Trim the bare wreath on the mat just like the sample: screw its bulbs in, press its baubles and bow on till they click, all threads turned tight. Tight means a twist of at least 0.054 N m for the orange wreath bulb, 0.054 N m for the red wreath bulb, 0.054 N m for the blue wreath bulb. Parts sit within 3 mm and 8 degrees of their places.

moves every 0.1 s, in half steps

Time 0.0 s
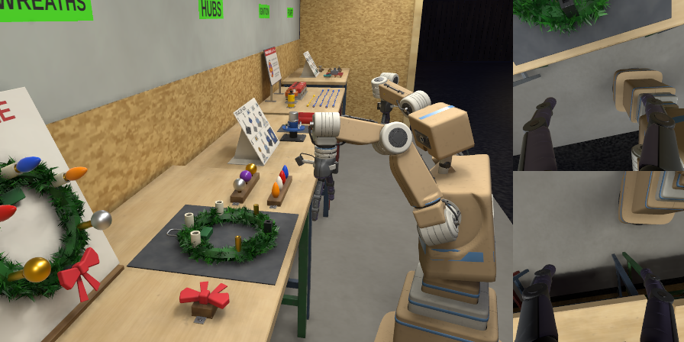C520 R644627726500600500456500410126t500426646i500574647e658585672 L545627524500600500544500590126t500575646i500426647e596584543

R502498498 L502498498
R502496498 L502496498
R502490498e494498504 L502490498e489502509
R502484498e492492504 L504484498e487498513
R504476498e492488504 L504478500e489490509
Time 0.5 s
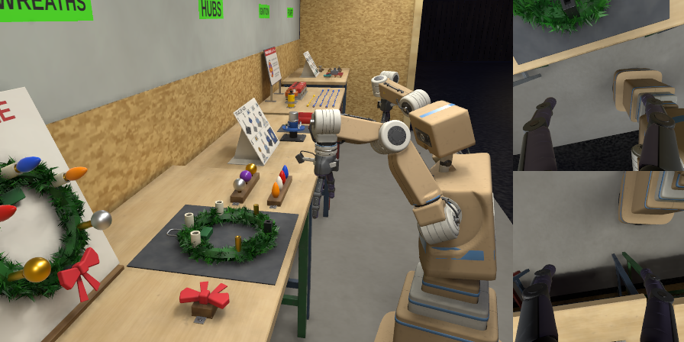C520 R645625726500600500456500410126t500426646i500574647e658584672 L545624524500600500544500590126t500575646i500426647e595583545

R504470498e494482504 L502472500e492482504
R502464498e494474504 L502464498e494472500
R502460498e494470506 L504460498e496466498
R502454498e496468506 L502454498e498464498
R502448498e496468504 L502448498e498464498
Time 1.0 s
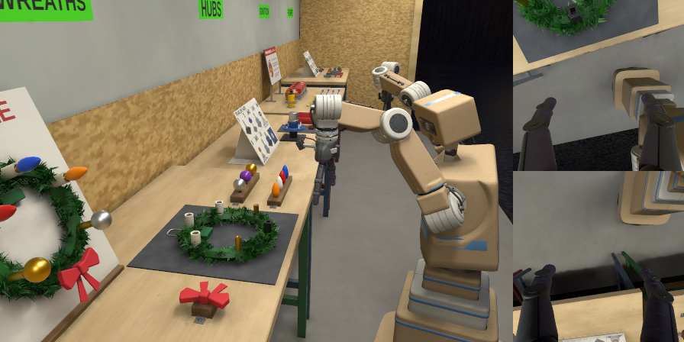C520 R645615726500600500456500410126t500426646i500574647e657576672 L545615524500600500545500590126t500575646i500426647e596575545

R502446498502500502500e498466504 L502446498502500502500e498464498
R502452498e500464504 L502452498e498462498
R502456498e502462504 L502456498e498462498
R502458500e502464506 L502458500e496464498
R502456500e502464506 L502456500e498464498
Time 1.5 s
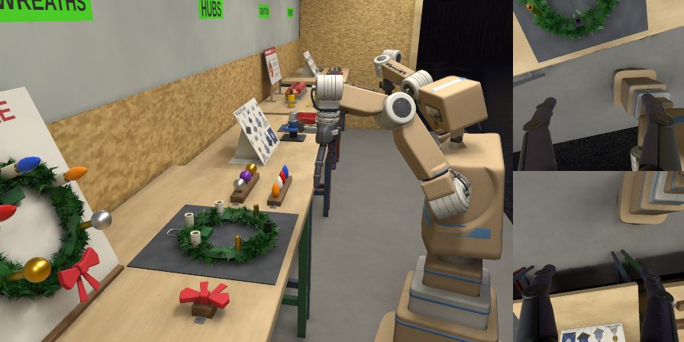C520 R645601726499600500456500410126t500426646i500574647e658565672 L545601524500600500545500590126t500575646i500426647e596564544

R502456498e502464504 L502456498e498464498
R502460498500500500500e500466504 L502460498e496466500
R502456498e500464504 L502456498e496464500
R502458498e500464504 L502458498e496464500
R502456498e500464504 L502456498500500500500e496464498
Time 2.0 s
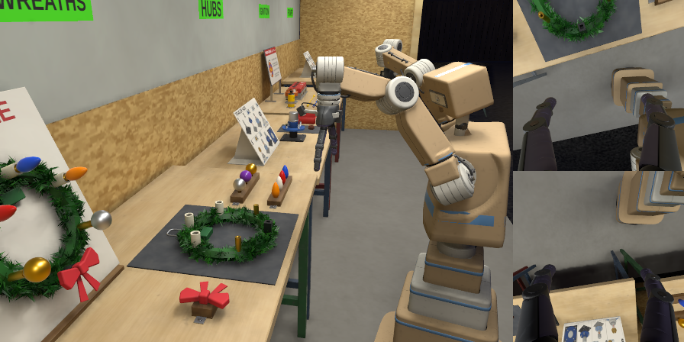C520 R645590726500600500455500410126t500426646i500574647e659554672 L545590524499600500545500590126t500575646i500426647e597553543

R502458498e500464504 L502458500e496464500
R502458498e500464504 L502458500e496464500
R502460498e500466506 L502460498e496464500
R502456498e500464504 L502456498e496464498
R502454498e500462504 L502456498e496462498
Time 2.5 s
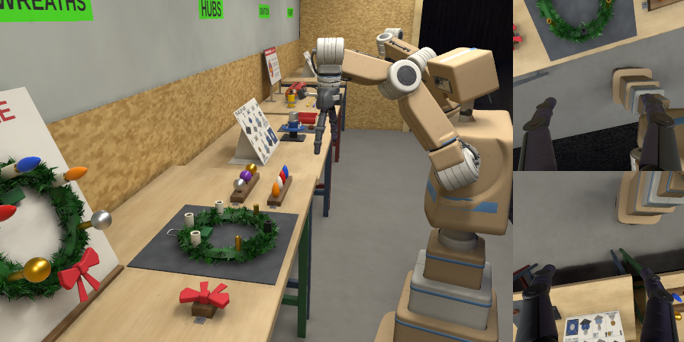C520 R645579726500600500456500410126t500426646i500574647e660544672 L545579524500600500545500590126t500575646i500426647e597542542

R502458498e498464506 L502458498e496464500
R502460498e498464506 L502460498e496464500
R502456498e500464504 L502456498e496462500
R502456498e500464504 L502456498e496464500
R502458498500500500500e498466506 L504458500e496464500
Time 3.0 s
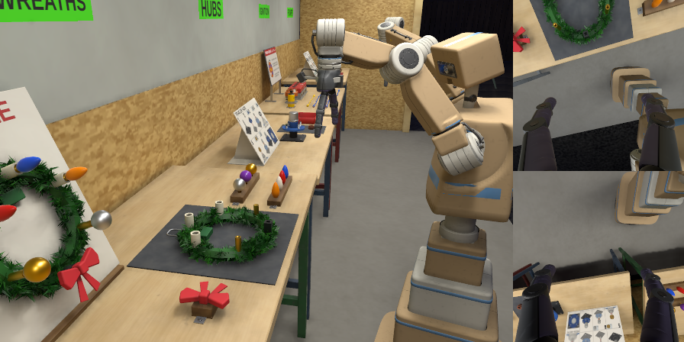C520 R645568726500600500456500410126t500426646i500574647e661533673 L545568524500600500544500590126t500575646i500426647e597531541

R502456498e500464506 L502456500e496464500
R502458500e500464506 L502458498e496464500
R502458498e498464506 L502458498e496464500
R502458498e498464504 L502458498e496464502
R504458498e498464504 L502458498e496464500
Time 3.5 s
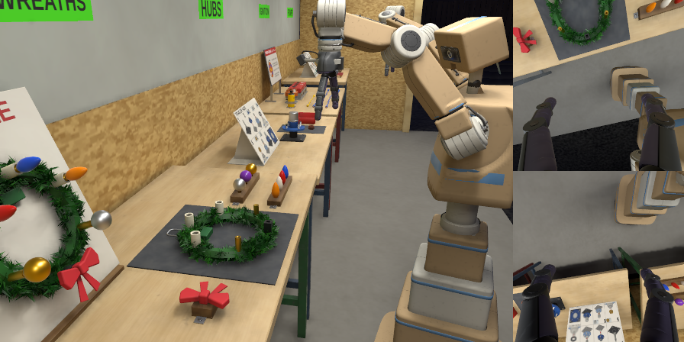C520 R645557726500600500456500410126t500426646i500574647e661522673 L545557524500600500544500590126t500575646i500426647e598520541

R504456498e498464504 L504458498e496464500
R502458498e498464504 L504458500e496464502
R502458498e498464504 L502458500e494464502
R502456498e498464504 L502456498e494464500
R502458498e498464504 L502458498e494464500
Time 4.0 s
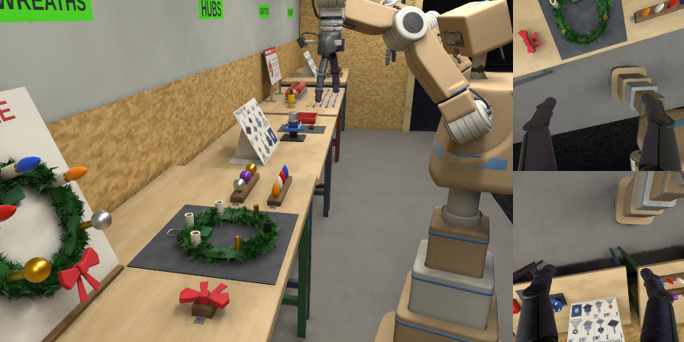C520 R645546726500600500456500410126t500426646i500574647e661511673 L545545524500600500545500590126t500575646i500426647e598509541

R502458498e498464504 L502458498500500500500e494464502
R502458498e498464504 L502456498e494464502
R502458498e496464504 L504458498e496464502
R502460498e496466504 L504460498e494464502
R502460498e496464504 L502460500e494464502
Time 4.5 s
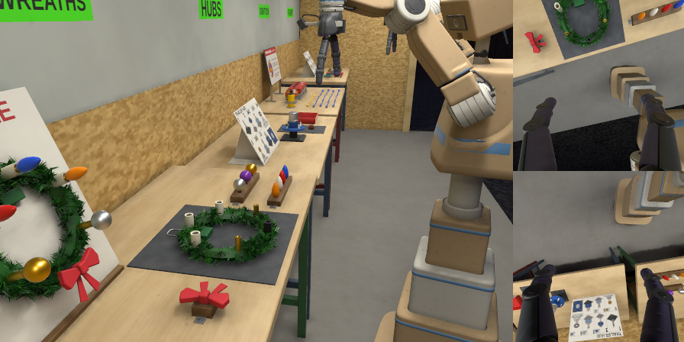C520 R644535726500600500456500410126t500426646i500574647e661500673 L545535524500600500544500590126t500575646i500426647e598498541

R504462498e498462504 L502462498e494464502
R504468498e498464504 L502468498e494464500
R502474498e496474504 L504476498e494474500
R502482498e496486504 L504482498e496486502
R502488498e496496504 L502490498e496496502
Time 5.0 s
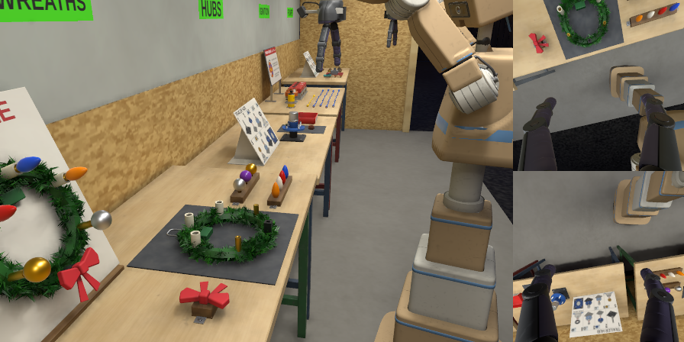C520 R644529726500600500456500410126t500426646i500574647e662491673 L545528524500600500545500590126t500575646i500426647e598490541

hold
hold
R504498496
L504496498
hold
hold
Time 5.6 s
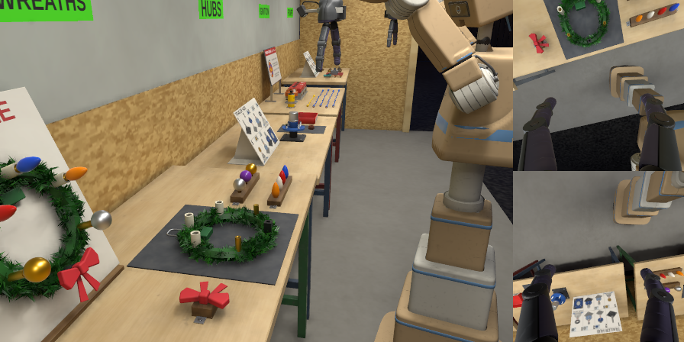C520 R644528726500600500456500410126t500426646i500574647e662491673 L545528524500600500545500590126t500575646i500426647e598489540

B502504501
B506511503
B509517504
R494496492500500498500 B512522505
R498496494 B516528507
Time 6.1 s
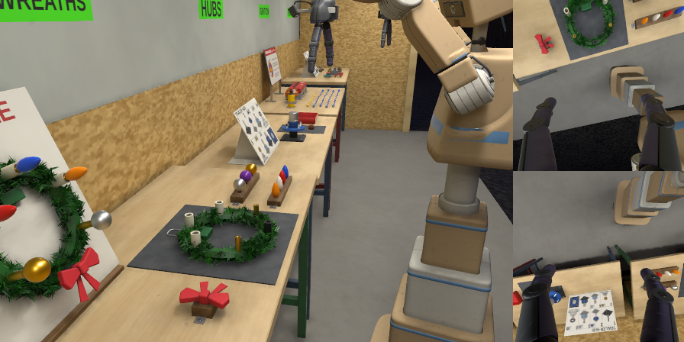C520 R637528722500600500457500410126t500426646i500574647e654491668 L539528518500600500544500590126t500575646i500426647e591489535

B519534508
B521539509
B524544511
B526549512
B528553513
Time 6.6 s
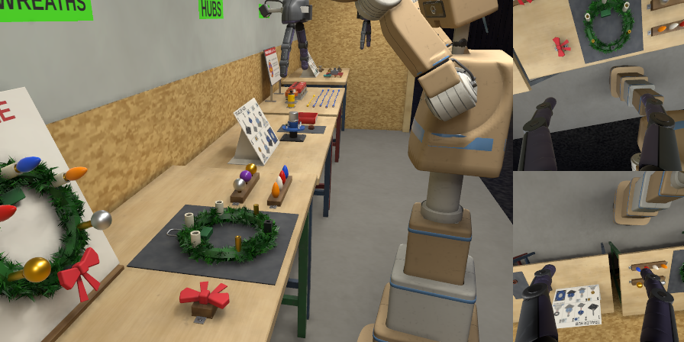C520 R608528703500600500460500408126t500426646i500574647e630491653 L519528496500600500540500592126t500575646i500426647e573489517

B530556513
B533559514
B533561515
B534564516
B534563515
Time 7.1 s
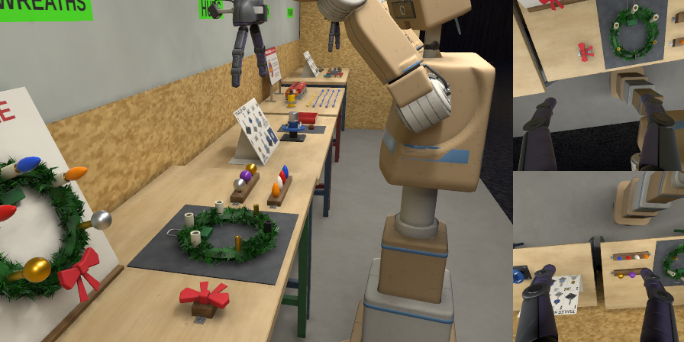C520 R571528677500600500466500406126t500426646i500574647e597491629 L494528466500600500535500594126t500575646i500426647e547489490

B535564515
B534563515
B534564516
B534563515
B532559514
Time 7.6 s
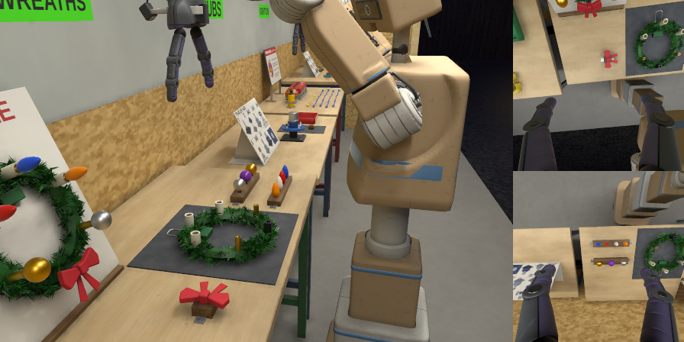C520 R534528648500600500471500404126t500426646i500574647e563491602 L469528432500600500529500596126t500575646i500426647e521489460

B531557514
B528552513
B527550512
B524546511
B522540510
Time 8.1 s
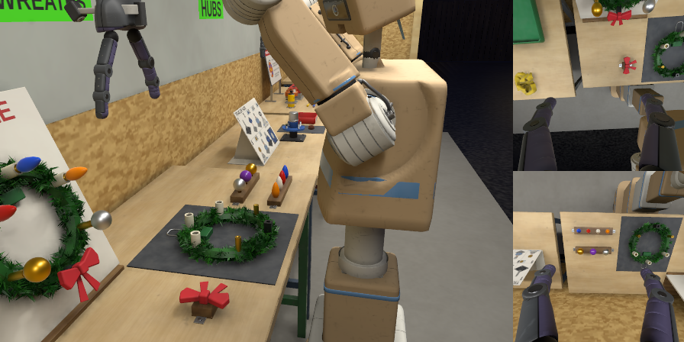C520 R506528623500600500475500403126t500426646i500574647e536491577 L451528405500600500525500597126t500575646i500426647e501489434

B519534508
B516529507
B513525506
B510518504
R504498499 B507512503
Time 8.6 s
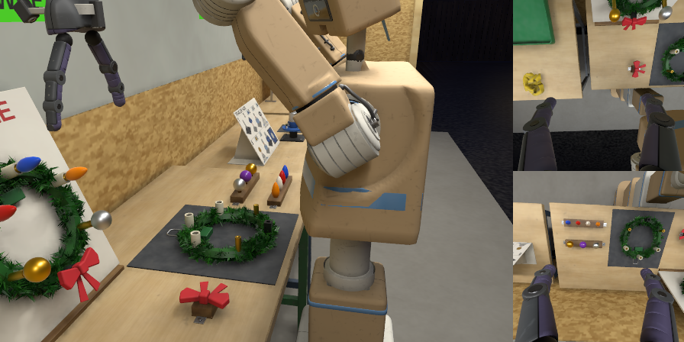C520 R493528610500600500478500403126t500426646i500574647e523491564 L443528391500600500523500597126t500575646i500426647e491489420

B503506502
hold
hold
hold
hold
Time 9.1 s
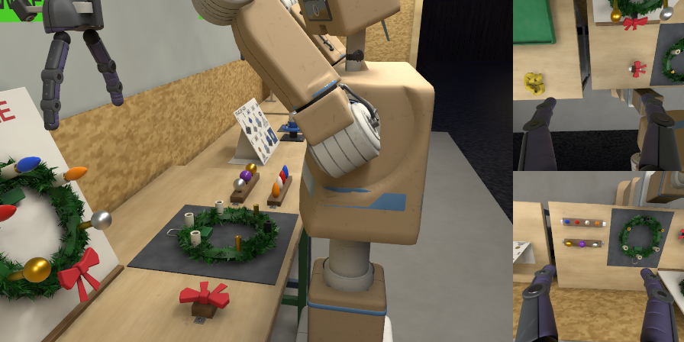C520 R492528610500600500478500402126t500426646i500574647e521491562 L443528391500600500522500597126t500575646i500426647e490489418

hold
hold
hold
hold
E496502
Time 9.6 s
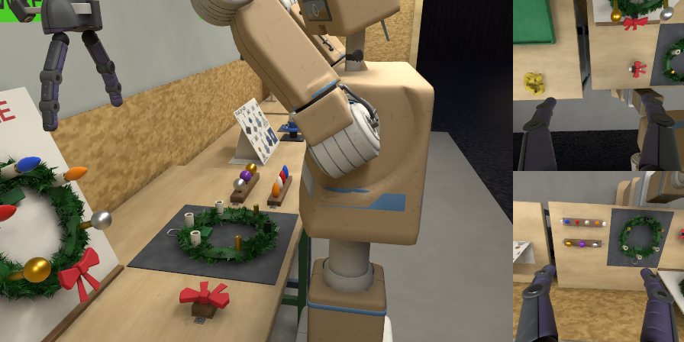C520 R492528610500600500478500402126t500426646i500574647e521491562 L443528390500600500522500597126t500575646i500426647e490489418

E478513
E449531
E415551
E385568
E368578
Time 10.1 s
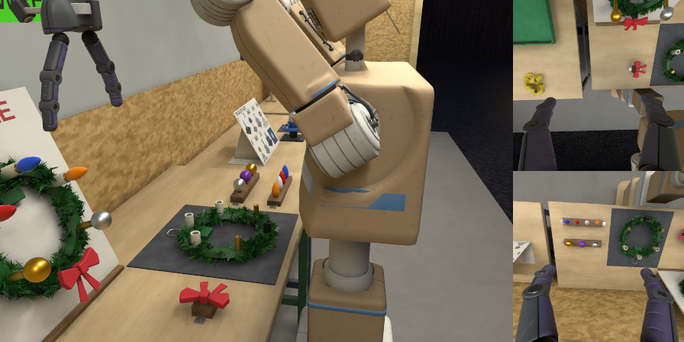C520 R492528610500600500478500402126t500426646i500574647e521491562 L443528390500600500522500597126t500575646i500426647e490489419

E363581
E374575
E399560
E434539
hold
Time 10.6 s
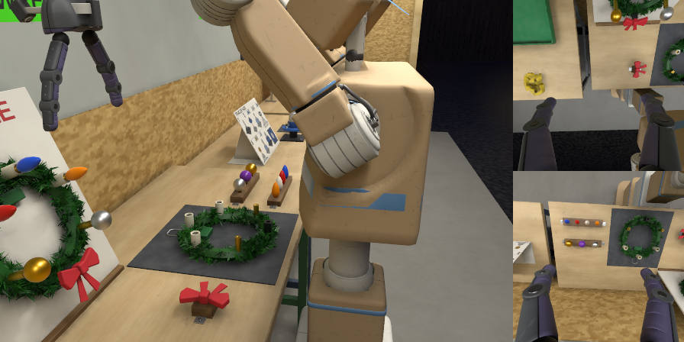C520 R492528610500600500478500402126t500426646i500574647e521491562 L443528390500600500522500597126t500575646i500426647e490489419

hold
hold
hold
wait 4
R507502502502504499500
R511504507503508495500
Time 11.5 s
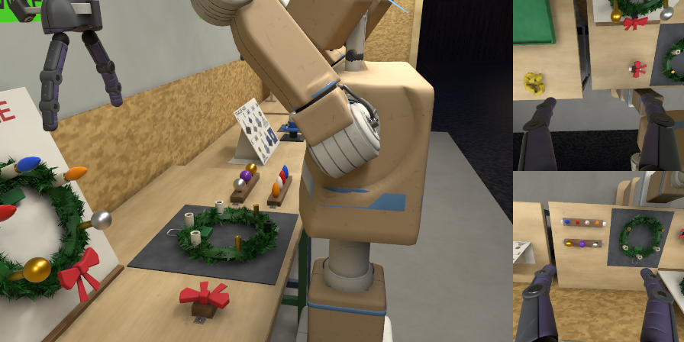C520 R492528610500600500478500403126t500426646i500574647e521491562 L443528390500600500522500597126t500575646i500426647e490489419

R516508513505514491500
R520512518507518489500
R525514524510524487500
R533514527513528484500
R538514531518532480500
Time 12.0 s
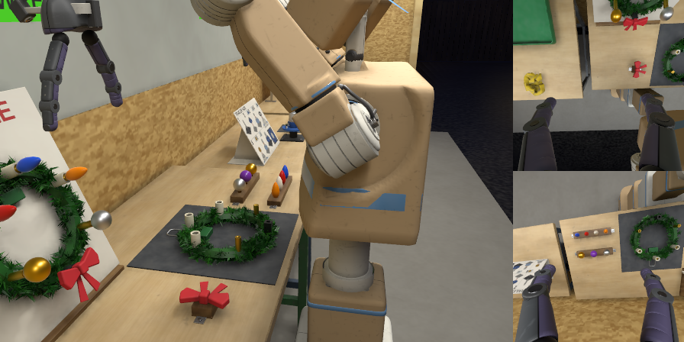C520 R497532616511599506461510408126t500426646i500574647e517494563 L443528390500600500522500597126t500575646i500426647e490489418

R544514531521536478500
R551512534525542474500
R556506534528546472500
R559498532533546471500
R564490528539548468500
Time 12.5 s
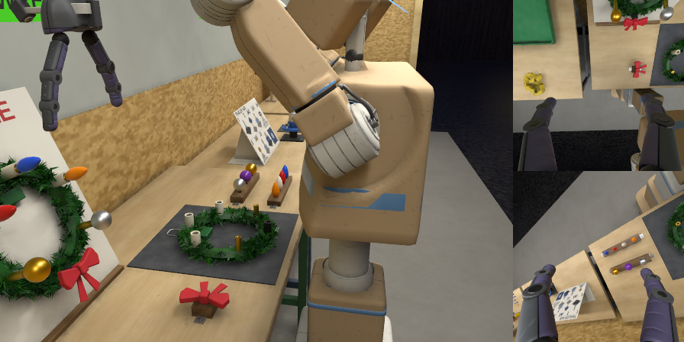C520 R510535625537591518436539433126t500426646i500574647e510502564 L443528390500600500522500597126t500575646i500426647e490489418

R566480524545550466500
R564470518552550465500
R560458508559550465500
R553444495565548463500
R544434485571544460500
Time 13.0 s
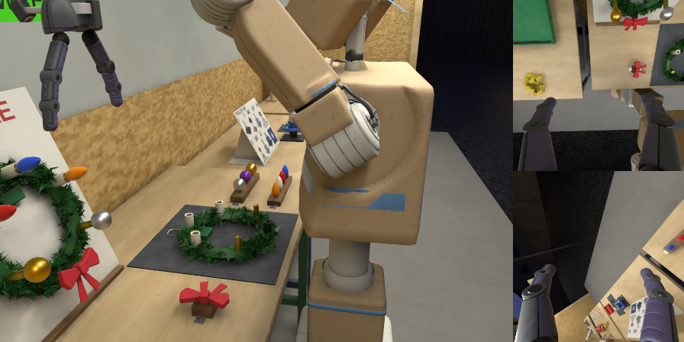C520 R529524630576557530439579503126t500426646i500574647e501516564 L443528390500600500522500597126t500575646i500426647e490489418

R535430477573538456500
R525434474561532448500
R515446480540528439500
R505464491517528432500e494620549
R495472497502530426500e511628561
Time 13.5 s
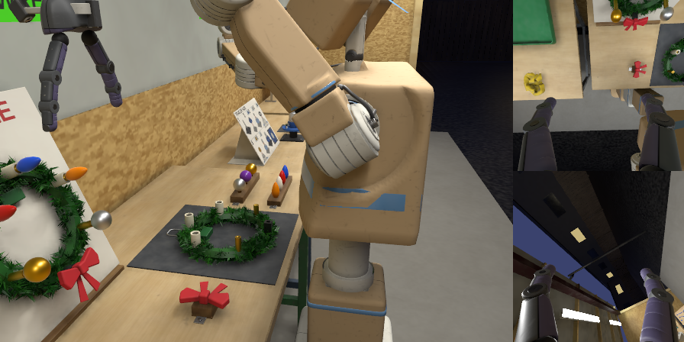C520 R534507625598499520490584553126t500426646i500574647e496539569 L443528390500600500522500597126t500575646i500426647e490489418

R479478496495532424500e526628557
R463480489495532424500e536620553
R445484480495538421500
R426490475497546417500
R408500472500554418500
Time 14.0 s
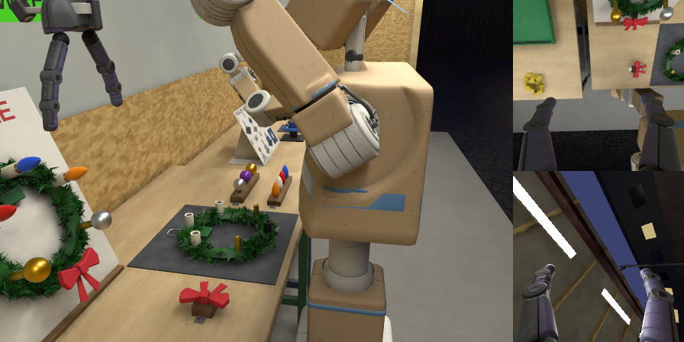C520 R522501622579440494556570544126t500426646i500574647e507571583 L443528390500600500522500597126t500575646i500426647e490489418

R390522466504562417500
R376554462511568419500
R368592461521568418500
R369634460531564421500
R382680457542560422500
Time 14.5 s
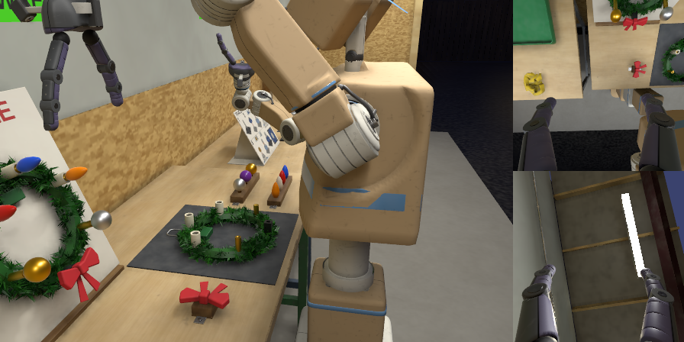C520 R483520610495410457600498493126t500425646i500574647e536590598 L443528391500600500522500597126t500575646i500426647e490489418

R408702451553546426500
R438646434555518445500
R466526417548486474500
R484434417536468494500
R501404425532464498500
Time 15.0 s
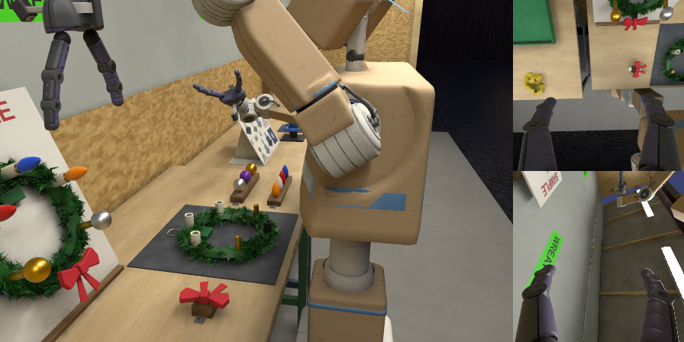C520 R466545592464443426593470478126t500425646i500574647e548580609 L443528391500600500522500597126t500575646i500426647e490489418

R515402436529466497500
R527408444530470496500
R535418454530476496500
R538426461529482494500
R538436471526486491500
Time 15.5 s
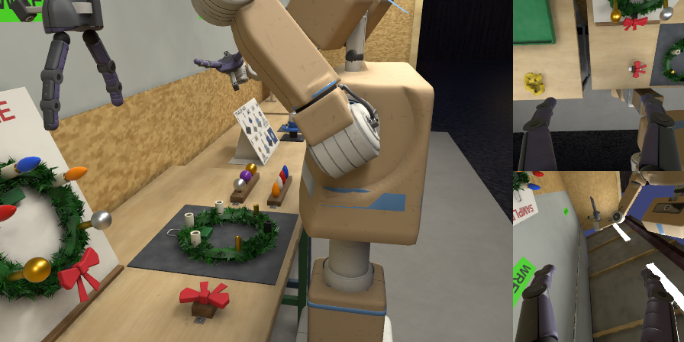C520 R472525578482464408595469494126t500425646i500574647e544559615 L443528391500600500522500597126t500575646i500426647e490489419

R542444479524490491500
R545448486522494489500
R548452492520496489500e521436506
R547460498517498489500e524442504
R540470498516502487500e528454503
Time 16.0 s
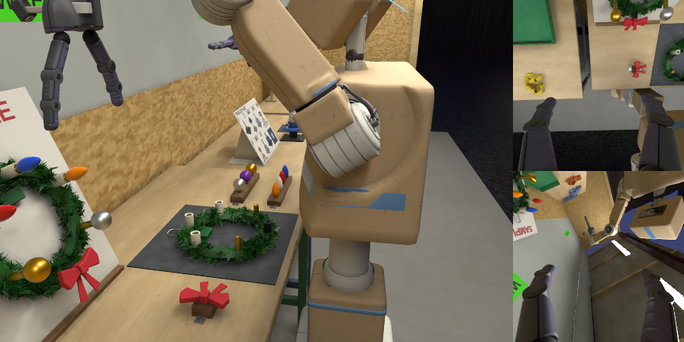C520 R484511576487487402592460493126t500425646i500574647e550542617 L443528391500600500522500597126t500575646i500426647e490489418

R507502502518516490500e524464501
R451562506527532496500
R409624515540542501500e494488499
R402668526554542503500e482494497
R422690538564534499500
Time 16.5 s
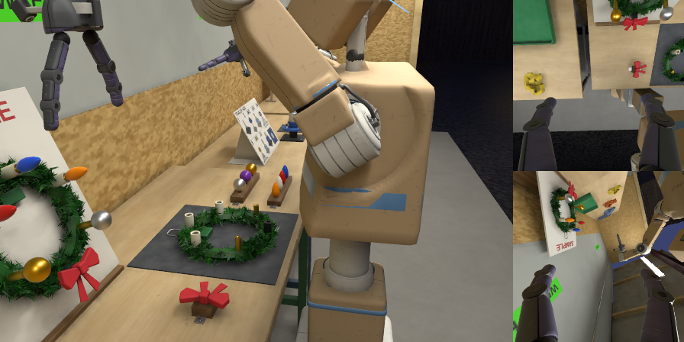C520 R472529579463510408585462462126t500425646i500574647e552537617 L443528391500600500522500597126t500575646i500426647e490489418

R454692548571524496500
R484680557573514495500
R509674565575504491500
R530660571574494486500
R544638573569488483500
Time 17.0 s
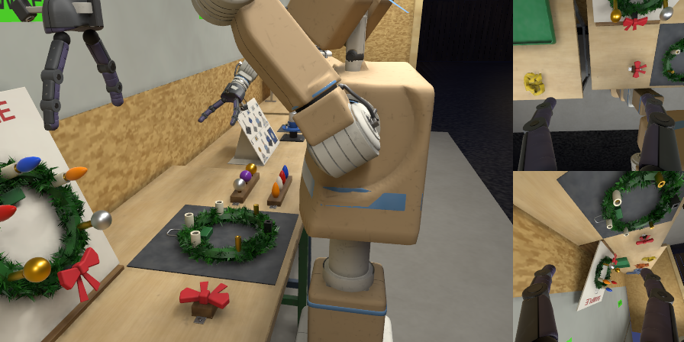C520 R466584598455567441578496437126t500425646i500574647e550537617 L443528391500600500522500597126t500575646i500426647e490489418

R557618573564484481500
R567602572560478479500
R570586570554476477500
R570568564546476478500
R564552556539476478500
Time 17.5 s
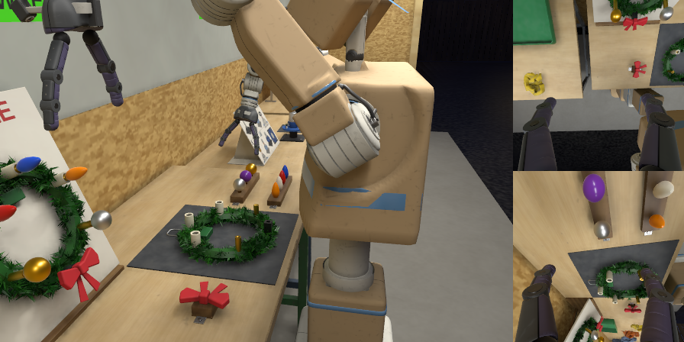C520 R483611618478594475589509455126t500425646i500574647e549537617 L443528391500600500522500597126t500575646i500426647e490489418

R560540552534476478500
R554530544529478479500
R547520536525482483500e489492496
R538514528517486486500
R528506518512490490500
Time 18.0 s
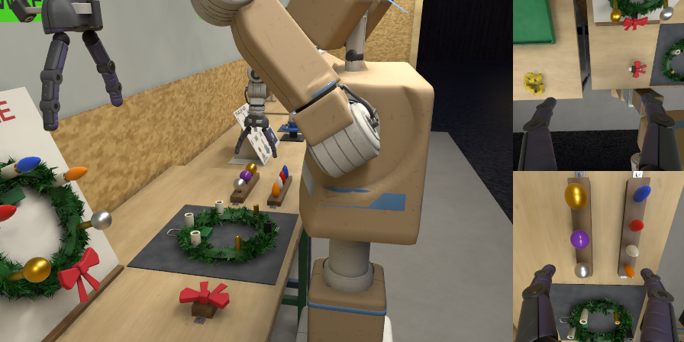C520 R497620631496600496596502474126t500425646i500574647e548536616 L443528391500600500522500597126t500575646i500426647e490489418

R520502512509492492500
R511500504
hold
hold
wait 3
R502494496
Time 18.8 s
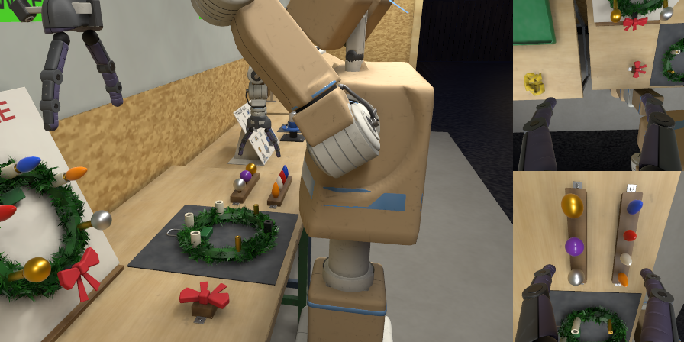C520 R500621633500600500597500477126t500425646i500574647e548536616 L443528391500600500522500597126t500575646i500426647e490489418

R503492495
hold
hold
hold
R529506504t500512500i500488500
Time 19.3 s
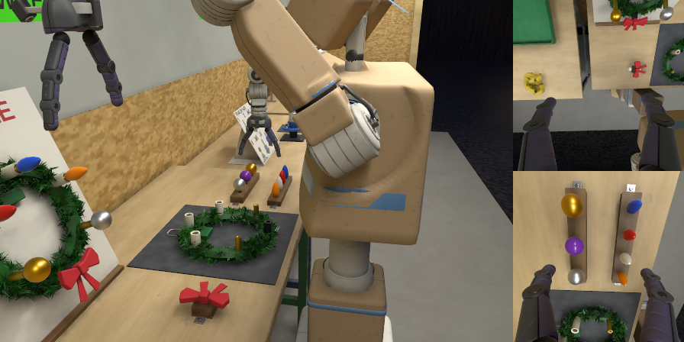C520 R500621633500600500597500477126t500426646i500573647e548536616 L443528391500600500522500597126t500575646i500426647e490489418

R558516514
R575524519t500511499i500489499
R579526521t500507499i500490499
R568528517t500506500i500489500
R557534513502500499500t500505500i500488500
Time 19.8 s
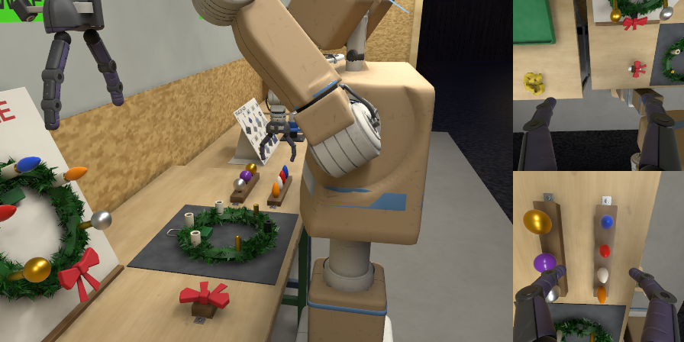C520 R517628638500600499597500477096t500442646i500555646e564543619 L443528391500600500522500597126t500575646i500426647e490489418

R533538506t500506500i500487500
R514536501t500507500i500488500
R507522499t500508500i500488500
R503506497t500508500i500495500
Rt500508500i500495500
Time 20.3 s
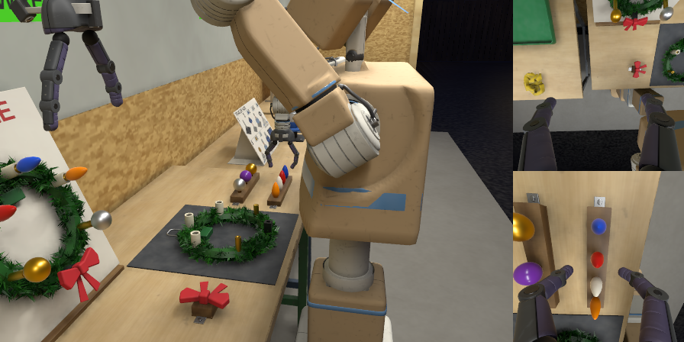C520 R522635640500600500597500477067t500454646i500538647e567545619 L443528391500600500522500597126t500575646i500426647e490489418

Rt500508500i500496500
Rt500509500
R500502497t500505500i500495500
R499520498t500505500i500495500
R499536498t500505500i500495500
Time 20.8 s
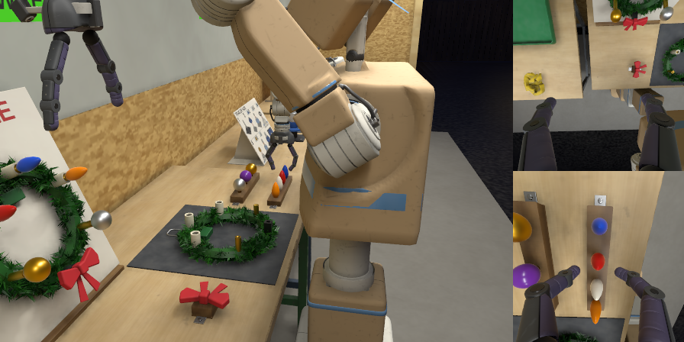C520 R521639640500600500597500477051t500465646i500532647e566545619 L443528391500600500522500597126t500575646i500426647e490489418

R499542498t500505500i500495500e482516500 Le497502503
R502542499t500505500i500495500e483520501
R503538497t500505500i500495500
R502526499t500505500i500495500
R502512499t500505500i500495500
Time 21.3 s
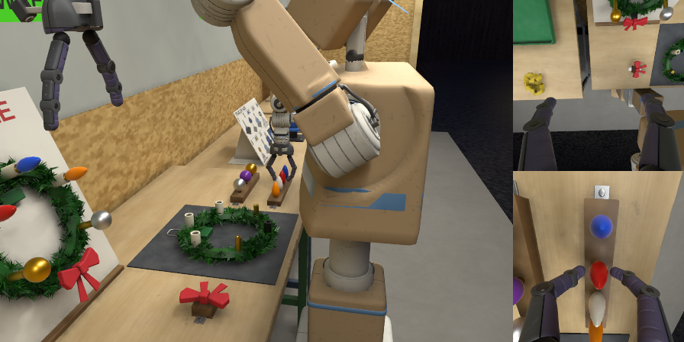C520 R521649640501600500597499477035t500473646i500525647e562549619 L443528391500600500522500597126t500575646i500426647e490489418

Rt500505500i500495500
Rt500505500i500495500
Rt500505500i500495500
Rt500505500i500495500
Rt500503499i500495498
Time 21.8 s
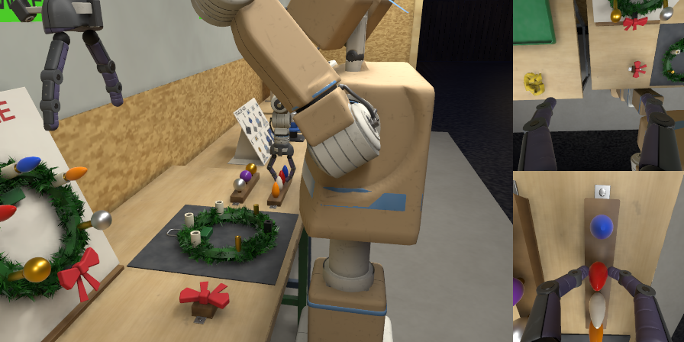C520 R521649640500600500597500477026t500478646i500521647e562549619 L443528391500600500522500597126t500575646i500426647e490489418

R502496496t500506498i500489496
Rt500510496i500483493
hold
Rt500511496i500483494
hold
hold
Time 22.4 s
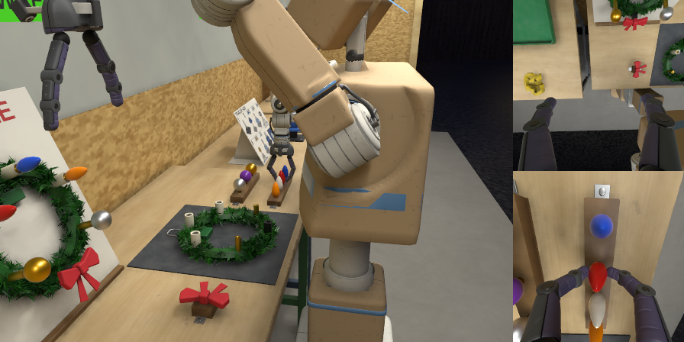C520 R521649640500600500597500477023t500479646i500519646e562549619 L443528391500600500522500597126t500575646i500426647e490489418

R502488499i500484494
R502474499
R500446497
R501418494500498500500
R495406484500492500500
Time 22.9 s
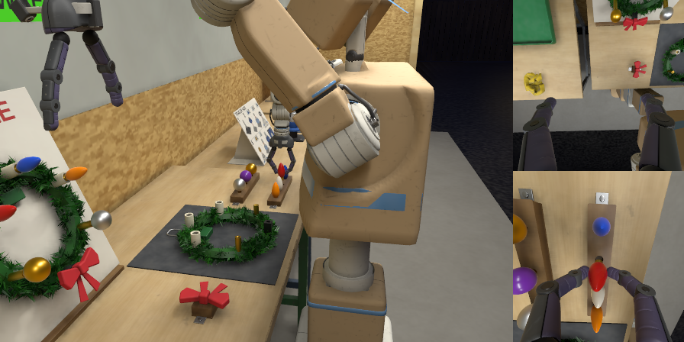C520 R521642640500600500597500477023t500479646i500519646e566547619 L443528391500600500522500597126t500575646i500426647e490489418

R486410467500482500500
R472438440499470498500
R459466418500458497500
R453484407500452497500
R451492405499452498500
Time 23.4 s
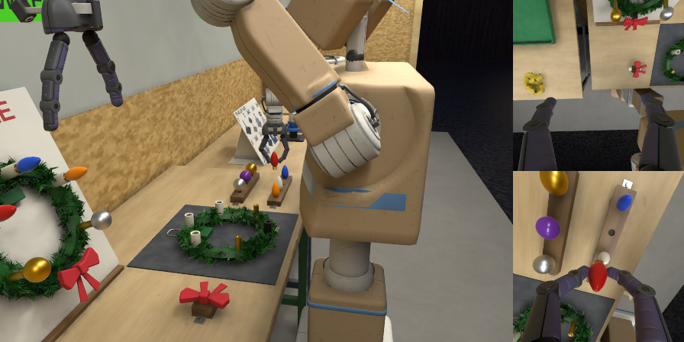C520 R514625626500600501600500503023t500479646i500519646e563544619 L443528391500600500522500597126t500575646i500426647e490490418

R450496404497450500500e441474494
R452496403497450500500e431466489
R452494403497450500500
R453494404497450500500
R454494406497452500500
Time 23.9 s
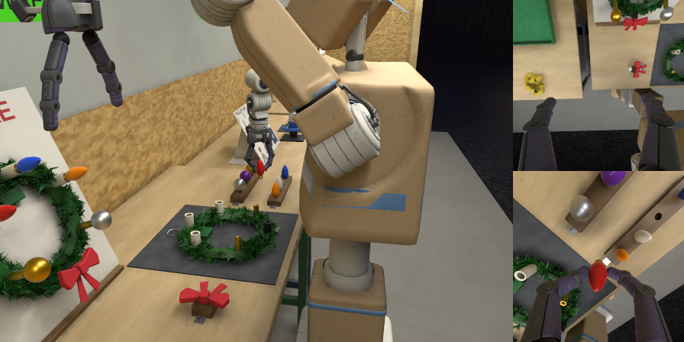C520 R499625599500600501586499551023t500479646i500519646e545537616 L443528391500600500522500597126t500575646i500426647e490489418

R453496404498452501500
R453496407498452501500
R451494405498452501500
R454496409500454500500
R453496407500452500500e419486439
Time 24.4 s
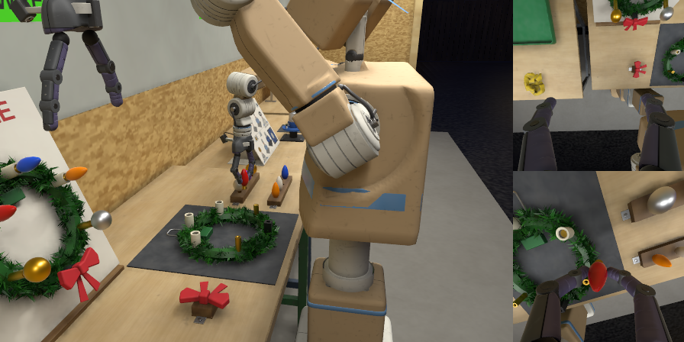C520 R485624573500600501554499584023t500479646i500519646e523534604 L443528390500600500522500597126t500575646i500426647e490489419

R453494407498452501500e427488436
R453494407498452501500e431492428
R454496409498452501500
R454494411498454501500
R454494409498452501500
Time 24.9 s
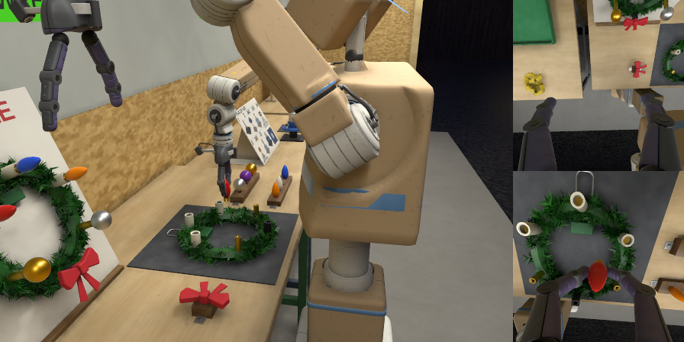C520 R472624548500600500512500599023t500479646i500519646e505532584 L443528390500600500522500597126t500575646i500426647e490489419

R454496409500452500500
R454496409500452500500
R453496407498452501500
R456498415498456501500
R460502422500460503500
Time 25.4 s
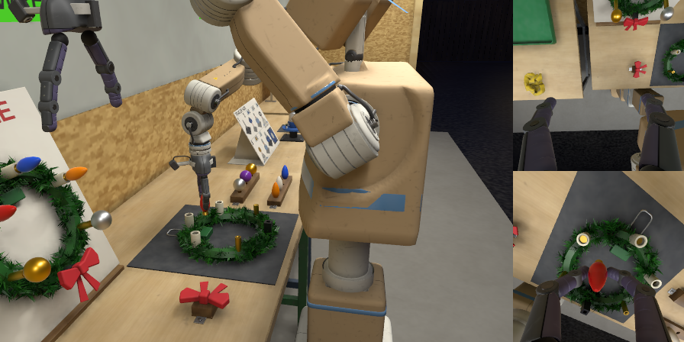C520 R460623526501600500471500596023t500479646i500519646e495532558 L443528390500600500522500597126t500575646i500426647e490489419

R472512443500476503500
R483522467500490503500
R494516489
hold
R504498502
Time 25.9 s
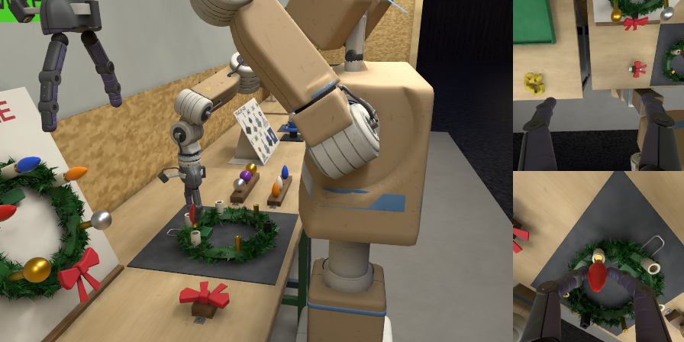C520 R454627515500600500457500590023t500479646i500519646e493535547 L443528390500600500522500597126t500575646i500426647e490489419

hold
hold
hold
R504498505
R505498506
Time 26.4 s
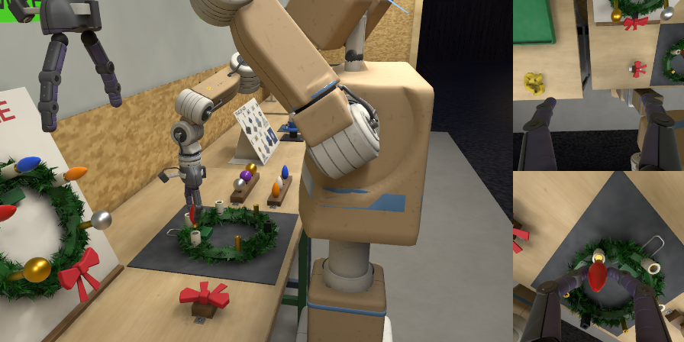C520 R454627515500600500457500590023t500479646i500519646e493535547 L443528390500600500522500597126t500575646i500426647e490489419

R505498506
hold
hold
R502504499
R500510497
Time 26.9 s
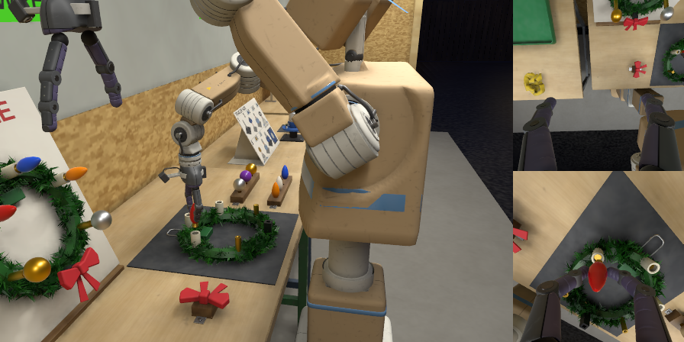C520 R454628515500600500457500590023t500479646i500519646e493536547 L443528390500600500522500597126t500575646i500426647e490489419

R502514499
R504514502
R504514502
R503512503
R504506502
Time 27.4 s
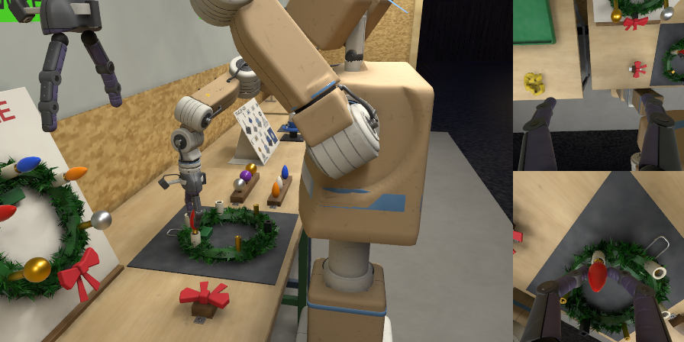C520 R454632515500600500457500590023t500479646i500519646e493539546 L443528390500600500522500597126t500575646i500426647e490489419

R504502502
R504500502
hold
hold
hold
R504498502500520500500
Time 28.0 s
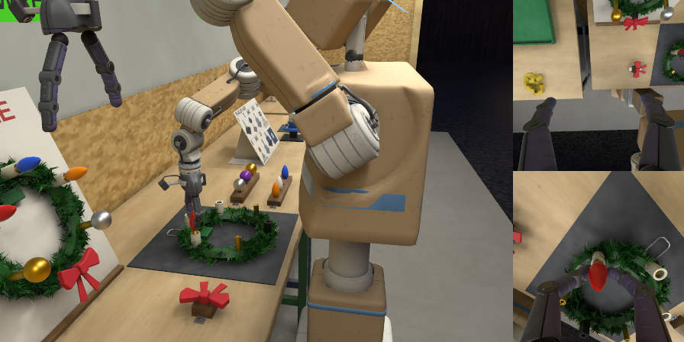C520 R454633515500600500459500591023t500479645i500519646e493539546 L443528390500600500522500597126t500575646i500426647e490489419

R504498505500544500500
R504500505500574500500
R505498503500600500500
R505498503500612500500
R504500502500614500500e497506497
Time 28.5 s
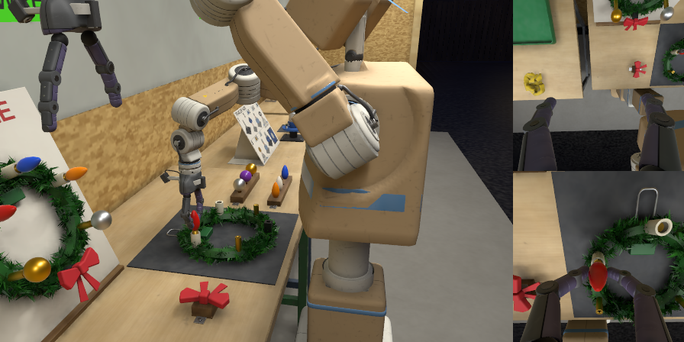C520 R454633515500600500529500596023t500479645i500519646e492543548 L443528390500600500522500597126t500575646i500426647e490489419

R504500502501616502500
R506498501501614502500e499502496
R504498502500612500500e501500494
R504500502500614500500e499500493
R504498499500614500500e499502493
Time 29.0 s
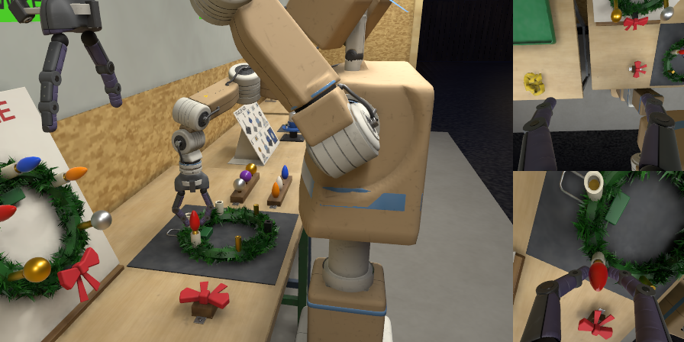C520 R454633515500600500598500521023t500479645i500519646e492543548 L443528390500600500522500597126t500575646i500426647e490489419

R503498500500614500500e501506492
R503498500500616500500e501504492
R503498500500616500500e499504493
R503498500500616500500e499502493
R503498500500612500500e499502493
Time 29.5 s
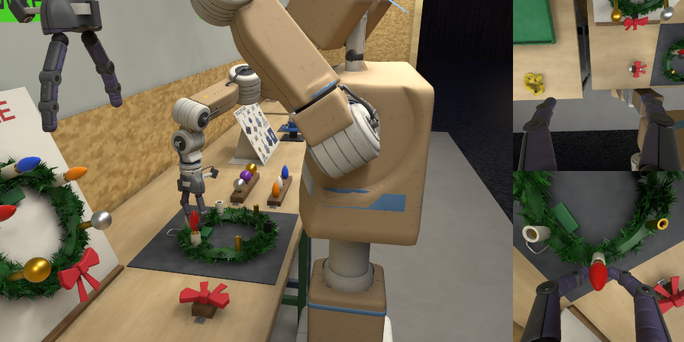C520 R454633515500600500556500417023t500479645i500519646e492544547 L443528390500600500522500597126t500575646i500426647e490489418

R501498502498616501500e499500493
R501498502498614501500e501502494 Le494504499
R501500502500616500500e499502493
R504498499500616500500e502506493
R503498500500614500500e499502493
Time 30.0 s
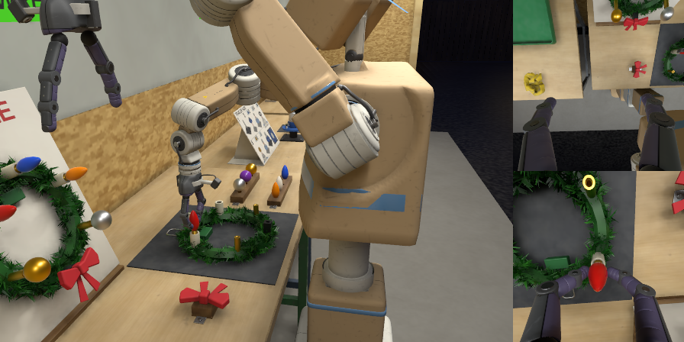C520 R454633515500600501463501407023t500479645i500519646e492544547 L442528390500600500522500597126t500575646i500426647e490489418

R504498502498612501500e502498499
R504498502498614501500
R504498502500614500500e501508494
R504498502500614500500
R504498502500606500500
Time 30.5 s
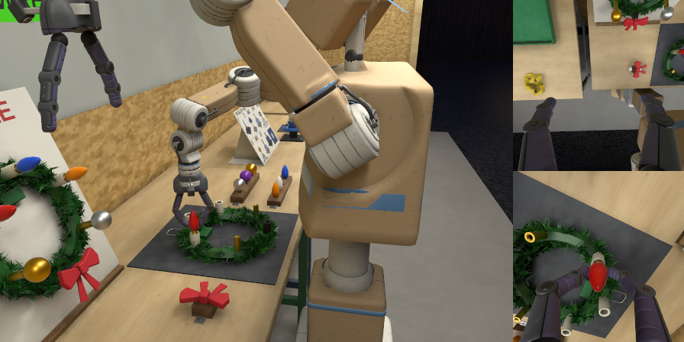C520 R453633515500600501401500487023t500479645i500519646e492545547 L442528390500600500522500597126t500575646i500426647e490489419

R505498503498568501500
hold
R505498503500504500500
hold
hold
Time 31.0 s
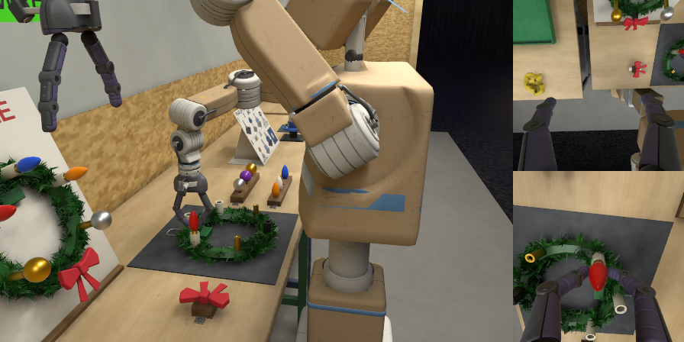C520 R453633515500600500402500518023t500480645i500520646e492547547 L443528390500600500522500597126t500575646i500426647e490489419

R504498502500496500500t500508498i500487496
R504498502500494500500t500503499i500496499
R505496503500494500500t500499500i500501500
R505498503500486500500t500497500i500503500
R504498502500448500500t500495500i500504500e501486492
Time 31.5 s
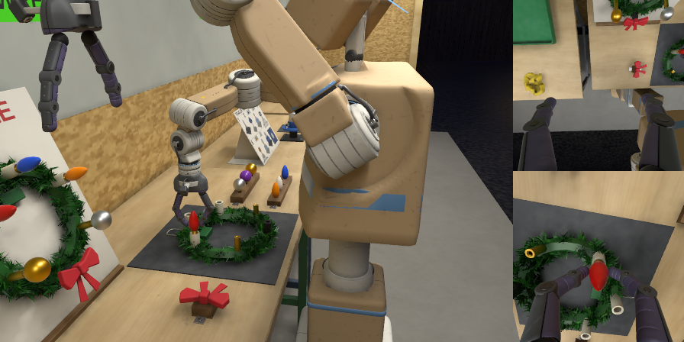C520 R453633515500600500400500506029t500477646i500522647e492546547 L443528390500600500522500597126t500575646i500426647e490489419

R503498500500406500500t500494500i500506500
R503496500498386501500t500497500
R504496502498380501500i500502500
R505496503500380500500
R504496502500382500500e503474482
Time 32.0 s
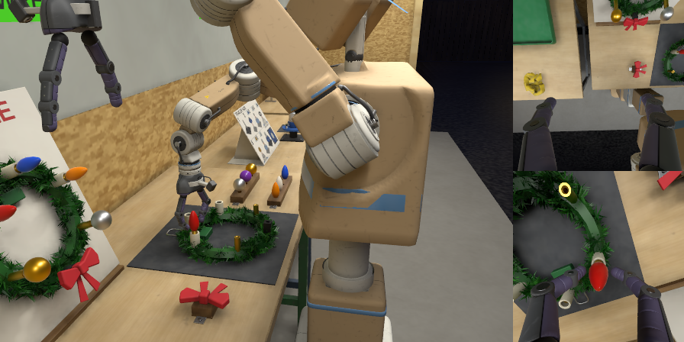C520 R454633515500600500438500421037t500473646i500527647e492541546 L443528390500600500522500597126t500575646i500426647e490489419

R503498500500384500500
R503498503500384500500t500499501e501490492
R504498502500382500500e499504498
R504496502500382500500
R504498502500382500500e501500494
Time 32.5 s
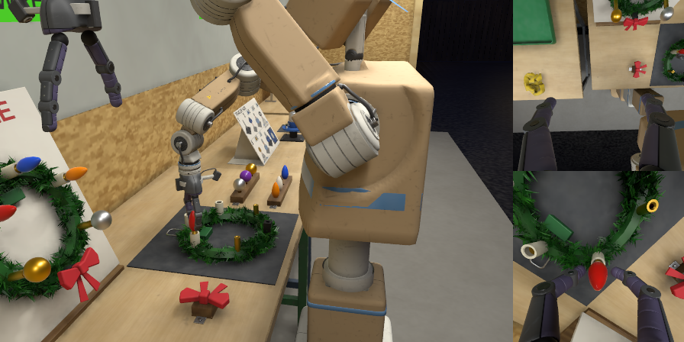C520 R454633515500600500552500415038t500472647i500527647e493536545 L443528390500600500522500597126t500575646i500426647e490489419

R504498502500380500500e499508498
R504498502500380500500e499506498
R504496502500382500500e500500497
R504498502500380500500e501502494
R501496502500382500500e499506496
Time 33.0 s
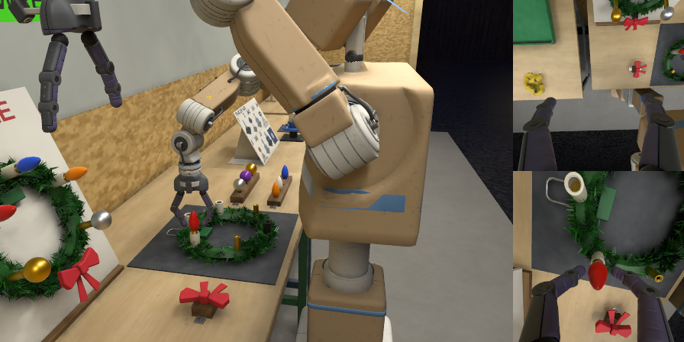C520 R454633515500600500600500498038t500472647i500527647e493537545 L443528390500600500522500597126t500575646i500426647e490489419

R501496502500380500500e499504496
R504498502500384500500e499506498
R504498502500382500500
R504498502500380500500e500498497
R504496502500380500500e500504500
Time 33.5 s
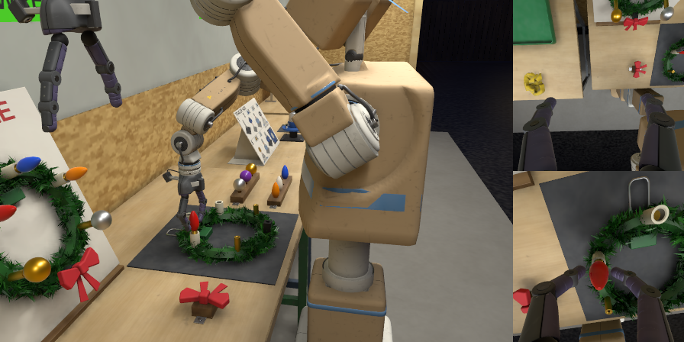C520 R454633515500600500535500594038t500472647i500527647e493536544 L443528390500600500522500597126t500575646i500426647e490489418

R504496502500382500500e499508498
R503498503500380500500e499504496
R504498502499390498500
R504498502499430498500
R503496500498476501500
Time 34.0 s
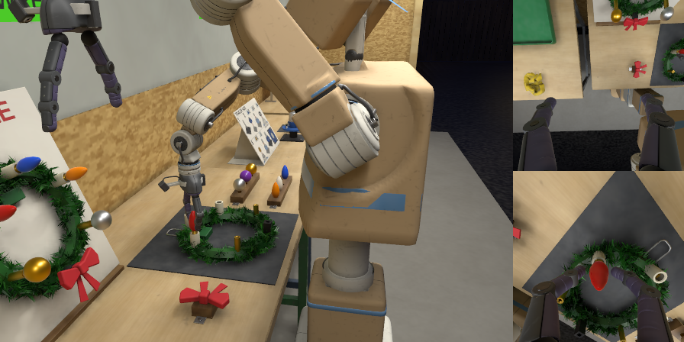C520 R454633515501600500453500588038t500472647i500527647e493535544 L443528390500600500522500597126t500575646i500426647e490489418

hold
R503498503500500500500
hold
hold
R504496502500502500500t500506500i500495500
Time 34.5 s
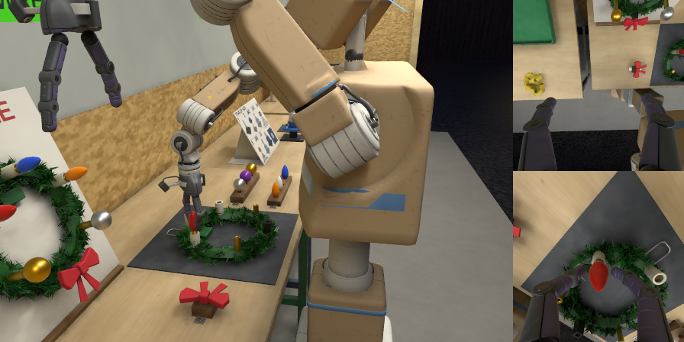C520 R453633515500600500451500587038t500472647i500527647e493535544 L443528390500600500522500597126t500575646i500426647e490489419

R504498502500504500500
R504498502500506500500t500506500i500495500
R504498502500506500500t500506500i500495500
R504496502500510500500t500506500i500498500
R504498502500522500500t500503499i500496499
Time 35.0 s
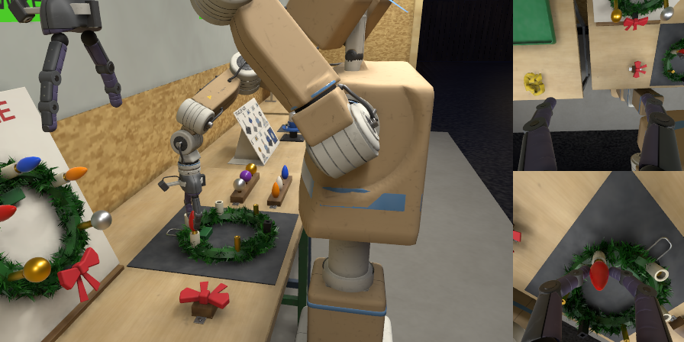C520 R454633515501600500456500590026t500480647i500523647e493535544 L443528390500600500522500597126t500575646i500426647e490489419

R504498502501560502500t500505497i500491497
R504498502501598502500t500509496i500486495
R503498503498616501500i500485495
R504498502498620501500
R504498502500618500500t500509497
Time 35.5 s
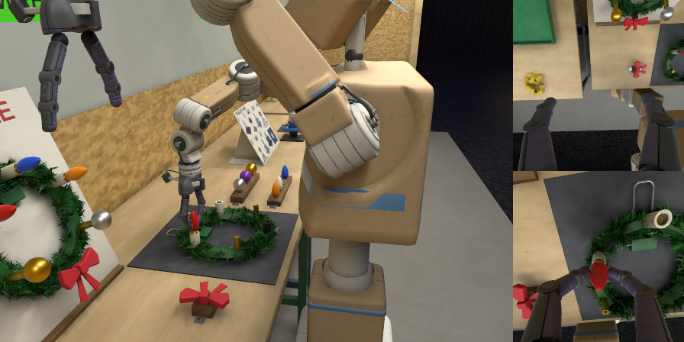C520 R453633515500600500550500587024t500480646i500521647e492541547 L443528390500600500522500597126t500575646i500426647e490489419

R504498502502618499500t500510497
R504498502502618499500e496514495
R507498502500618500500e499502496 Le492508499
R507496502500620500500
R504498502500618500500e499502493
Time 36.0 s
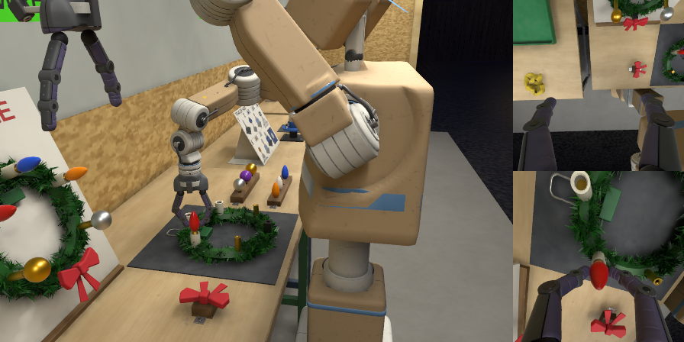C520 R454633515500600500600500505024t500480646i500521647e492544547 L443528390500600500522500597126t500575646i500426647e490489419

R504498502500618500500e499494493
R504498502500620500500e501498494
R504498502500620500500
R504498502500620500500e499508496
R504498502500620500500e498498494
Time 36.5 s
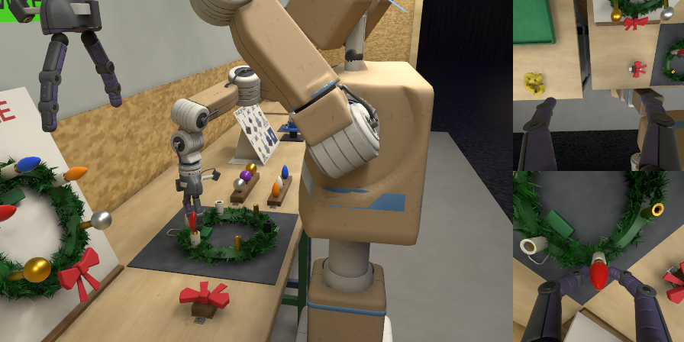C520 R453634515500600500539500408024t500480646i500521647e492545547 L443528390500600500522500597126t500575646i500426647e490489419

R504498502500620500500e498496494
R504498502500618500500e501502494
R504498502500620500500e501506494
R504498502500620500500e501504494
R504498502500620500500e496500495
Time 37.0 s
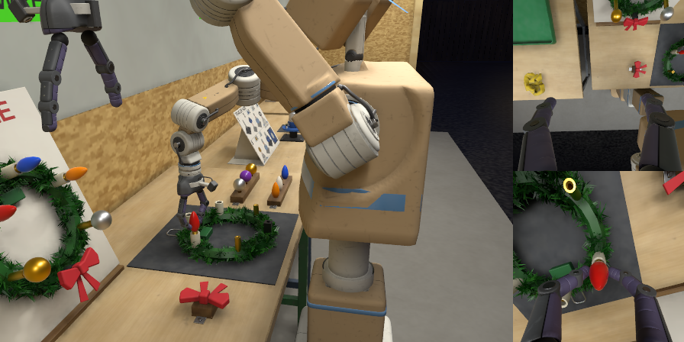C520 R454634515500600500435500424024t500480646i500521647e492544547 L443528390500600500522500597126t500575646i500426647e490489419

R503498500500620500500e497500497
R503498500498622501500e500504497 Le494504499
R503496500500620500500e499508496
R503498500500612500500 Le492496499
R504498502501570502500
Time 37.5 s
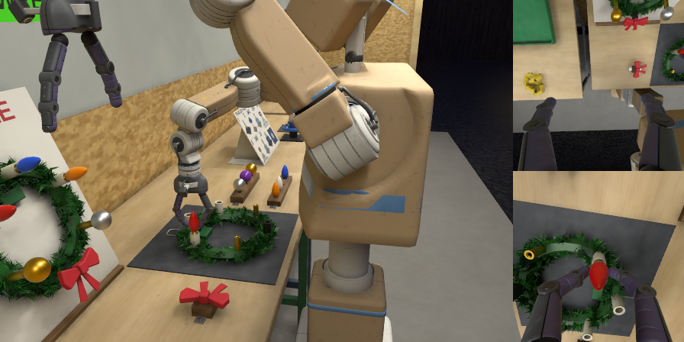C520 R454634515501600500401501513024t500480646i500521647e492545547 L443528390500600500522500597126t500575646i500426647e490490419

hold
R504496502498504501500
hold
hold
R504498502500498500500t500507497i500490497
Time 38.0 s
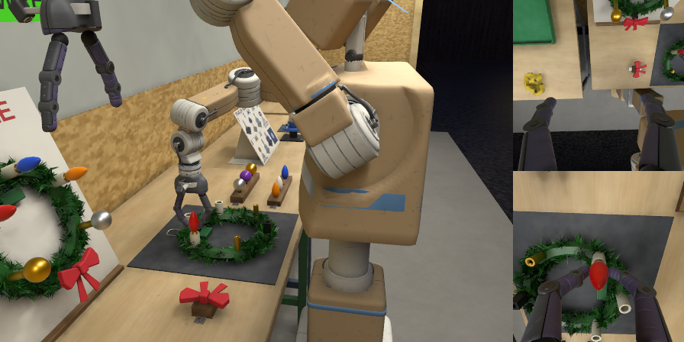C520 R454634515500600500403500524024t500480646i500521647e492546547 L443528390500600500522500597126t500575646i500426647e490489419

R504496502500496500500t500503499i500497499
R504496502500494500500t500499500i500501500
R504498502500486500500t500497500i500503500
R504498502500448500500t500495500i500505500
R504496502500406500500t500493500i500506500
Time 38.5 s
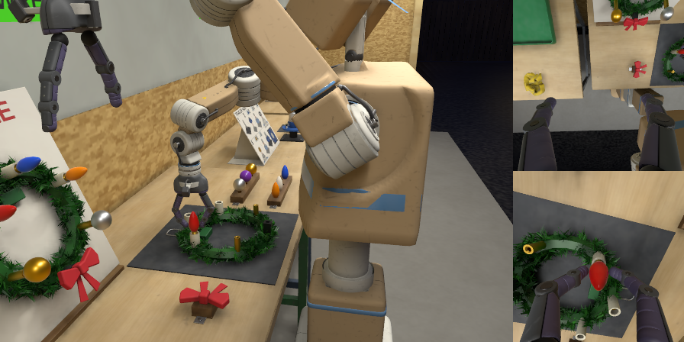C520 R454634515500600500400500495033t500476646i500525647e492545547 L443528390500600500522500597126t500575646i500426647e490489419

R504496502500386500500t500495500i500503500
R504498502500382500500t500498500
R504498502500382500500e501474489
R504496502498382501500
R504496502500380500500
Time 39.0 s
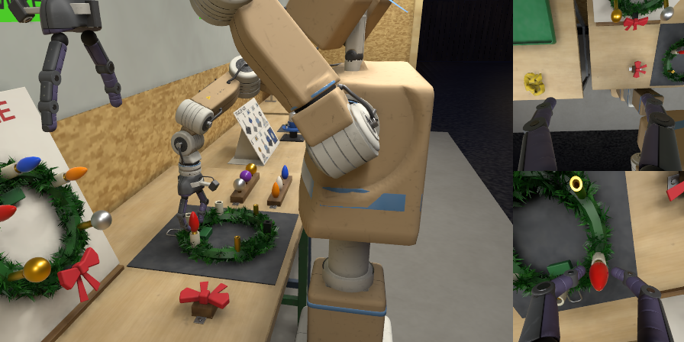C520 R454634515500600500450500413039t500472646i500527647e493538545 L443528390500600500522500597126t500575646i500426647e490489419

R504498502500380500500e501498492
R504498502499380498500e499510498
R503498503499384498500
R503498503500384500500e499504496
R503496500501380502500
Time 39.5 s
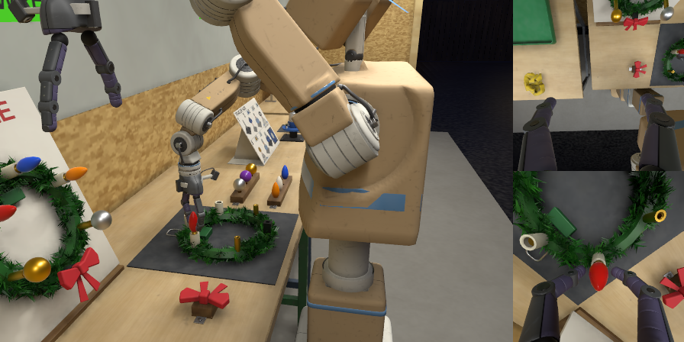C520 R453634515500600500565500424039t500472646i500527647e493537545 L443528390500600500522500597126t500575646i500426647e490489419

R504498502500378500500e499502498
R504498502500382500500e498506501
R504498502500380500500e498506501
R504496502500382500500e501502494
R503496500500382500500e499502498
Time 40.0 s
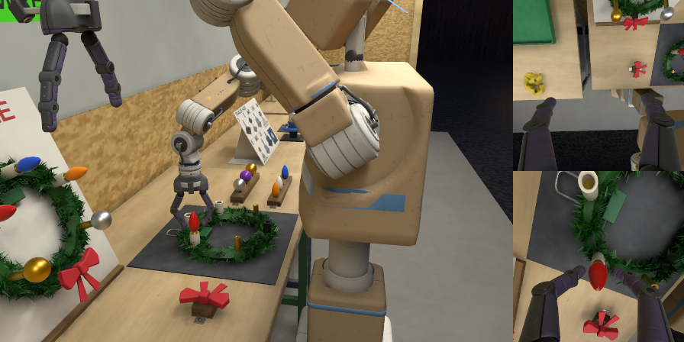C520 R454634515500600500597500525039t500472646i500527647e493537545 L443528390500600500522500597126t500575646i500426647e490489419

R503498500500382500500e499506496
R504498502500382500500e499506498
R504498502500380500500
R504496502500384500500e500498497
R504498502500382500500e499508498
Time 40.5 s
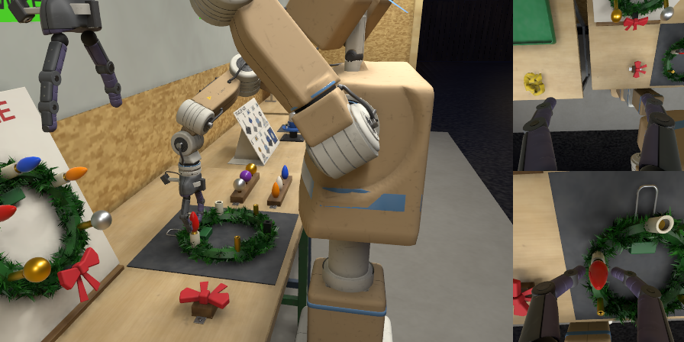C520 R454634515500600501520499598039t500472646i500527647e493537544 L443528390500600500522500597126t500575646i500426647e490489419

R503498503499380498500
R503496503499390498500e500498497
R504498502498432501500
R504498502498474501500
hold
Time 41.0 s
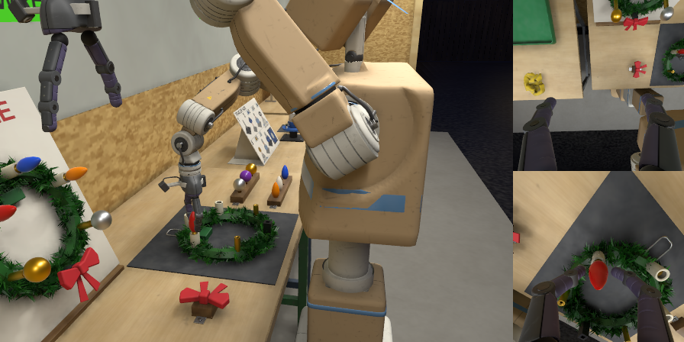C520 R454634515500600500457500590039t500472646i500527647e493536545 L443528390500600500522500597126t500575646i500426647e490489419

R503496500500500500500
hold
R504498502t500506500i500495500
R504498502500502500500
R504498502500504500500t500506500i500495500
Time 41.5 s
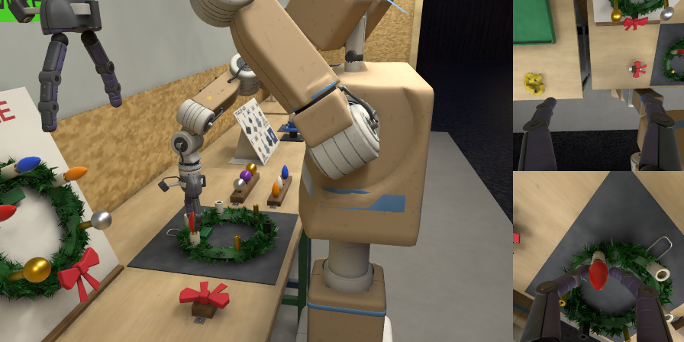C520 R454634515500600500458500591031t500477646i500524647e493536544 L443528390500600500522500597126t500575646i500426647e490489419

R504498502500506500500t500506500i500495500
R504498502500506500500t500506500i500495500
R504498502500510500500t500503499i500497499
R503498503500522500500t500505497i500492497
R503498503500560500500t500508496i500487495
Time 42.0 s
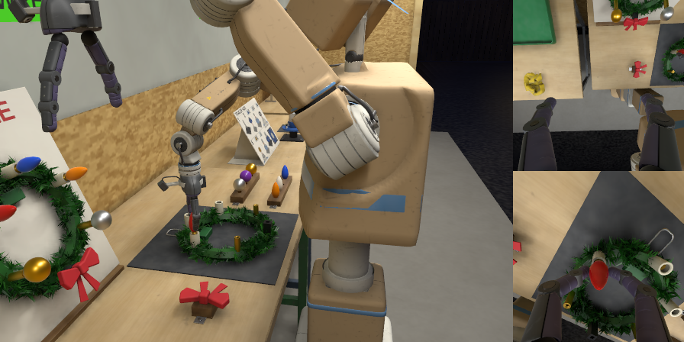C520 R454634515501600500473500596025t500479646i500521647e493537545 L443528390500600500522500597126t500575646i500426647e490489419

R503498503501596502500t500510496i500486495
R504498502501614502500i500487496
R504498502500616500500
R503498503500618500500
R504498502500616500500e499520498
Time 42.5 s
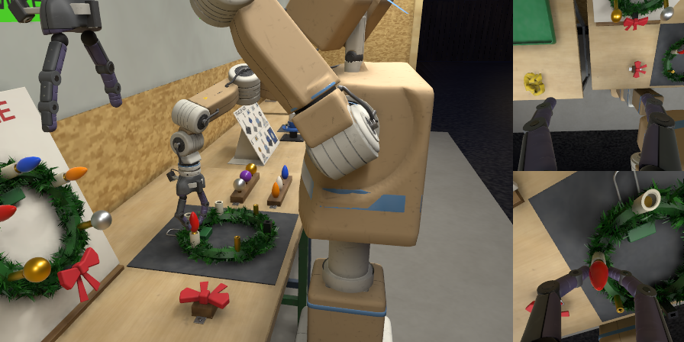C520 R453634515500600500571500570024t500480646i500520646e492543547 L443528390500600500522500597126t500575646i500426647e490489419

R505498503500618500500e499506498
R505498503500618500500e502498496
R505498503500618500500
R505498503502618499500e500506490
R505498503502616499500e498502488
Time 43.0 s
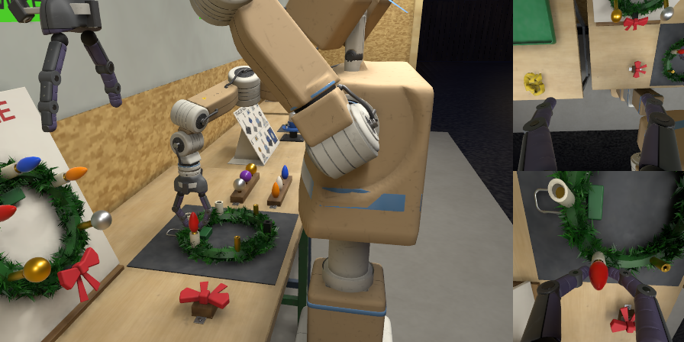C520 R453634515500600500598500479024t500480646i500520646e492545547 L443528390500600500522500597126t500575646i500426647e490489419

R505498503500618500500e499498496
R507498502500620500500e499498496
R507498502500616500500
R506498501500618500500e498506494
R506498501500618500500e501498492
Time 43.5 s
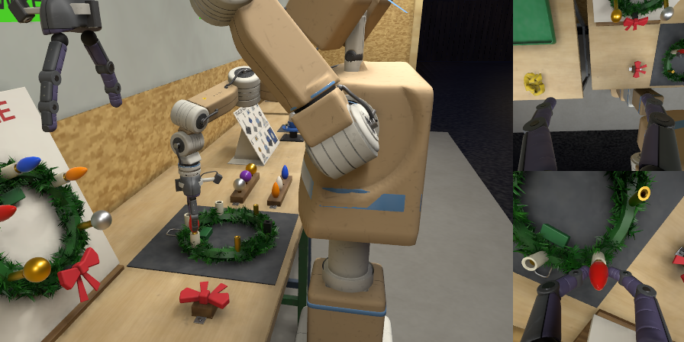C520 R453634515500600500525500403024t500480646i500520646e492545547 L442528390500600500522500597126t500575646i500426647e490489419

R506498501500618500500e496496493
R506498501500616500500e499500493
R506498501500618500500e502504493
R506498501500620500500e498506494
R506498501500618500500e501504494
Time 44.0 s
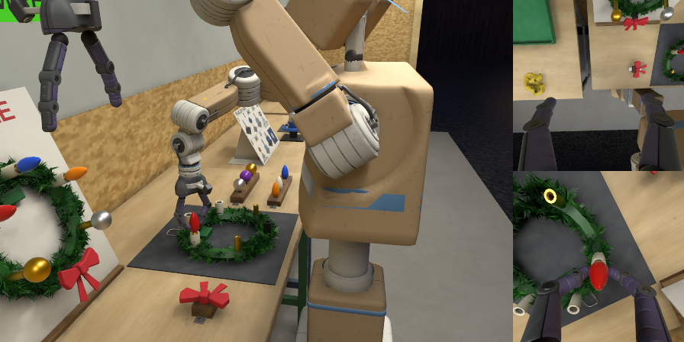C520 R453634515500600501418501443024t500480646i500520646e492545547 L443528390500600500522500597126t500575646i500426647e490489419

R506498501498614501500e500500500
R504496499498594501500
R503498500500566500500
R504498502500534500500t500508498i500489497
Ri500488496
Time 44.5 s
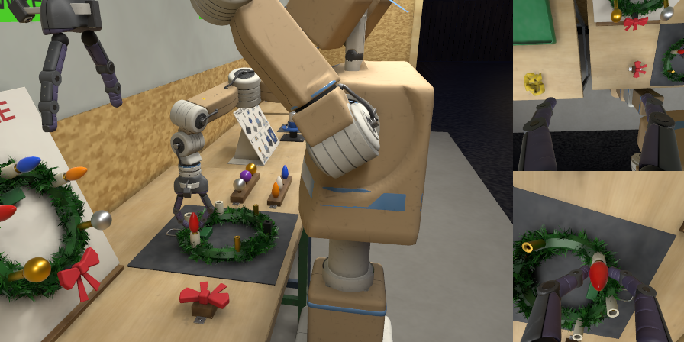C520 R454634515500600500400500502024t500480646i500521647e492546547 L443528390500600500522500597126t500575646i500426647e490489418

Rt500509497i500487495
hold
Rt500507498i500490497
Rt500502499i500497499
R504498502500498500500t500499500i500501500
R504496502500496500500t500497500i500503500
R504490502500496500500t500495500i500505500
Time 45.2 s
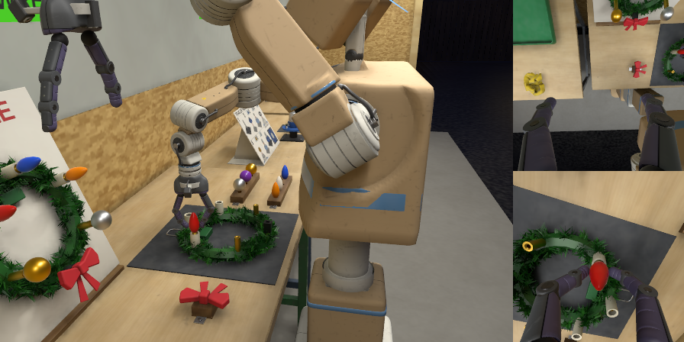C520 R454634515500600500400500500029t500478646i500523647e492546547 L443528390500600500522500597126t500575646i500426647e490489419

R504458502t500485500i500514500e500466500
R505426506498496501500t500487500i500511500e505438509
R517418530500484500500t500492500i500507500e512420534
R533434556500468500500
R544462580499454498500
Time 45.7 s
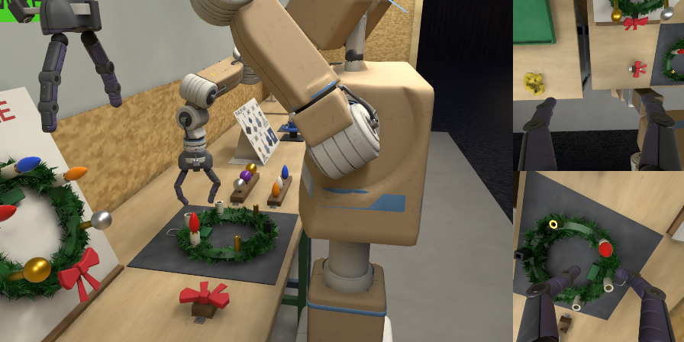C520 R458618522499600500402499482053t500465646i500534647e495530556 L443528390500600500522500597126t500575646i500426647e490489419

R550490593500448497500
R552504599500444497500
R551506595502444499500e537486583
R554506595502442499500e543490581
R553506594500444497500
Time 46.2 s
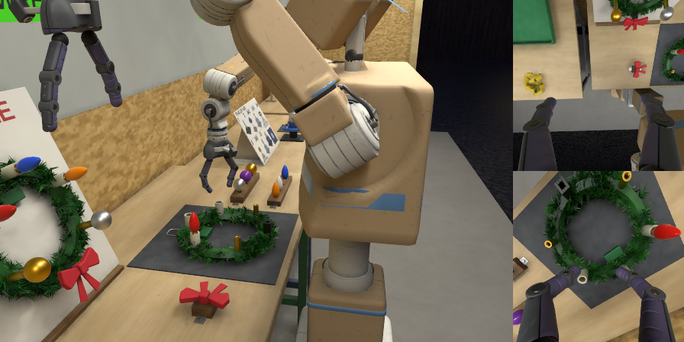C520 R469619546499600500421499439053t500465646i500534647e504526581 L443528390500600500522500597126t500575646i500426647e490489418

R551506595500444497500
R551506598500442500500
R551506595500444500500
R550506593502444499500
R550506593502444499500
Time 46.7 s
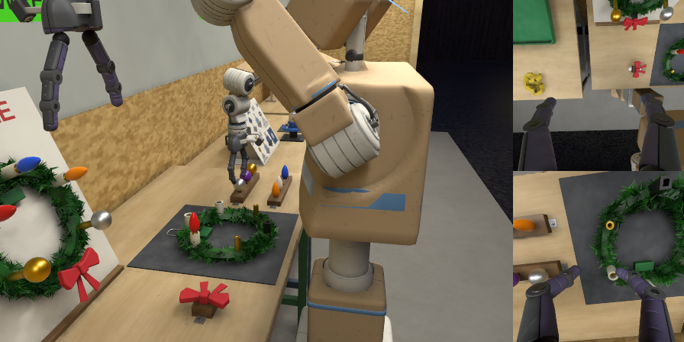C520 R483621572499600500462499407053t500465646i500534647e521526601 L443528390500600500522500597126t500575646i500426647e490489418

R550504593502444499500
R551504595502442499500
R551504595502442499500
R551506595502442499500
R552506592502442499500
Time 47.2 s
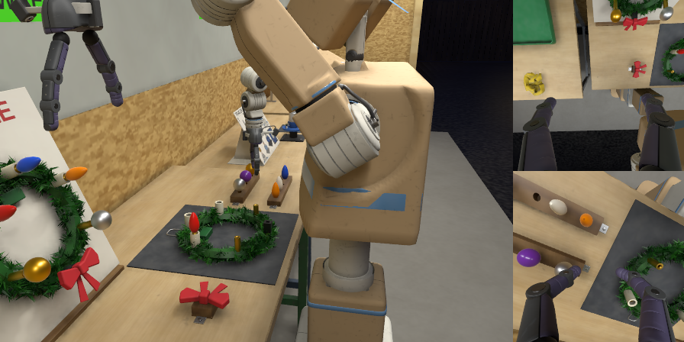C520 R497624601500600499520499402053t500465646i500534647e542530613 L443528391500600500522500597126t500575646i500426647e490489418

R552504592503444500500
R549504592501444502500e559534519
R550504593503442500500e557536516
R550504593503442500500
R548504590503444500500
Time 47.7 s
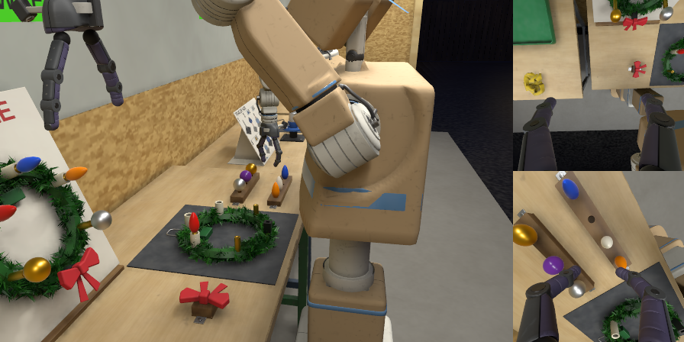C520 R510626626500600499567499425053t500465646i500534647e559538618 L443528391500600500522500597126t500575646i500426647e490489418

R550504593503442500500
R549504592503442500500
R549504592504442499500e498510501
R546508589504444499500e484508500
R542514580503450500500e474510500
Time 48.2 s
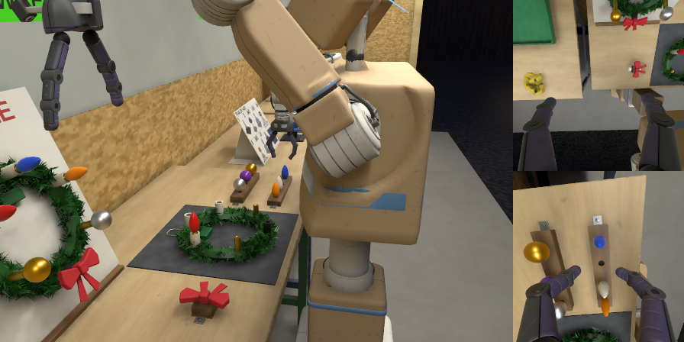C520 R523629651500600499595500468053t500465646i500534647e563542619 L443528391500600500522500597126t500575646i500426647e490489418

R526528554503468500500e471518503
R512538524e476522499
R504526505
hold
R500496497
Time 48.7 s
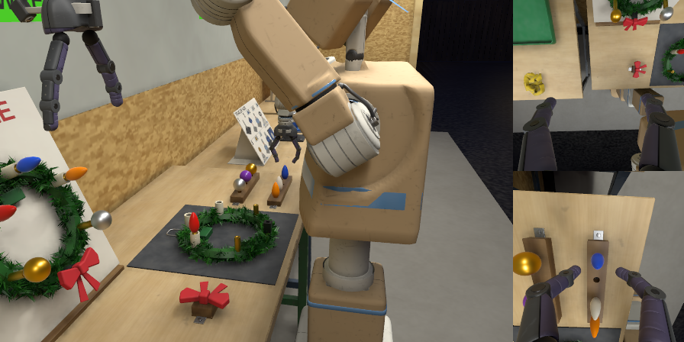C520 R526635656500600500597500477053t500465646i500534647e559546619 L443528391500600500522500597126t500575646i500426647e490489418

hold
R500500497t500505500i500495500
R499516496
R499532496t500505500i500495500
R500542497t500505500i500495500
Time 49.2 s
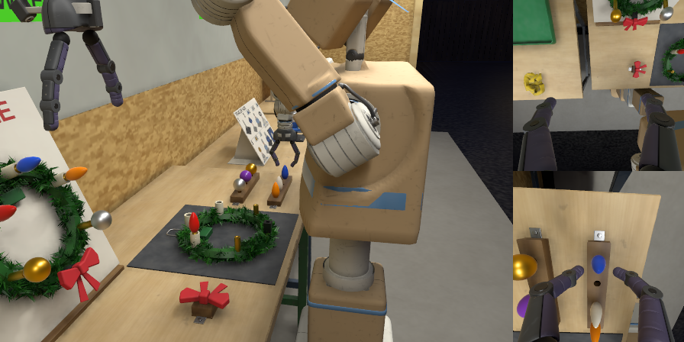C520 R525641656500600500597500477043t500470646i500530647e558547619 L443528391500600500522500597126t500575646i500426647e490489418

R500544497t500505500i500495500
R502540496t500505500i500495500
R502532496t500505500i500495500
R502516496t500505500i500495500
Rt500505500i500495500
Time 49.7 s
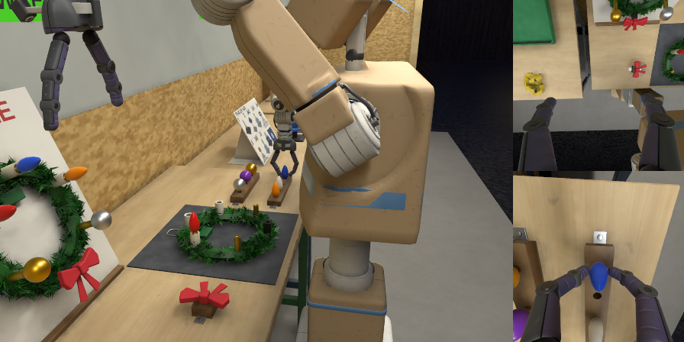C520 R525650656500600500597500477029t500478646i500523647e554551618 L443528391500600500522500597126t500575646i500426647e490489418

R502496499t500505500i500495500
R502496499t500502499i500496499
Rt500506497i500490496
Rt500510496i500484494
Rt500511496i500484494
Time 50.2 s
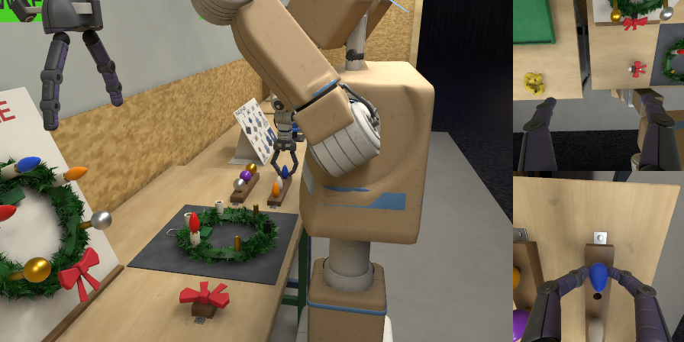C520 R525650656500600500597500477024t500480646i500520646e554551618 L443528391500600500522500597126t500575646i500426647e490489418

hold
R501494494i500484494
R499494493
hold
hold
R502486496
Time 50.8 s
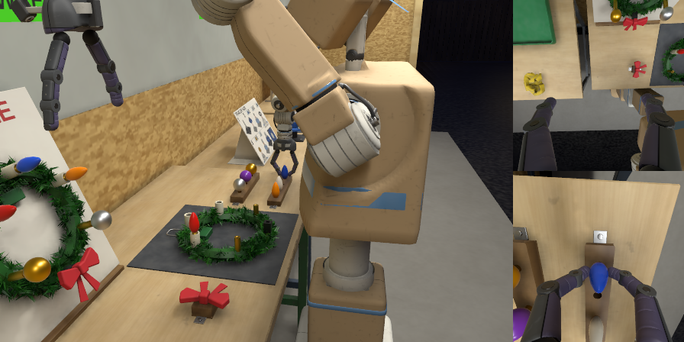C520 R525650656500600500597500477024t500480646i500520646e555551618 L443528391500600500522500597126t500575646i500426647e490489418

R502474496
R502444496
R501416494500498500500
R490404482500492500500
R478410464499482498500
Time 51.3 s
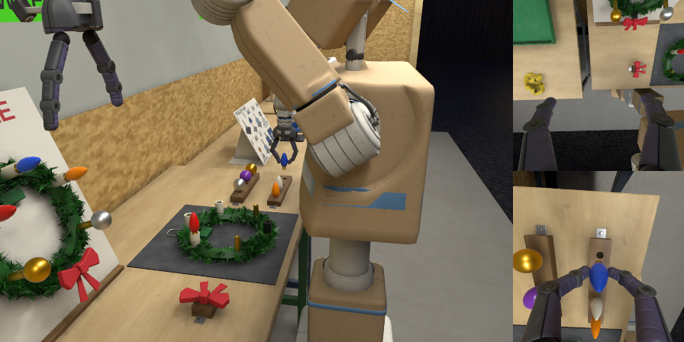C520 R524634655499600500598501480023t500480646i500520646e561545619 L443528391500600500522500597126t500575646i500426647e490489418

R461438439499470498500
R447470419499462498500
R441486412499458498500
R440492410499458498500
R438496408499456498500
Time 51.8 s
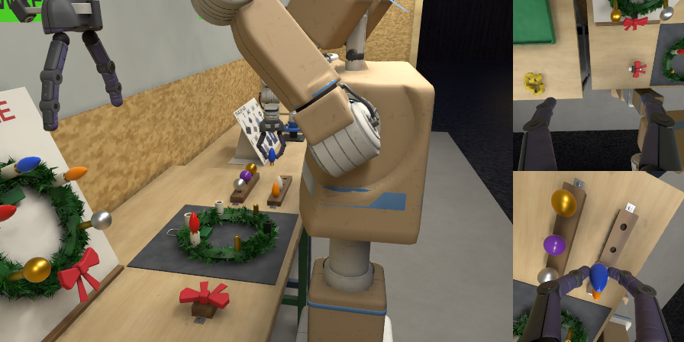C520 R510625635500600501599500513023t500480646i500520646e558542619 L443528391500600500522500597126t500575646i500426647e490489418

R436496405498456501500
R438494408498456501500e439476485
R438494408497456500500
R438494408498456501500
R438496408498456501500
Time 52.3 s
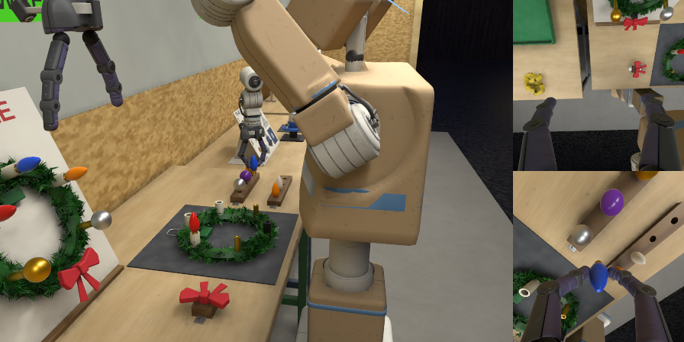C520 R492625611500600501585500553023t500480646i500520646e542537615 L443528391500600500522500597126t500575646i500426647e490489418

R441494412500458500500
R438494411498458501500
R437494410498458501500
R440494410498458501500
R440494410500456500500
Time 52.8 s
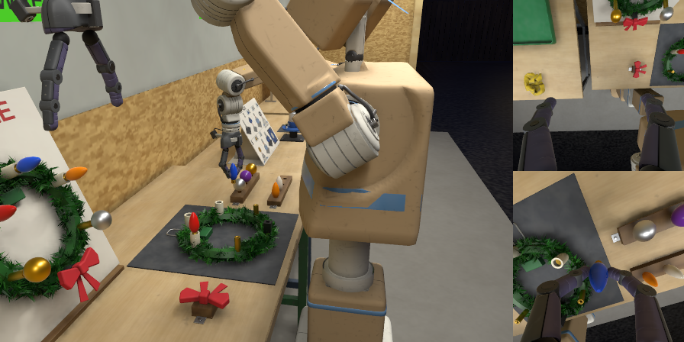C520 R477624589500600500561500579023t500480646i500520646e522535604 L443528391500600500522500597126t500575646i500426647e490489419

R438496411500458500500
R438494411498458501500
R441494412498456501500e434494419
R442496413500458500500e438492408
R438496411498458501500
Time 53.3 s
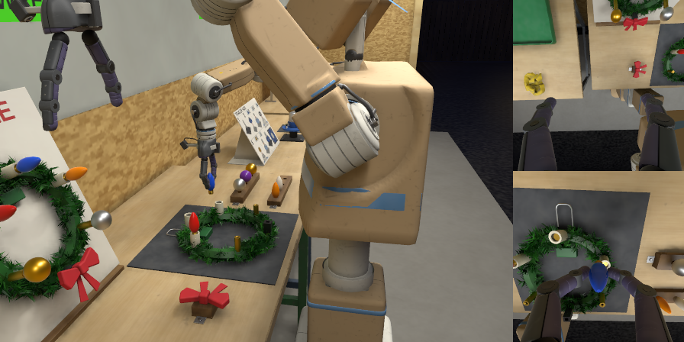C520 R458624563501600500520500598023t500480646i500520646e503533582 L443528390500600500522500597126t500575646i500426647e490489418

R442496416500460503500
R448500424500462503500
R463512445500476503500
R477522465
R491518486
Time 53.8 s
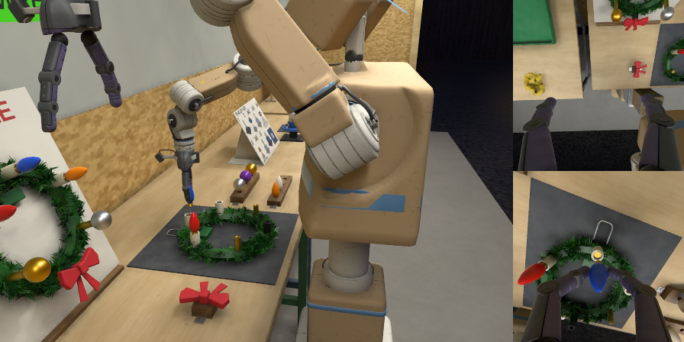C520 R445627545500600500494500600023t500480646i500520646e494537561 L443528390500600500522500597126t500575646i500426647e490489419

hold
R504498502
hold
hold
hold
R505498503
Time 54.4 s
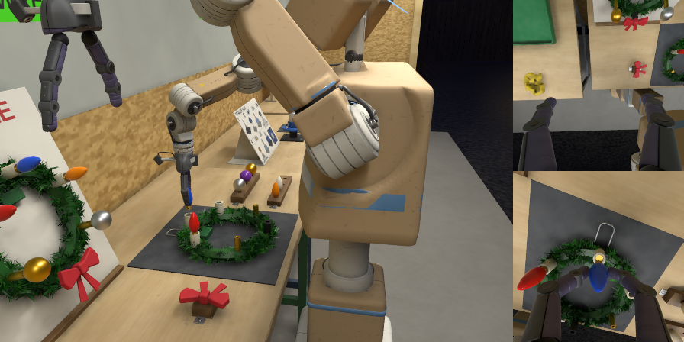C520 R445627544500600500494500600023t500480646i500520646e494537560 L443528390500600500522500597126t500575646i500426647e490489418

R507500505
hold
hold
R503504500
R500510500
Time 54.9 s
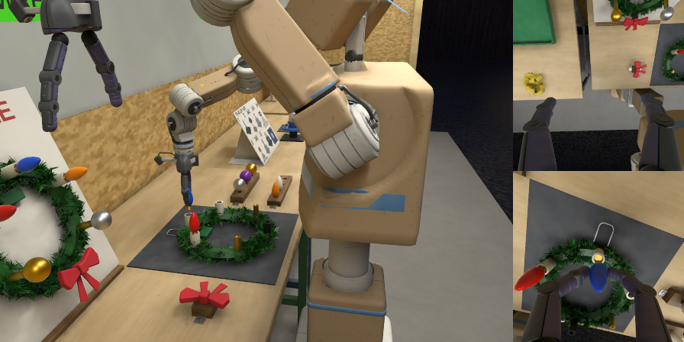C520 R445628545500600500494500600023t500480646i500520646e494538561 L443528390500600500522500597126t500575646i500426647e490489418

R500512500
R501514502
R504514502500500500500
R504512502
R504506502
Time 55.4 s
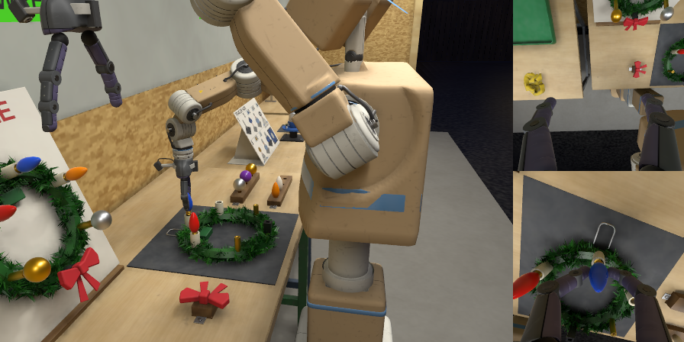C520 R444632545500600500494500600023t500480646i500520646e494541559 L443528390500600500522500597126t500575646i500426647e490489418

R506502501
R506500501
hold
hold
R504498502500520500500
R504498502500544500500
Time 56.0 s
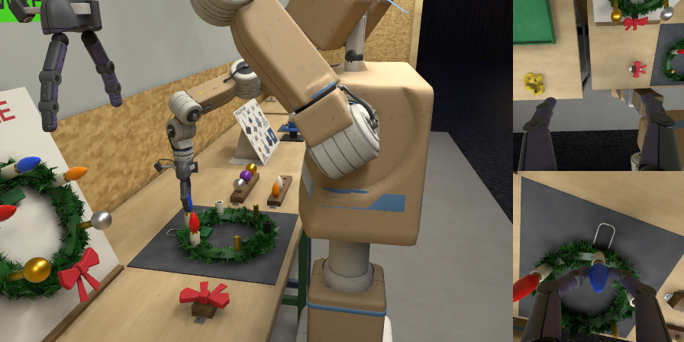C520 R444633545500600500500500600023t500480646i500520646e494542559 L443528390500600500522500597126t500575646i500426647e490489418

R504498502500574500500
R504498502500600500500
R506498501500612500500
R506498501500614500500e499514493
R506498501500612500500e499504493
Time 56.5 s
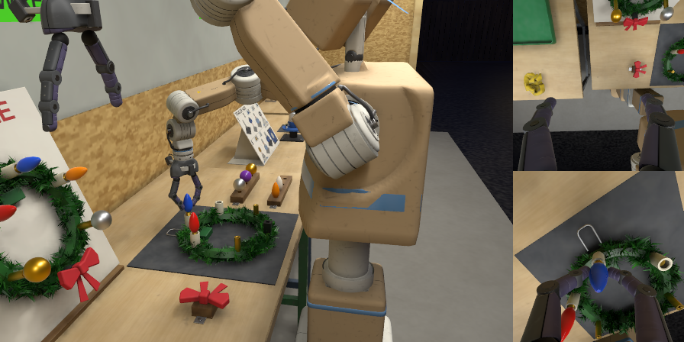C520 R444633545500600500579500562023t500480646i500520646e493545559 L443528390500600500522500597126t500575646i500426647e490489418

R506498501500612500500e498500494
R506498501500614500500
R506498501500614500500e501504494
R506498501500614500500
R504498499501612502500e498502494
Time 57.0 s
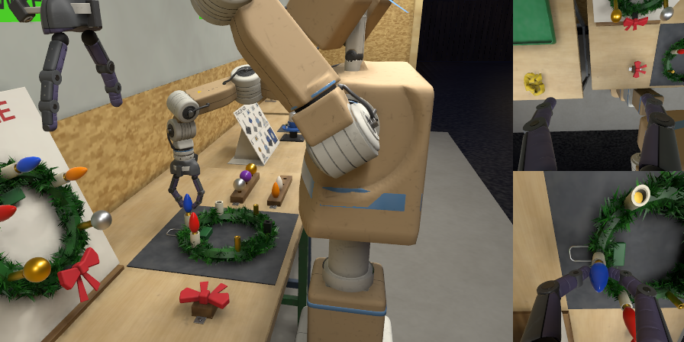C520 R445633545500600500592500462023t500480645i500520646e494546560 L443528390500600500522500597126t500575646i500426647e490489418

R504498499500614500500e496500493
R504498499500614500500e495500491
R504498499500616500500e496502493
R504498499500614500500e496502493
R504498499500612500500e501502492
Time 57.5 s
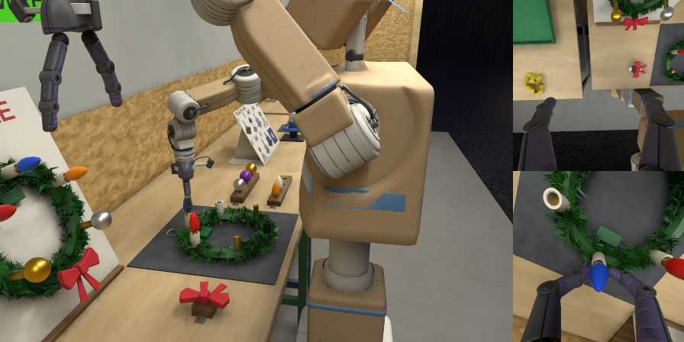C520 R445633545500600500510500400023t500480645i500520646e494545560 L443528390500600500522500597126t500575646i500426647e490489418

R503498500500612500500
R503498500500616500500e500506490
R503498500501614502500e499500493
R503498500501616502500e498498494
R503498500500616500500
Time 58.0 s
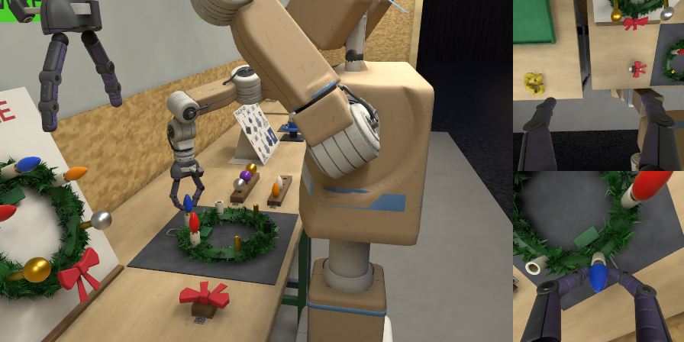C520 R445633544500600500417500444023t500480646i500520646e493545560 L443528390500600500522500597126t500575646i500426647e490489418

R503498500500612500500e498504488
R503498500500612503500
R504498502500616503500t500511496i500485495
R504498502500606500500e500514487
R504498502500566500500
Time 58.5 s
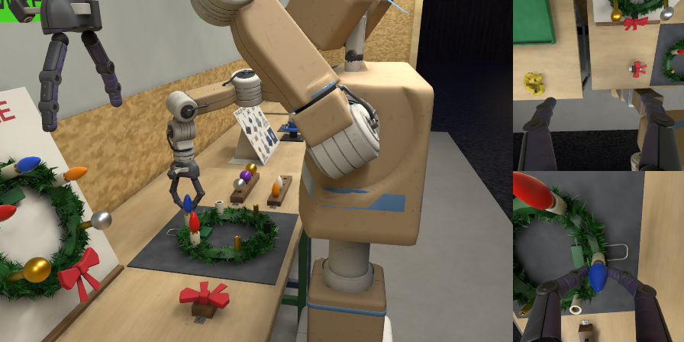C520 R444633544500600500410500544023t500480646i500520646e493548559 L443528390500600500522500597126t500575646i500426647e490489418

R504498502
hold
R504498502500500500500
hold
hold
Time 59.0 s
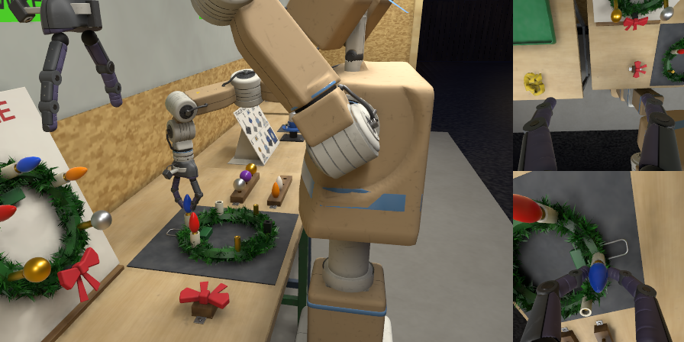C520 R444634544500600500415500553023t500480646i500520646e493548559 L443528390500600500522500597126t500575646i500426647e490489418

R504498502500498500500t500509498i500489497
R505498503500496500500t500503499i500496499
R505498503500494500500t500499500i500501500
R504498502500488500500t500497500i500503500
R504498502500448500500t500495500i500505500
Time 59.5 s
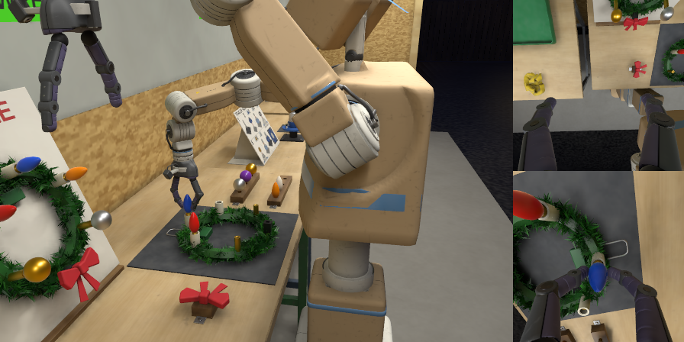C520 R444633544500600500412500548027t500477646i500521646e493548558 L443528390500600500522500597126t500575646i500426647e490489418

R504498502498404501500
R507496502498384501500
R507496502500384500500i500502500
R506498501500382500500t500499500e500478490
R504498499500380500500
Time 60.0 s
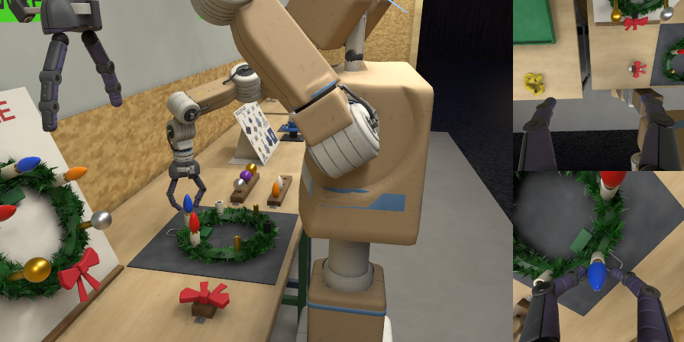C520 R444634545500600500413500451036t500473646i500526646e493543559 L443528390500600500522500597126t500575646i500426647e490489418

R506496501500382500500i500501500
R506496501500380500500e501498492
R506498501500380500500
R504498502500380500500e499508493
R504496502500382500500
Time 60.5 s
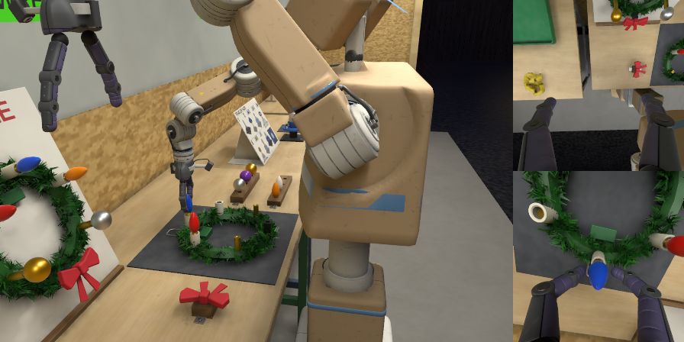C520 R444633545500600500494500400037t500473646i500527646e494540559 L443528390500600500522500597126t500575646i500426647e490489418

R506498501500380500500e499510496
R506498501500380500500
R504498502500380500500e499508493
R503496500500382500500
R506498501500382500500e501508492
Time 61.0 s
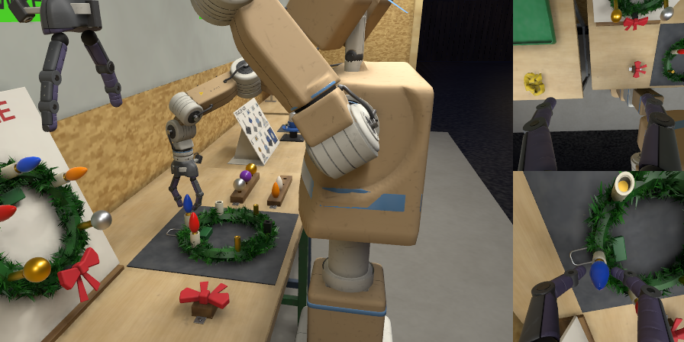C520 R444633545500600500587500451037t500473646i500527646e494540559 L443528390500600500522500597126t500575646i500426647e490489418

R504498502500380500500e498508494
R504498502500382500500e498506494
R504496502500382500500e498504494
R506498501500382500500e499504493
R506498501500382500500e499502493
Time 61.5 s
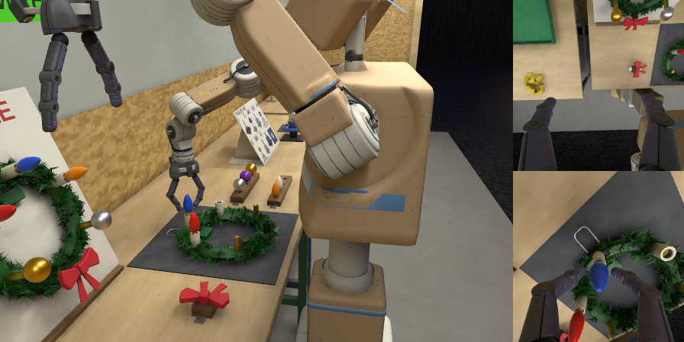C520 R444634545500600500582500557037t500473646i500527646e493541559 L443528390500600500522500597126t500575646i500426647e490489418

R503496500500382500500e496504495
R503498500498380501500e499506498
R504498502500388500500
R504498502500430500500
R506498501500476500500
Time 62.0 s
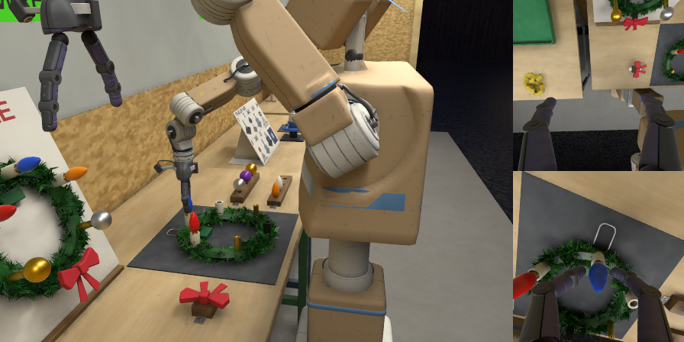C520 R444634545500600500489500599037t500473646i500527646e494539558 L443528390500600500522500597126t500575646i500426647e490489418

hold
R504496502
hold
hold
R504498502500502500500t500505500i500496500
R507498502500504500500
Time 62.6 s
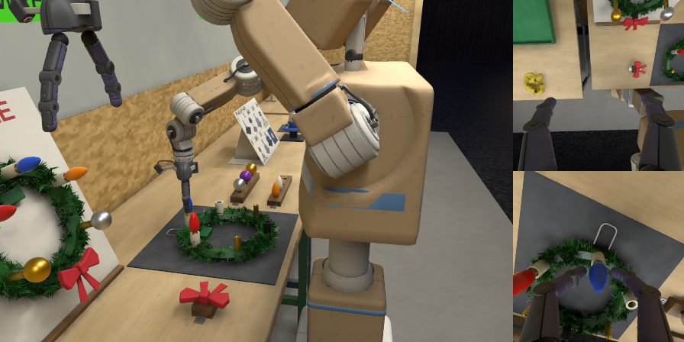C520 R444634545500600500488500599033t500475646i500525646e494539558 L443528390500600500522500597126t500575646i500426647e490489418

R507498502500504500500t500505500i500496500
R504496502500506500500t500505500i500496500
R503498500500512500500t500501500i500496500
R504498502498524501500i500496500
R504498502498560501500t500503499i500498499
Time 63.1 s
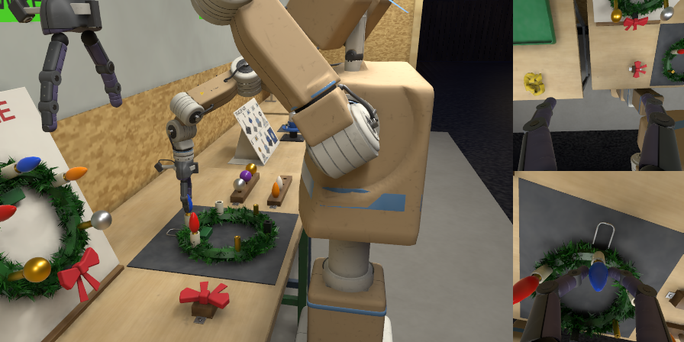C520 R444633545500600500504500600027t500477646i500521647e494540559 L443528390500600500522500597126t500575646i500426647e490489418

R506498501500596500500t500507498i500493498
R506498501500614500500t500510497i500489496
R506498501500618500500t500510497i500487496
R506498501500620500500
R506498501500620500500
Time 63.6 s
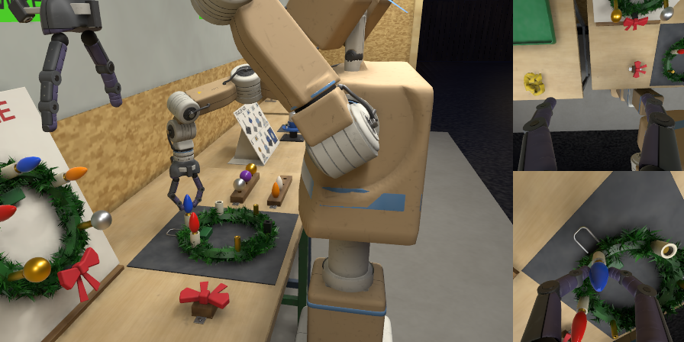C520 R444634545500600500590500544024t500480646i500521646e494545560 L443528390500600500522500597126t500575646i500426647e490489418

R506498501500620500500e498508491
R506498501500620500500
R504498499500620500500e497502490
R506498501500618500500e498500491
R504498499500620500500e497500490
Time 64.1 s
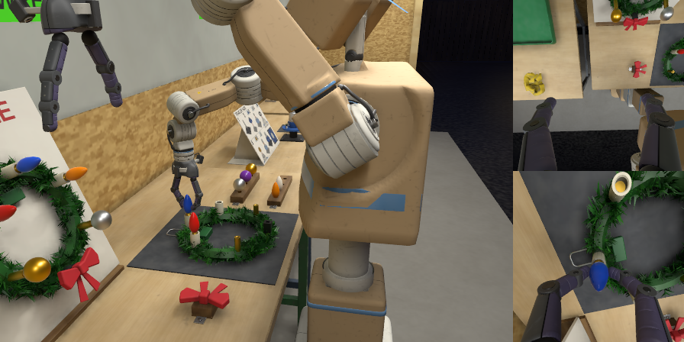C520 R444634545500600500579500439024t500480646i500521646e493546560 L443528390500600500522500597126t500575646i500426647e490489418

R504498499500622500500
R504498499500620500500e497504490
R504498499500620500500e497498490
R503498500500618500500
R503498500500620500500e498504491
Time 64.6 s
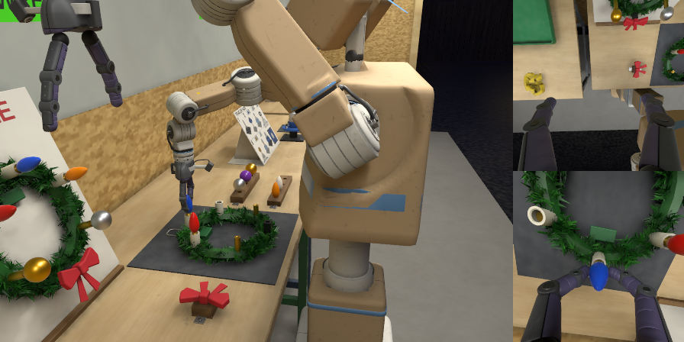C520 R444634545500600500491500400024t500480646i500521646e493547559 L443528390500600500522500597126t500575646i500426647e490489418

R503498500500620500500e499498496 Le492504499
R504498502501618502500e501500494
R504498502501622502500e501506494
R504498502498622501500e500504500
R504498502498622501500e499502498
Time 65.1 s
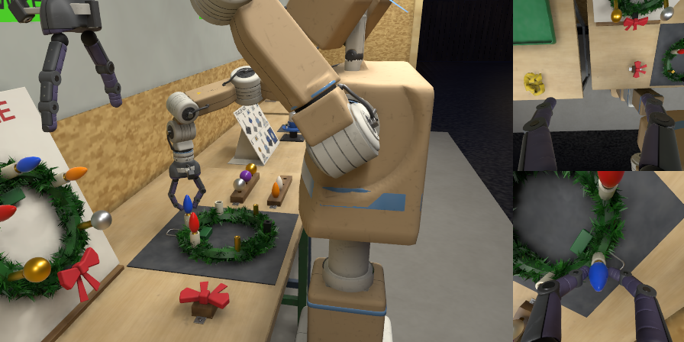C520 R444634545500600500403500475024t500480646i500520646e493546559 L443528390500600500522500597126t500575646i500426647e490489418

R504498502500620500500e501502492
R504498502500620500500
R504498502501610502500
R504498502500570500500
R505498503500526500500
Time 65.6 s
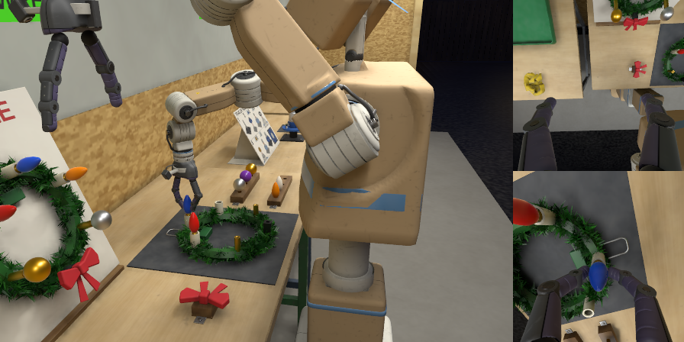C520 R444634545500600500419500558024t500480646i500520646e493548559 L443528390500600500522500597126t500575646i500426647e490489418

hold
hold
R504498502500496500500t500507498i500491497
Rt500502499i500497499
R504498502500494500500t500499500i500501500
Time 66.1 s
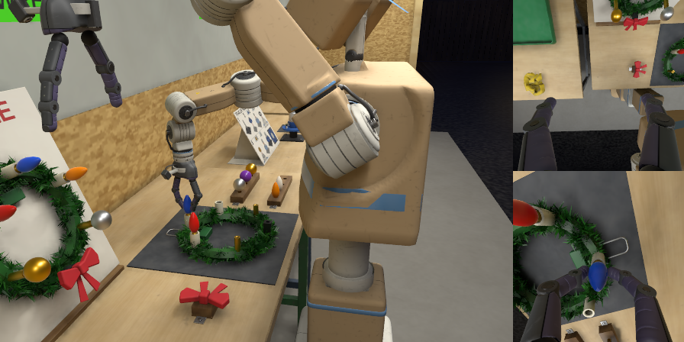C520 R444634545500600500418500557025t500478646i500520646e493549559 L443528390500600500522500597126t500575646i500426647e490489418

R504498502500486500500t500497500i500503500
R506498501500448500500t500496500i500505500
R506498501498404501500t500494500i500506500
R506496501498384501500i500504500e501478502
R506496501500384500500t500498499
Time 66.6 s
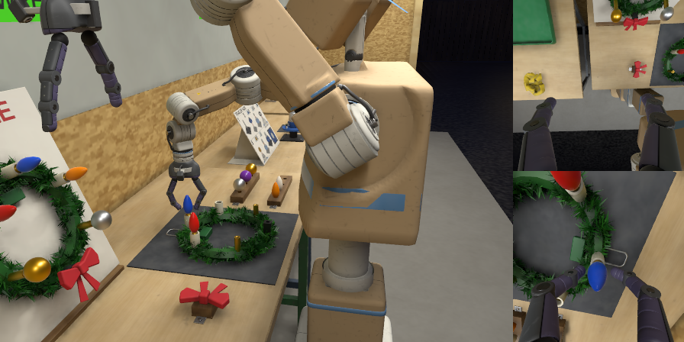C520 R444634545500600500400500501038t500472646i500526646e493546559 L443528390500600500522500597126t500575646i500426647e490489418

R506496501500380500500
R506498501500382500500t500501500
R506498501500382500500
R503496500500382500500e496496493
R504496502500380500500e499502493
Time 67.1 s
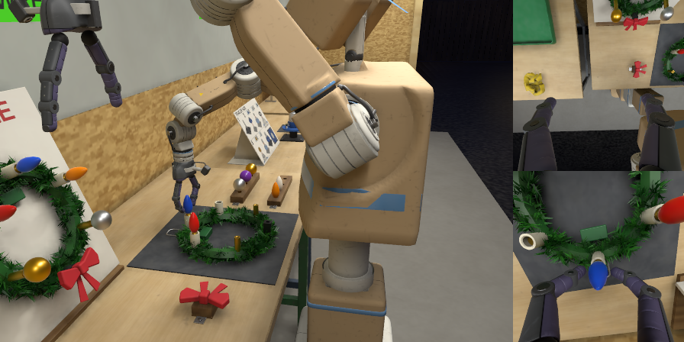C520 R444634545500600500466500406038t500472646i500527646e493541559 L443528390500600500522500597126t500575646i500426647e490489418

R506498501500380500500e499504496
R506498501500382500500e499506496
R503498500499380498500
R503496500500382500500e500504490
R504496502500380500500e498506494
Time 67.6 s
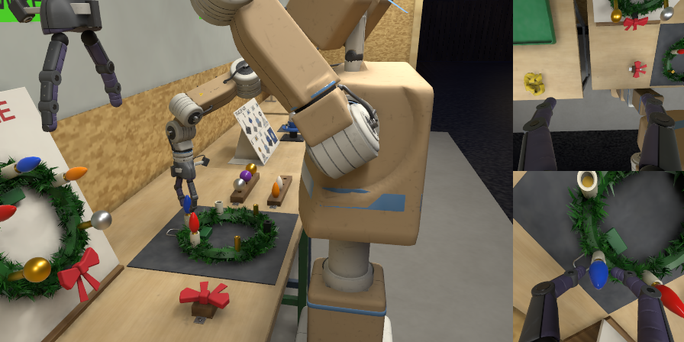C520 R444634544500600500561500420038t500472646i500527646e493541558 L443528390500600500522500597126t500575646i500426647e490489418

R505498503500380500500e499508496
R504498502500380500500e498508494
R506498501500380500500
R506498501500382500500e497502497
R503496500500382500500e496508495
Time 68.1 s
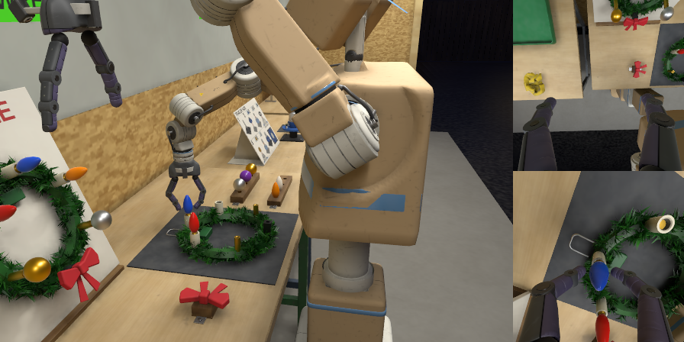C520 R444634545500600500595500531038t500472646i500527646e493540558 L443528390500600500522500597126t500575646i500426647e490489418

R504498502500380500500e499508493
R504496502500382500500e499504493
R506498501500380500500e499506496
R506498501499382498500
R504496502497390500500e501498494
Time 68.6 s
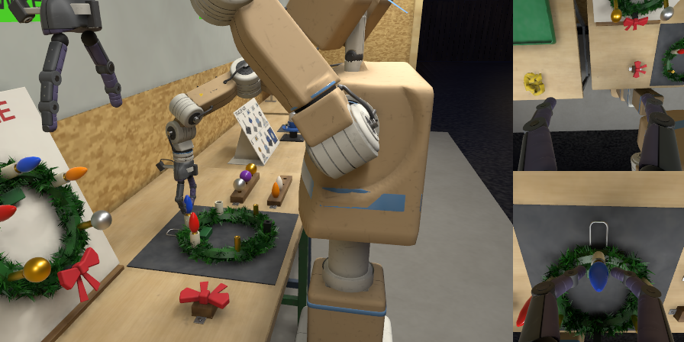C520 R444634545501600500525499597038t500472646i500527646e493540558 L443528390500600500522500597126t500575646i500426647e490489418

R503496500498430501500
R506498501500474500500
R504498502
hold
hold
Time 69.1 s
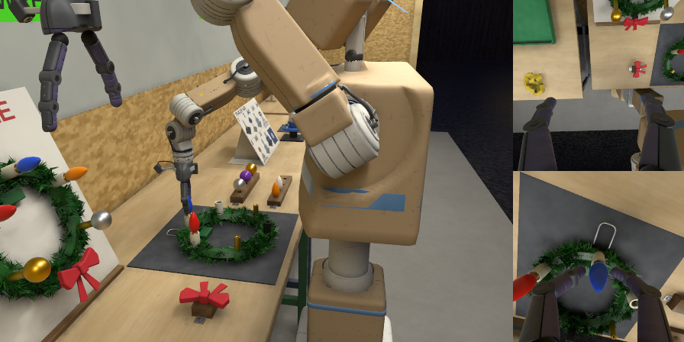C520 R444634545501600500494500600038t500472646i500527646e493540558 L443528390500600500522500597126t500575646i500426647e490489418

R506498501498502501500t500505500i500496500
R507498502498504501500
R507496502500506500500t500505500i500496500
R506496501500506500500t500505500i500496500
R503498500501510502500t500505500i500496500
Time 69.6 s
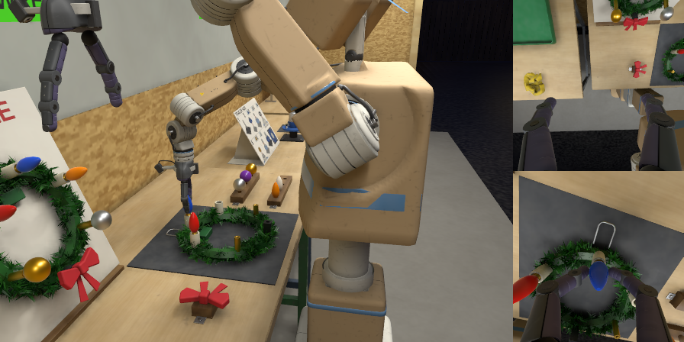C520 R444634545500600500498500600028t500478646i500522646e494540559 L443528390500600500522500597126t500575646i500426647e490489418

R504498502501522502500t500501500i500496500
R504498502500560500500t500503499i500497499
R504500502500598500500t500507497i500492497
R504500502500616500500t500510496i500488495
R504498502500618500500i500488496
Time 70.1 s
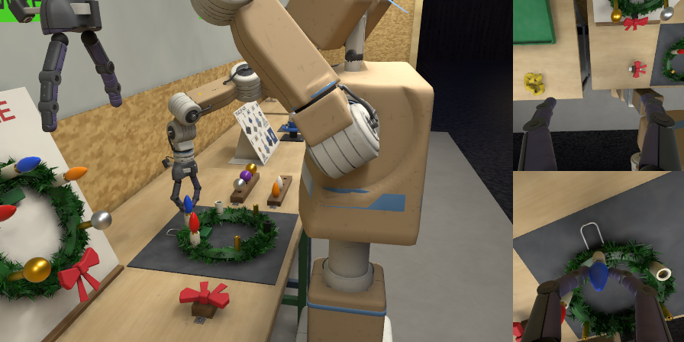C520 R444634545500600500567500574024t500480646i500521646e493544560 L443528390500600500522500597126t500575646i500426647e490489418

R504498502500616500500
R506498501500620500500
R506498501500618500500i500488496e496504493
R506498501500618500500
R506498501500618500500e496500493
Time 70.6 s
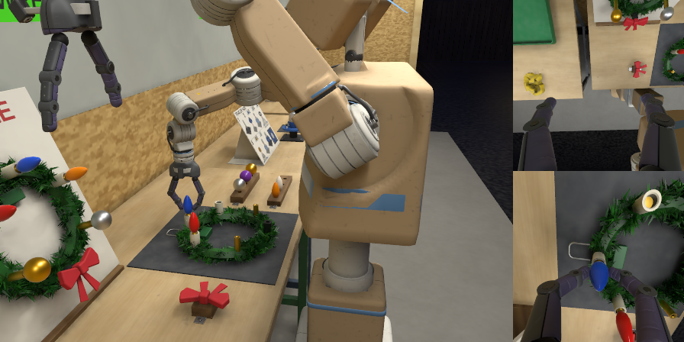C520 R444634545500600500597500474024t500480646i500521646e493547560 L443528390500600500522500597126t500575646i500426647e490489418

R506498501500620500500
R506498501500620500500e498502491
R506498501500618500500
R506498501500616500500e498504491
R506498501500616500500e499498493
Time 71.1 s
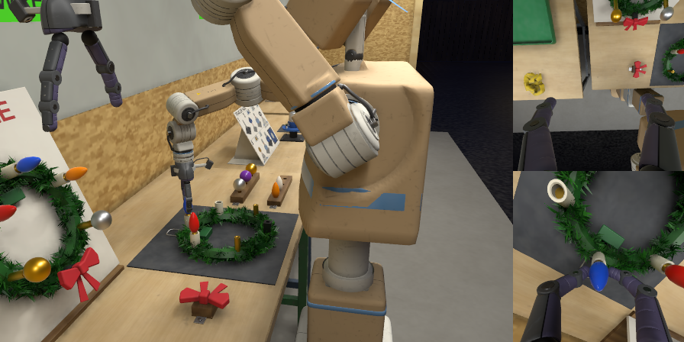C520 R444635545500600500520500402024t500480646i500521646e493547559 L443528390500600500522500597126t500575646i500426647e490489418

R506498501500616500500
R506498501500618500500e501506492
R506498501500618500500e498496491
R506498501500618500500
R506498501500620500500e499504493
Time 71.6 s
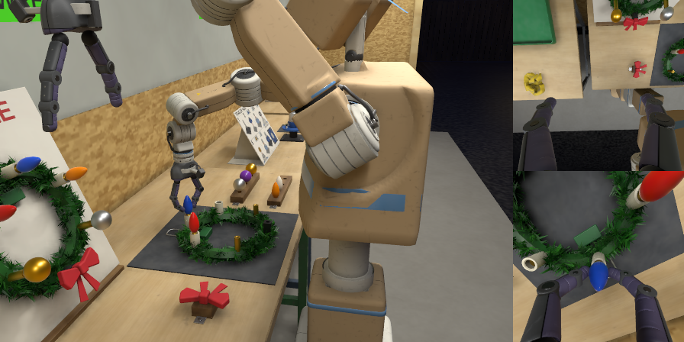C520 R444635545500600500421500439024t500480646i500520646e493547559 L443528390500600500522500597126t500575646i500426647e490489418

R506498501500618500500e499498493
R504498499501616502500e499500493
R504498499501614502500
R504498502498594501500
R504498502498564501500
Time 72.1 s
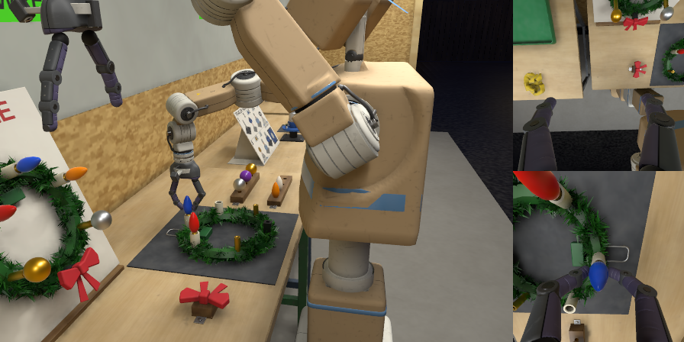C520 R444635545500600500405500531024t500480646i500520646e493548559 L443528390500600500522500597126t500575646i500426647e490489418

R504498502500534500500
hold
hold
hold
Rt500507498i500491498
R504496502500498500500t500502499i500497499
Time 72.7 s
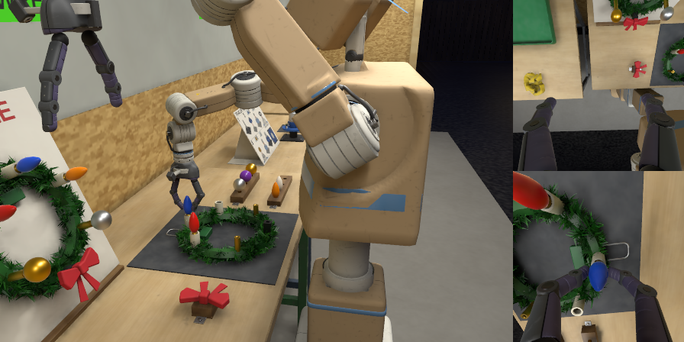C520 R444635545500600500408500539024t500479646i500520646e493549559 L443528390500600500522500597126t500575646i500426647e490489418

R504496502500496500500t500499500i500501500
R504490502500496500500t500497500i500503500e499488496
R506458501t500496500i500505500e499460506
R509424505500494503500t500487500i500512501e506438513 Le493502501
R528420521500470500500e516430541
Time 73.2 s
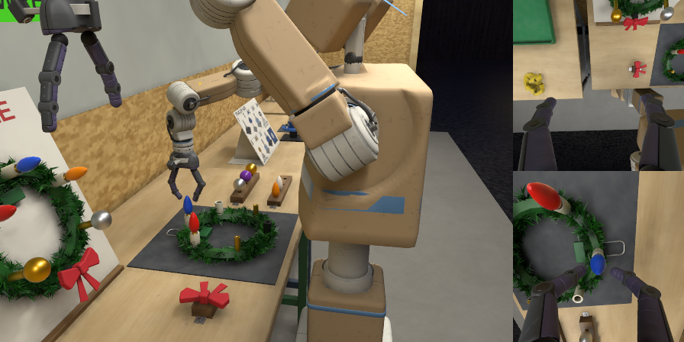C520 R445624545499600500405499532043t500469646i500528646e494541561 L442528390500600500522500597126t500575646i500426647e490490419

R548434540500440500500t500493500i500508500e528426563
R568470558500418497500t500498500i500504500e539448579
R577494566500406497500e544468583
R578508568499400498500e547484580
R577510569499398498500
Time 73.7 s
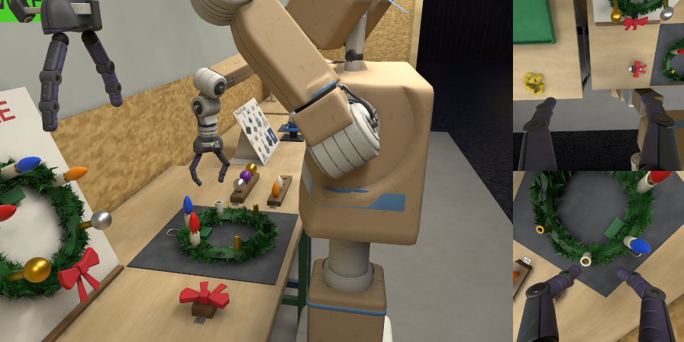C520 R463620562499600500412499453052t500465646i500534647e505528583 L443528390500600500522500597126t500575646i500426647e490489418

R576510567500400497500
R576510565500402497500e553504562
R576510565500400497500
R576510565500400500500e564512559
R575510563500402500500e565520555
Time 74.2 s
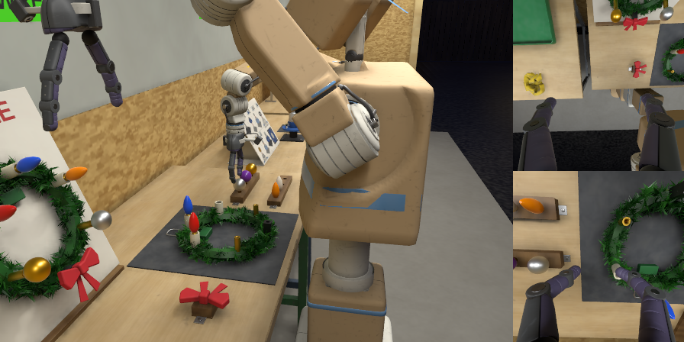C520 R483623580499600500486499401052t500465646i500534647e523528602 L443528390500600500522500597126t500575646i500426647e490489418

R576510565502400499500e568518548
R574510566502400499500e574516543
R573508564502400499500
R576510565502398499500e584528537
R575510563502398499500e585536531
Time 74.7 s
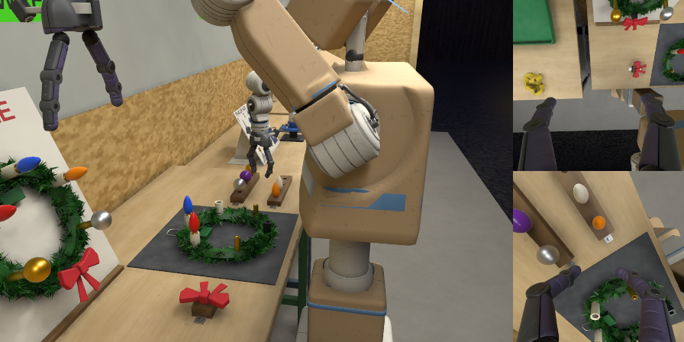C520 R502627598500600500572500430052t500465646i500534647e546534615 L443528391500600500522500597126t500575646i500426647e490489418

R572514563502402499500e580534522
R564520556502410499500
R545534536502442499500
R523540515502478499500
R508526504
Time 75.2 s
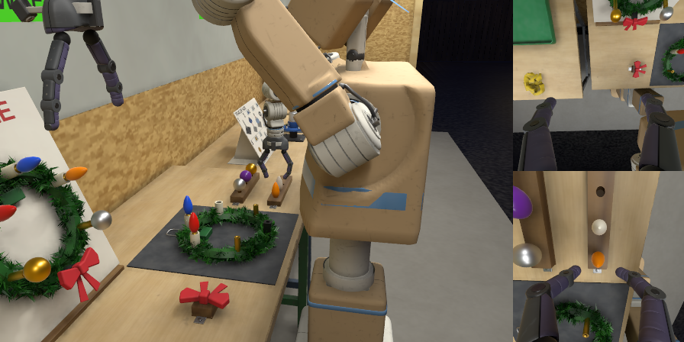C520 R514635609501600499597499477052t500465646i500534647e561542619 L443528391500600500522500597126t500575646i500426647e490489418

hold
R503498497501500502500
R503496497
R502500499t500505500i500495500
R500514497e490510500
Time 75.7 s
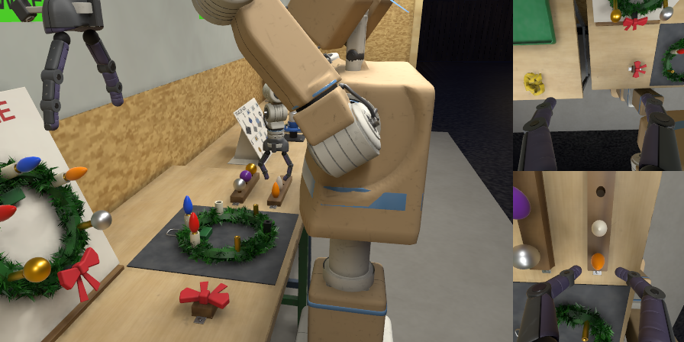C520 R514636609500600500597500477048t500467646i500532647e561542619 L443528391500600500522500597126t500575646i500426647e490489418

R499532496t500505500i500495500e486518501
R499540496t500505500i500495500e482520500
R500542497t500505500i500495500e480520498
R502538499t500505500i500495500e485520497
R503532497t500505500i500495500e493518498
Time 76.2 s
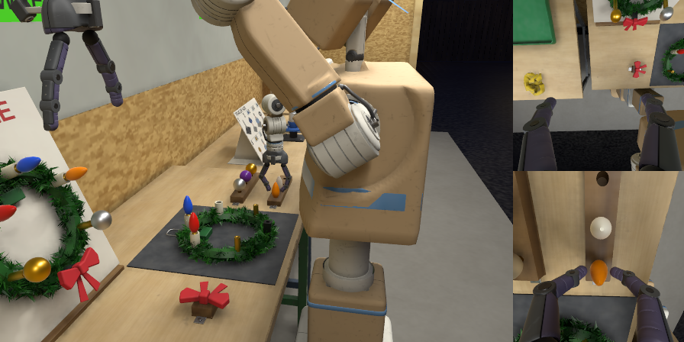C520 R514648609501600500597499477033t500475646i500525647e557547619 L443528391500600500522500597126t500575646i500426647e490489418

R502516496t500505500i500495500
Rt500505500i500495500
R502496499t500505500i500495500
Rt500502499i500497499
Rt500506498i500490497
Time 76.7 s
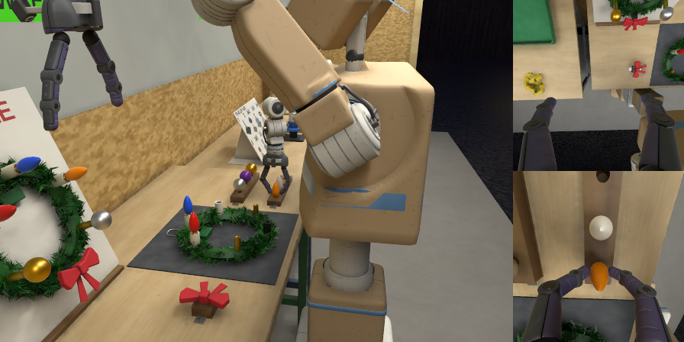C520 R514649609500600500597500477026t500480646i500522647e557549619 L443528391500600500522500597126t500575646i500426647e490489418

Rt500509496i500484494
Rt500511496i500483494
Rt500512496i500483494
R501496494
R499496493
Rt500511496
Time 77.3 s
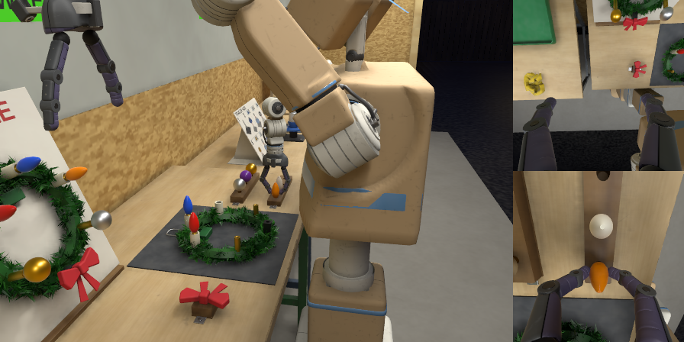C520 R514649608500600500597500477023t500480646i500520646e557549619 L443528391500600500522500597126t500575646i500426647e490489418

R500496497
hold
hold
R500488497
R500474497
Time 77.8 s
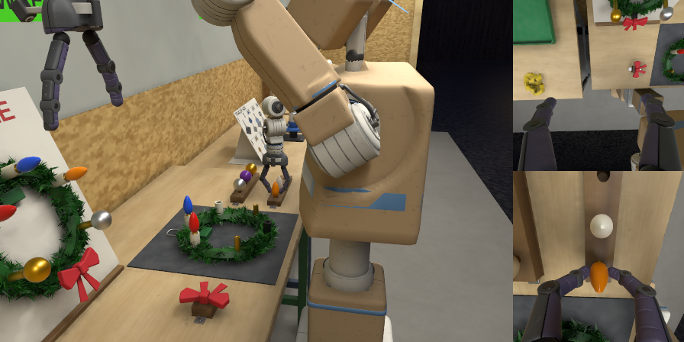C520 R514648608500600500597500477023t500480646i500520646e557549619 L443528391500600500522500597126t500575646i500426647e490489418

R500446497
R499420496500496500500
R490408488500482500500
R477410475500462500500
R455434457500434497500e442460493
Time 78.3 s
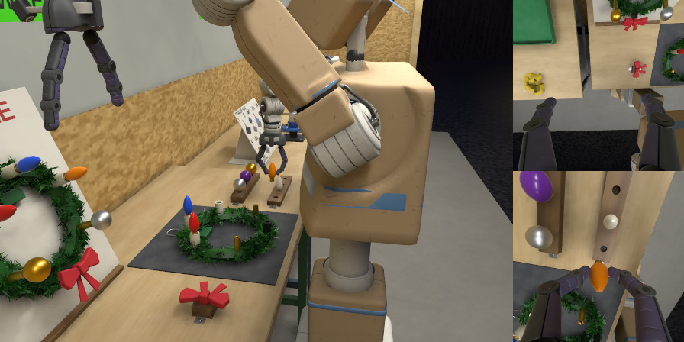C520 R510628605499600500600501497023t500480646i500520646e560544619 L443528391500600500522500597126t500575646i500426647e490489418

R435462442500412497500e408458482
R423480434500404497500e396464474
R422490429500402500500e401472467
R426492431498404501500
R426492431498402501500
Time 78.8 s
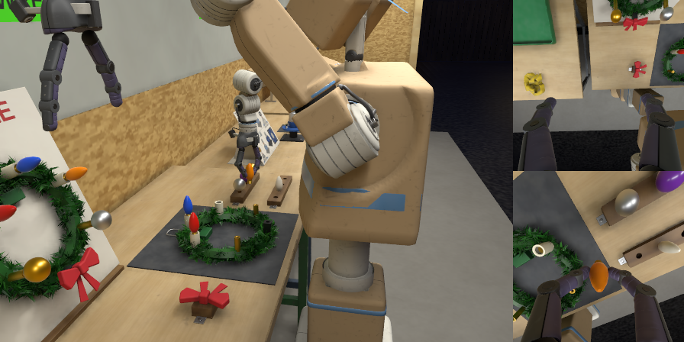C520 R489624587501600500564500577023t500480646i500520646e535535611 L443528391500600500522500597126t500575646i500426647e490489418

R426492431500404500500
R424492433498404501500
R426494434498406501500
R432498439500416503500
R449512454500446503500
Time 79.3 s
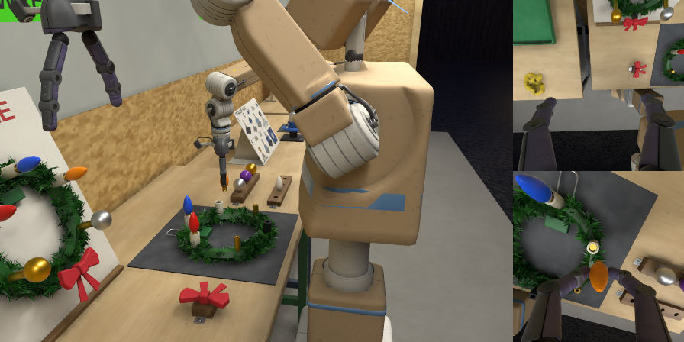C520 R469624570500600500486500599023t500480646i500520646e513532595 L442528390500600500522500597126t500575646i500426647e490489418

R471522474498480501500
R488516489
R500504497501500502500
hold
hold
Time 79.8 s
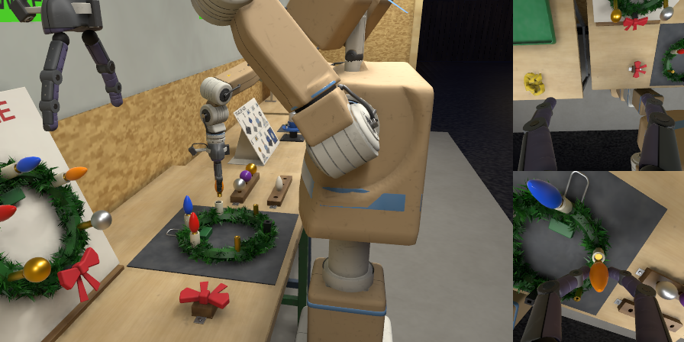C520 R466627568500600500482500598023t500480646i500520646e509534591 L443528390500600500522500597126t500575646i500426647e490489418

hold
hold
R501498502
hold
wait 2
R500504497
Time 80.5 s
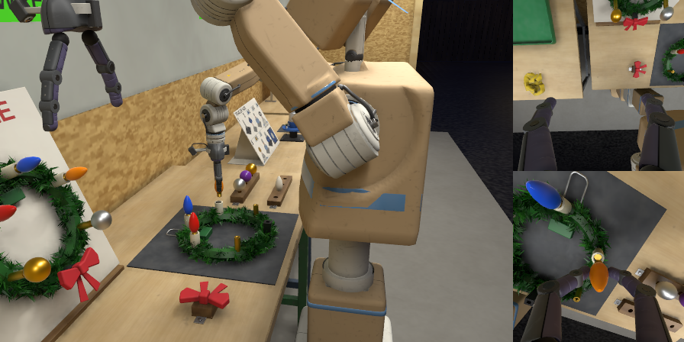C520 R466627568500600500482500598023t500480646i500520646e509534591 L443528390500600500522500597126t500575646i500426647e490489418

R496510495
R496514495
R500514497
R503512500
R503510500
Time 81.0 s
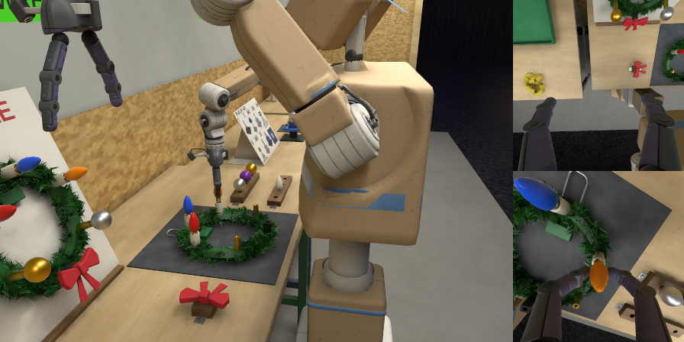C520 R465631567500600500482500598023t500480646i500520646e508537590 L443528390500600500522500597126t500575646i500426647e490489418

R503508500
R503504497
hold
R502498499
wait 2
R502498499498520501500
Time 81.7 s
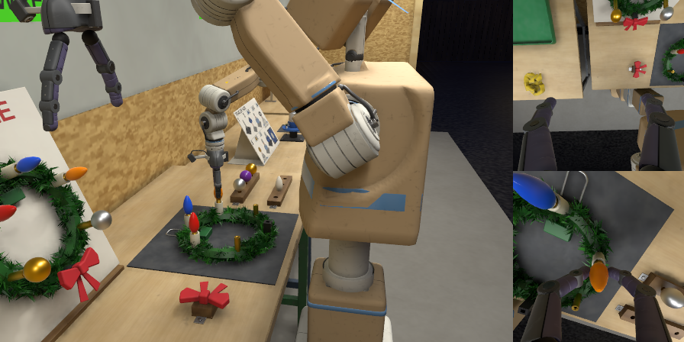C520 R465633567500600500484500599023t500480646i500520646e507537590 L443528390500600500522500597126t500575646i500426647e490489418

R503498500498544501500
R501498502500574500500e496506495
R501498502500600500500
R501498502500610500500
R503498503500614500500e500514503
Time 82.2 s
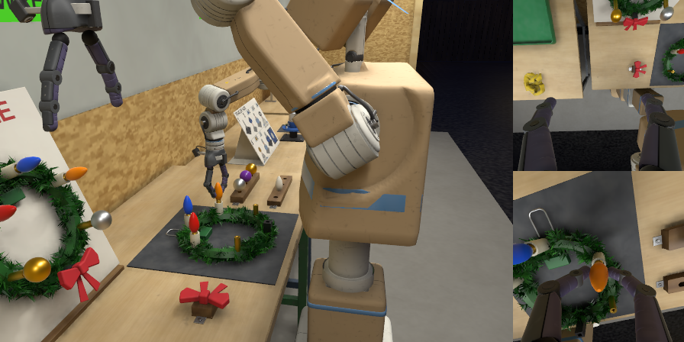C520 R465633568500600500553500585023t500480646i500520646e508540591 L443528390500600500522500597126t500575646i500426647e490489418

R504498502500614500500e499508498
R504498502501616502500e499502498
R506498501501616502500e498502494
R506498501500616500500
R506498501500616500500e497502497
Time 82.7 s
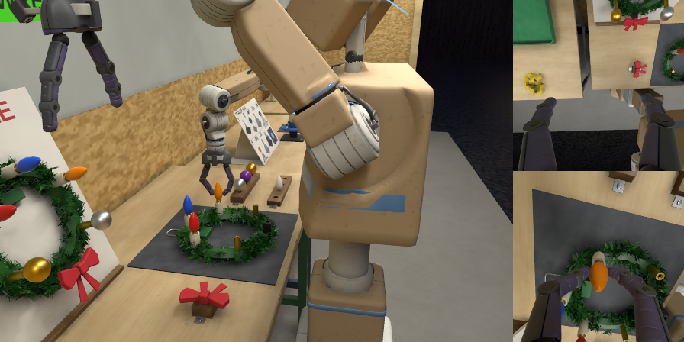C520 R466633568500600500599500484023t500480646i500520646e509541592 L443528390500600500522500597126t500575646i500426647e490490418

R504498499500614500500
R504498499500616500500e496496495
R504498499500614500500
R506498498500614500500e497498497
R504498499500612500500
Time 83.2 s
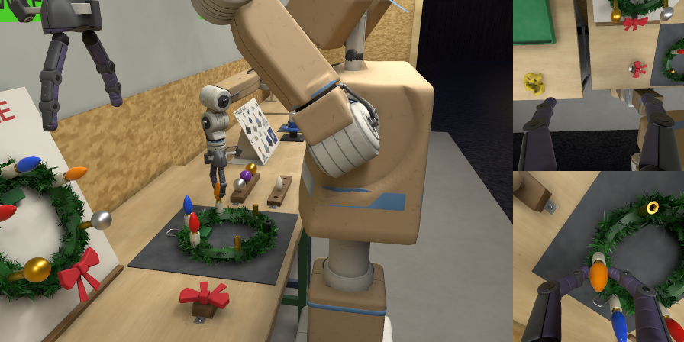C520 R466633568500600500543500410023t500480646i500520646e509541592 L443528390500600500522500597126t500575646i500426647e490489418

R503498497500614500500e496500495
R503498497500614500500e496500495
R503498497500614500500e496498495
R503498497500614500500
R503498497500614500500e496502495
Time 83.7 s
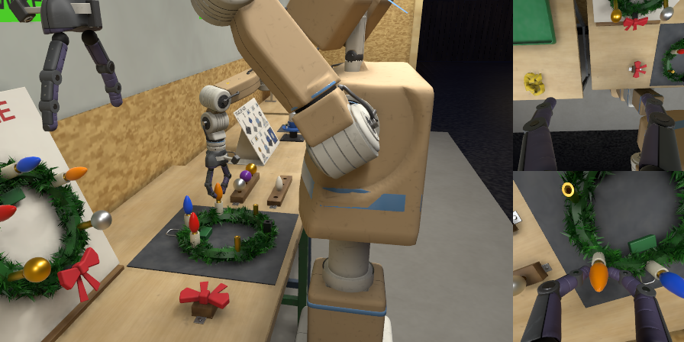C520 R466633567500600500441500419023t500480646i500520646e509541592 L443528390500600500522500597126t500575646i500426647e490489418

R502498496500614500500
R502498496500616500500e495498494
R500498497500616500500
R502498499500616500500e496508495
R502498499500608500500
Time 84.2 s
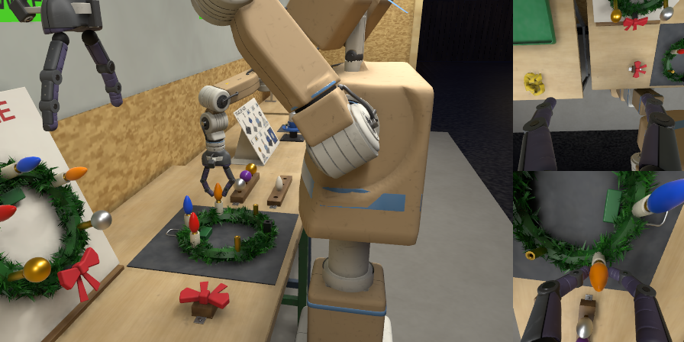C520 R466633567500600500403500523023t500480646i500520646e508542592 L443528390500600500522500597126t500575646i500426647e490489418

R502498499500568500500
hold
hold
R503498497500500500500
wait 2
R502498499500498500500t500508498i500487496
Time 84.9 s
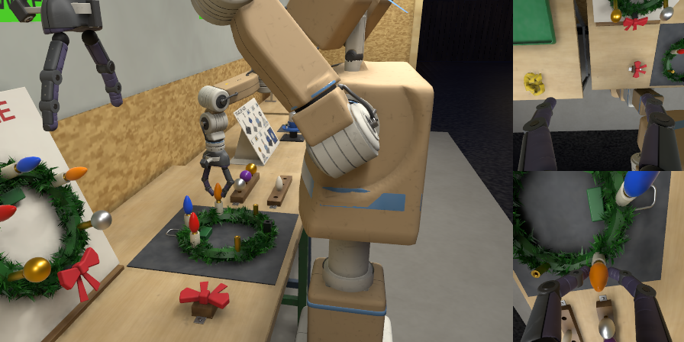C520 R466633567500600500409500542023t500480646i500520646e508543592 L443528390500600500522500597126t500575646i500426647e490489418

R502496499500496500500t500503499i500496499
R503496500500496500500t500499500i500501500
R503498500500488500500t500497500i500503500
R503498500500448500500t500495500i500505500
R503498503500404500500t500494500i500506500
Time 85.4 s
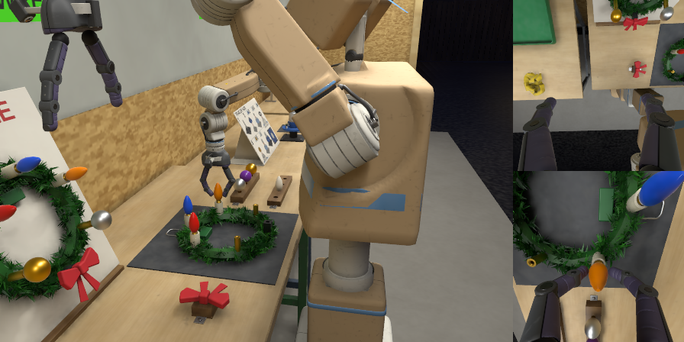C520 R466633567500600500401500515032t500476646i500524647e508543591 L443528390500600500522500597126t500575646i500426647e490489418

R503496503500386500500i500504500
R503496500498380501500e496478493
R504498499500380500500
R503496500500382500500
R503496500500382500500
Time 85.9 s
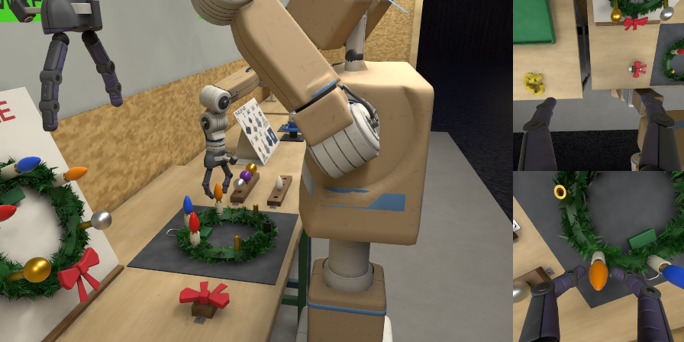C520 R466633567500600500434500425038t500472646i500527647e508538590 L443528390500600500522500597126t500575646i500426647e490489418

R503498500500378500500e493476485
R503498500500382500500e495488491
R502496499500382500500
R503496500500380500500e497502497
R502496499500382500500
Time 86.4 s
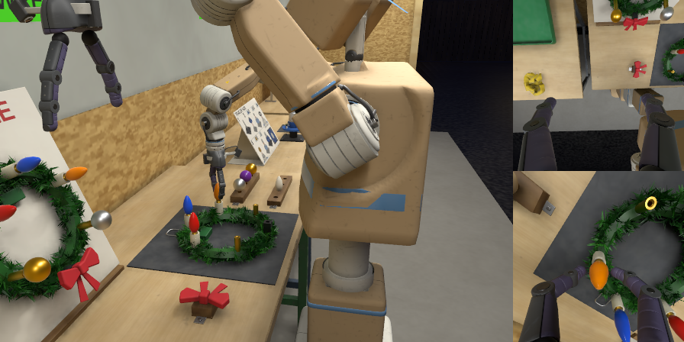C520 R466633568500600500549500413038t500472646i500527647e507535589 L443528390500600500522500597126t500575646i500426647e490489418

R504498499500380500500e496502495
R503498500500382500500e498510501
R503498500500380500500
R502498499500382500500e497500497
R502496499500382500500
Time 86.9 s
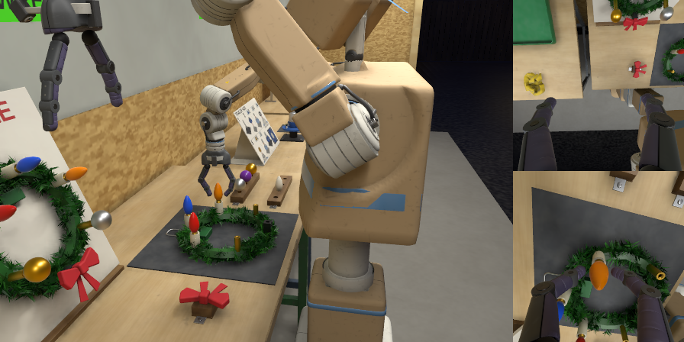C520 R466633568500600500600500505038t500472646i500527647e507535589 L443528390500600500522500597126t500575646i500426647e490489418

R503498500500380500500e497508500
R503496500500380500500
R504498499500384500500e497502497
R503498497500382500500e499504498
R503498500500380500500
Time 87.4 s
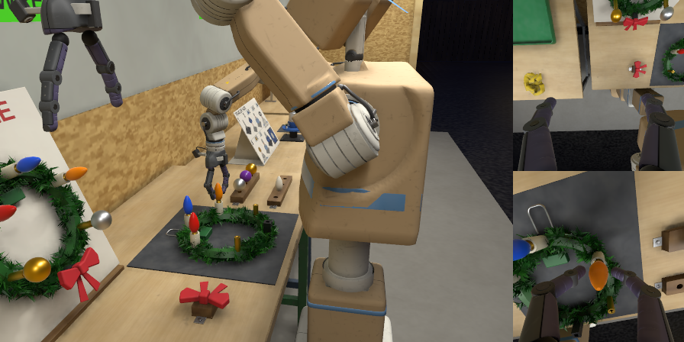C520 R466633567500600500539500592038t500472646i500527647e507535589 L443528390500600500522500597126t500575646i500426647e490489418

R503496500500380500500e497502497
R503496500500388500500
R503498500500428500500
R502498499500474500500
hold
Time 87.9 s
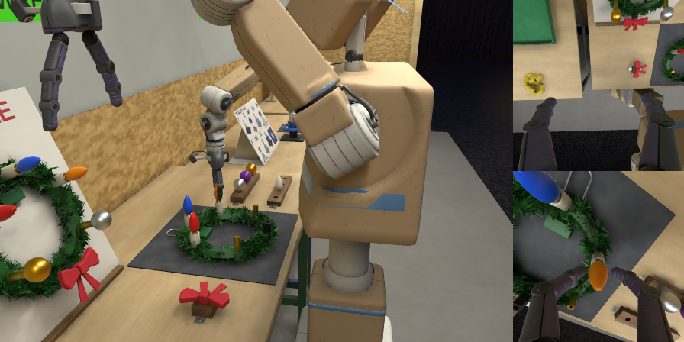C520 R466633568500600501475499597038t500472646i500527647e507534588 L443528390500600500522500597126t500575646i500426647e490489418

hold
R504496499500504500500t500505500i500495500
hold
R504498499498504501500t500505500i500495500
R504498499498506501500t500505500i500495500
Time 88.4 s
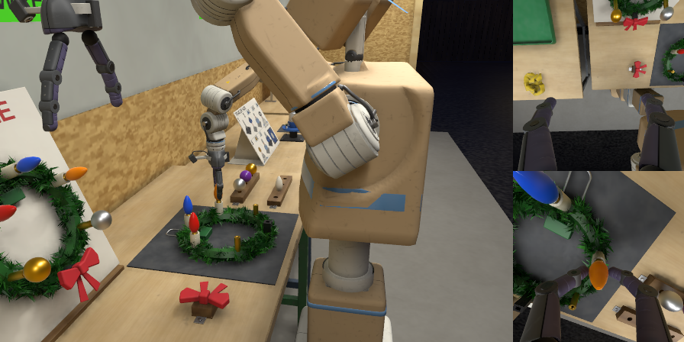C520 R466633567500600500477500597029t500477646i500523647e507534589 L443528390500600500522500597126t500575646i500426647e490489418

R503498500500512500500t500505500i500495500
R503498500500524500500t500501500i500498500
R503498500500560500500t500504498i500494498
R503498500500596500500t500507497i500489496
R503498500500616500500t500510496i500487495
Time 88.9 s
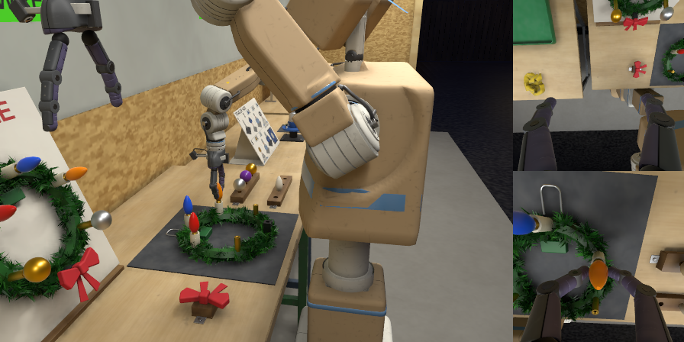C520 R466633567500600500532500595024t500479646i500520646e508536590 L443528390500600500522500597126t500575646i500426647e490489418

R503498500500620500500t500509497
R503498500500618500500t500510497i500487496
R503498500502618499500i500488496
R503498500502622499500e496510498
R503498500500620500500
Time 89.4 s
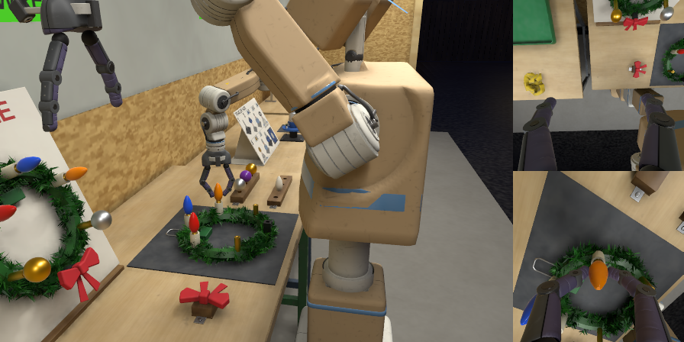C520 R466633567500600500599500512024t500479646i500520646e508541592 L443528390500600500522500597126t500575646i500426647e490489418

R504498502500618500500e497496497
R504498502500616500500
R504498502502620499500e495498494
R504498499500622500500
R504498499500620500500e497502497
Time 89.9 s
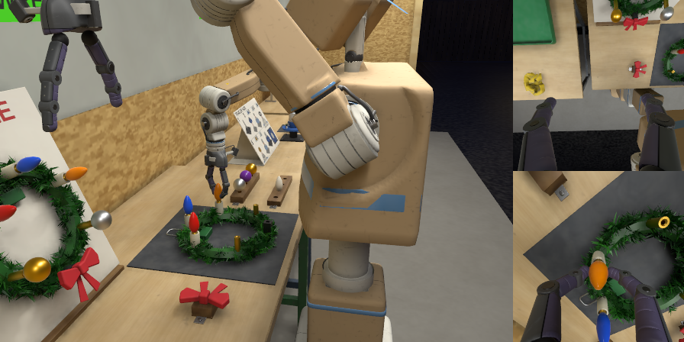C520 R466634568500600500554500416024t500479646i500520646e509542592 L443528390500600500522500597126t500575646i500426647e490489418

R504498499500620500500e496502495
R504498499500616500500e496500495
R504498499500620500500e496502495
R504498499500620500500e496500495
R504498499500620500500e496504495
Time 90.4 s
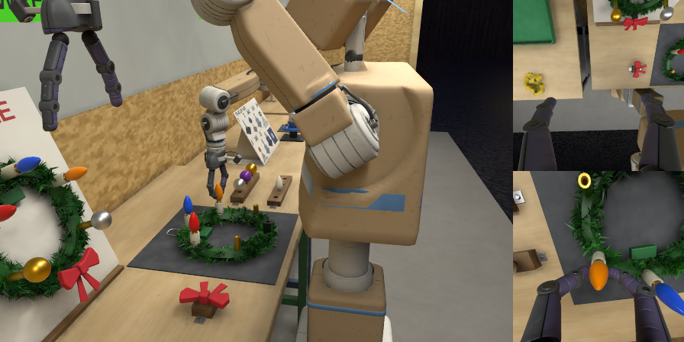C520 R466634568500600500449500414024t500480646i500520646e509542592 L443528390500600500522500597126t500575646i500426647e490489418

R504498499500618500500e496502495
R503498497500618500500e496500498
R503498497500620500500e496498498
R503498497498622501500
R503498497498620501500e500510500
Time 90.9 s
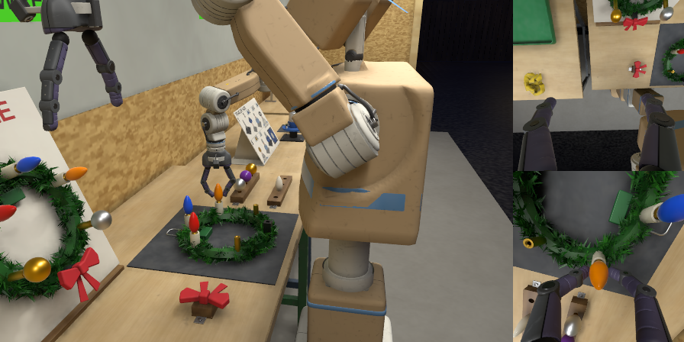C520 R466634568500600500400500509024t500480646i500520646e509542592 L443528390500600500522500597126t500575646i500426647e490489418

R503498497500612500500
R503498497500568500500
R502498499500524500500
hold
hold
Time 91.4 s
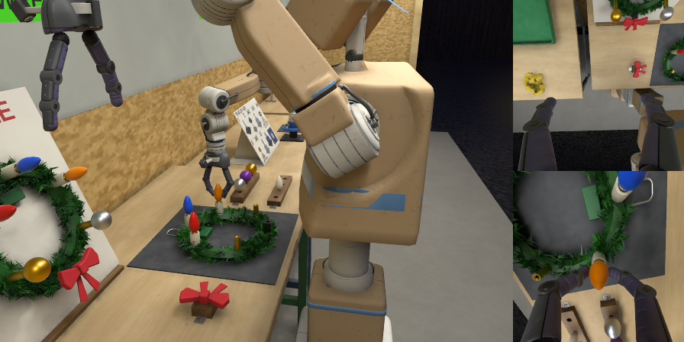C520 R466634568500600500413500549024t500480646i500520646e509544592 L443528390500600500522500597126t500575646i500426647e490489418

R502496499500496500500t500506498i500490497
Rt500502499i500496499
R502498499500496500500t500499500i500501500
R502498499500486500500t500497500i500503500
R503496500500448500500t500495500i500505500
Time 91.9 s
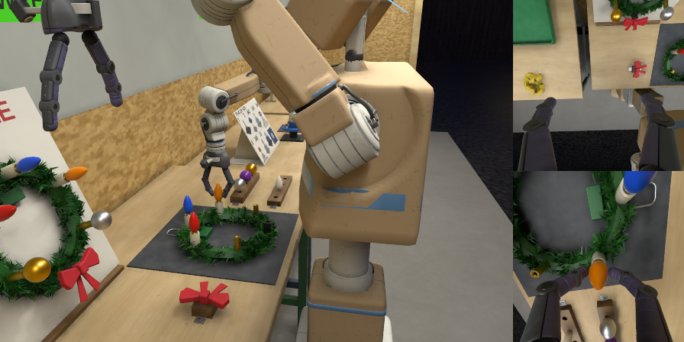C520 R466634568501600500408501538029t500477646i500523647e508544592 L443528390500600500522500597126t500575646i500426647e490489418

R503496500498406501500t500494500i500506500
R504498499498386501500i500504500e496482493
R504498499500380500500t500498500
R502496499500378500500
R502496499500382500500e494480489
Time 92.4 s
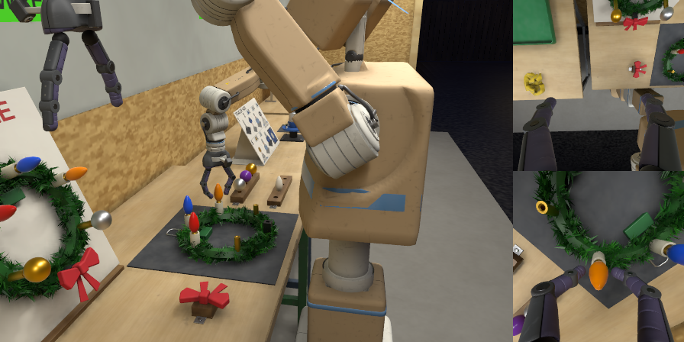C520 R466634568500600500421500438038t500472646i500527647e508539591 L443528390500600500522500597126t500575646i500426647e490489418

R503498500500380500500
R503498500500380500500
R503496500500380500500
R502496499500382500500
R502498499500380500500e496500495
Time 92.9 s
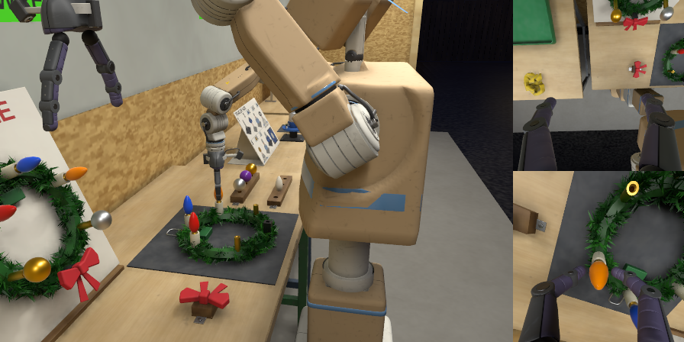C520 R466634568500600500511500401038t500472646i500527647e507534589 L443528390500600500522500597126t500575646i500426647e490489418

R504498499500382500500e500510503
R506498501500382500500
R503496500500380500500e497502497
R502496499500382500500
R502498499500380500500e498508501
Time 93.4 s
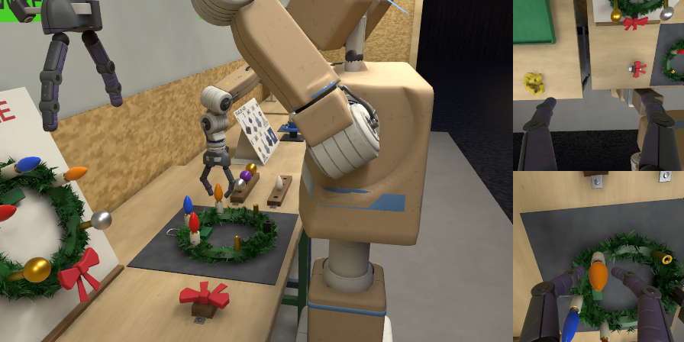C520 R466634568500600500597500477038t500472646i500527647e507535589 L443528390500600500522500597126t500575646i500426647e490489418

R502496499500380500500
R503498500500382500500e497502497
R503498500500380500500
R503498500498380501500e499502498
R502496499498380501500e497502497
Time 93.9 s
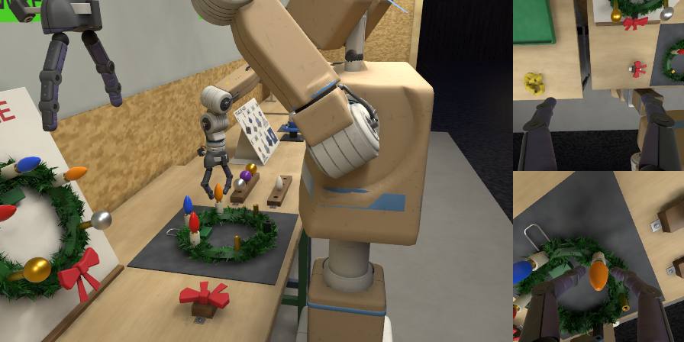C520 R466634568500600500571500570038t500472646i500527647e507535589 L443528390500600500522500597126t500575646i500426647e490489418

R504498499500382500500e496502495
R504496499500382500500e496504495
R503498500500390500500
R503498500500432500500
R502496499500474500500
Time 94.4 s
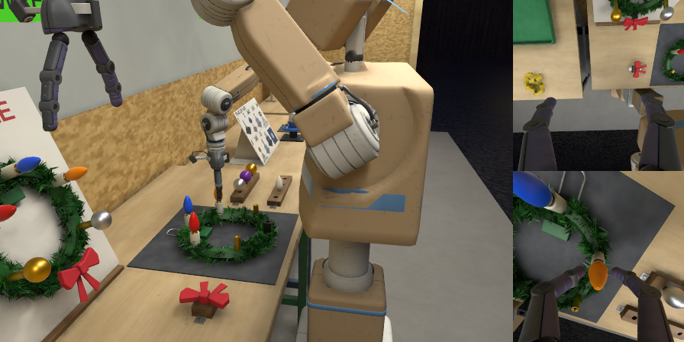C520 R466634568500600500484500599038t500472646i500527647e507534589 L443528390500600500522500597126t500575646i500426647e490489418

hold
R503498500
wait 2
R504498499500502500500t500505500i500495500
R504498499500504500500
R503496500500506500500t500505500i500495500
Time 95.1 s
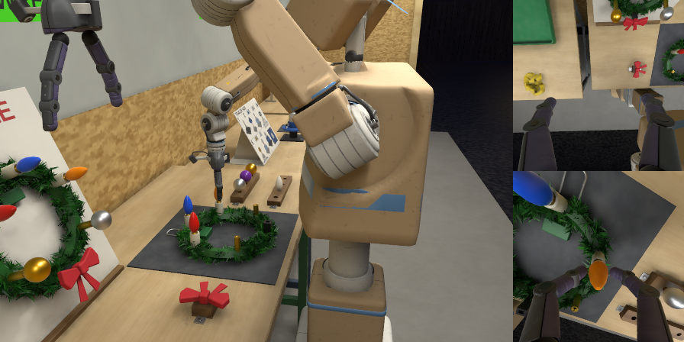C520 R466634568500600500483500599034t500475646i500525647e507534589 L443528390500600500522500597126t500575646i500426647e490489418

R502496499500506500500t500505500i500495500
R502498499500510500500t500505500i500495500
R503498500500522500500t500500499i500495500
R503498500501560502500t500503499i500495499
R503498500501598502500t500507498i500491497
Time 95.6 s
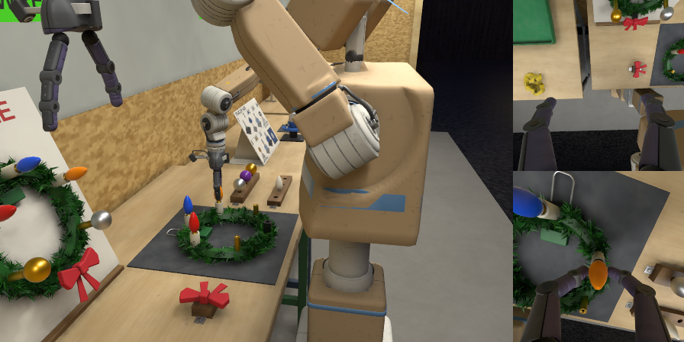C520 R466634568500600500508500600026t500478646i500520647e508535589 L443528390500600500522500597126t500575646i500426647e490489418

R502498499500614500500t500511497i500488495
R502498499500616500500
R503498500500620500500t500511497i500487496
R503498500500616500500
R503498500500618500500e497512497
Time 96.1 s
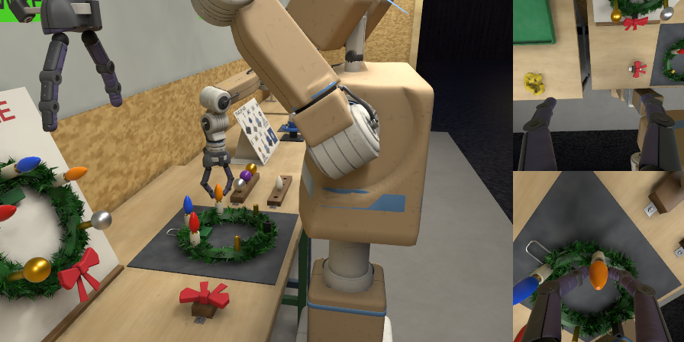C520 R466634568500600500587500550024t500479646i500520647e508541592 L443528390500600500522500597126t500575646i500426647e490489418

R504498502500620500500
R504498502502620499500e495498494
R504498502502618499500
R504498502500618500500e498502494
R506498501500620500500
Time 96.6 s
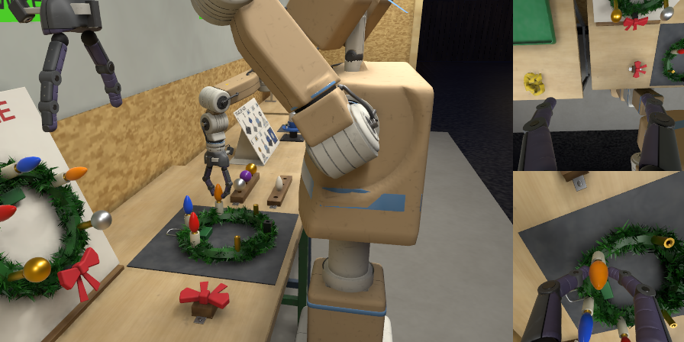C520 R466634568500600500583500444024t500480646i500520647e509542592 L443528390500600500522500597126t500575646i500426647e490489418

R506498501500616500500e496498493
R504500499500618500500
R504498499500618500500e496500493
R504498499500616500500
R504498499500620500500e496496495
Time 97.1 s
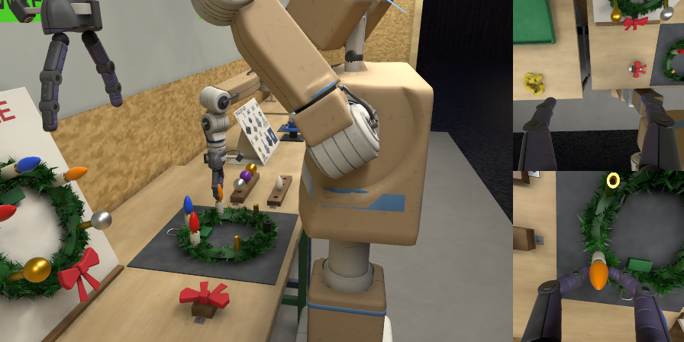C520 R466634568500600500488500401024t500480646i500520647e509542592 L443528390500600500522500597126t500575646i500426647e490489418

R504498499500618500500
R504498499500616500500e495498491
R503498497500618500500
R503498497500616500500e495500494
R502498499500614500500
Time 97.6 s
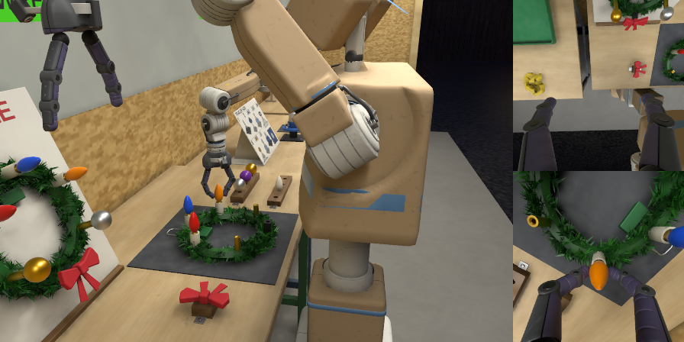C520 R466634568500600500403500477024t500480646i500520647e508542592 L443528390500600500522500597126t500575646i500426647e490489418

R502498499500592500500e496508495
R502498499498564501500
R502498499498536501500
R502498499500512500500
hold
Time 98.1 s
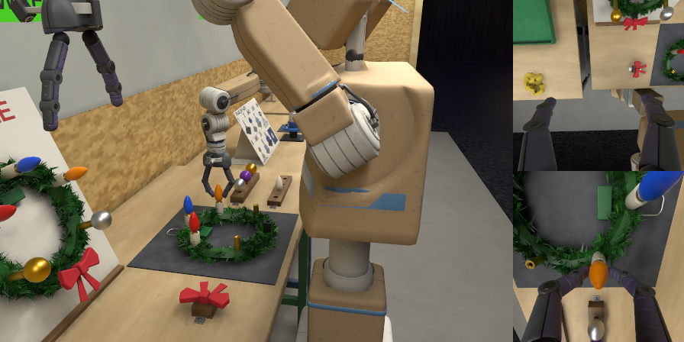C520 R466634568500600500404500528023t500480646i500520647e509544592 L443528390500600500522500597126t500575646i500426647e490489418

hold
R503498500500498500500t500505499i500493498
R503498500500496500500t500501500i500500501
R503498500500496500500t500498500i500502500
R503492500500496500500t500496500i500504500
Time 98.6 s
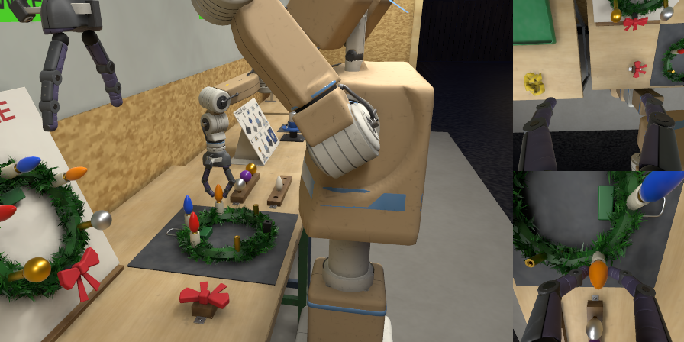C520 R466634568500600500403500526026t500479647i500521648e509543592 L443528390500600500522500597126t500575646i500426647e490489418

R503458500t500490499i500510499e499458493
R505424503500494500500t500479499i500521499e508436501
R517420527501470502500t500479499i500521499e524430511
R529438554500440500500e539442525
R541470575499418498500t500495500i500507500e548468536
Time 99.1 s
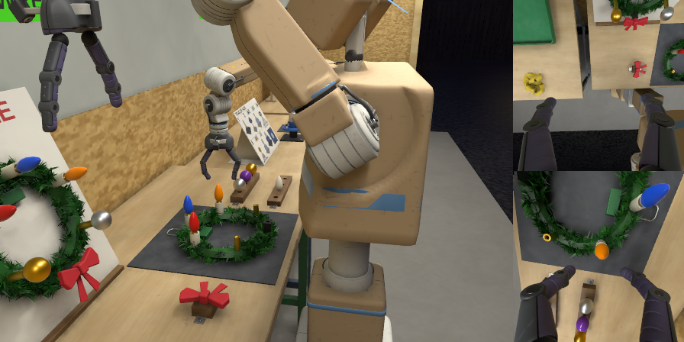C520 R468621572499600500400499509068t500457646i500541647e515529596 L443528390500600500522500597126t500575646i500426647e490489418

R544496585499406498500e547498542
R546508591500398500500e550506542
R546512589502398499500e546502535
R545510587502398499500e547506532
R544510586501400502500e545516530
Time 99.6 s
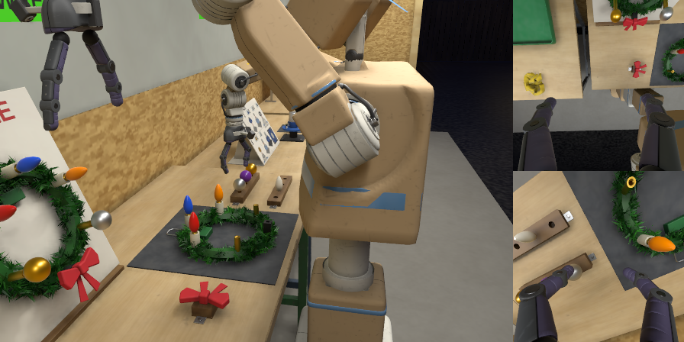C520 R479621596500600499431500428075t500454646i500546647e529529607 L443528391500600500522500597126t500575646i500426647e490489418

R545510587501398502500e546516527
R547510586502400499500e539520522
R547510586502398499500e534522519
R546512589503396500500e531522516
R545510587503398500500e526522513
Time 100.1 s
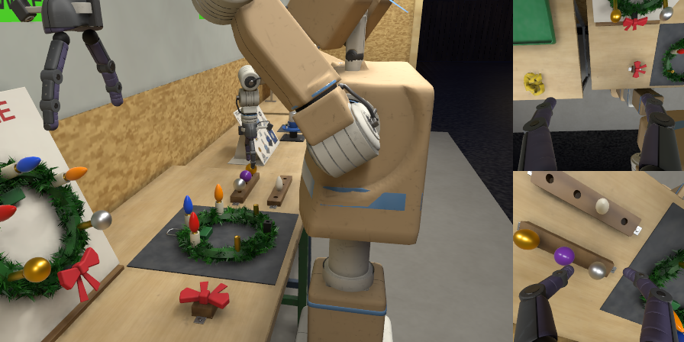C520 R492625623500600499529499404075t500454646i500546647e542535614 L443528391500600500522500597126t500575646i500426647e490489418

R545510584503398500500e518522509
R545510584503398500500e507520505
R544510585503404500500e496520501
R540508578503432500500e487516497
R536506566503460500500e483518495
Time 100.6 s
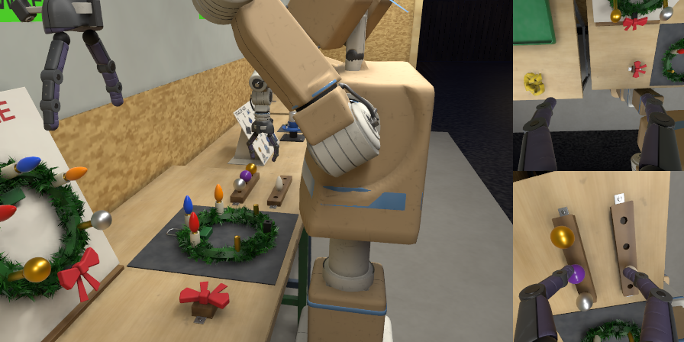C520 R504629646500600499591500458075t500454646i500546647e545540616 L443528391500600500522500597126t500575646i500426647e490489418

R519500536
hold
hold
R502496496500500500500
hold
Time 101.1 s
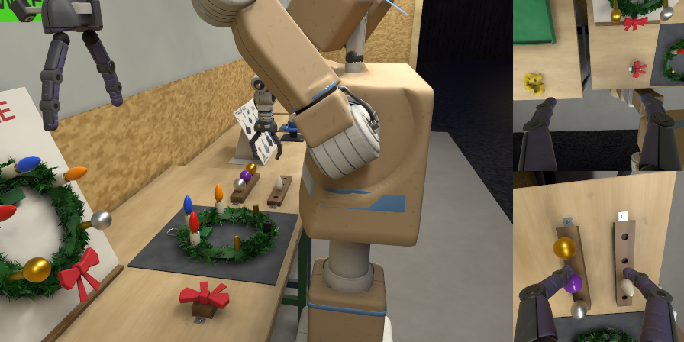C520 R506629651500600500593500464075t500454646i500546647e543541616 L443528390500600500522500597126t500575646i500426647e490490418

hold
hold
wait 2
R502496493
hold
hold
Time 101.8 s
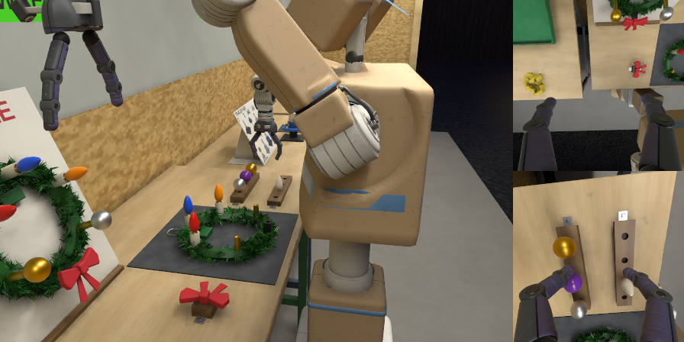C520 R506629651500600500593500464075t500454646i500546647e544541616 L443528391500600500522500597126t500575646i500426647e490490418

hold
B500496503
B498486513
B496474525
B495465533
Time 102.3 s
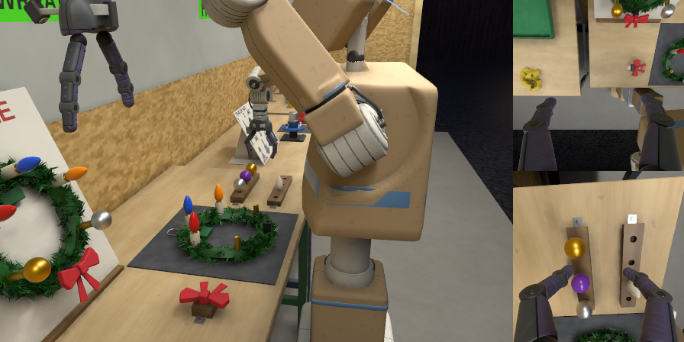C520 R500629655500600500595500469075t500454646i500546647e540541621 L450528391500600500517500599126t500575646i500426647e495490421

R505500504 B495461535
B496467530
B497478520
hold
hold
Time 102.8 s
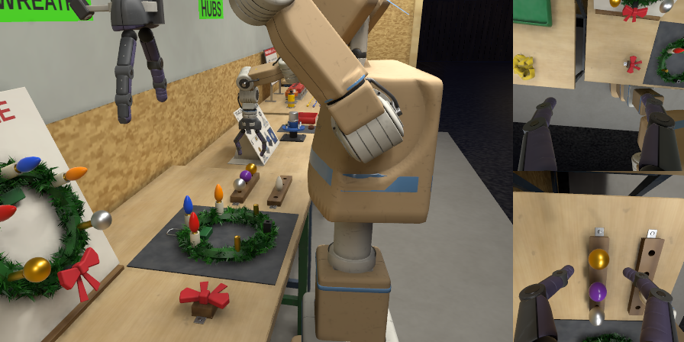C520 R491629663500600500597500476075t500454646i500546647e532541632 L461528396500600500510500600126t500575646i500426647e504490429

hold
hold
hold
hold
hold
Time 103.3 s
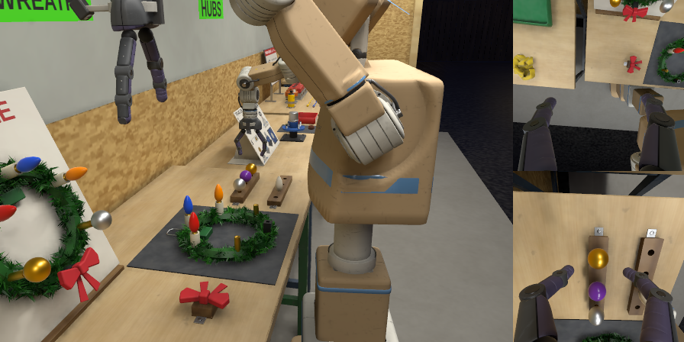C520 R491629663500600499597500476075t500454646i500546647e532541632 L461528397500600500510500600126t500575646i500426647e504490430

hold
hold
hold
R502518496t500505500i500495500
R500540493
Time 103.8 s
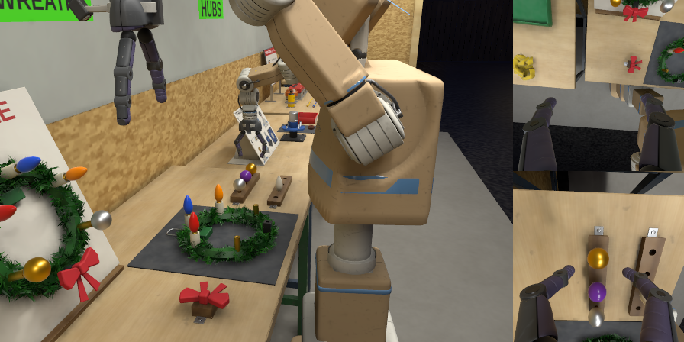C520 R491632662500600500597500476070t500457646i500544647e532542632 L461528396500600500510500600126t500575646i500426647e504490430

R500552493t500505500i500495500e486538497
R501552494501498502500t500505500i500495500e489542497
R502546496t500505500i500495500
R503536498t500505500i500495500
R503520498t500505500i500495500
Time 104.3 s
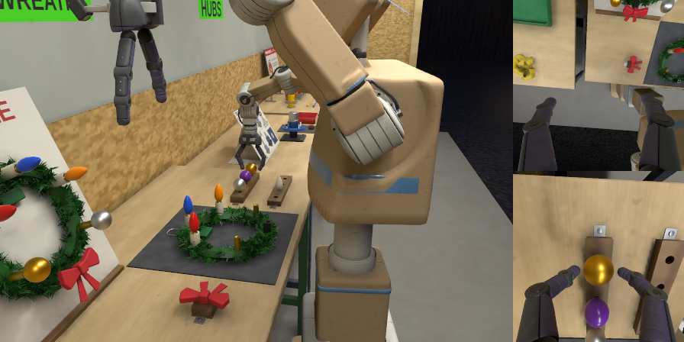C520 R491645662500600500597500477057t500464646i500537647e530551631 L461528396500600500510500600126t500575646i500426647e504490429

Rt500505500i500495500
R502496496t500505500i500495500
Rt500505500i500495500
Rt500505500i500495500
Rt500501500i500498500
Rt500509497i500485496
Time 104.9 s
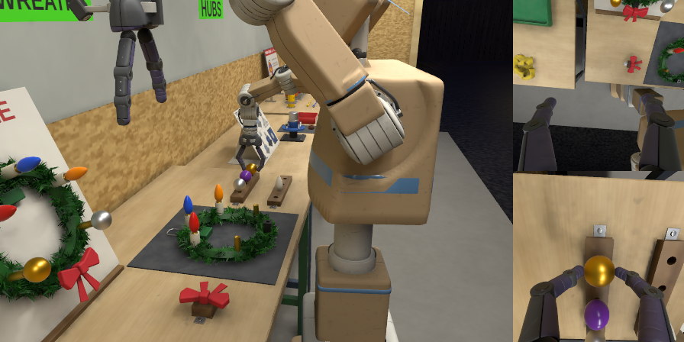C520 R491646662500600500597500477045t500470646i500532647e530551631 L461528396500600500510500600126t500575646i500426647e504490429

Rt500518494i500472491
Rt500525491i500464486
R502494496
R502492496i500464486
R502486496
R502476496
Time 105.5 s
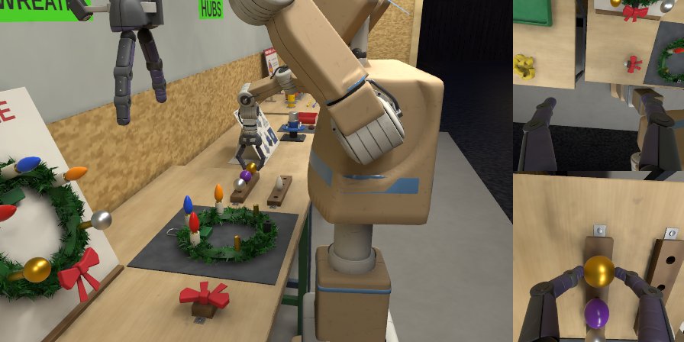C520 R491645662500600500597500477041t500472645i500530646e530551631 L461528396500600500510500600126t500575646i500426647e504490429

R502448496
R504420495
R502404480
R501408460
R500438432
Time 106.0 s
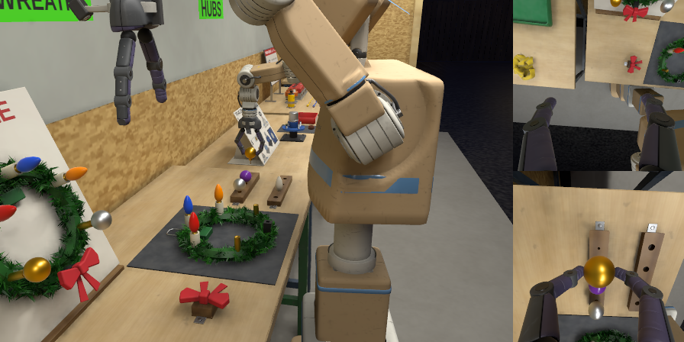C520 R490626658499600500597501477041t500472645i500530646e536541634 L461528396500600500510500600126t500575646i500426647e504490429

R498466407e519482504
R497484393e510484501
R498492391
R499496392e487488494
R499496390e478486490
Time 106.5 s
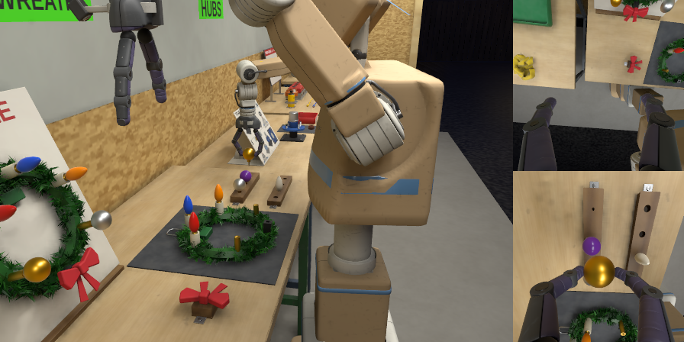C520 R489621632499600501597501477041t500472645i500530646e540538635 L461528396500600500510500600126t500575646i500426647e504490429

R497496386e468486487
R498496391
R497496389e449482475
R497496389e441474466
R499496392e442476463
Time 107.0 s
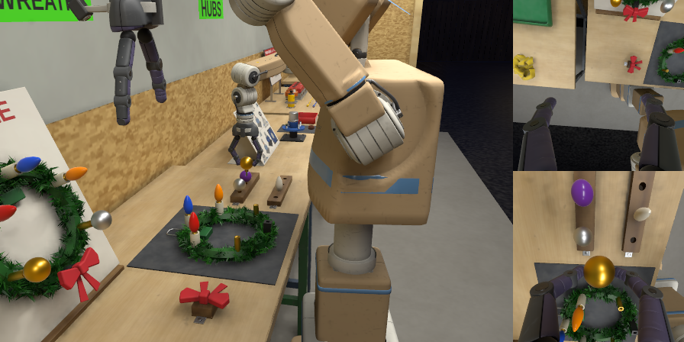C520 R488621606500600501597501477041t500472645i500530646e530533629 L461528396500600500510500600126t500575646i500426647e504490430

R499496390
R499496392
R497496389
R497496393
R498496395
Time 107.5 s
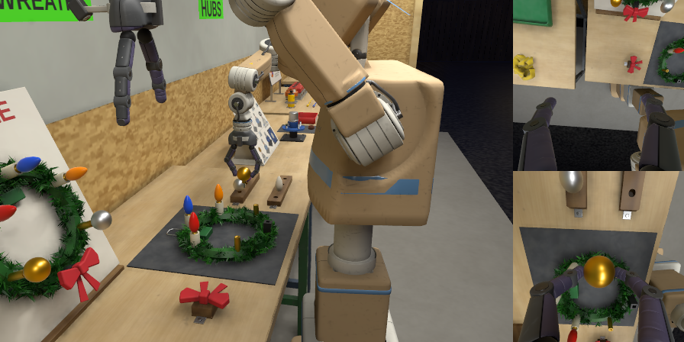C520 R486620574500600501597500477041t500472645i500530646e512529615 L461528396500600500510500600126t500575646i500426647e504490430

R497496393e439490420
R497496393e444490417
R496496396e450496413
R497496393
R498496395
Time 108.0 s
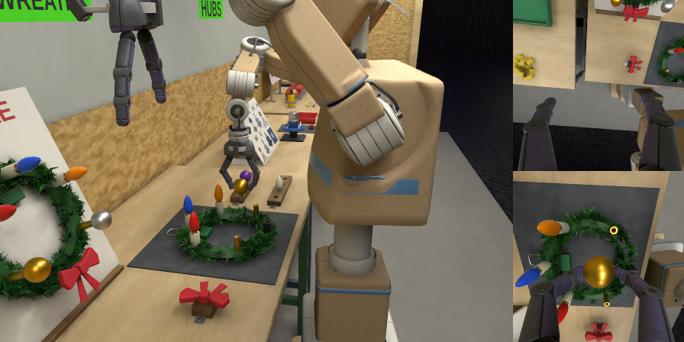C520 R485620545500600501597500477041t500472645i500530646e497527591 L461528396500600500510500600126t500575646i500426647e504490430

R498494395
R497496393
R496496396
R496498403
R498502414
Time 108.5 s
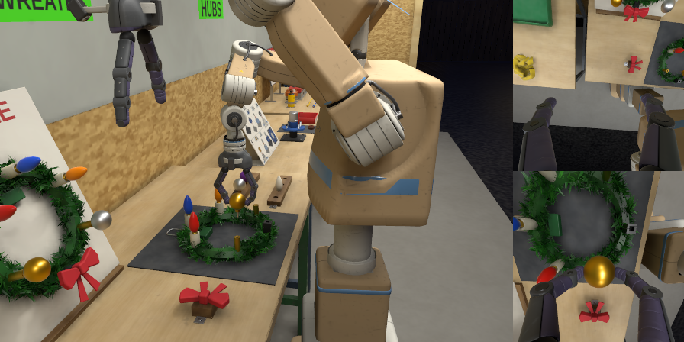C520 R484619519500600501597500477041t500472645i500530646e492529565 L461528395500600500510500600126t500575646i500426647e505490430

R500512436
R502522461
R502518485
hold
hold
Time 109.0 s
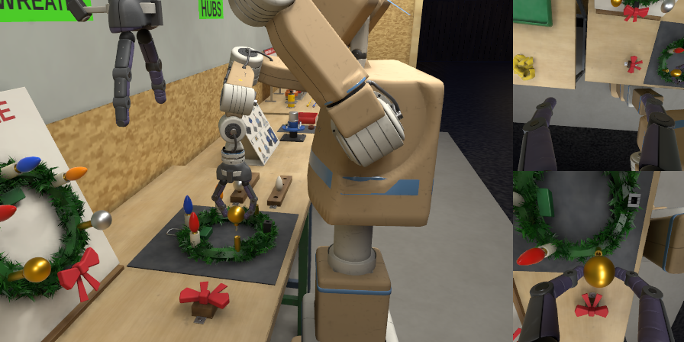C520 R483623506500600500597500477041t500472645i500530646e492532555 L460528395500600500510500600126t500575646i500426647e505490430

hold
hold
hold
R502498503
R503498508
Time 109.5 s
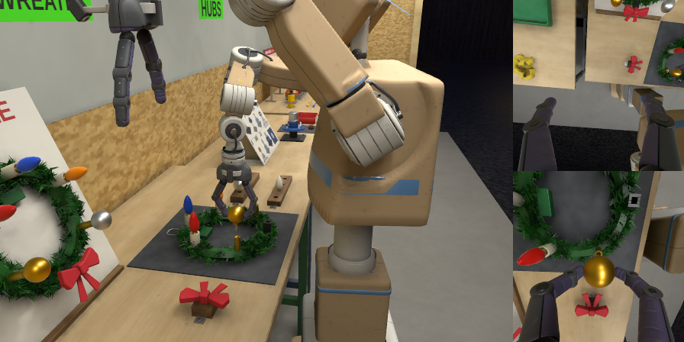C520 R483623506500600500597500477041t500472645i500530646e492532555 L461528395500600500510500600126t500575646i500426647e505490430

hold
R503498505
hold
hold
R502504503e501498497
R501510506
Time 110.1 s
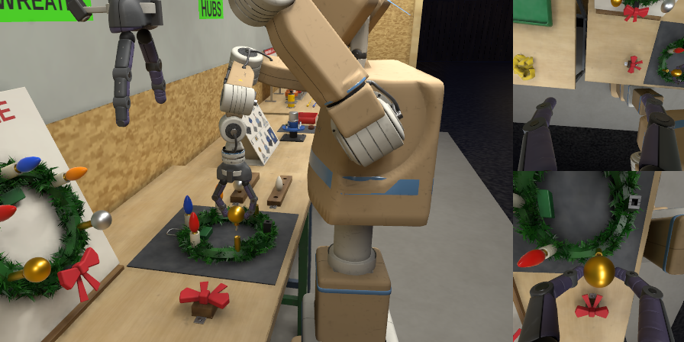C520 R483624507500600500597500477041t500472645i500530646e492532555 L461528395500600500510500600126t500575646i500426647e505490430

R503516505
R502522503
R501520502
R503514501
hold
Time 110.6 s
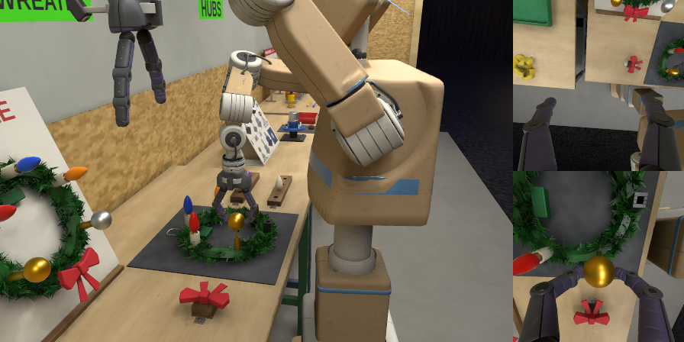C520 R483629508500600500597500477041t500472645i500530646e491535555 L460528395500600500510500600126t500575646i500426647e505490430

R504500502
hold
hold
R501506502
R501516502
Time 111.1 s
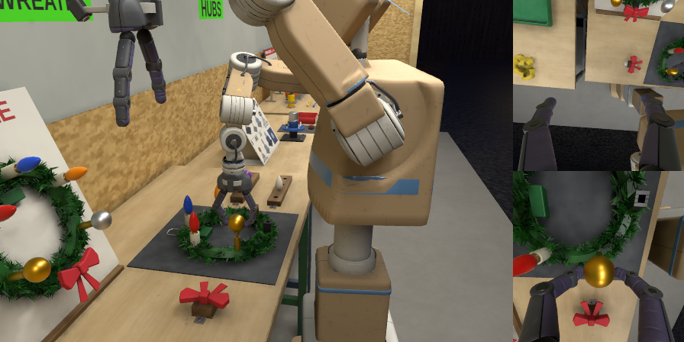C520 R483631508500600500597500477041t500472645i500530646e491536555 L461528395500600500510500600126t500575646i500426647e505490430

R504518502
R504516502
R503514501
R504514502
R504516502
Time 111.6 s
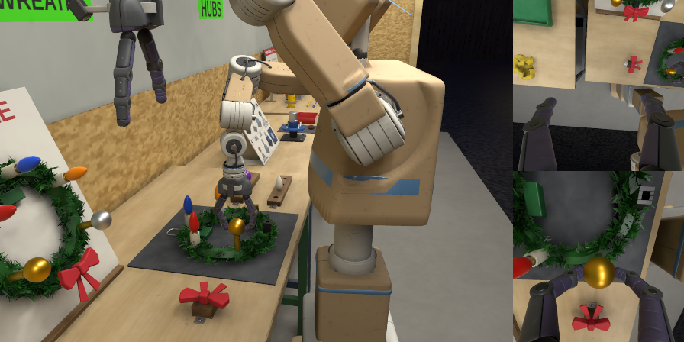C520 R483634507500600500597500477041t500472645i500529646e491538554 L461528395500600500510500600126t500575646i500426647e504490430

R502516503
hold
hold
R504506502
R504498502
R504496502
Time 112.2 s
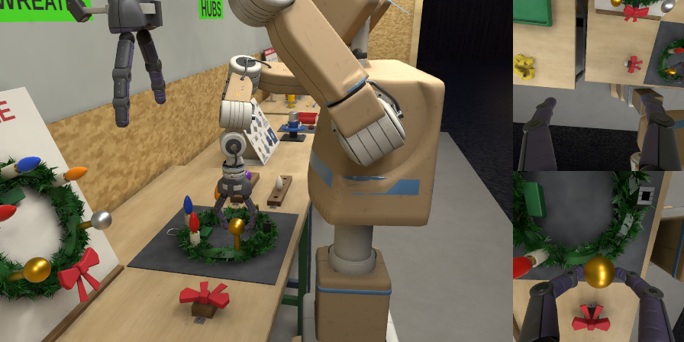C520 R483633508500600500597500477041t500472645i500530646e491538554 L460528395500600500510500600126t500575646i500426647e504490430

R504492502
R504492502
R504492502
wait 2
R501494502
hold
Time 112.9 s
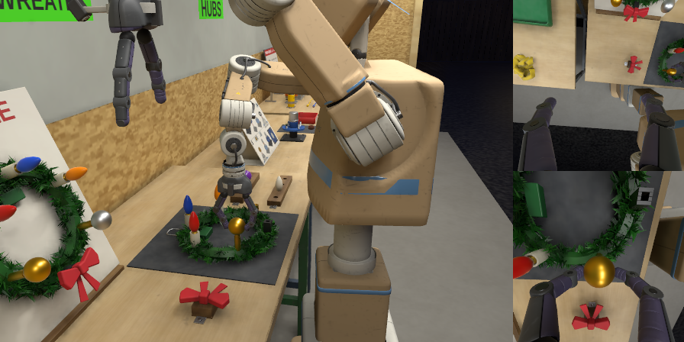C520 R483633508500600500597500477041t500472645i500530646e491538555 L461528395500600500510500600126t500575646i500426647e505490430

hold
R504496502500498500500t500516495i500476493
R504498502500496500500t500504499i500494499
R504498502500494500500t500498500i500501500
R504490502t500497500i500503500
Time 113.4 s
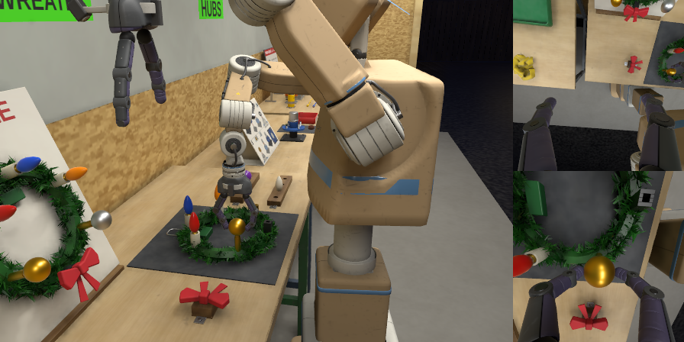C520 R484633508501600500598499480046t500470646i500532646e491538555 L461528395500600500510500600126t500575646i500426647e505490430

R503458505t500493500i500506500
R503430512t500486500i500514500
R500434542t500488500i500511500
R500450575t500493500i500506500
R501474596e507474587
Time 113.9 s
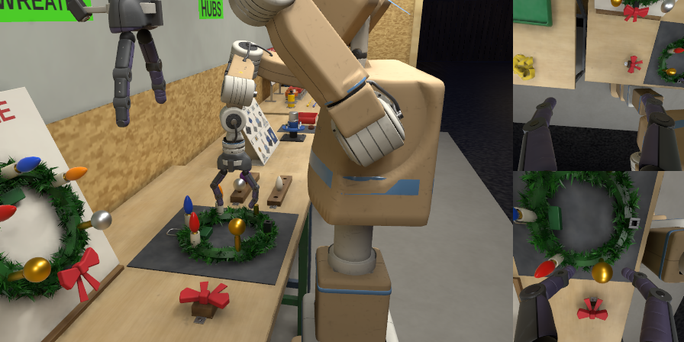C520 R483619519500600500598500480071t500456646i500543647e492529565 L461528395500600500510500600126t500575646i500426647e505490430

R501492603
R501498603
R500498606
R500500606
R500500602500502500500
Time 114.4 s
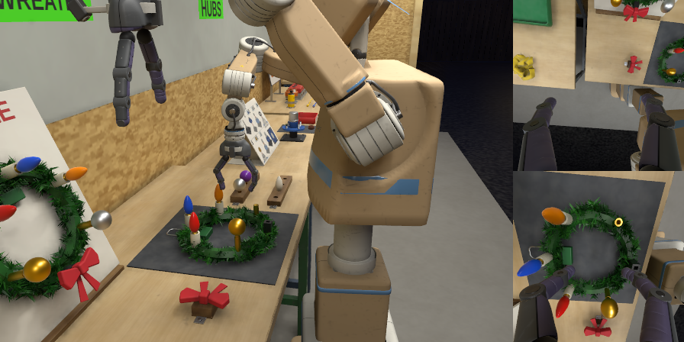C520 R482619547500600499598500480071t500456646i500543647e497527591 L461528396500600500510500600126t500575646i500426647e504490430

R501498603
R499498604
R500500606e547500567
R500500602503502501500
R500502602
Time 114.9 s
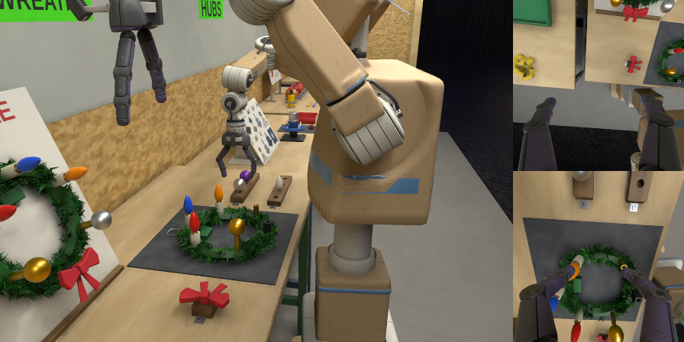C520 R481620575500600499598500478071t500456646i500543647e510528613 L461528396500600500510500600126t500575646i500426647e504489430

R500506602
R500508602
R501508603502502499500
R500508602
R499510600e535510525
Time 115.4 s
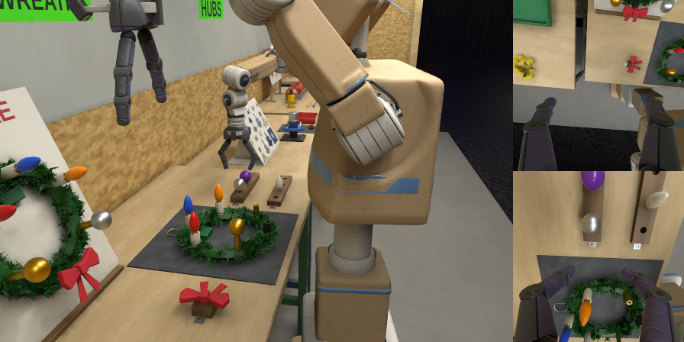C520 R481623603501600499597499477071t500456646i500543647e523532625 L461528396500600500510500600126t500575646i500426647e504489430

R500516594e525510517
R501522584e517512513
R501532551e504518507
R500538523e494524501
R500524504e493518500
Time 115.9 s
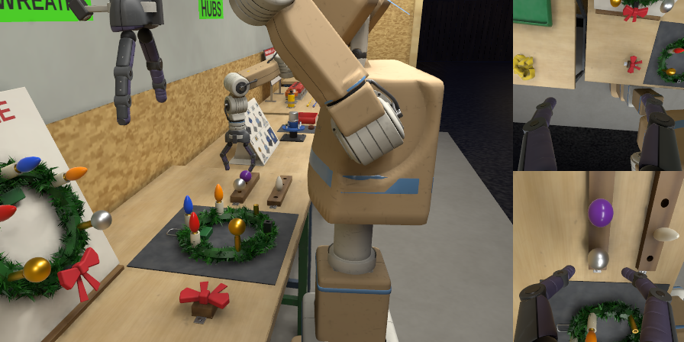C520 R480630619501600499597499478071t500456646i500543647e527536629 L461528396500600500510500600126t500575646i500426647e504490430

R502508499501502502500
R502498496
hold
hold
hold
R501496494
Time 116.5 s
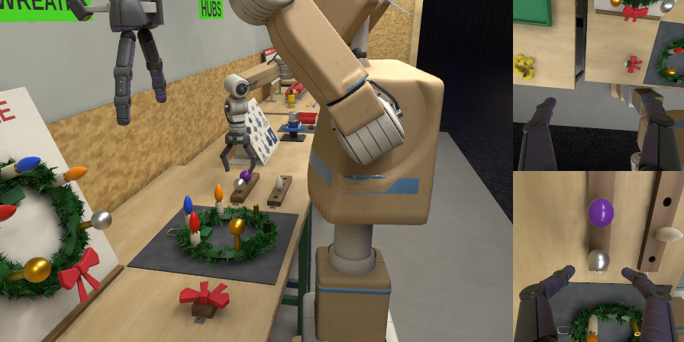C520 R480632619500600500597500477071t500456646i500543647e528538629 L461528396500600500510500600126t500575646i500426647e504489430

R500494493
hold
hold
hold
R503516498t500505500i500495500
R502536496
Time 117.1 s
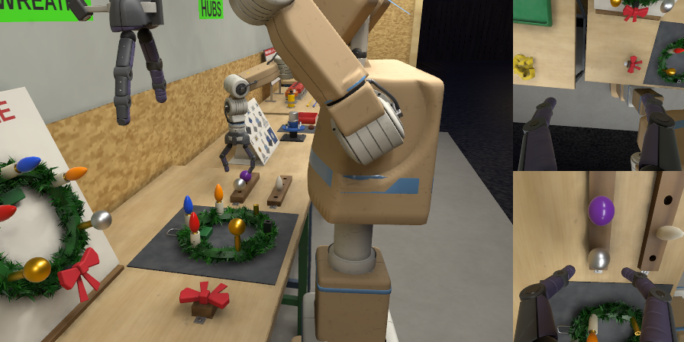C520 R480633618500600500597500477069t500457646i500543647e527538629 L461528396500600500510500600126t500575646i500426647e504489430

R503544498t500505500i500495500e489532497
R502544499t500505500i500495500
R503542498t500505500i500495500
R502532496t500505500i500495500
R503516498t500505500i500495500
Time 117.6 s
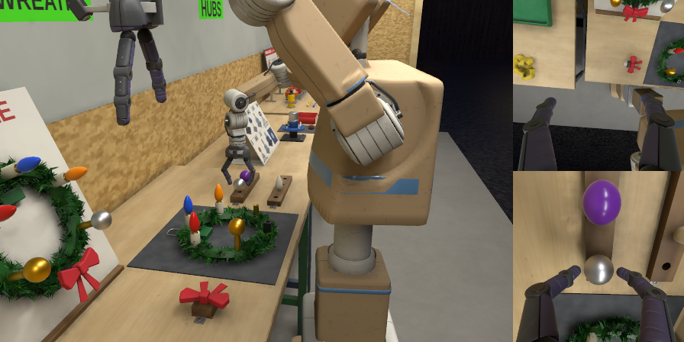C520 R480644618501600500597499477054t500465646i500536647e524545628 L461528396500600500510500600126t500575646i500426647e504490430

Rt500505500i500495500
Rt500504500i500495500
Rt500504500i500495500
Rt500504499i500493498
Rt500513496i500480494
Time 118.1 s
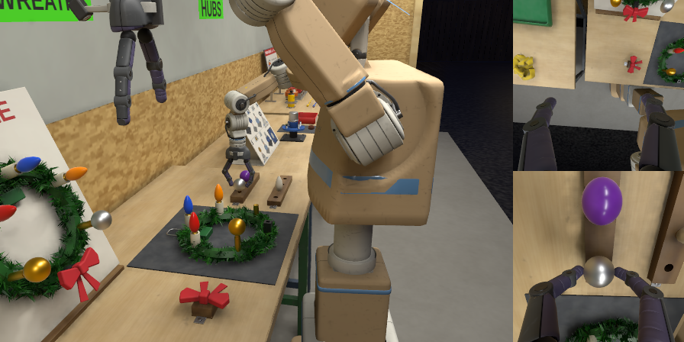C520 R480645618500600500597500477045t500470646i500531647e525545628 L461528396500600500510500600126t500575646i500426647e504490430

Rt500522493i500468488
Rt500524492i500466487
R501494497t500524492i500465487
R501488497t500524492
R503476498
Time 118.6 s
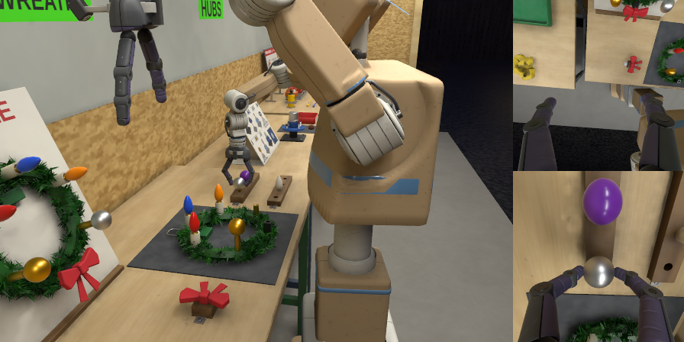C520 R480644618500600500597500477041t500471645i500529646e525545628 L461528396500600500510500600126t500575646i500426647e504490430

R503448498
R502422496
R507408484
R510408468
R517432440
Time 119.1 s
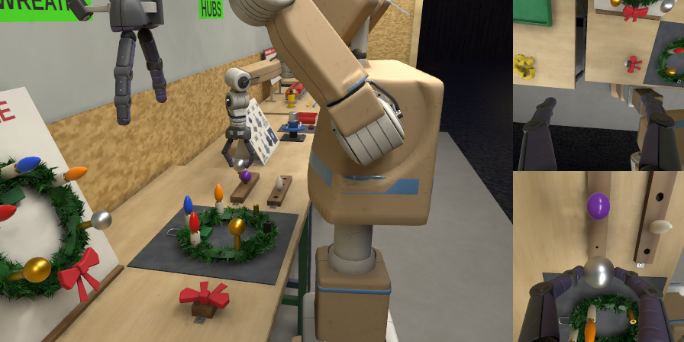C520 R481624614499600500597501477041t500471645i500529646e529537630 L461528396500600500510500600126t500575646i500426647e504490430

R523462415e484468486
R527480400e472468478
R530488397e464476473
R530492397
R530494397
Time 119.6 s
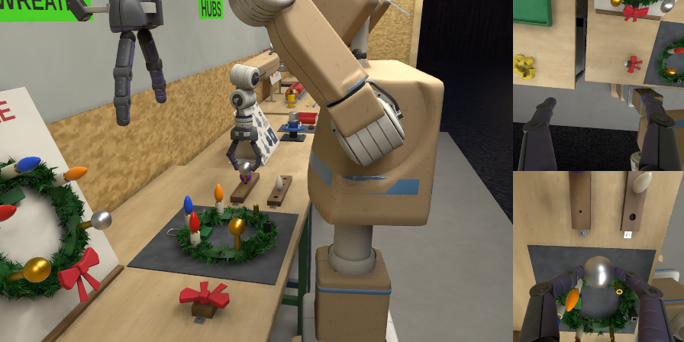C520 R488620588499600501597501477041t500471645i500529646e523531625 L461528396500600500510500600126t500575646i500426647e504490430

R530494397
R528494398
R528496402
R527500410e445490435
R519512436
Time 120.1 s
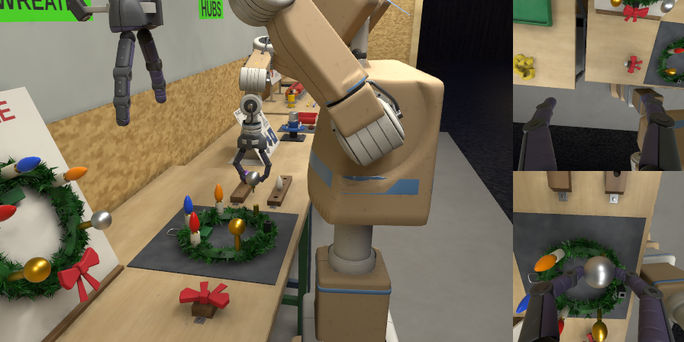C520 R495620562500600501597501477041t500471645i500529646e508527610 L461528396500600500510500600126t500575646i500426647e504490430

R512522459
R507516481
R506506494
hold
hold
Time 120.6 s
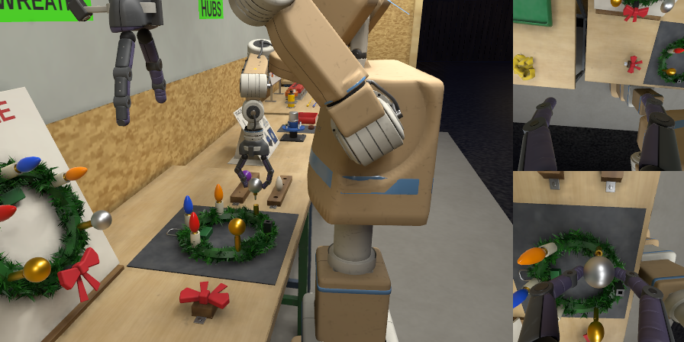C520 R496623559500600500597500477041t500471645i500529646e504530605 L461528396500600500510500600126t500575646i500426647e504490430

hold
hold
R501498502
R502498503
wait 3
R503504505
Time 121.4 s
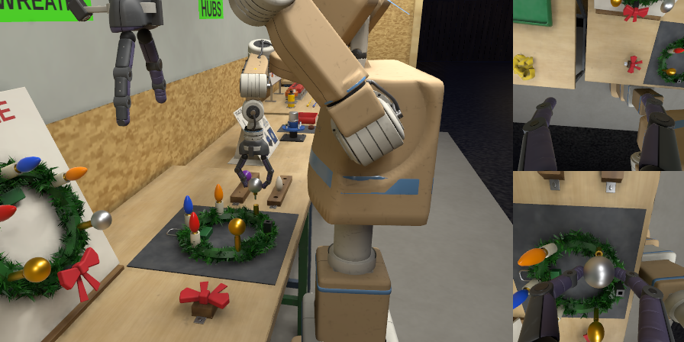C520 R496623559500600500597500477041t500471645i500529646e504530606 L461528396500600500510500600126t500575646i500426647e504490430

R505510508
R504516507
R504522502
R503520501
R503514501
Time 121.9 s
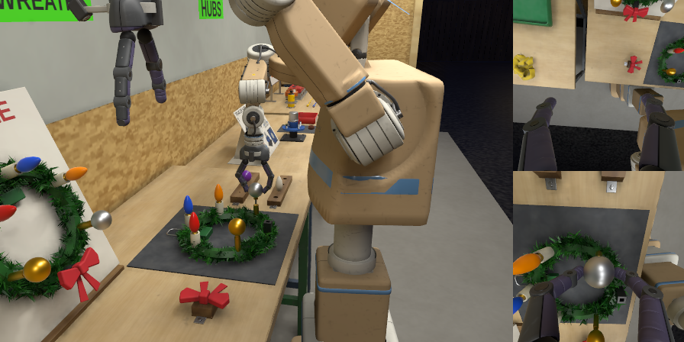C520 R496628561500600500597500477041t500471645i500529646e504534607 L461528396500600500510500600126t500575646i500426647e504490430

R502506499
hold
hold
hold
R503506501
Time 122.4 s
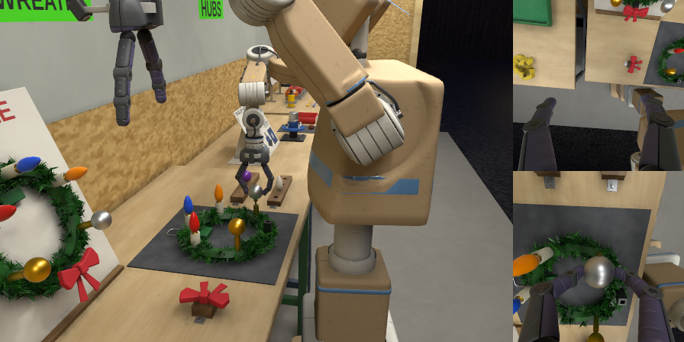C520 R496629561500600500597500477041t500471645i500529646e503534607 L461528396500600500510500600126t500575646i500426647e504490430

R503516501
R502520499
R502516499
R502512499
R503514501
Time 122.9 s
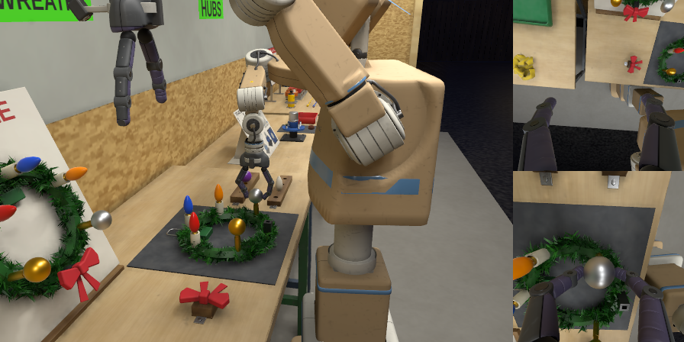C520 R496633560500600500597500477041t500472645i500530646e503537606 L461528396500600500510500600126t500575646i500426647e504490430

R503516501
hold
R503514501
hold
R503506501
R503500501
R503496501
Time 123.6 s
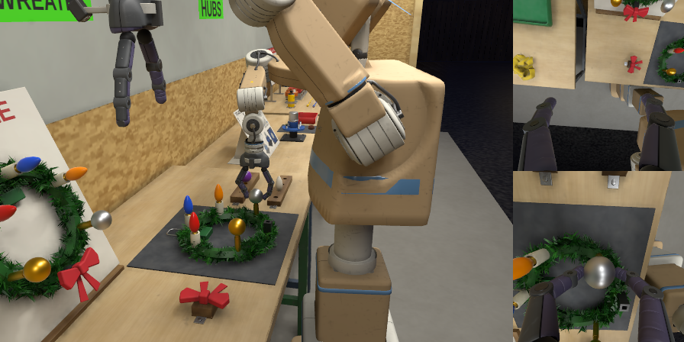C520 R496633560500600500597500477041t500472645i500530646e503538606 L460528396500600500510500600126t500575646i500426647e504490429

R503492501
R503492501
R503492501
R502492499
hold
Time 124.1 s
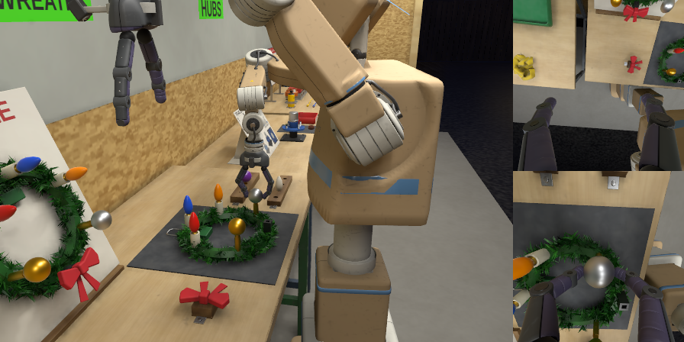C520 R496633561500600500597500477041t500471645i500529646e503537606 L460528396500600500510500600126t500575646i500426647e505490430

hold
hold
R503498501500498500500t500513497i500481495
R503498501500496500500t500499500i500499500
R502498499500496500500t500498500i500502500
R502490499501496502500t500496500i500504500
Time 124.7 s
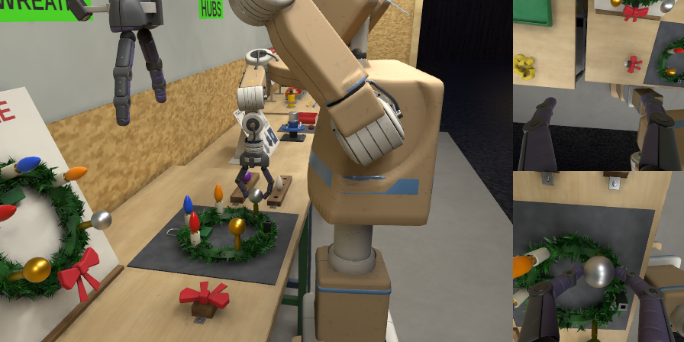C520 R496633561500600500598500479046t500469646i500531647e503537606 L461528396500600500510500600126t500575646i500426647e505490430

R502462499
R499436494500496500500e511448498
R485434472500476500500t500498500
R468446445500454500500
R457468428502442499500
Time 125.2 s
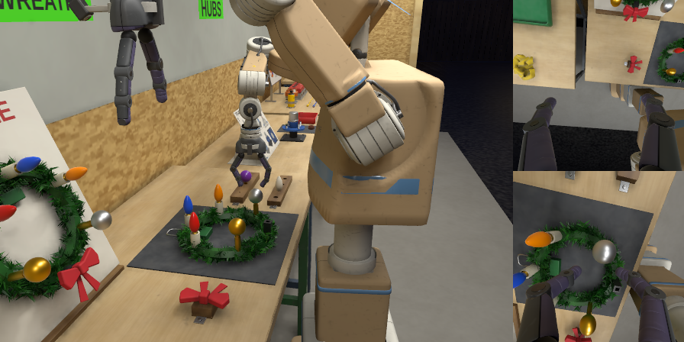C520 R492620555499600500600501497052t500466646i500534647e502527601 L461528396500600500510500600126t500575646i500426647e504490430

R455488420501438497500
R453496416500434500500
R453496416498432501500
R454498418498432501500
R455498420498434501500e486494410
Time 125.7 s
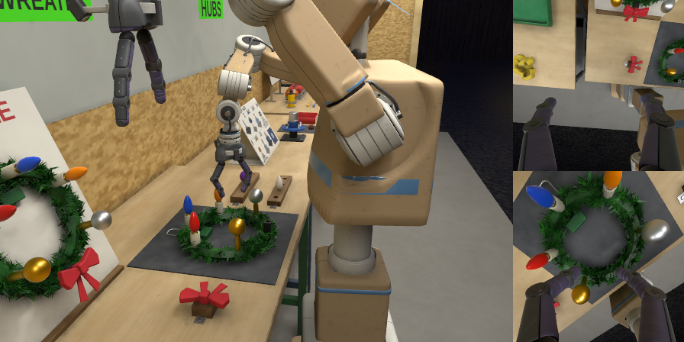C520 R480618534501600501586499551052t500465646i500534647e494526578 L460528396500600500510500600126t500575646i500426647e505490430

R453498421498434501500
R454496423499440503500
R459496431498460504500
R466498446498480504500
R482498471
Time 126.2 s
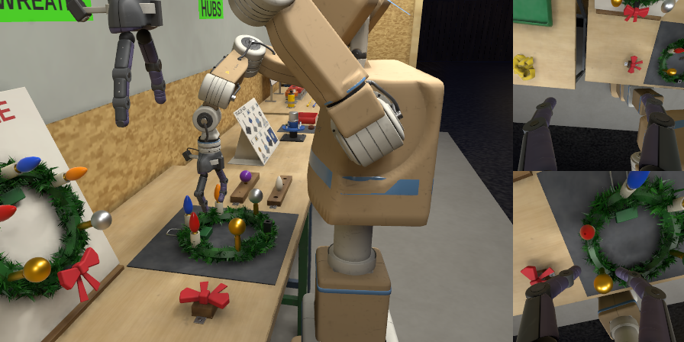C520 R468618513501600500552499585052t500465646i500534647e494526555 L460528395500600500510500600126t500575646i500426647e505490430

hold
hold
R502498503
hold
B500501501
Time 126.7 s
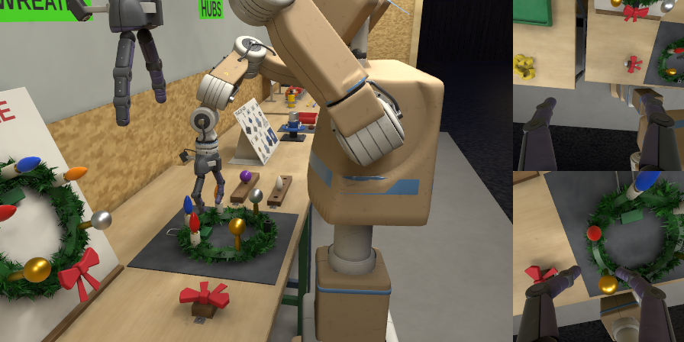C520 R466618511500600500551500586052t500465646i500534647e494526554 L461528396500600500510500600126t500575646i500426647e505490430

B500506510
B500517526
B500527542
B499536554
B499541562
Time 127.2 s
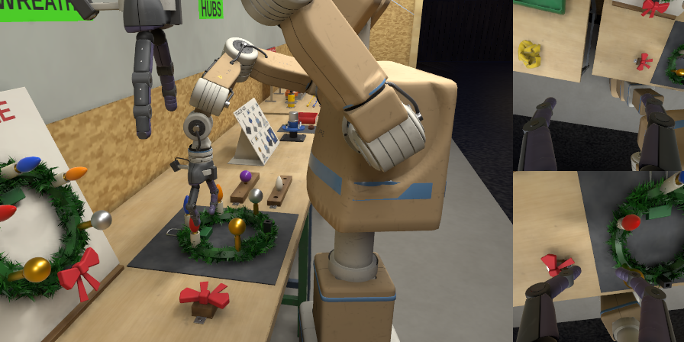C520 R464618489500600500540500591052t500465646i500534647e487526534 L472528374500600500498500600126t500575646i500426647e512490412

B499541562
B499537557
B499529545
B499519528
B500508512
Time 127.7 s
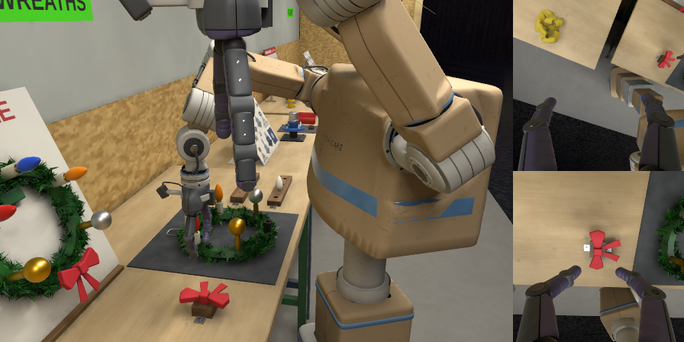C520 R467618455500600500524500597052t500465646i500534647e480526504 L495528343500600500481500598126t500575646i500426647e527489389

hold
hold
hold
hold
hold
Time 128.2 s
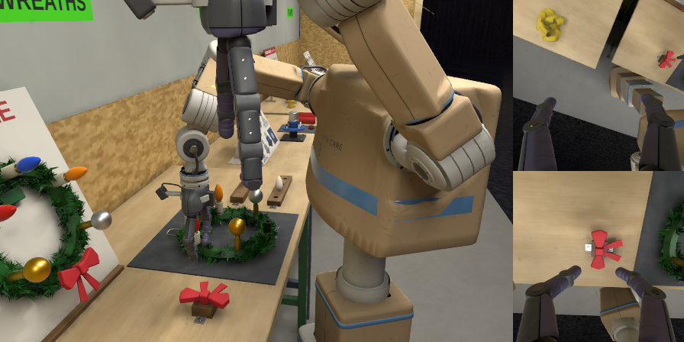C520 R467618454500600500523500597052t500465646i500534647e480526503 L496528342500600500480500598126t500575646i500426647e528490387

hold
hold
hold
hold
R502526501t500505500i500495500
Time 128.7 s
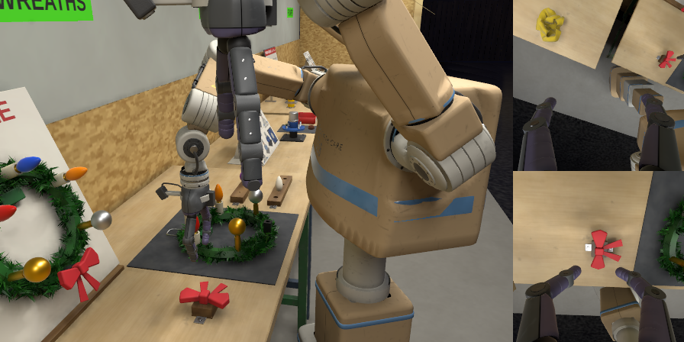C520 R467618454500600500523500597052t500465646i500534647e480526503 L496528342500600500480500598126t500575646i500426647e527490388

R504554501
R505572503t500505500i500495500
R503578503t500505500i500495500
R503578503t500505500i500495500
R503574503t500505500i500495500
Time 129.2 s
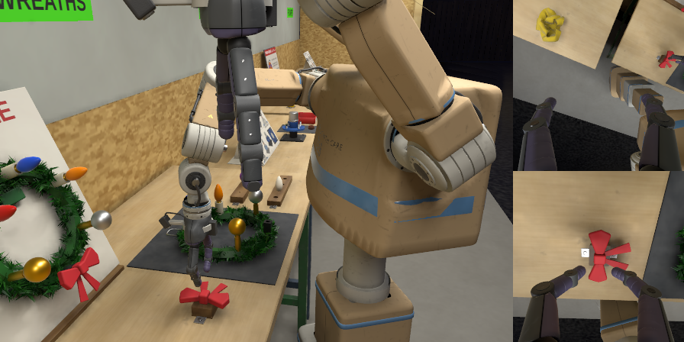C520 R467637454500600500523500597037t500473646i500527647e479539500 L496528342500600500480500598126t500575646i500426647e527490388

R503564503t500504500i500495500e498560492
R503552503t500504500i500495500e501554496
R501528504t500504500i500495500
Rt500504500i500495500
R502498501t500504500i500499500
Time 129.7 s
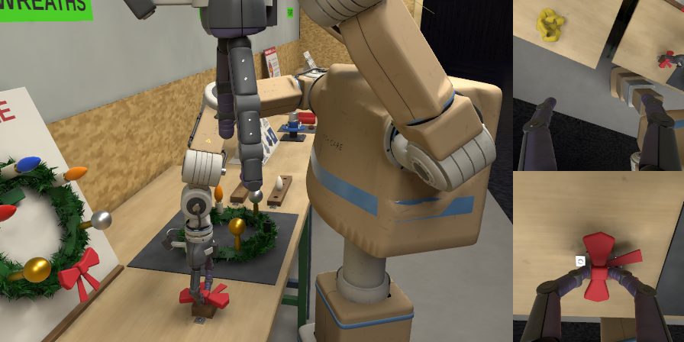C520 R467649454500600500523500597024t500480646i500521647e479549499 L496528342500600500480500598126t500575646i500426647e528489388

Rt500504500
Rt500504498i500491497
Rt500513494i500476490
Rt500521490i500464482
Rt500523489i500463480
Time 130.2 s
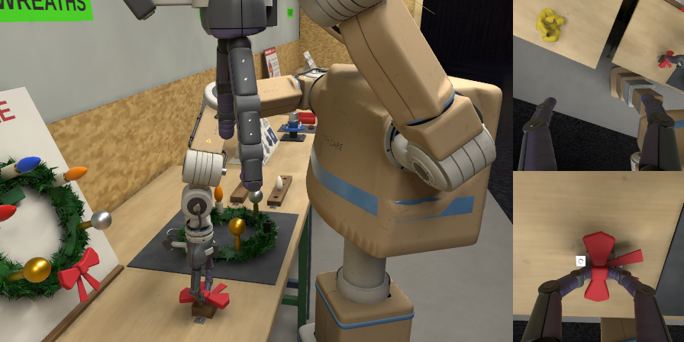C520 R467649454500600500523500597020t500482645i500519646e479549499 L496528342500600500480500598126t500575646i500426647e528490388

Rt500523489
Ri500464481
R501490502
R501484502
R502468501
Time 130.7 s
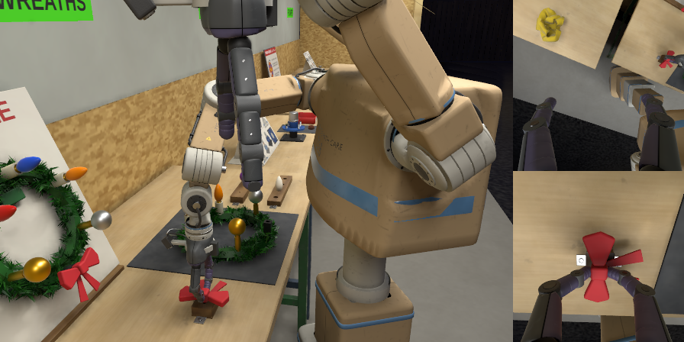C520 R467647454500600500523500597019t500483645i500519646e479548499 L496528342500600500480500598126t500575646i500426647e527490388

R502444501
R503426503
R502416506
R502412506
R503412503
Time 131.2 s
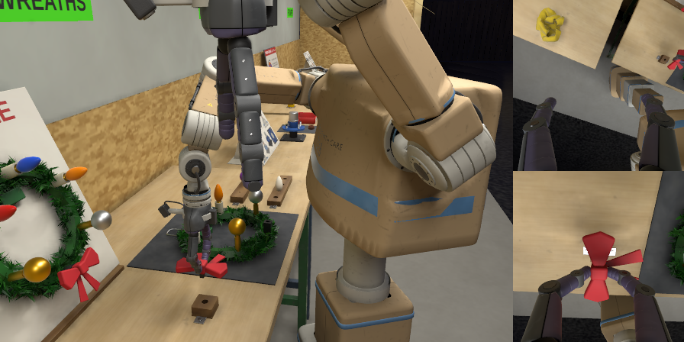C520 R467626454499600499523501597019t500482645i500518646e478535502 L496528342500600500480500598126t500575646i500426647e528490388

R502420501
R502430501
R503450503
hold
R503494503
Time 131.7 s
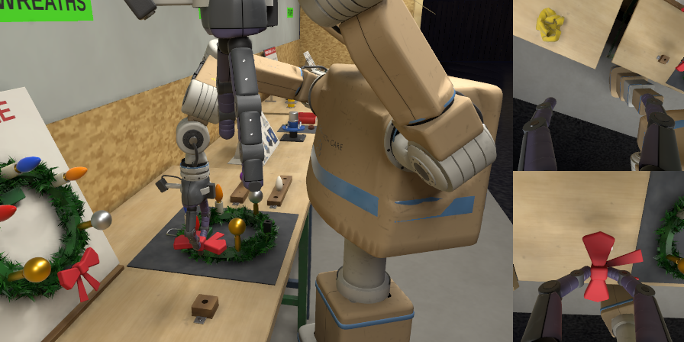C520 R467614454500600500523500597019t500482645i500518646e480526504 L496528342500600500480500598126t500575646i500426647e527490388

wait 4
R503498505
hold
hold
hold
B500500496
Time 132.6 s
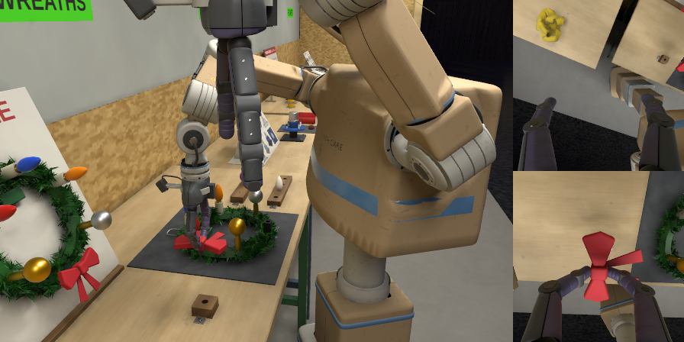C520 R467614454500600500523500597019t500482645i500518646e480526504 L496528342500600500480500598126t500575646i500426647e528490388

B499501485
B498501470
B496501456
B495501444
B495501435
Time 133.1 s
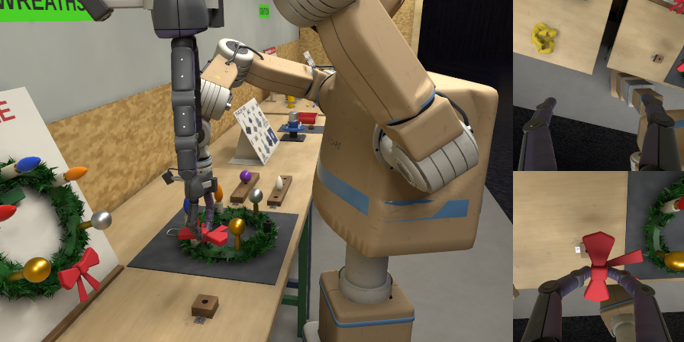C520 R467614464500600500533500594019t500482645i500518646e487526514 L484528349500600500490500600126t500575646i500426647e519489393

B495502430
B495502431
B495502434
B496501443
B497501455
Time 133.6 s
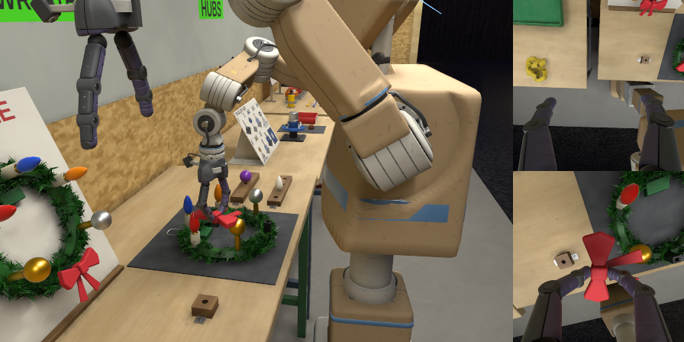C520 R473614488500600500557500582019t500482645i500518646e503526531 L459528374500600500517500599126t500575646i500426647e505490405

B498501470
B499500485
hold
hold
R532498526500522500500 B500500500
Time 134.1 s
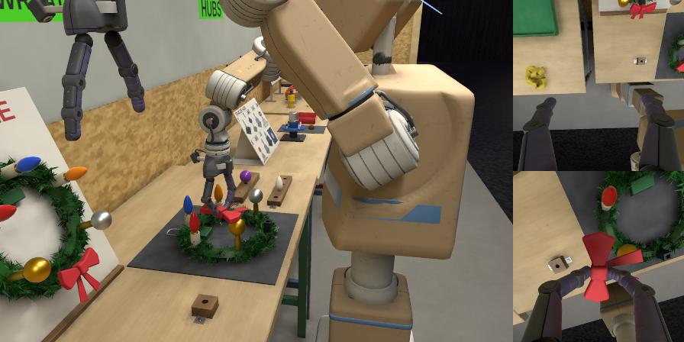C520 R475614494500600500562500579019t500482645i500518646e507526534 L454528380500600500523500597126t500575646i500426647e502490408

R559500550500546500500e507490572
R575500566500560500500e513488585
R580500569500562500500e516496583
R581500570500564500500e523490582
R580502569500566497500e528488575
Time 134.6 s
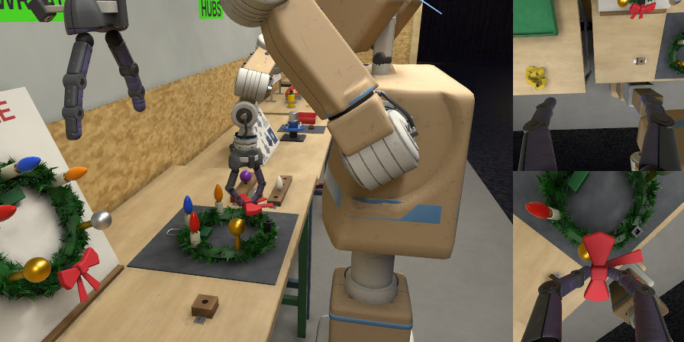C520 R491615508499600500590501543019t500482645i500518646e511523556 L454528380500600500523500597126t500575646i500426647e502490408

R579506567500564497500
R580514566500566497500
R574526561500562497500
R563538554500554497500
R543544537500532497500
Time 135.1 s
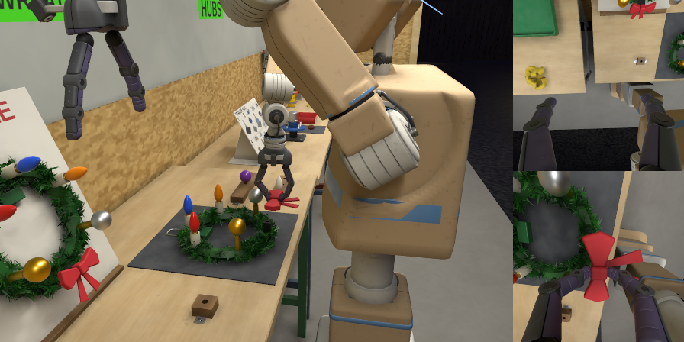C520 R512621526499600500598500482019t500482645i500518646e518527573 L454528380500600500523500597126t500575646i500426647e502490408

R525542518
R512524505
R504506502
R503498500501500502500
hold
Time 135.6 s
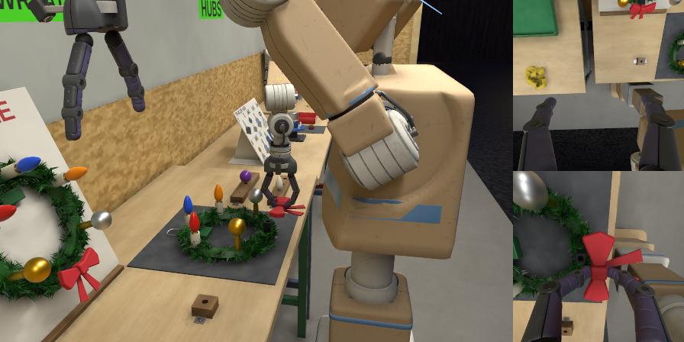C520 R515627529500600500597500477019t500482645i500518646e518532575 L454528380500600500523500597126t500575646i500426647e502490408

hold
hold
hold
R500498497
hold
hold
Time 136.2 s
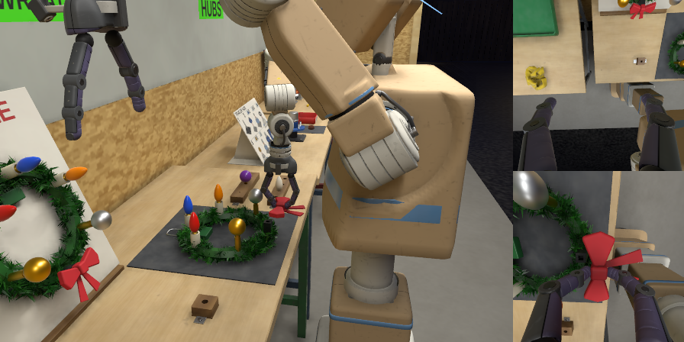C520 R515627529500600500597500477019t500482645i500518646e518532575 L454528380500600500523500597126t500575646i500426647e502490408

hold
R487500503
R472502507
R465504511
R466504510
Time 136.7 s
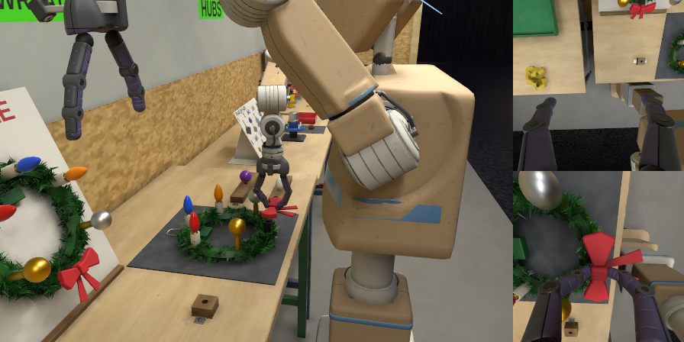C520 R509628530500600500597500477019t500482645i500518646e518533576 L454528380500600500523500597126t500575646i500426647e502490408

R477512506e497508500
R488518505e496510498
R497512503
hold
hold
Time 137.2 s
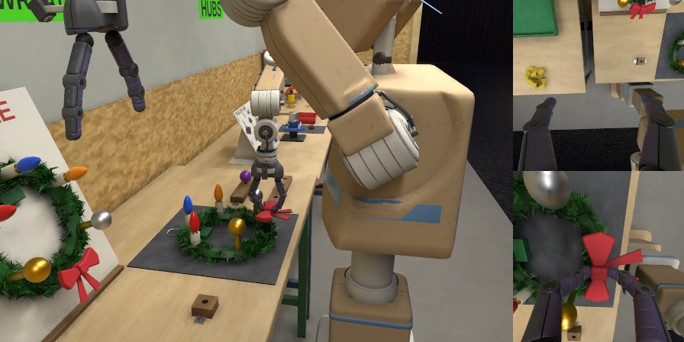C520 R505631531500600500597500477019t500482645i500518646e517535575 L454528380500600500523500597126t500575646i500426647e502490408

R502502499
R502508499
R503512500
R503512500
hold
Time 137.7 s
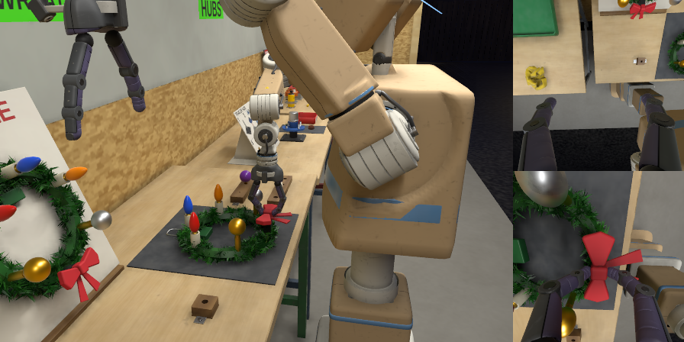C520 R505634531500600500597500477019t500482645i500518646e517537575 L454528380500600500523500597126t500575646i500426647e502490408

R503500500t500524488i500465482
hold
hold
hold
R503504500
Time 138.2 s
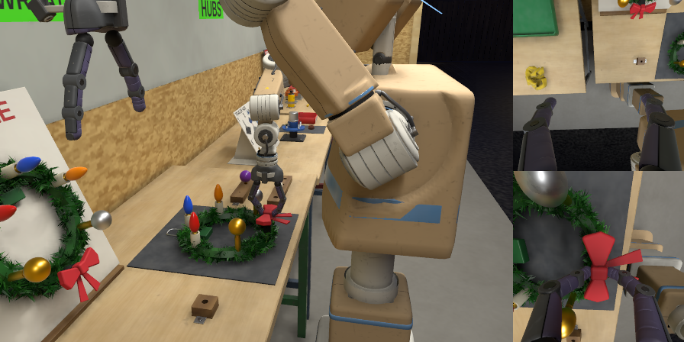C520 R505634531500600500597500477019t500483645i500519646e517537575 L454528380500600500523500597126t500575646i500426647e502490408

R503510500
R502514499
R502514499
R503512500
R504516499
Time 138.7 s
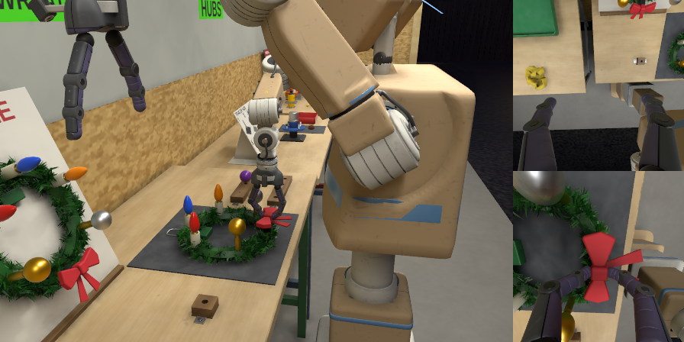C520 R505636531500600500597500477019t500483645i500519646e516539575 L454528380500600500523500597126t500575646i500426647e502489408

R503518500
hold
R504516499
hold
R504508499
R504502499
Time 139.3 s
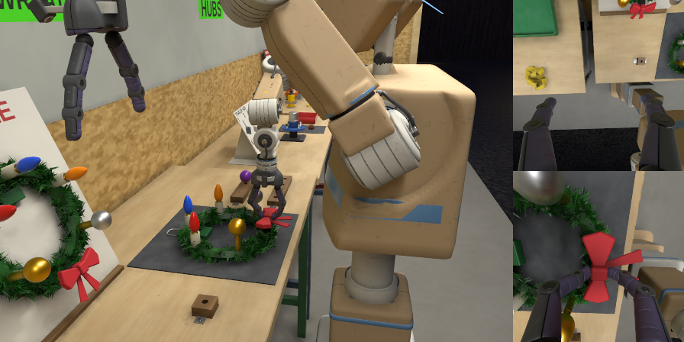C520 R505637531500600500597500477019t500483644i500518645e516540575 L454528380500600500523500597126t500575646i500426647e502490408

R504496499
R504494499
R503492497
hold
Rt500523489i500464481
R503494500
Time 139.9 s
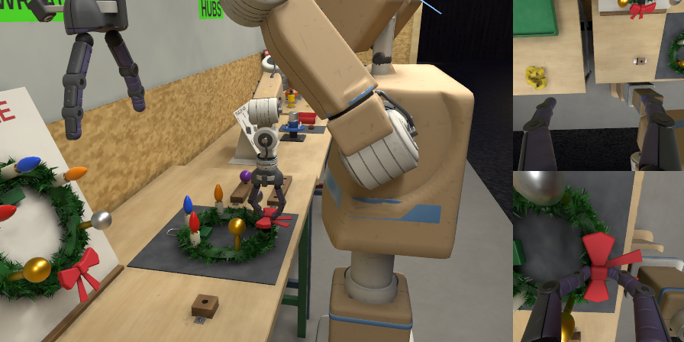C520 R505636531500600500597500477019t500482645i500518646e516539575 L454528380500600500523500597126t500575646i500426647e502489408

hold
hold
R502496499500498500500t500518492i500472487
R502498499500496500500t500506498i500490497
R502498499500494500500t500499500i500501500
R503490500t500497500i500503500
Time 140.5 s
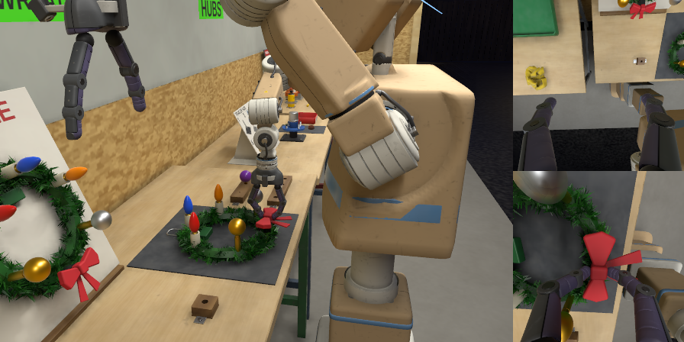C520 R505636531500600500598500480022t500481645i500519647e516539575 L454528380500600500523500597126t500575646i500426647e502489408

R501462502500498500500t500495500i500504500
R501432502t500482500i500517499
R504412505500500500500t500479501i500520500e523434509
R506408513500502500500t500485500i500516500e533432515
R510414534500504500500t500494500e548440530
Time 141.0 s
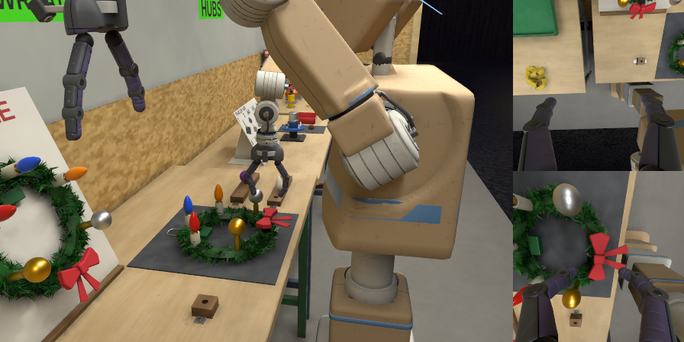C520 R505619532499600500598501480062t500460646i500538647e522526578 L454528380500600500523500597126t500575646i500426647e502490408

R512428555500504497500e560442539
R512448562500504497500i500501500e560460539
R513464557e550480536
R511480535
hold
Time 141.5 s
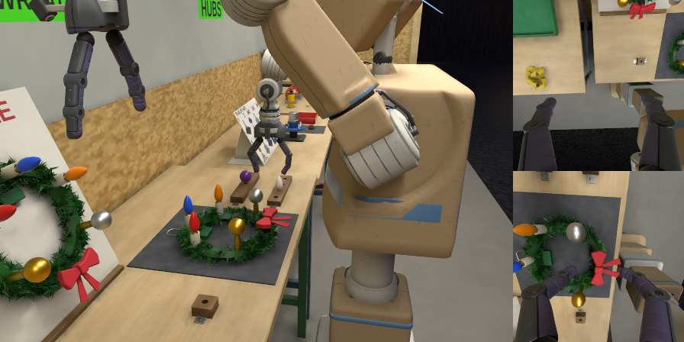C520 R508606546500600499597500478066t500459646i500541646e536517587 L454528380500600500523500597126t500575646i500426647e502489408

hold
hold
hold
hold
hold
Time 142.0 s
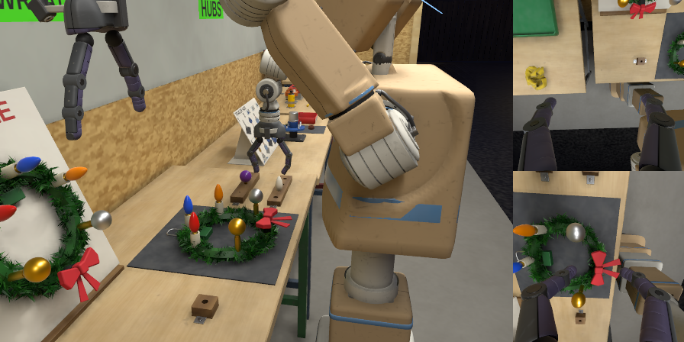C520 R508606546500600500597500478066t500459646i500541646e536517587 L454528380500600500523500597126t500575646i500426647e502489408

hold
hold
hold
hold
hold
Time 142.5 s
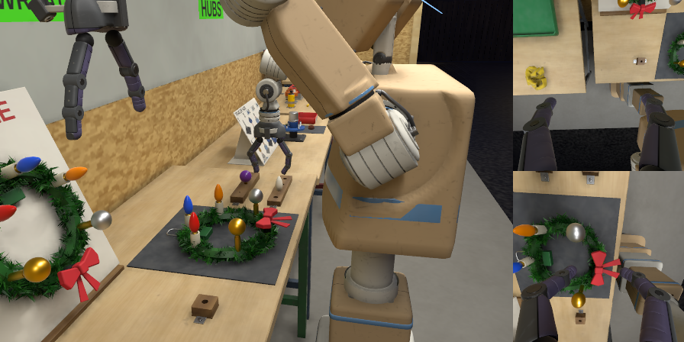C520 R508606546500600500597500478066t500459646i500541646e535517587 L454528380500600500523500597126t500575646i500426647e502489408

done
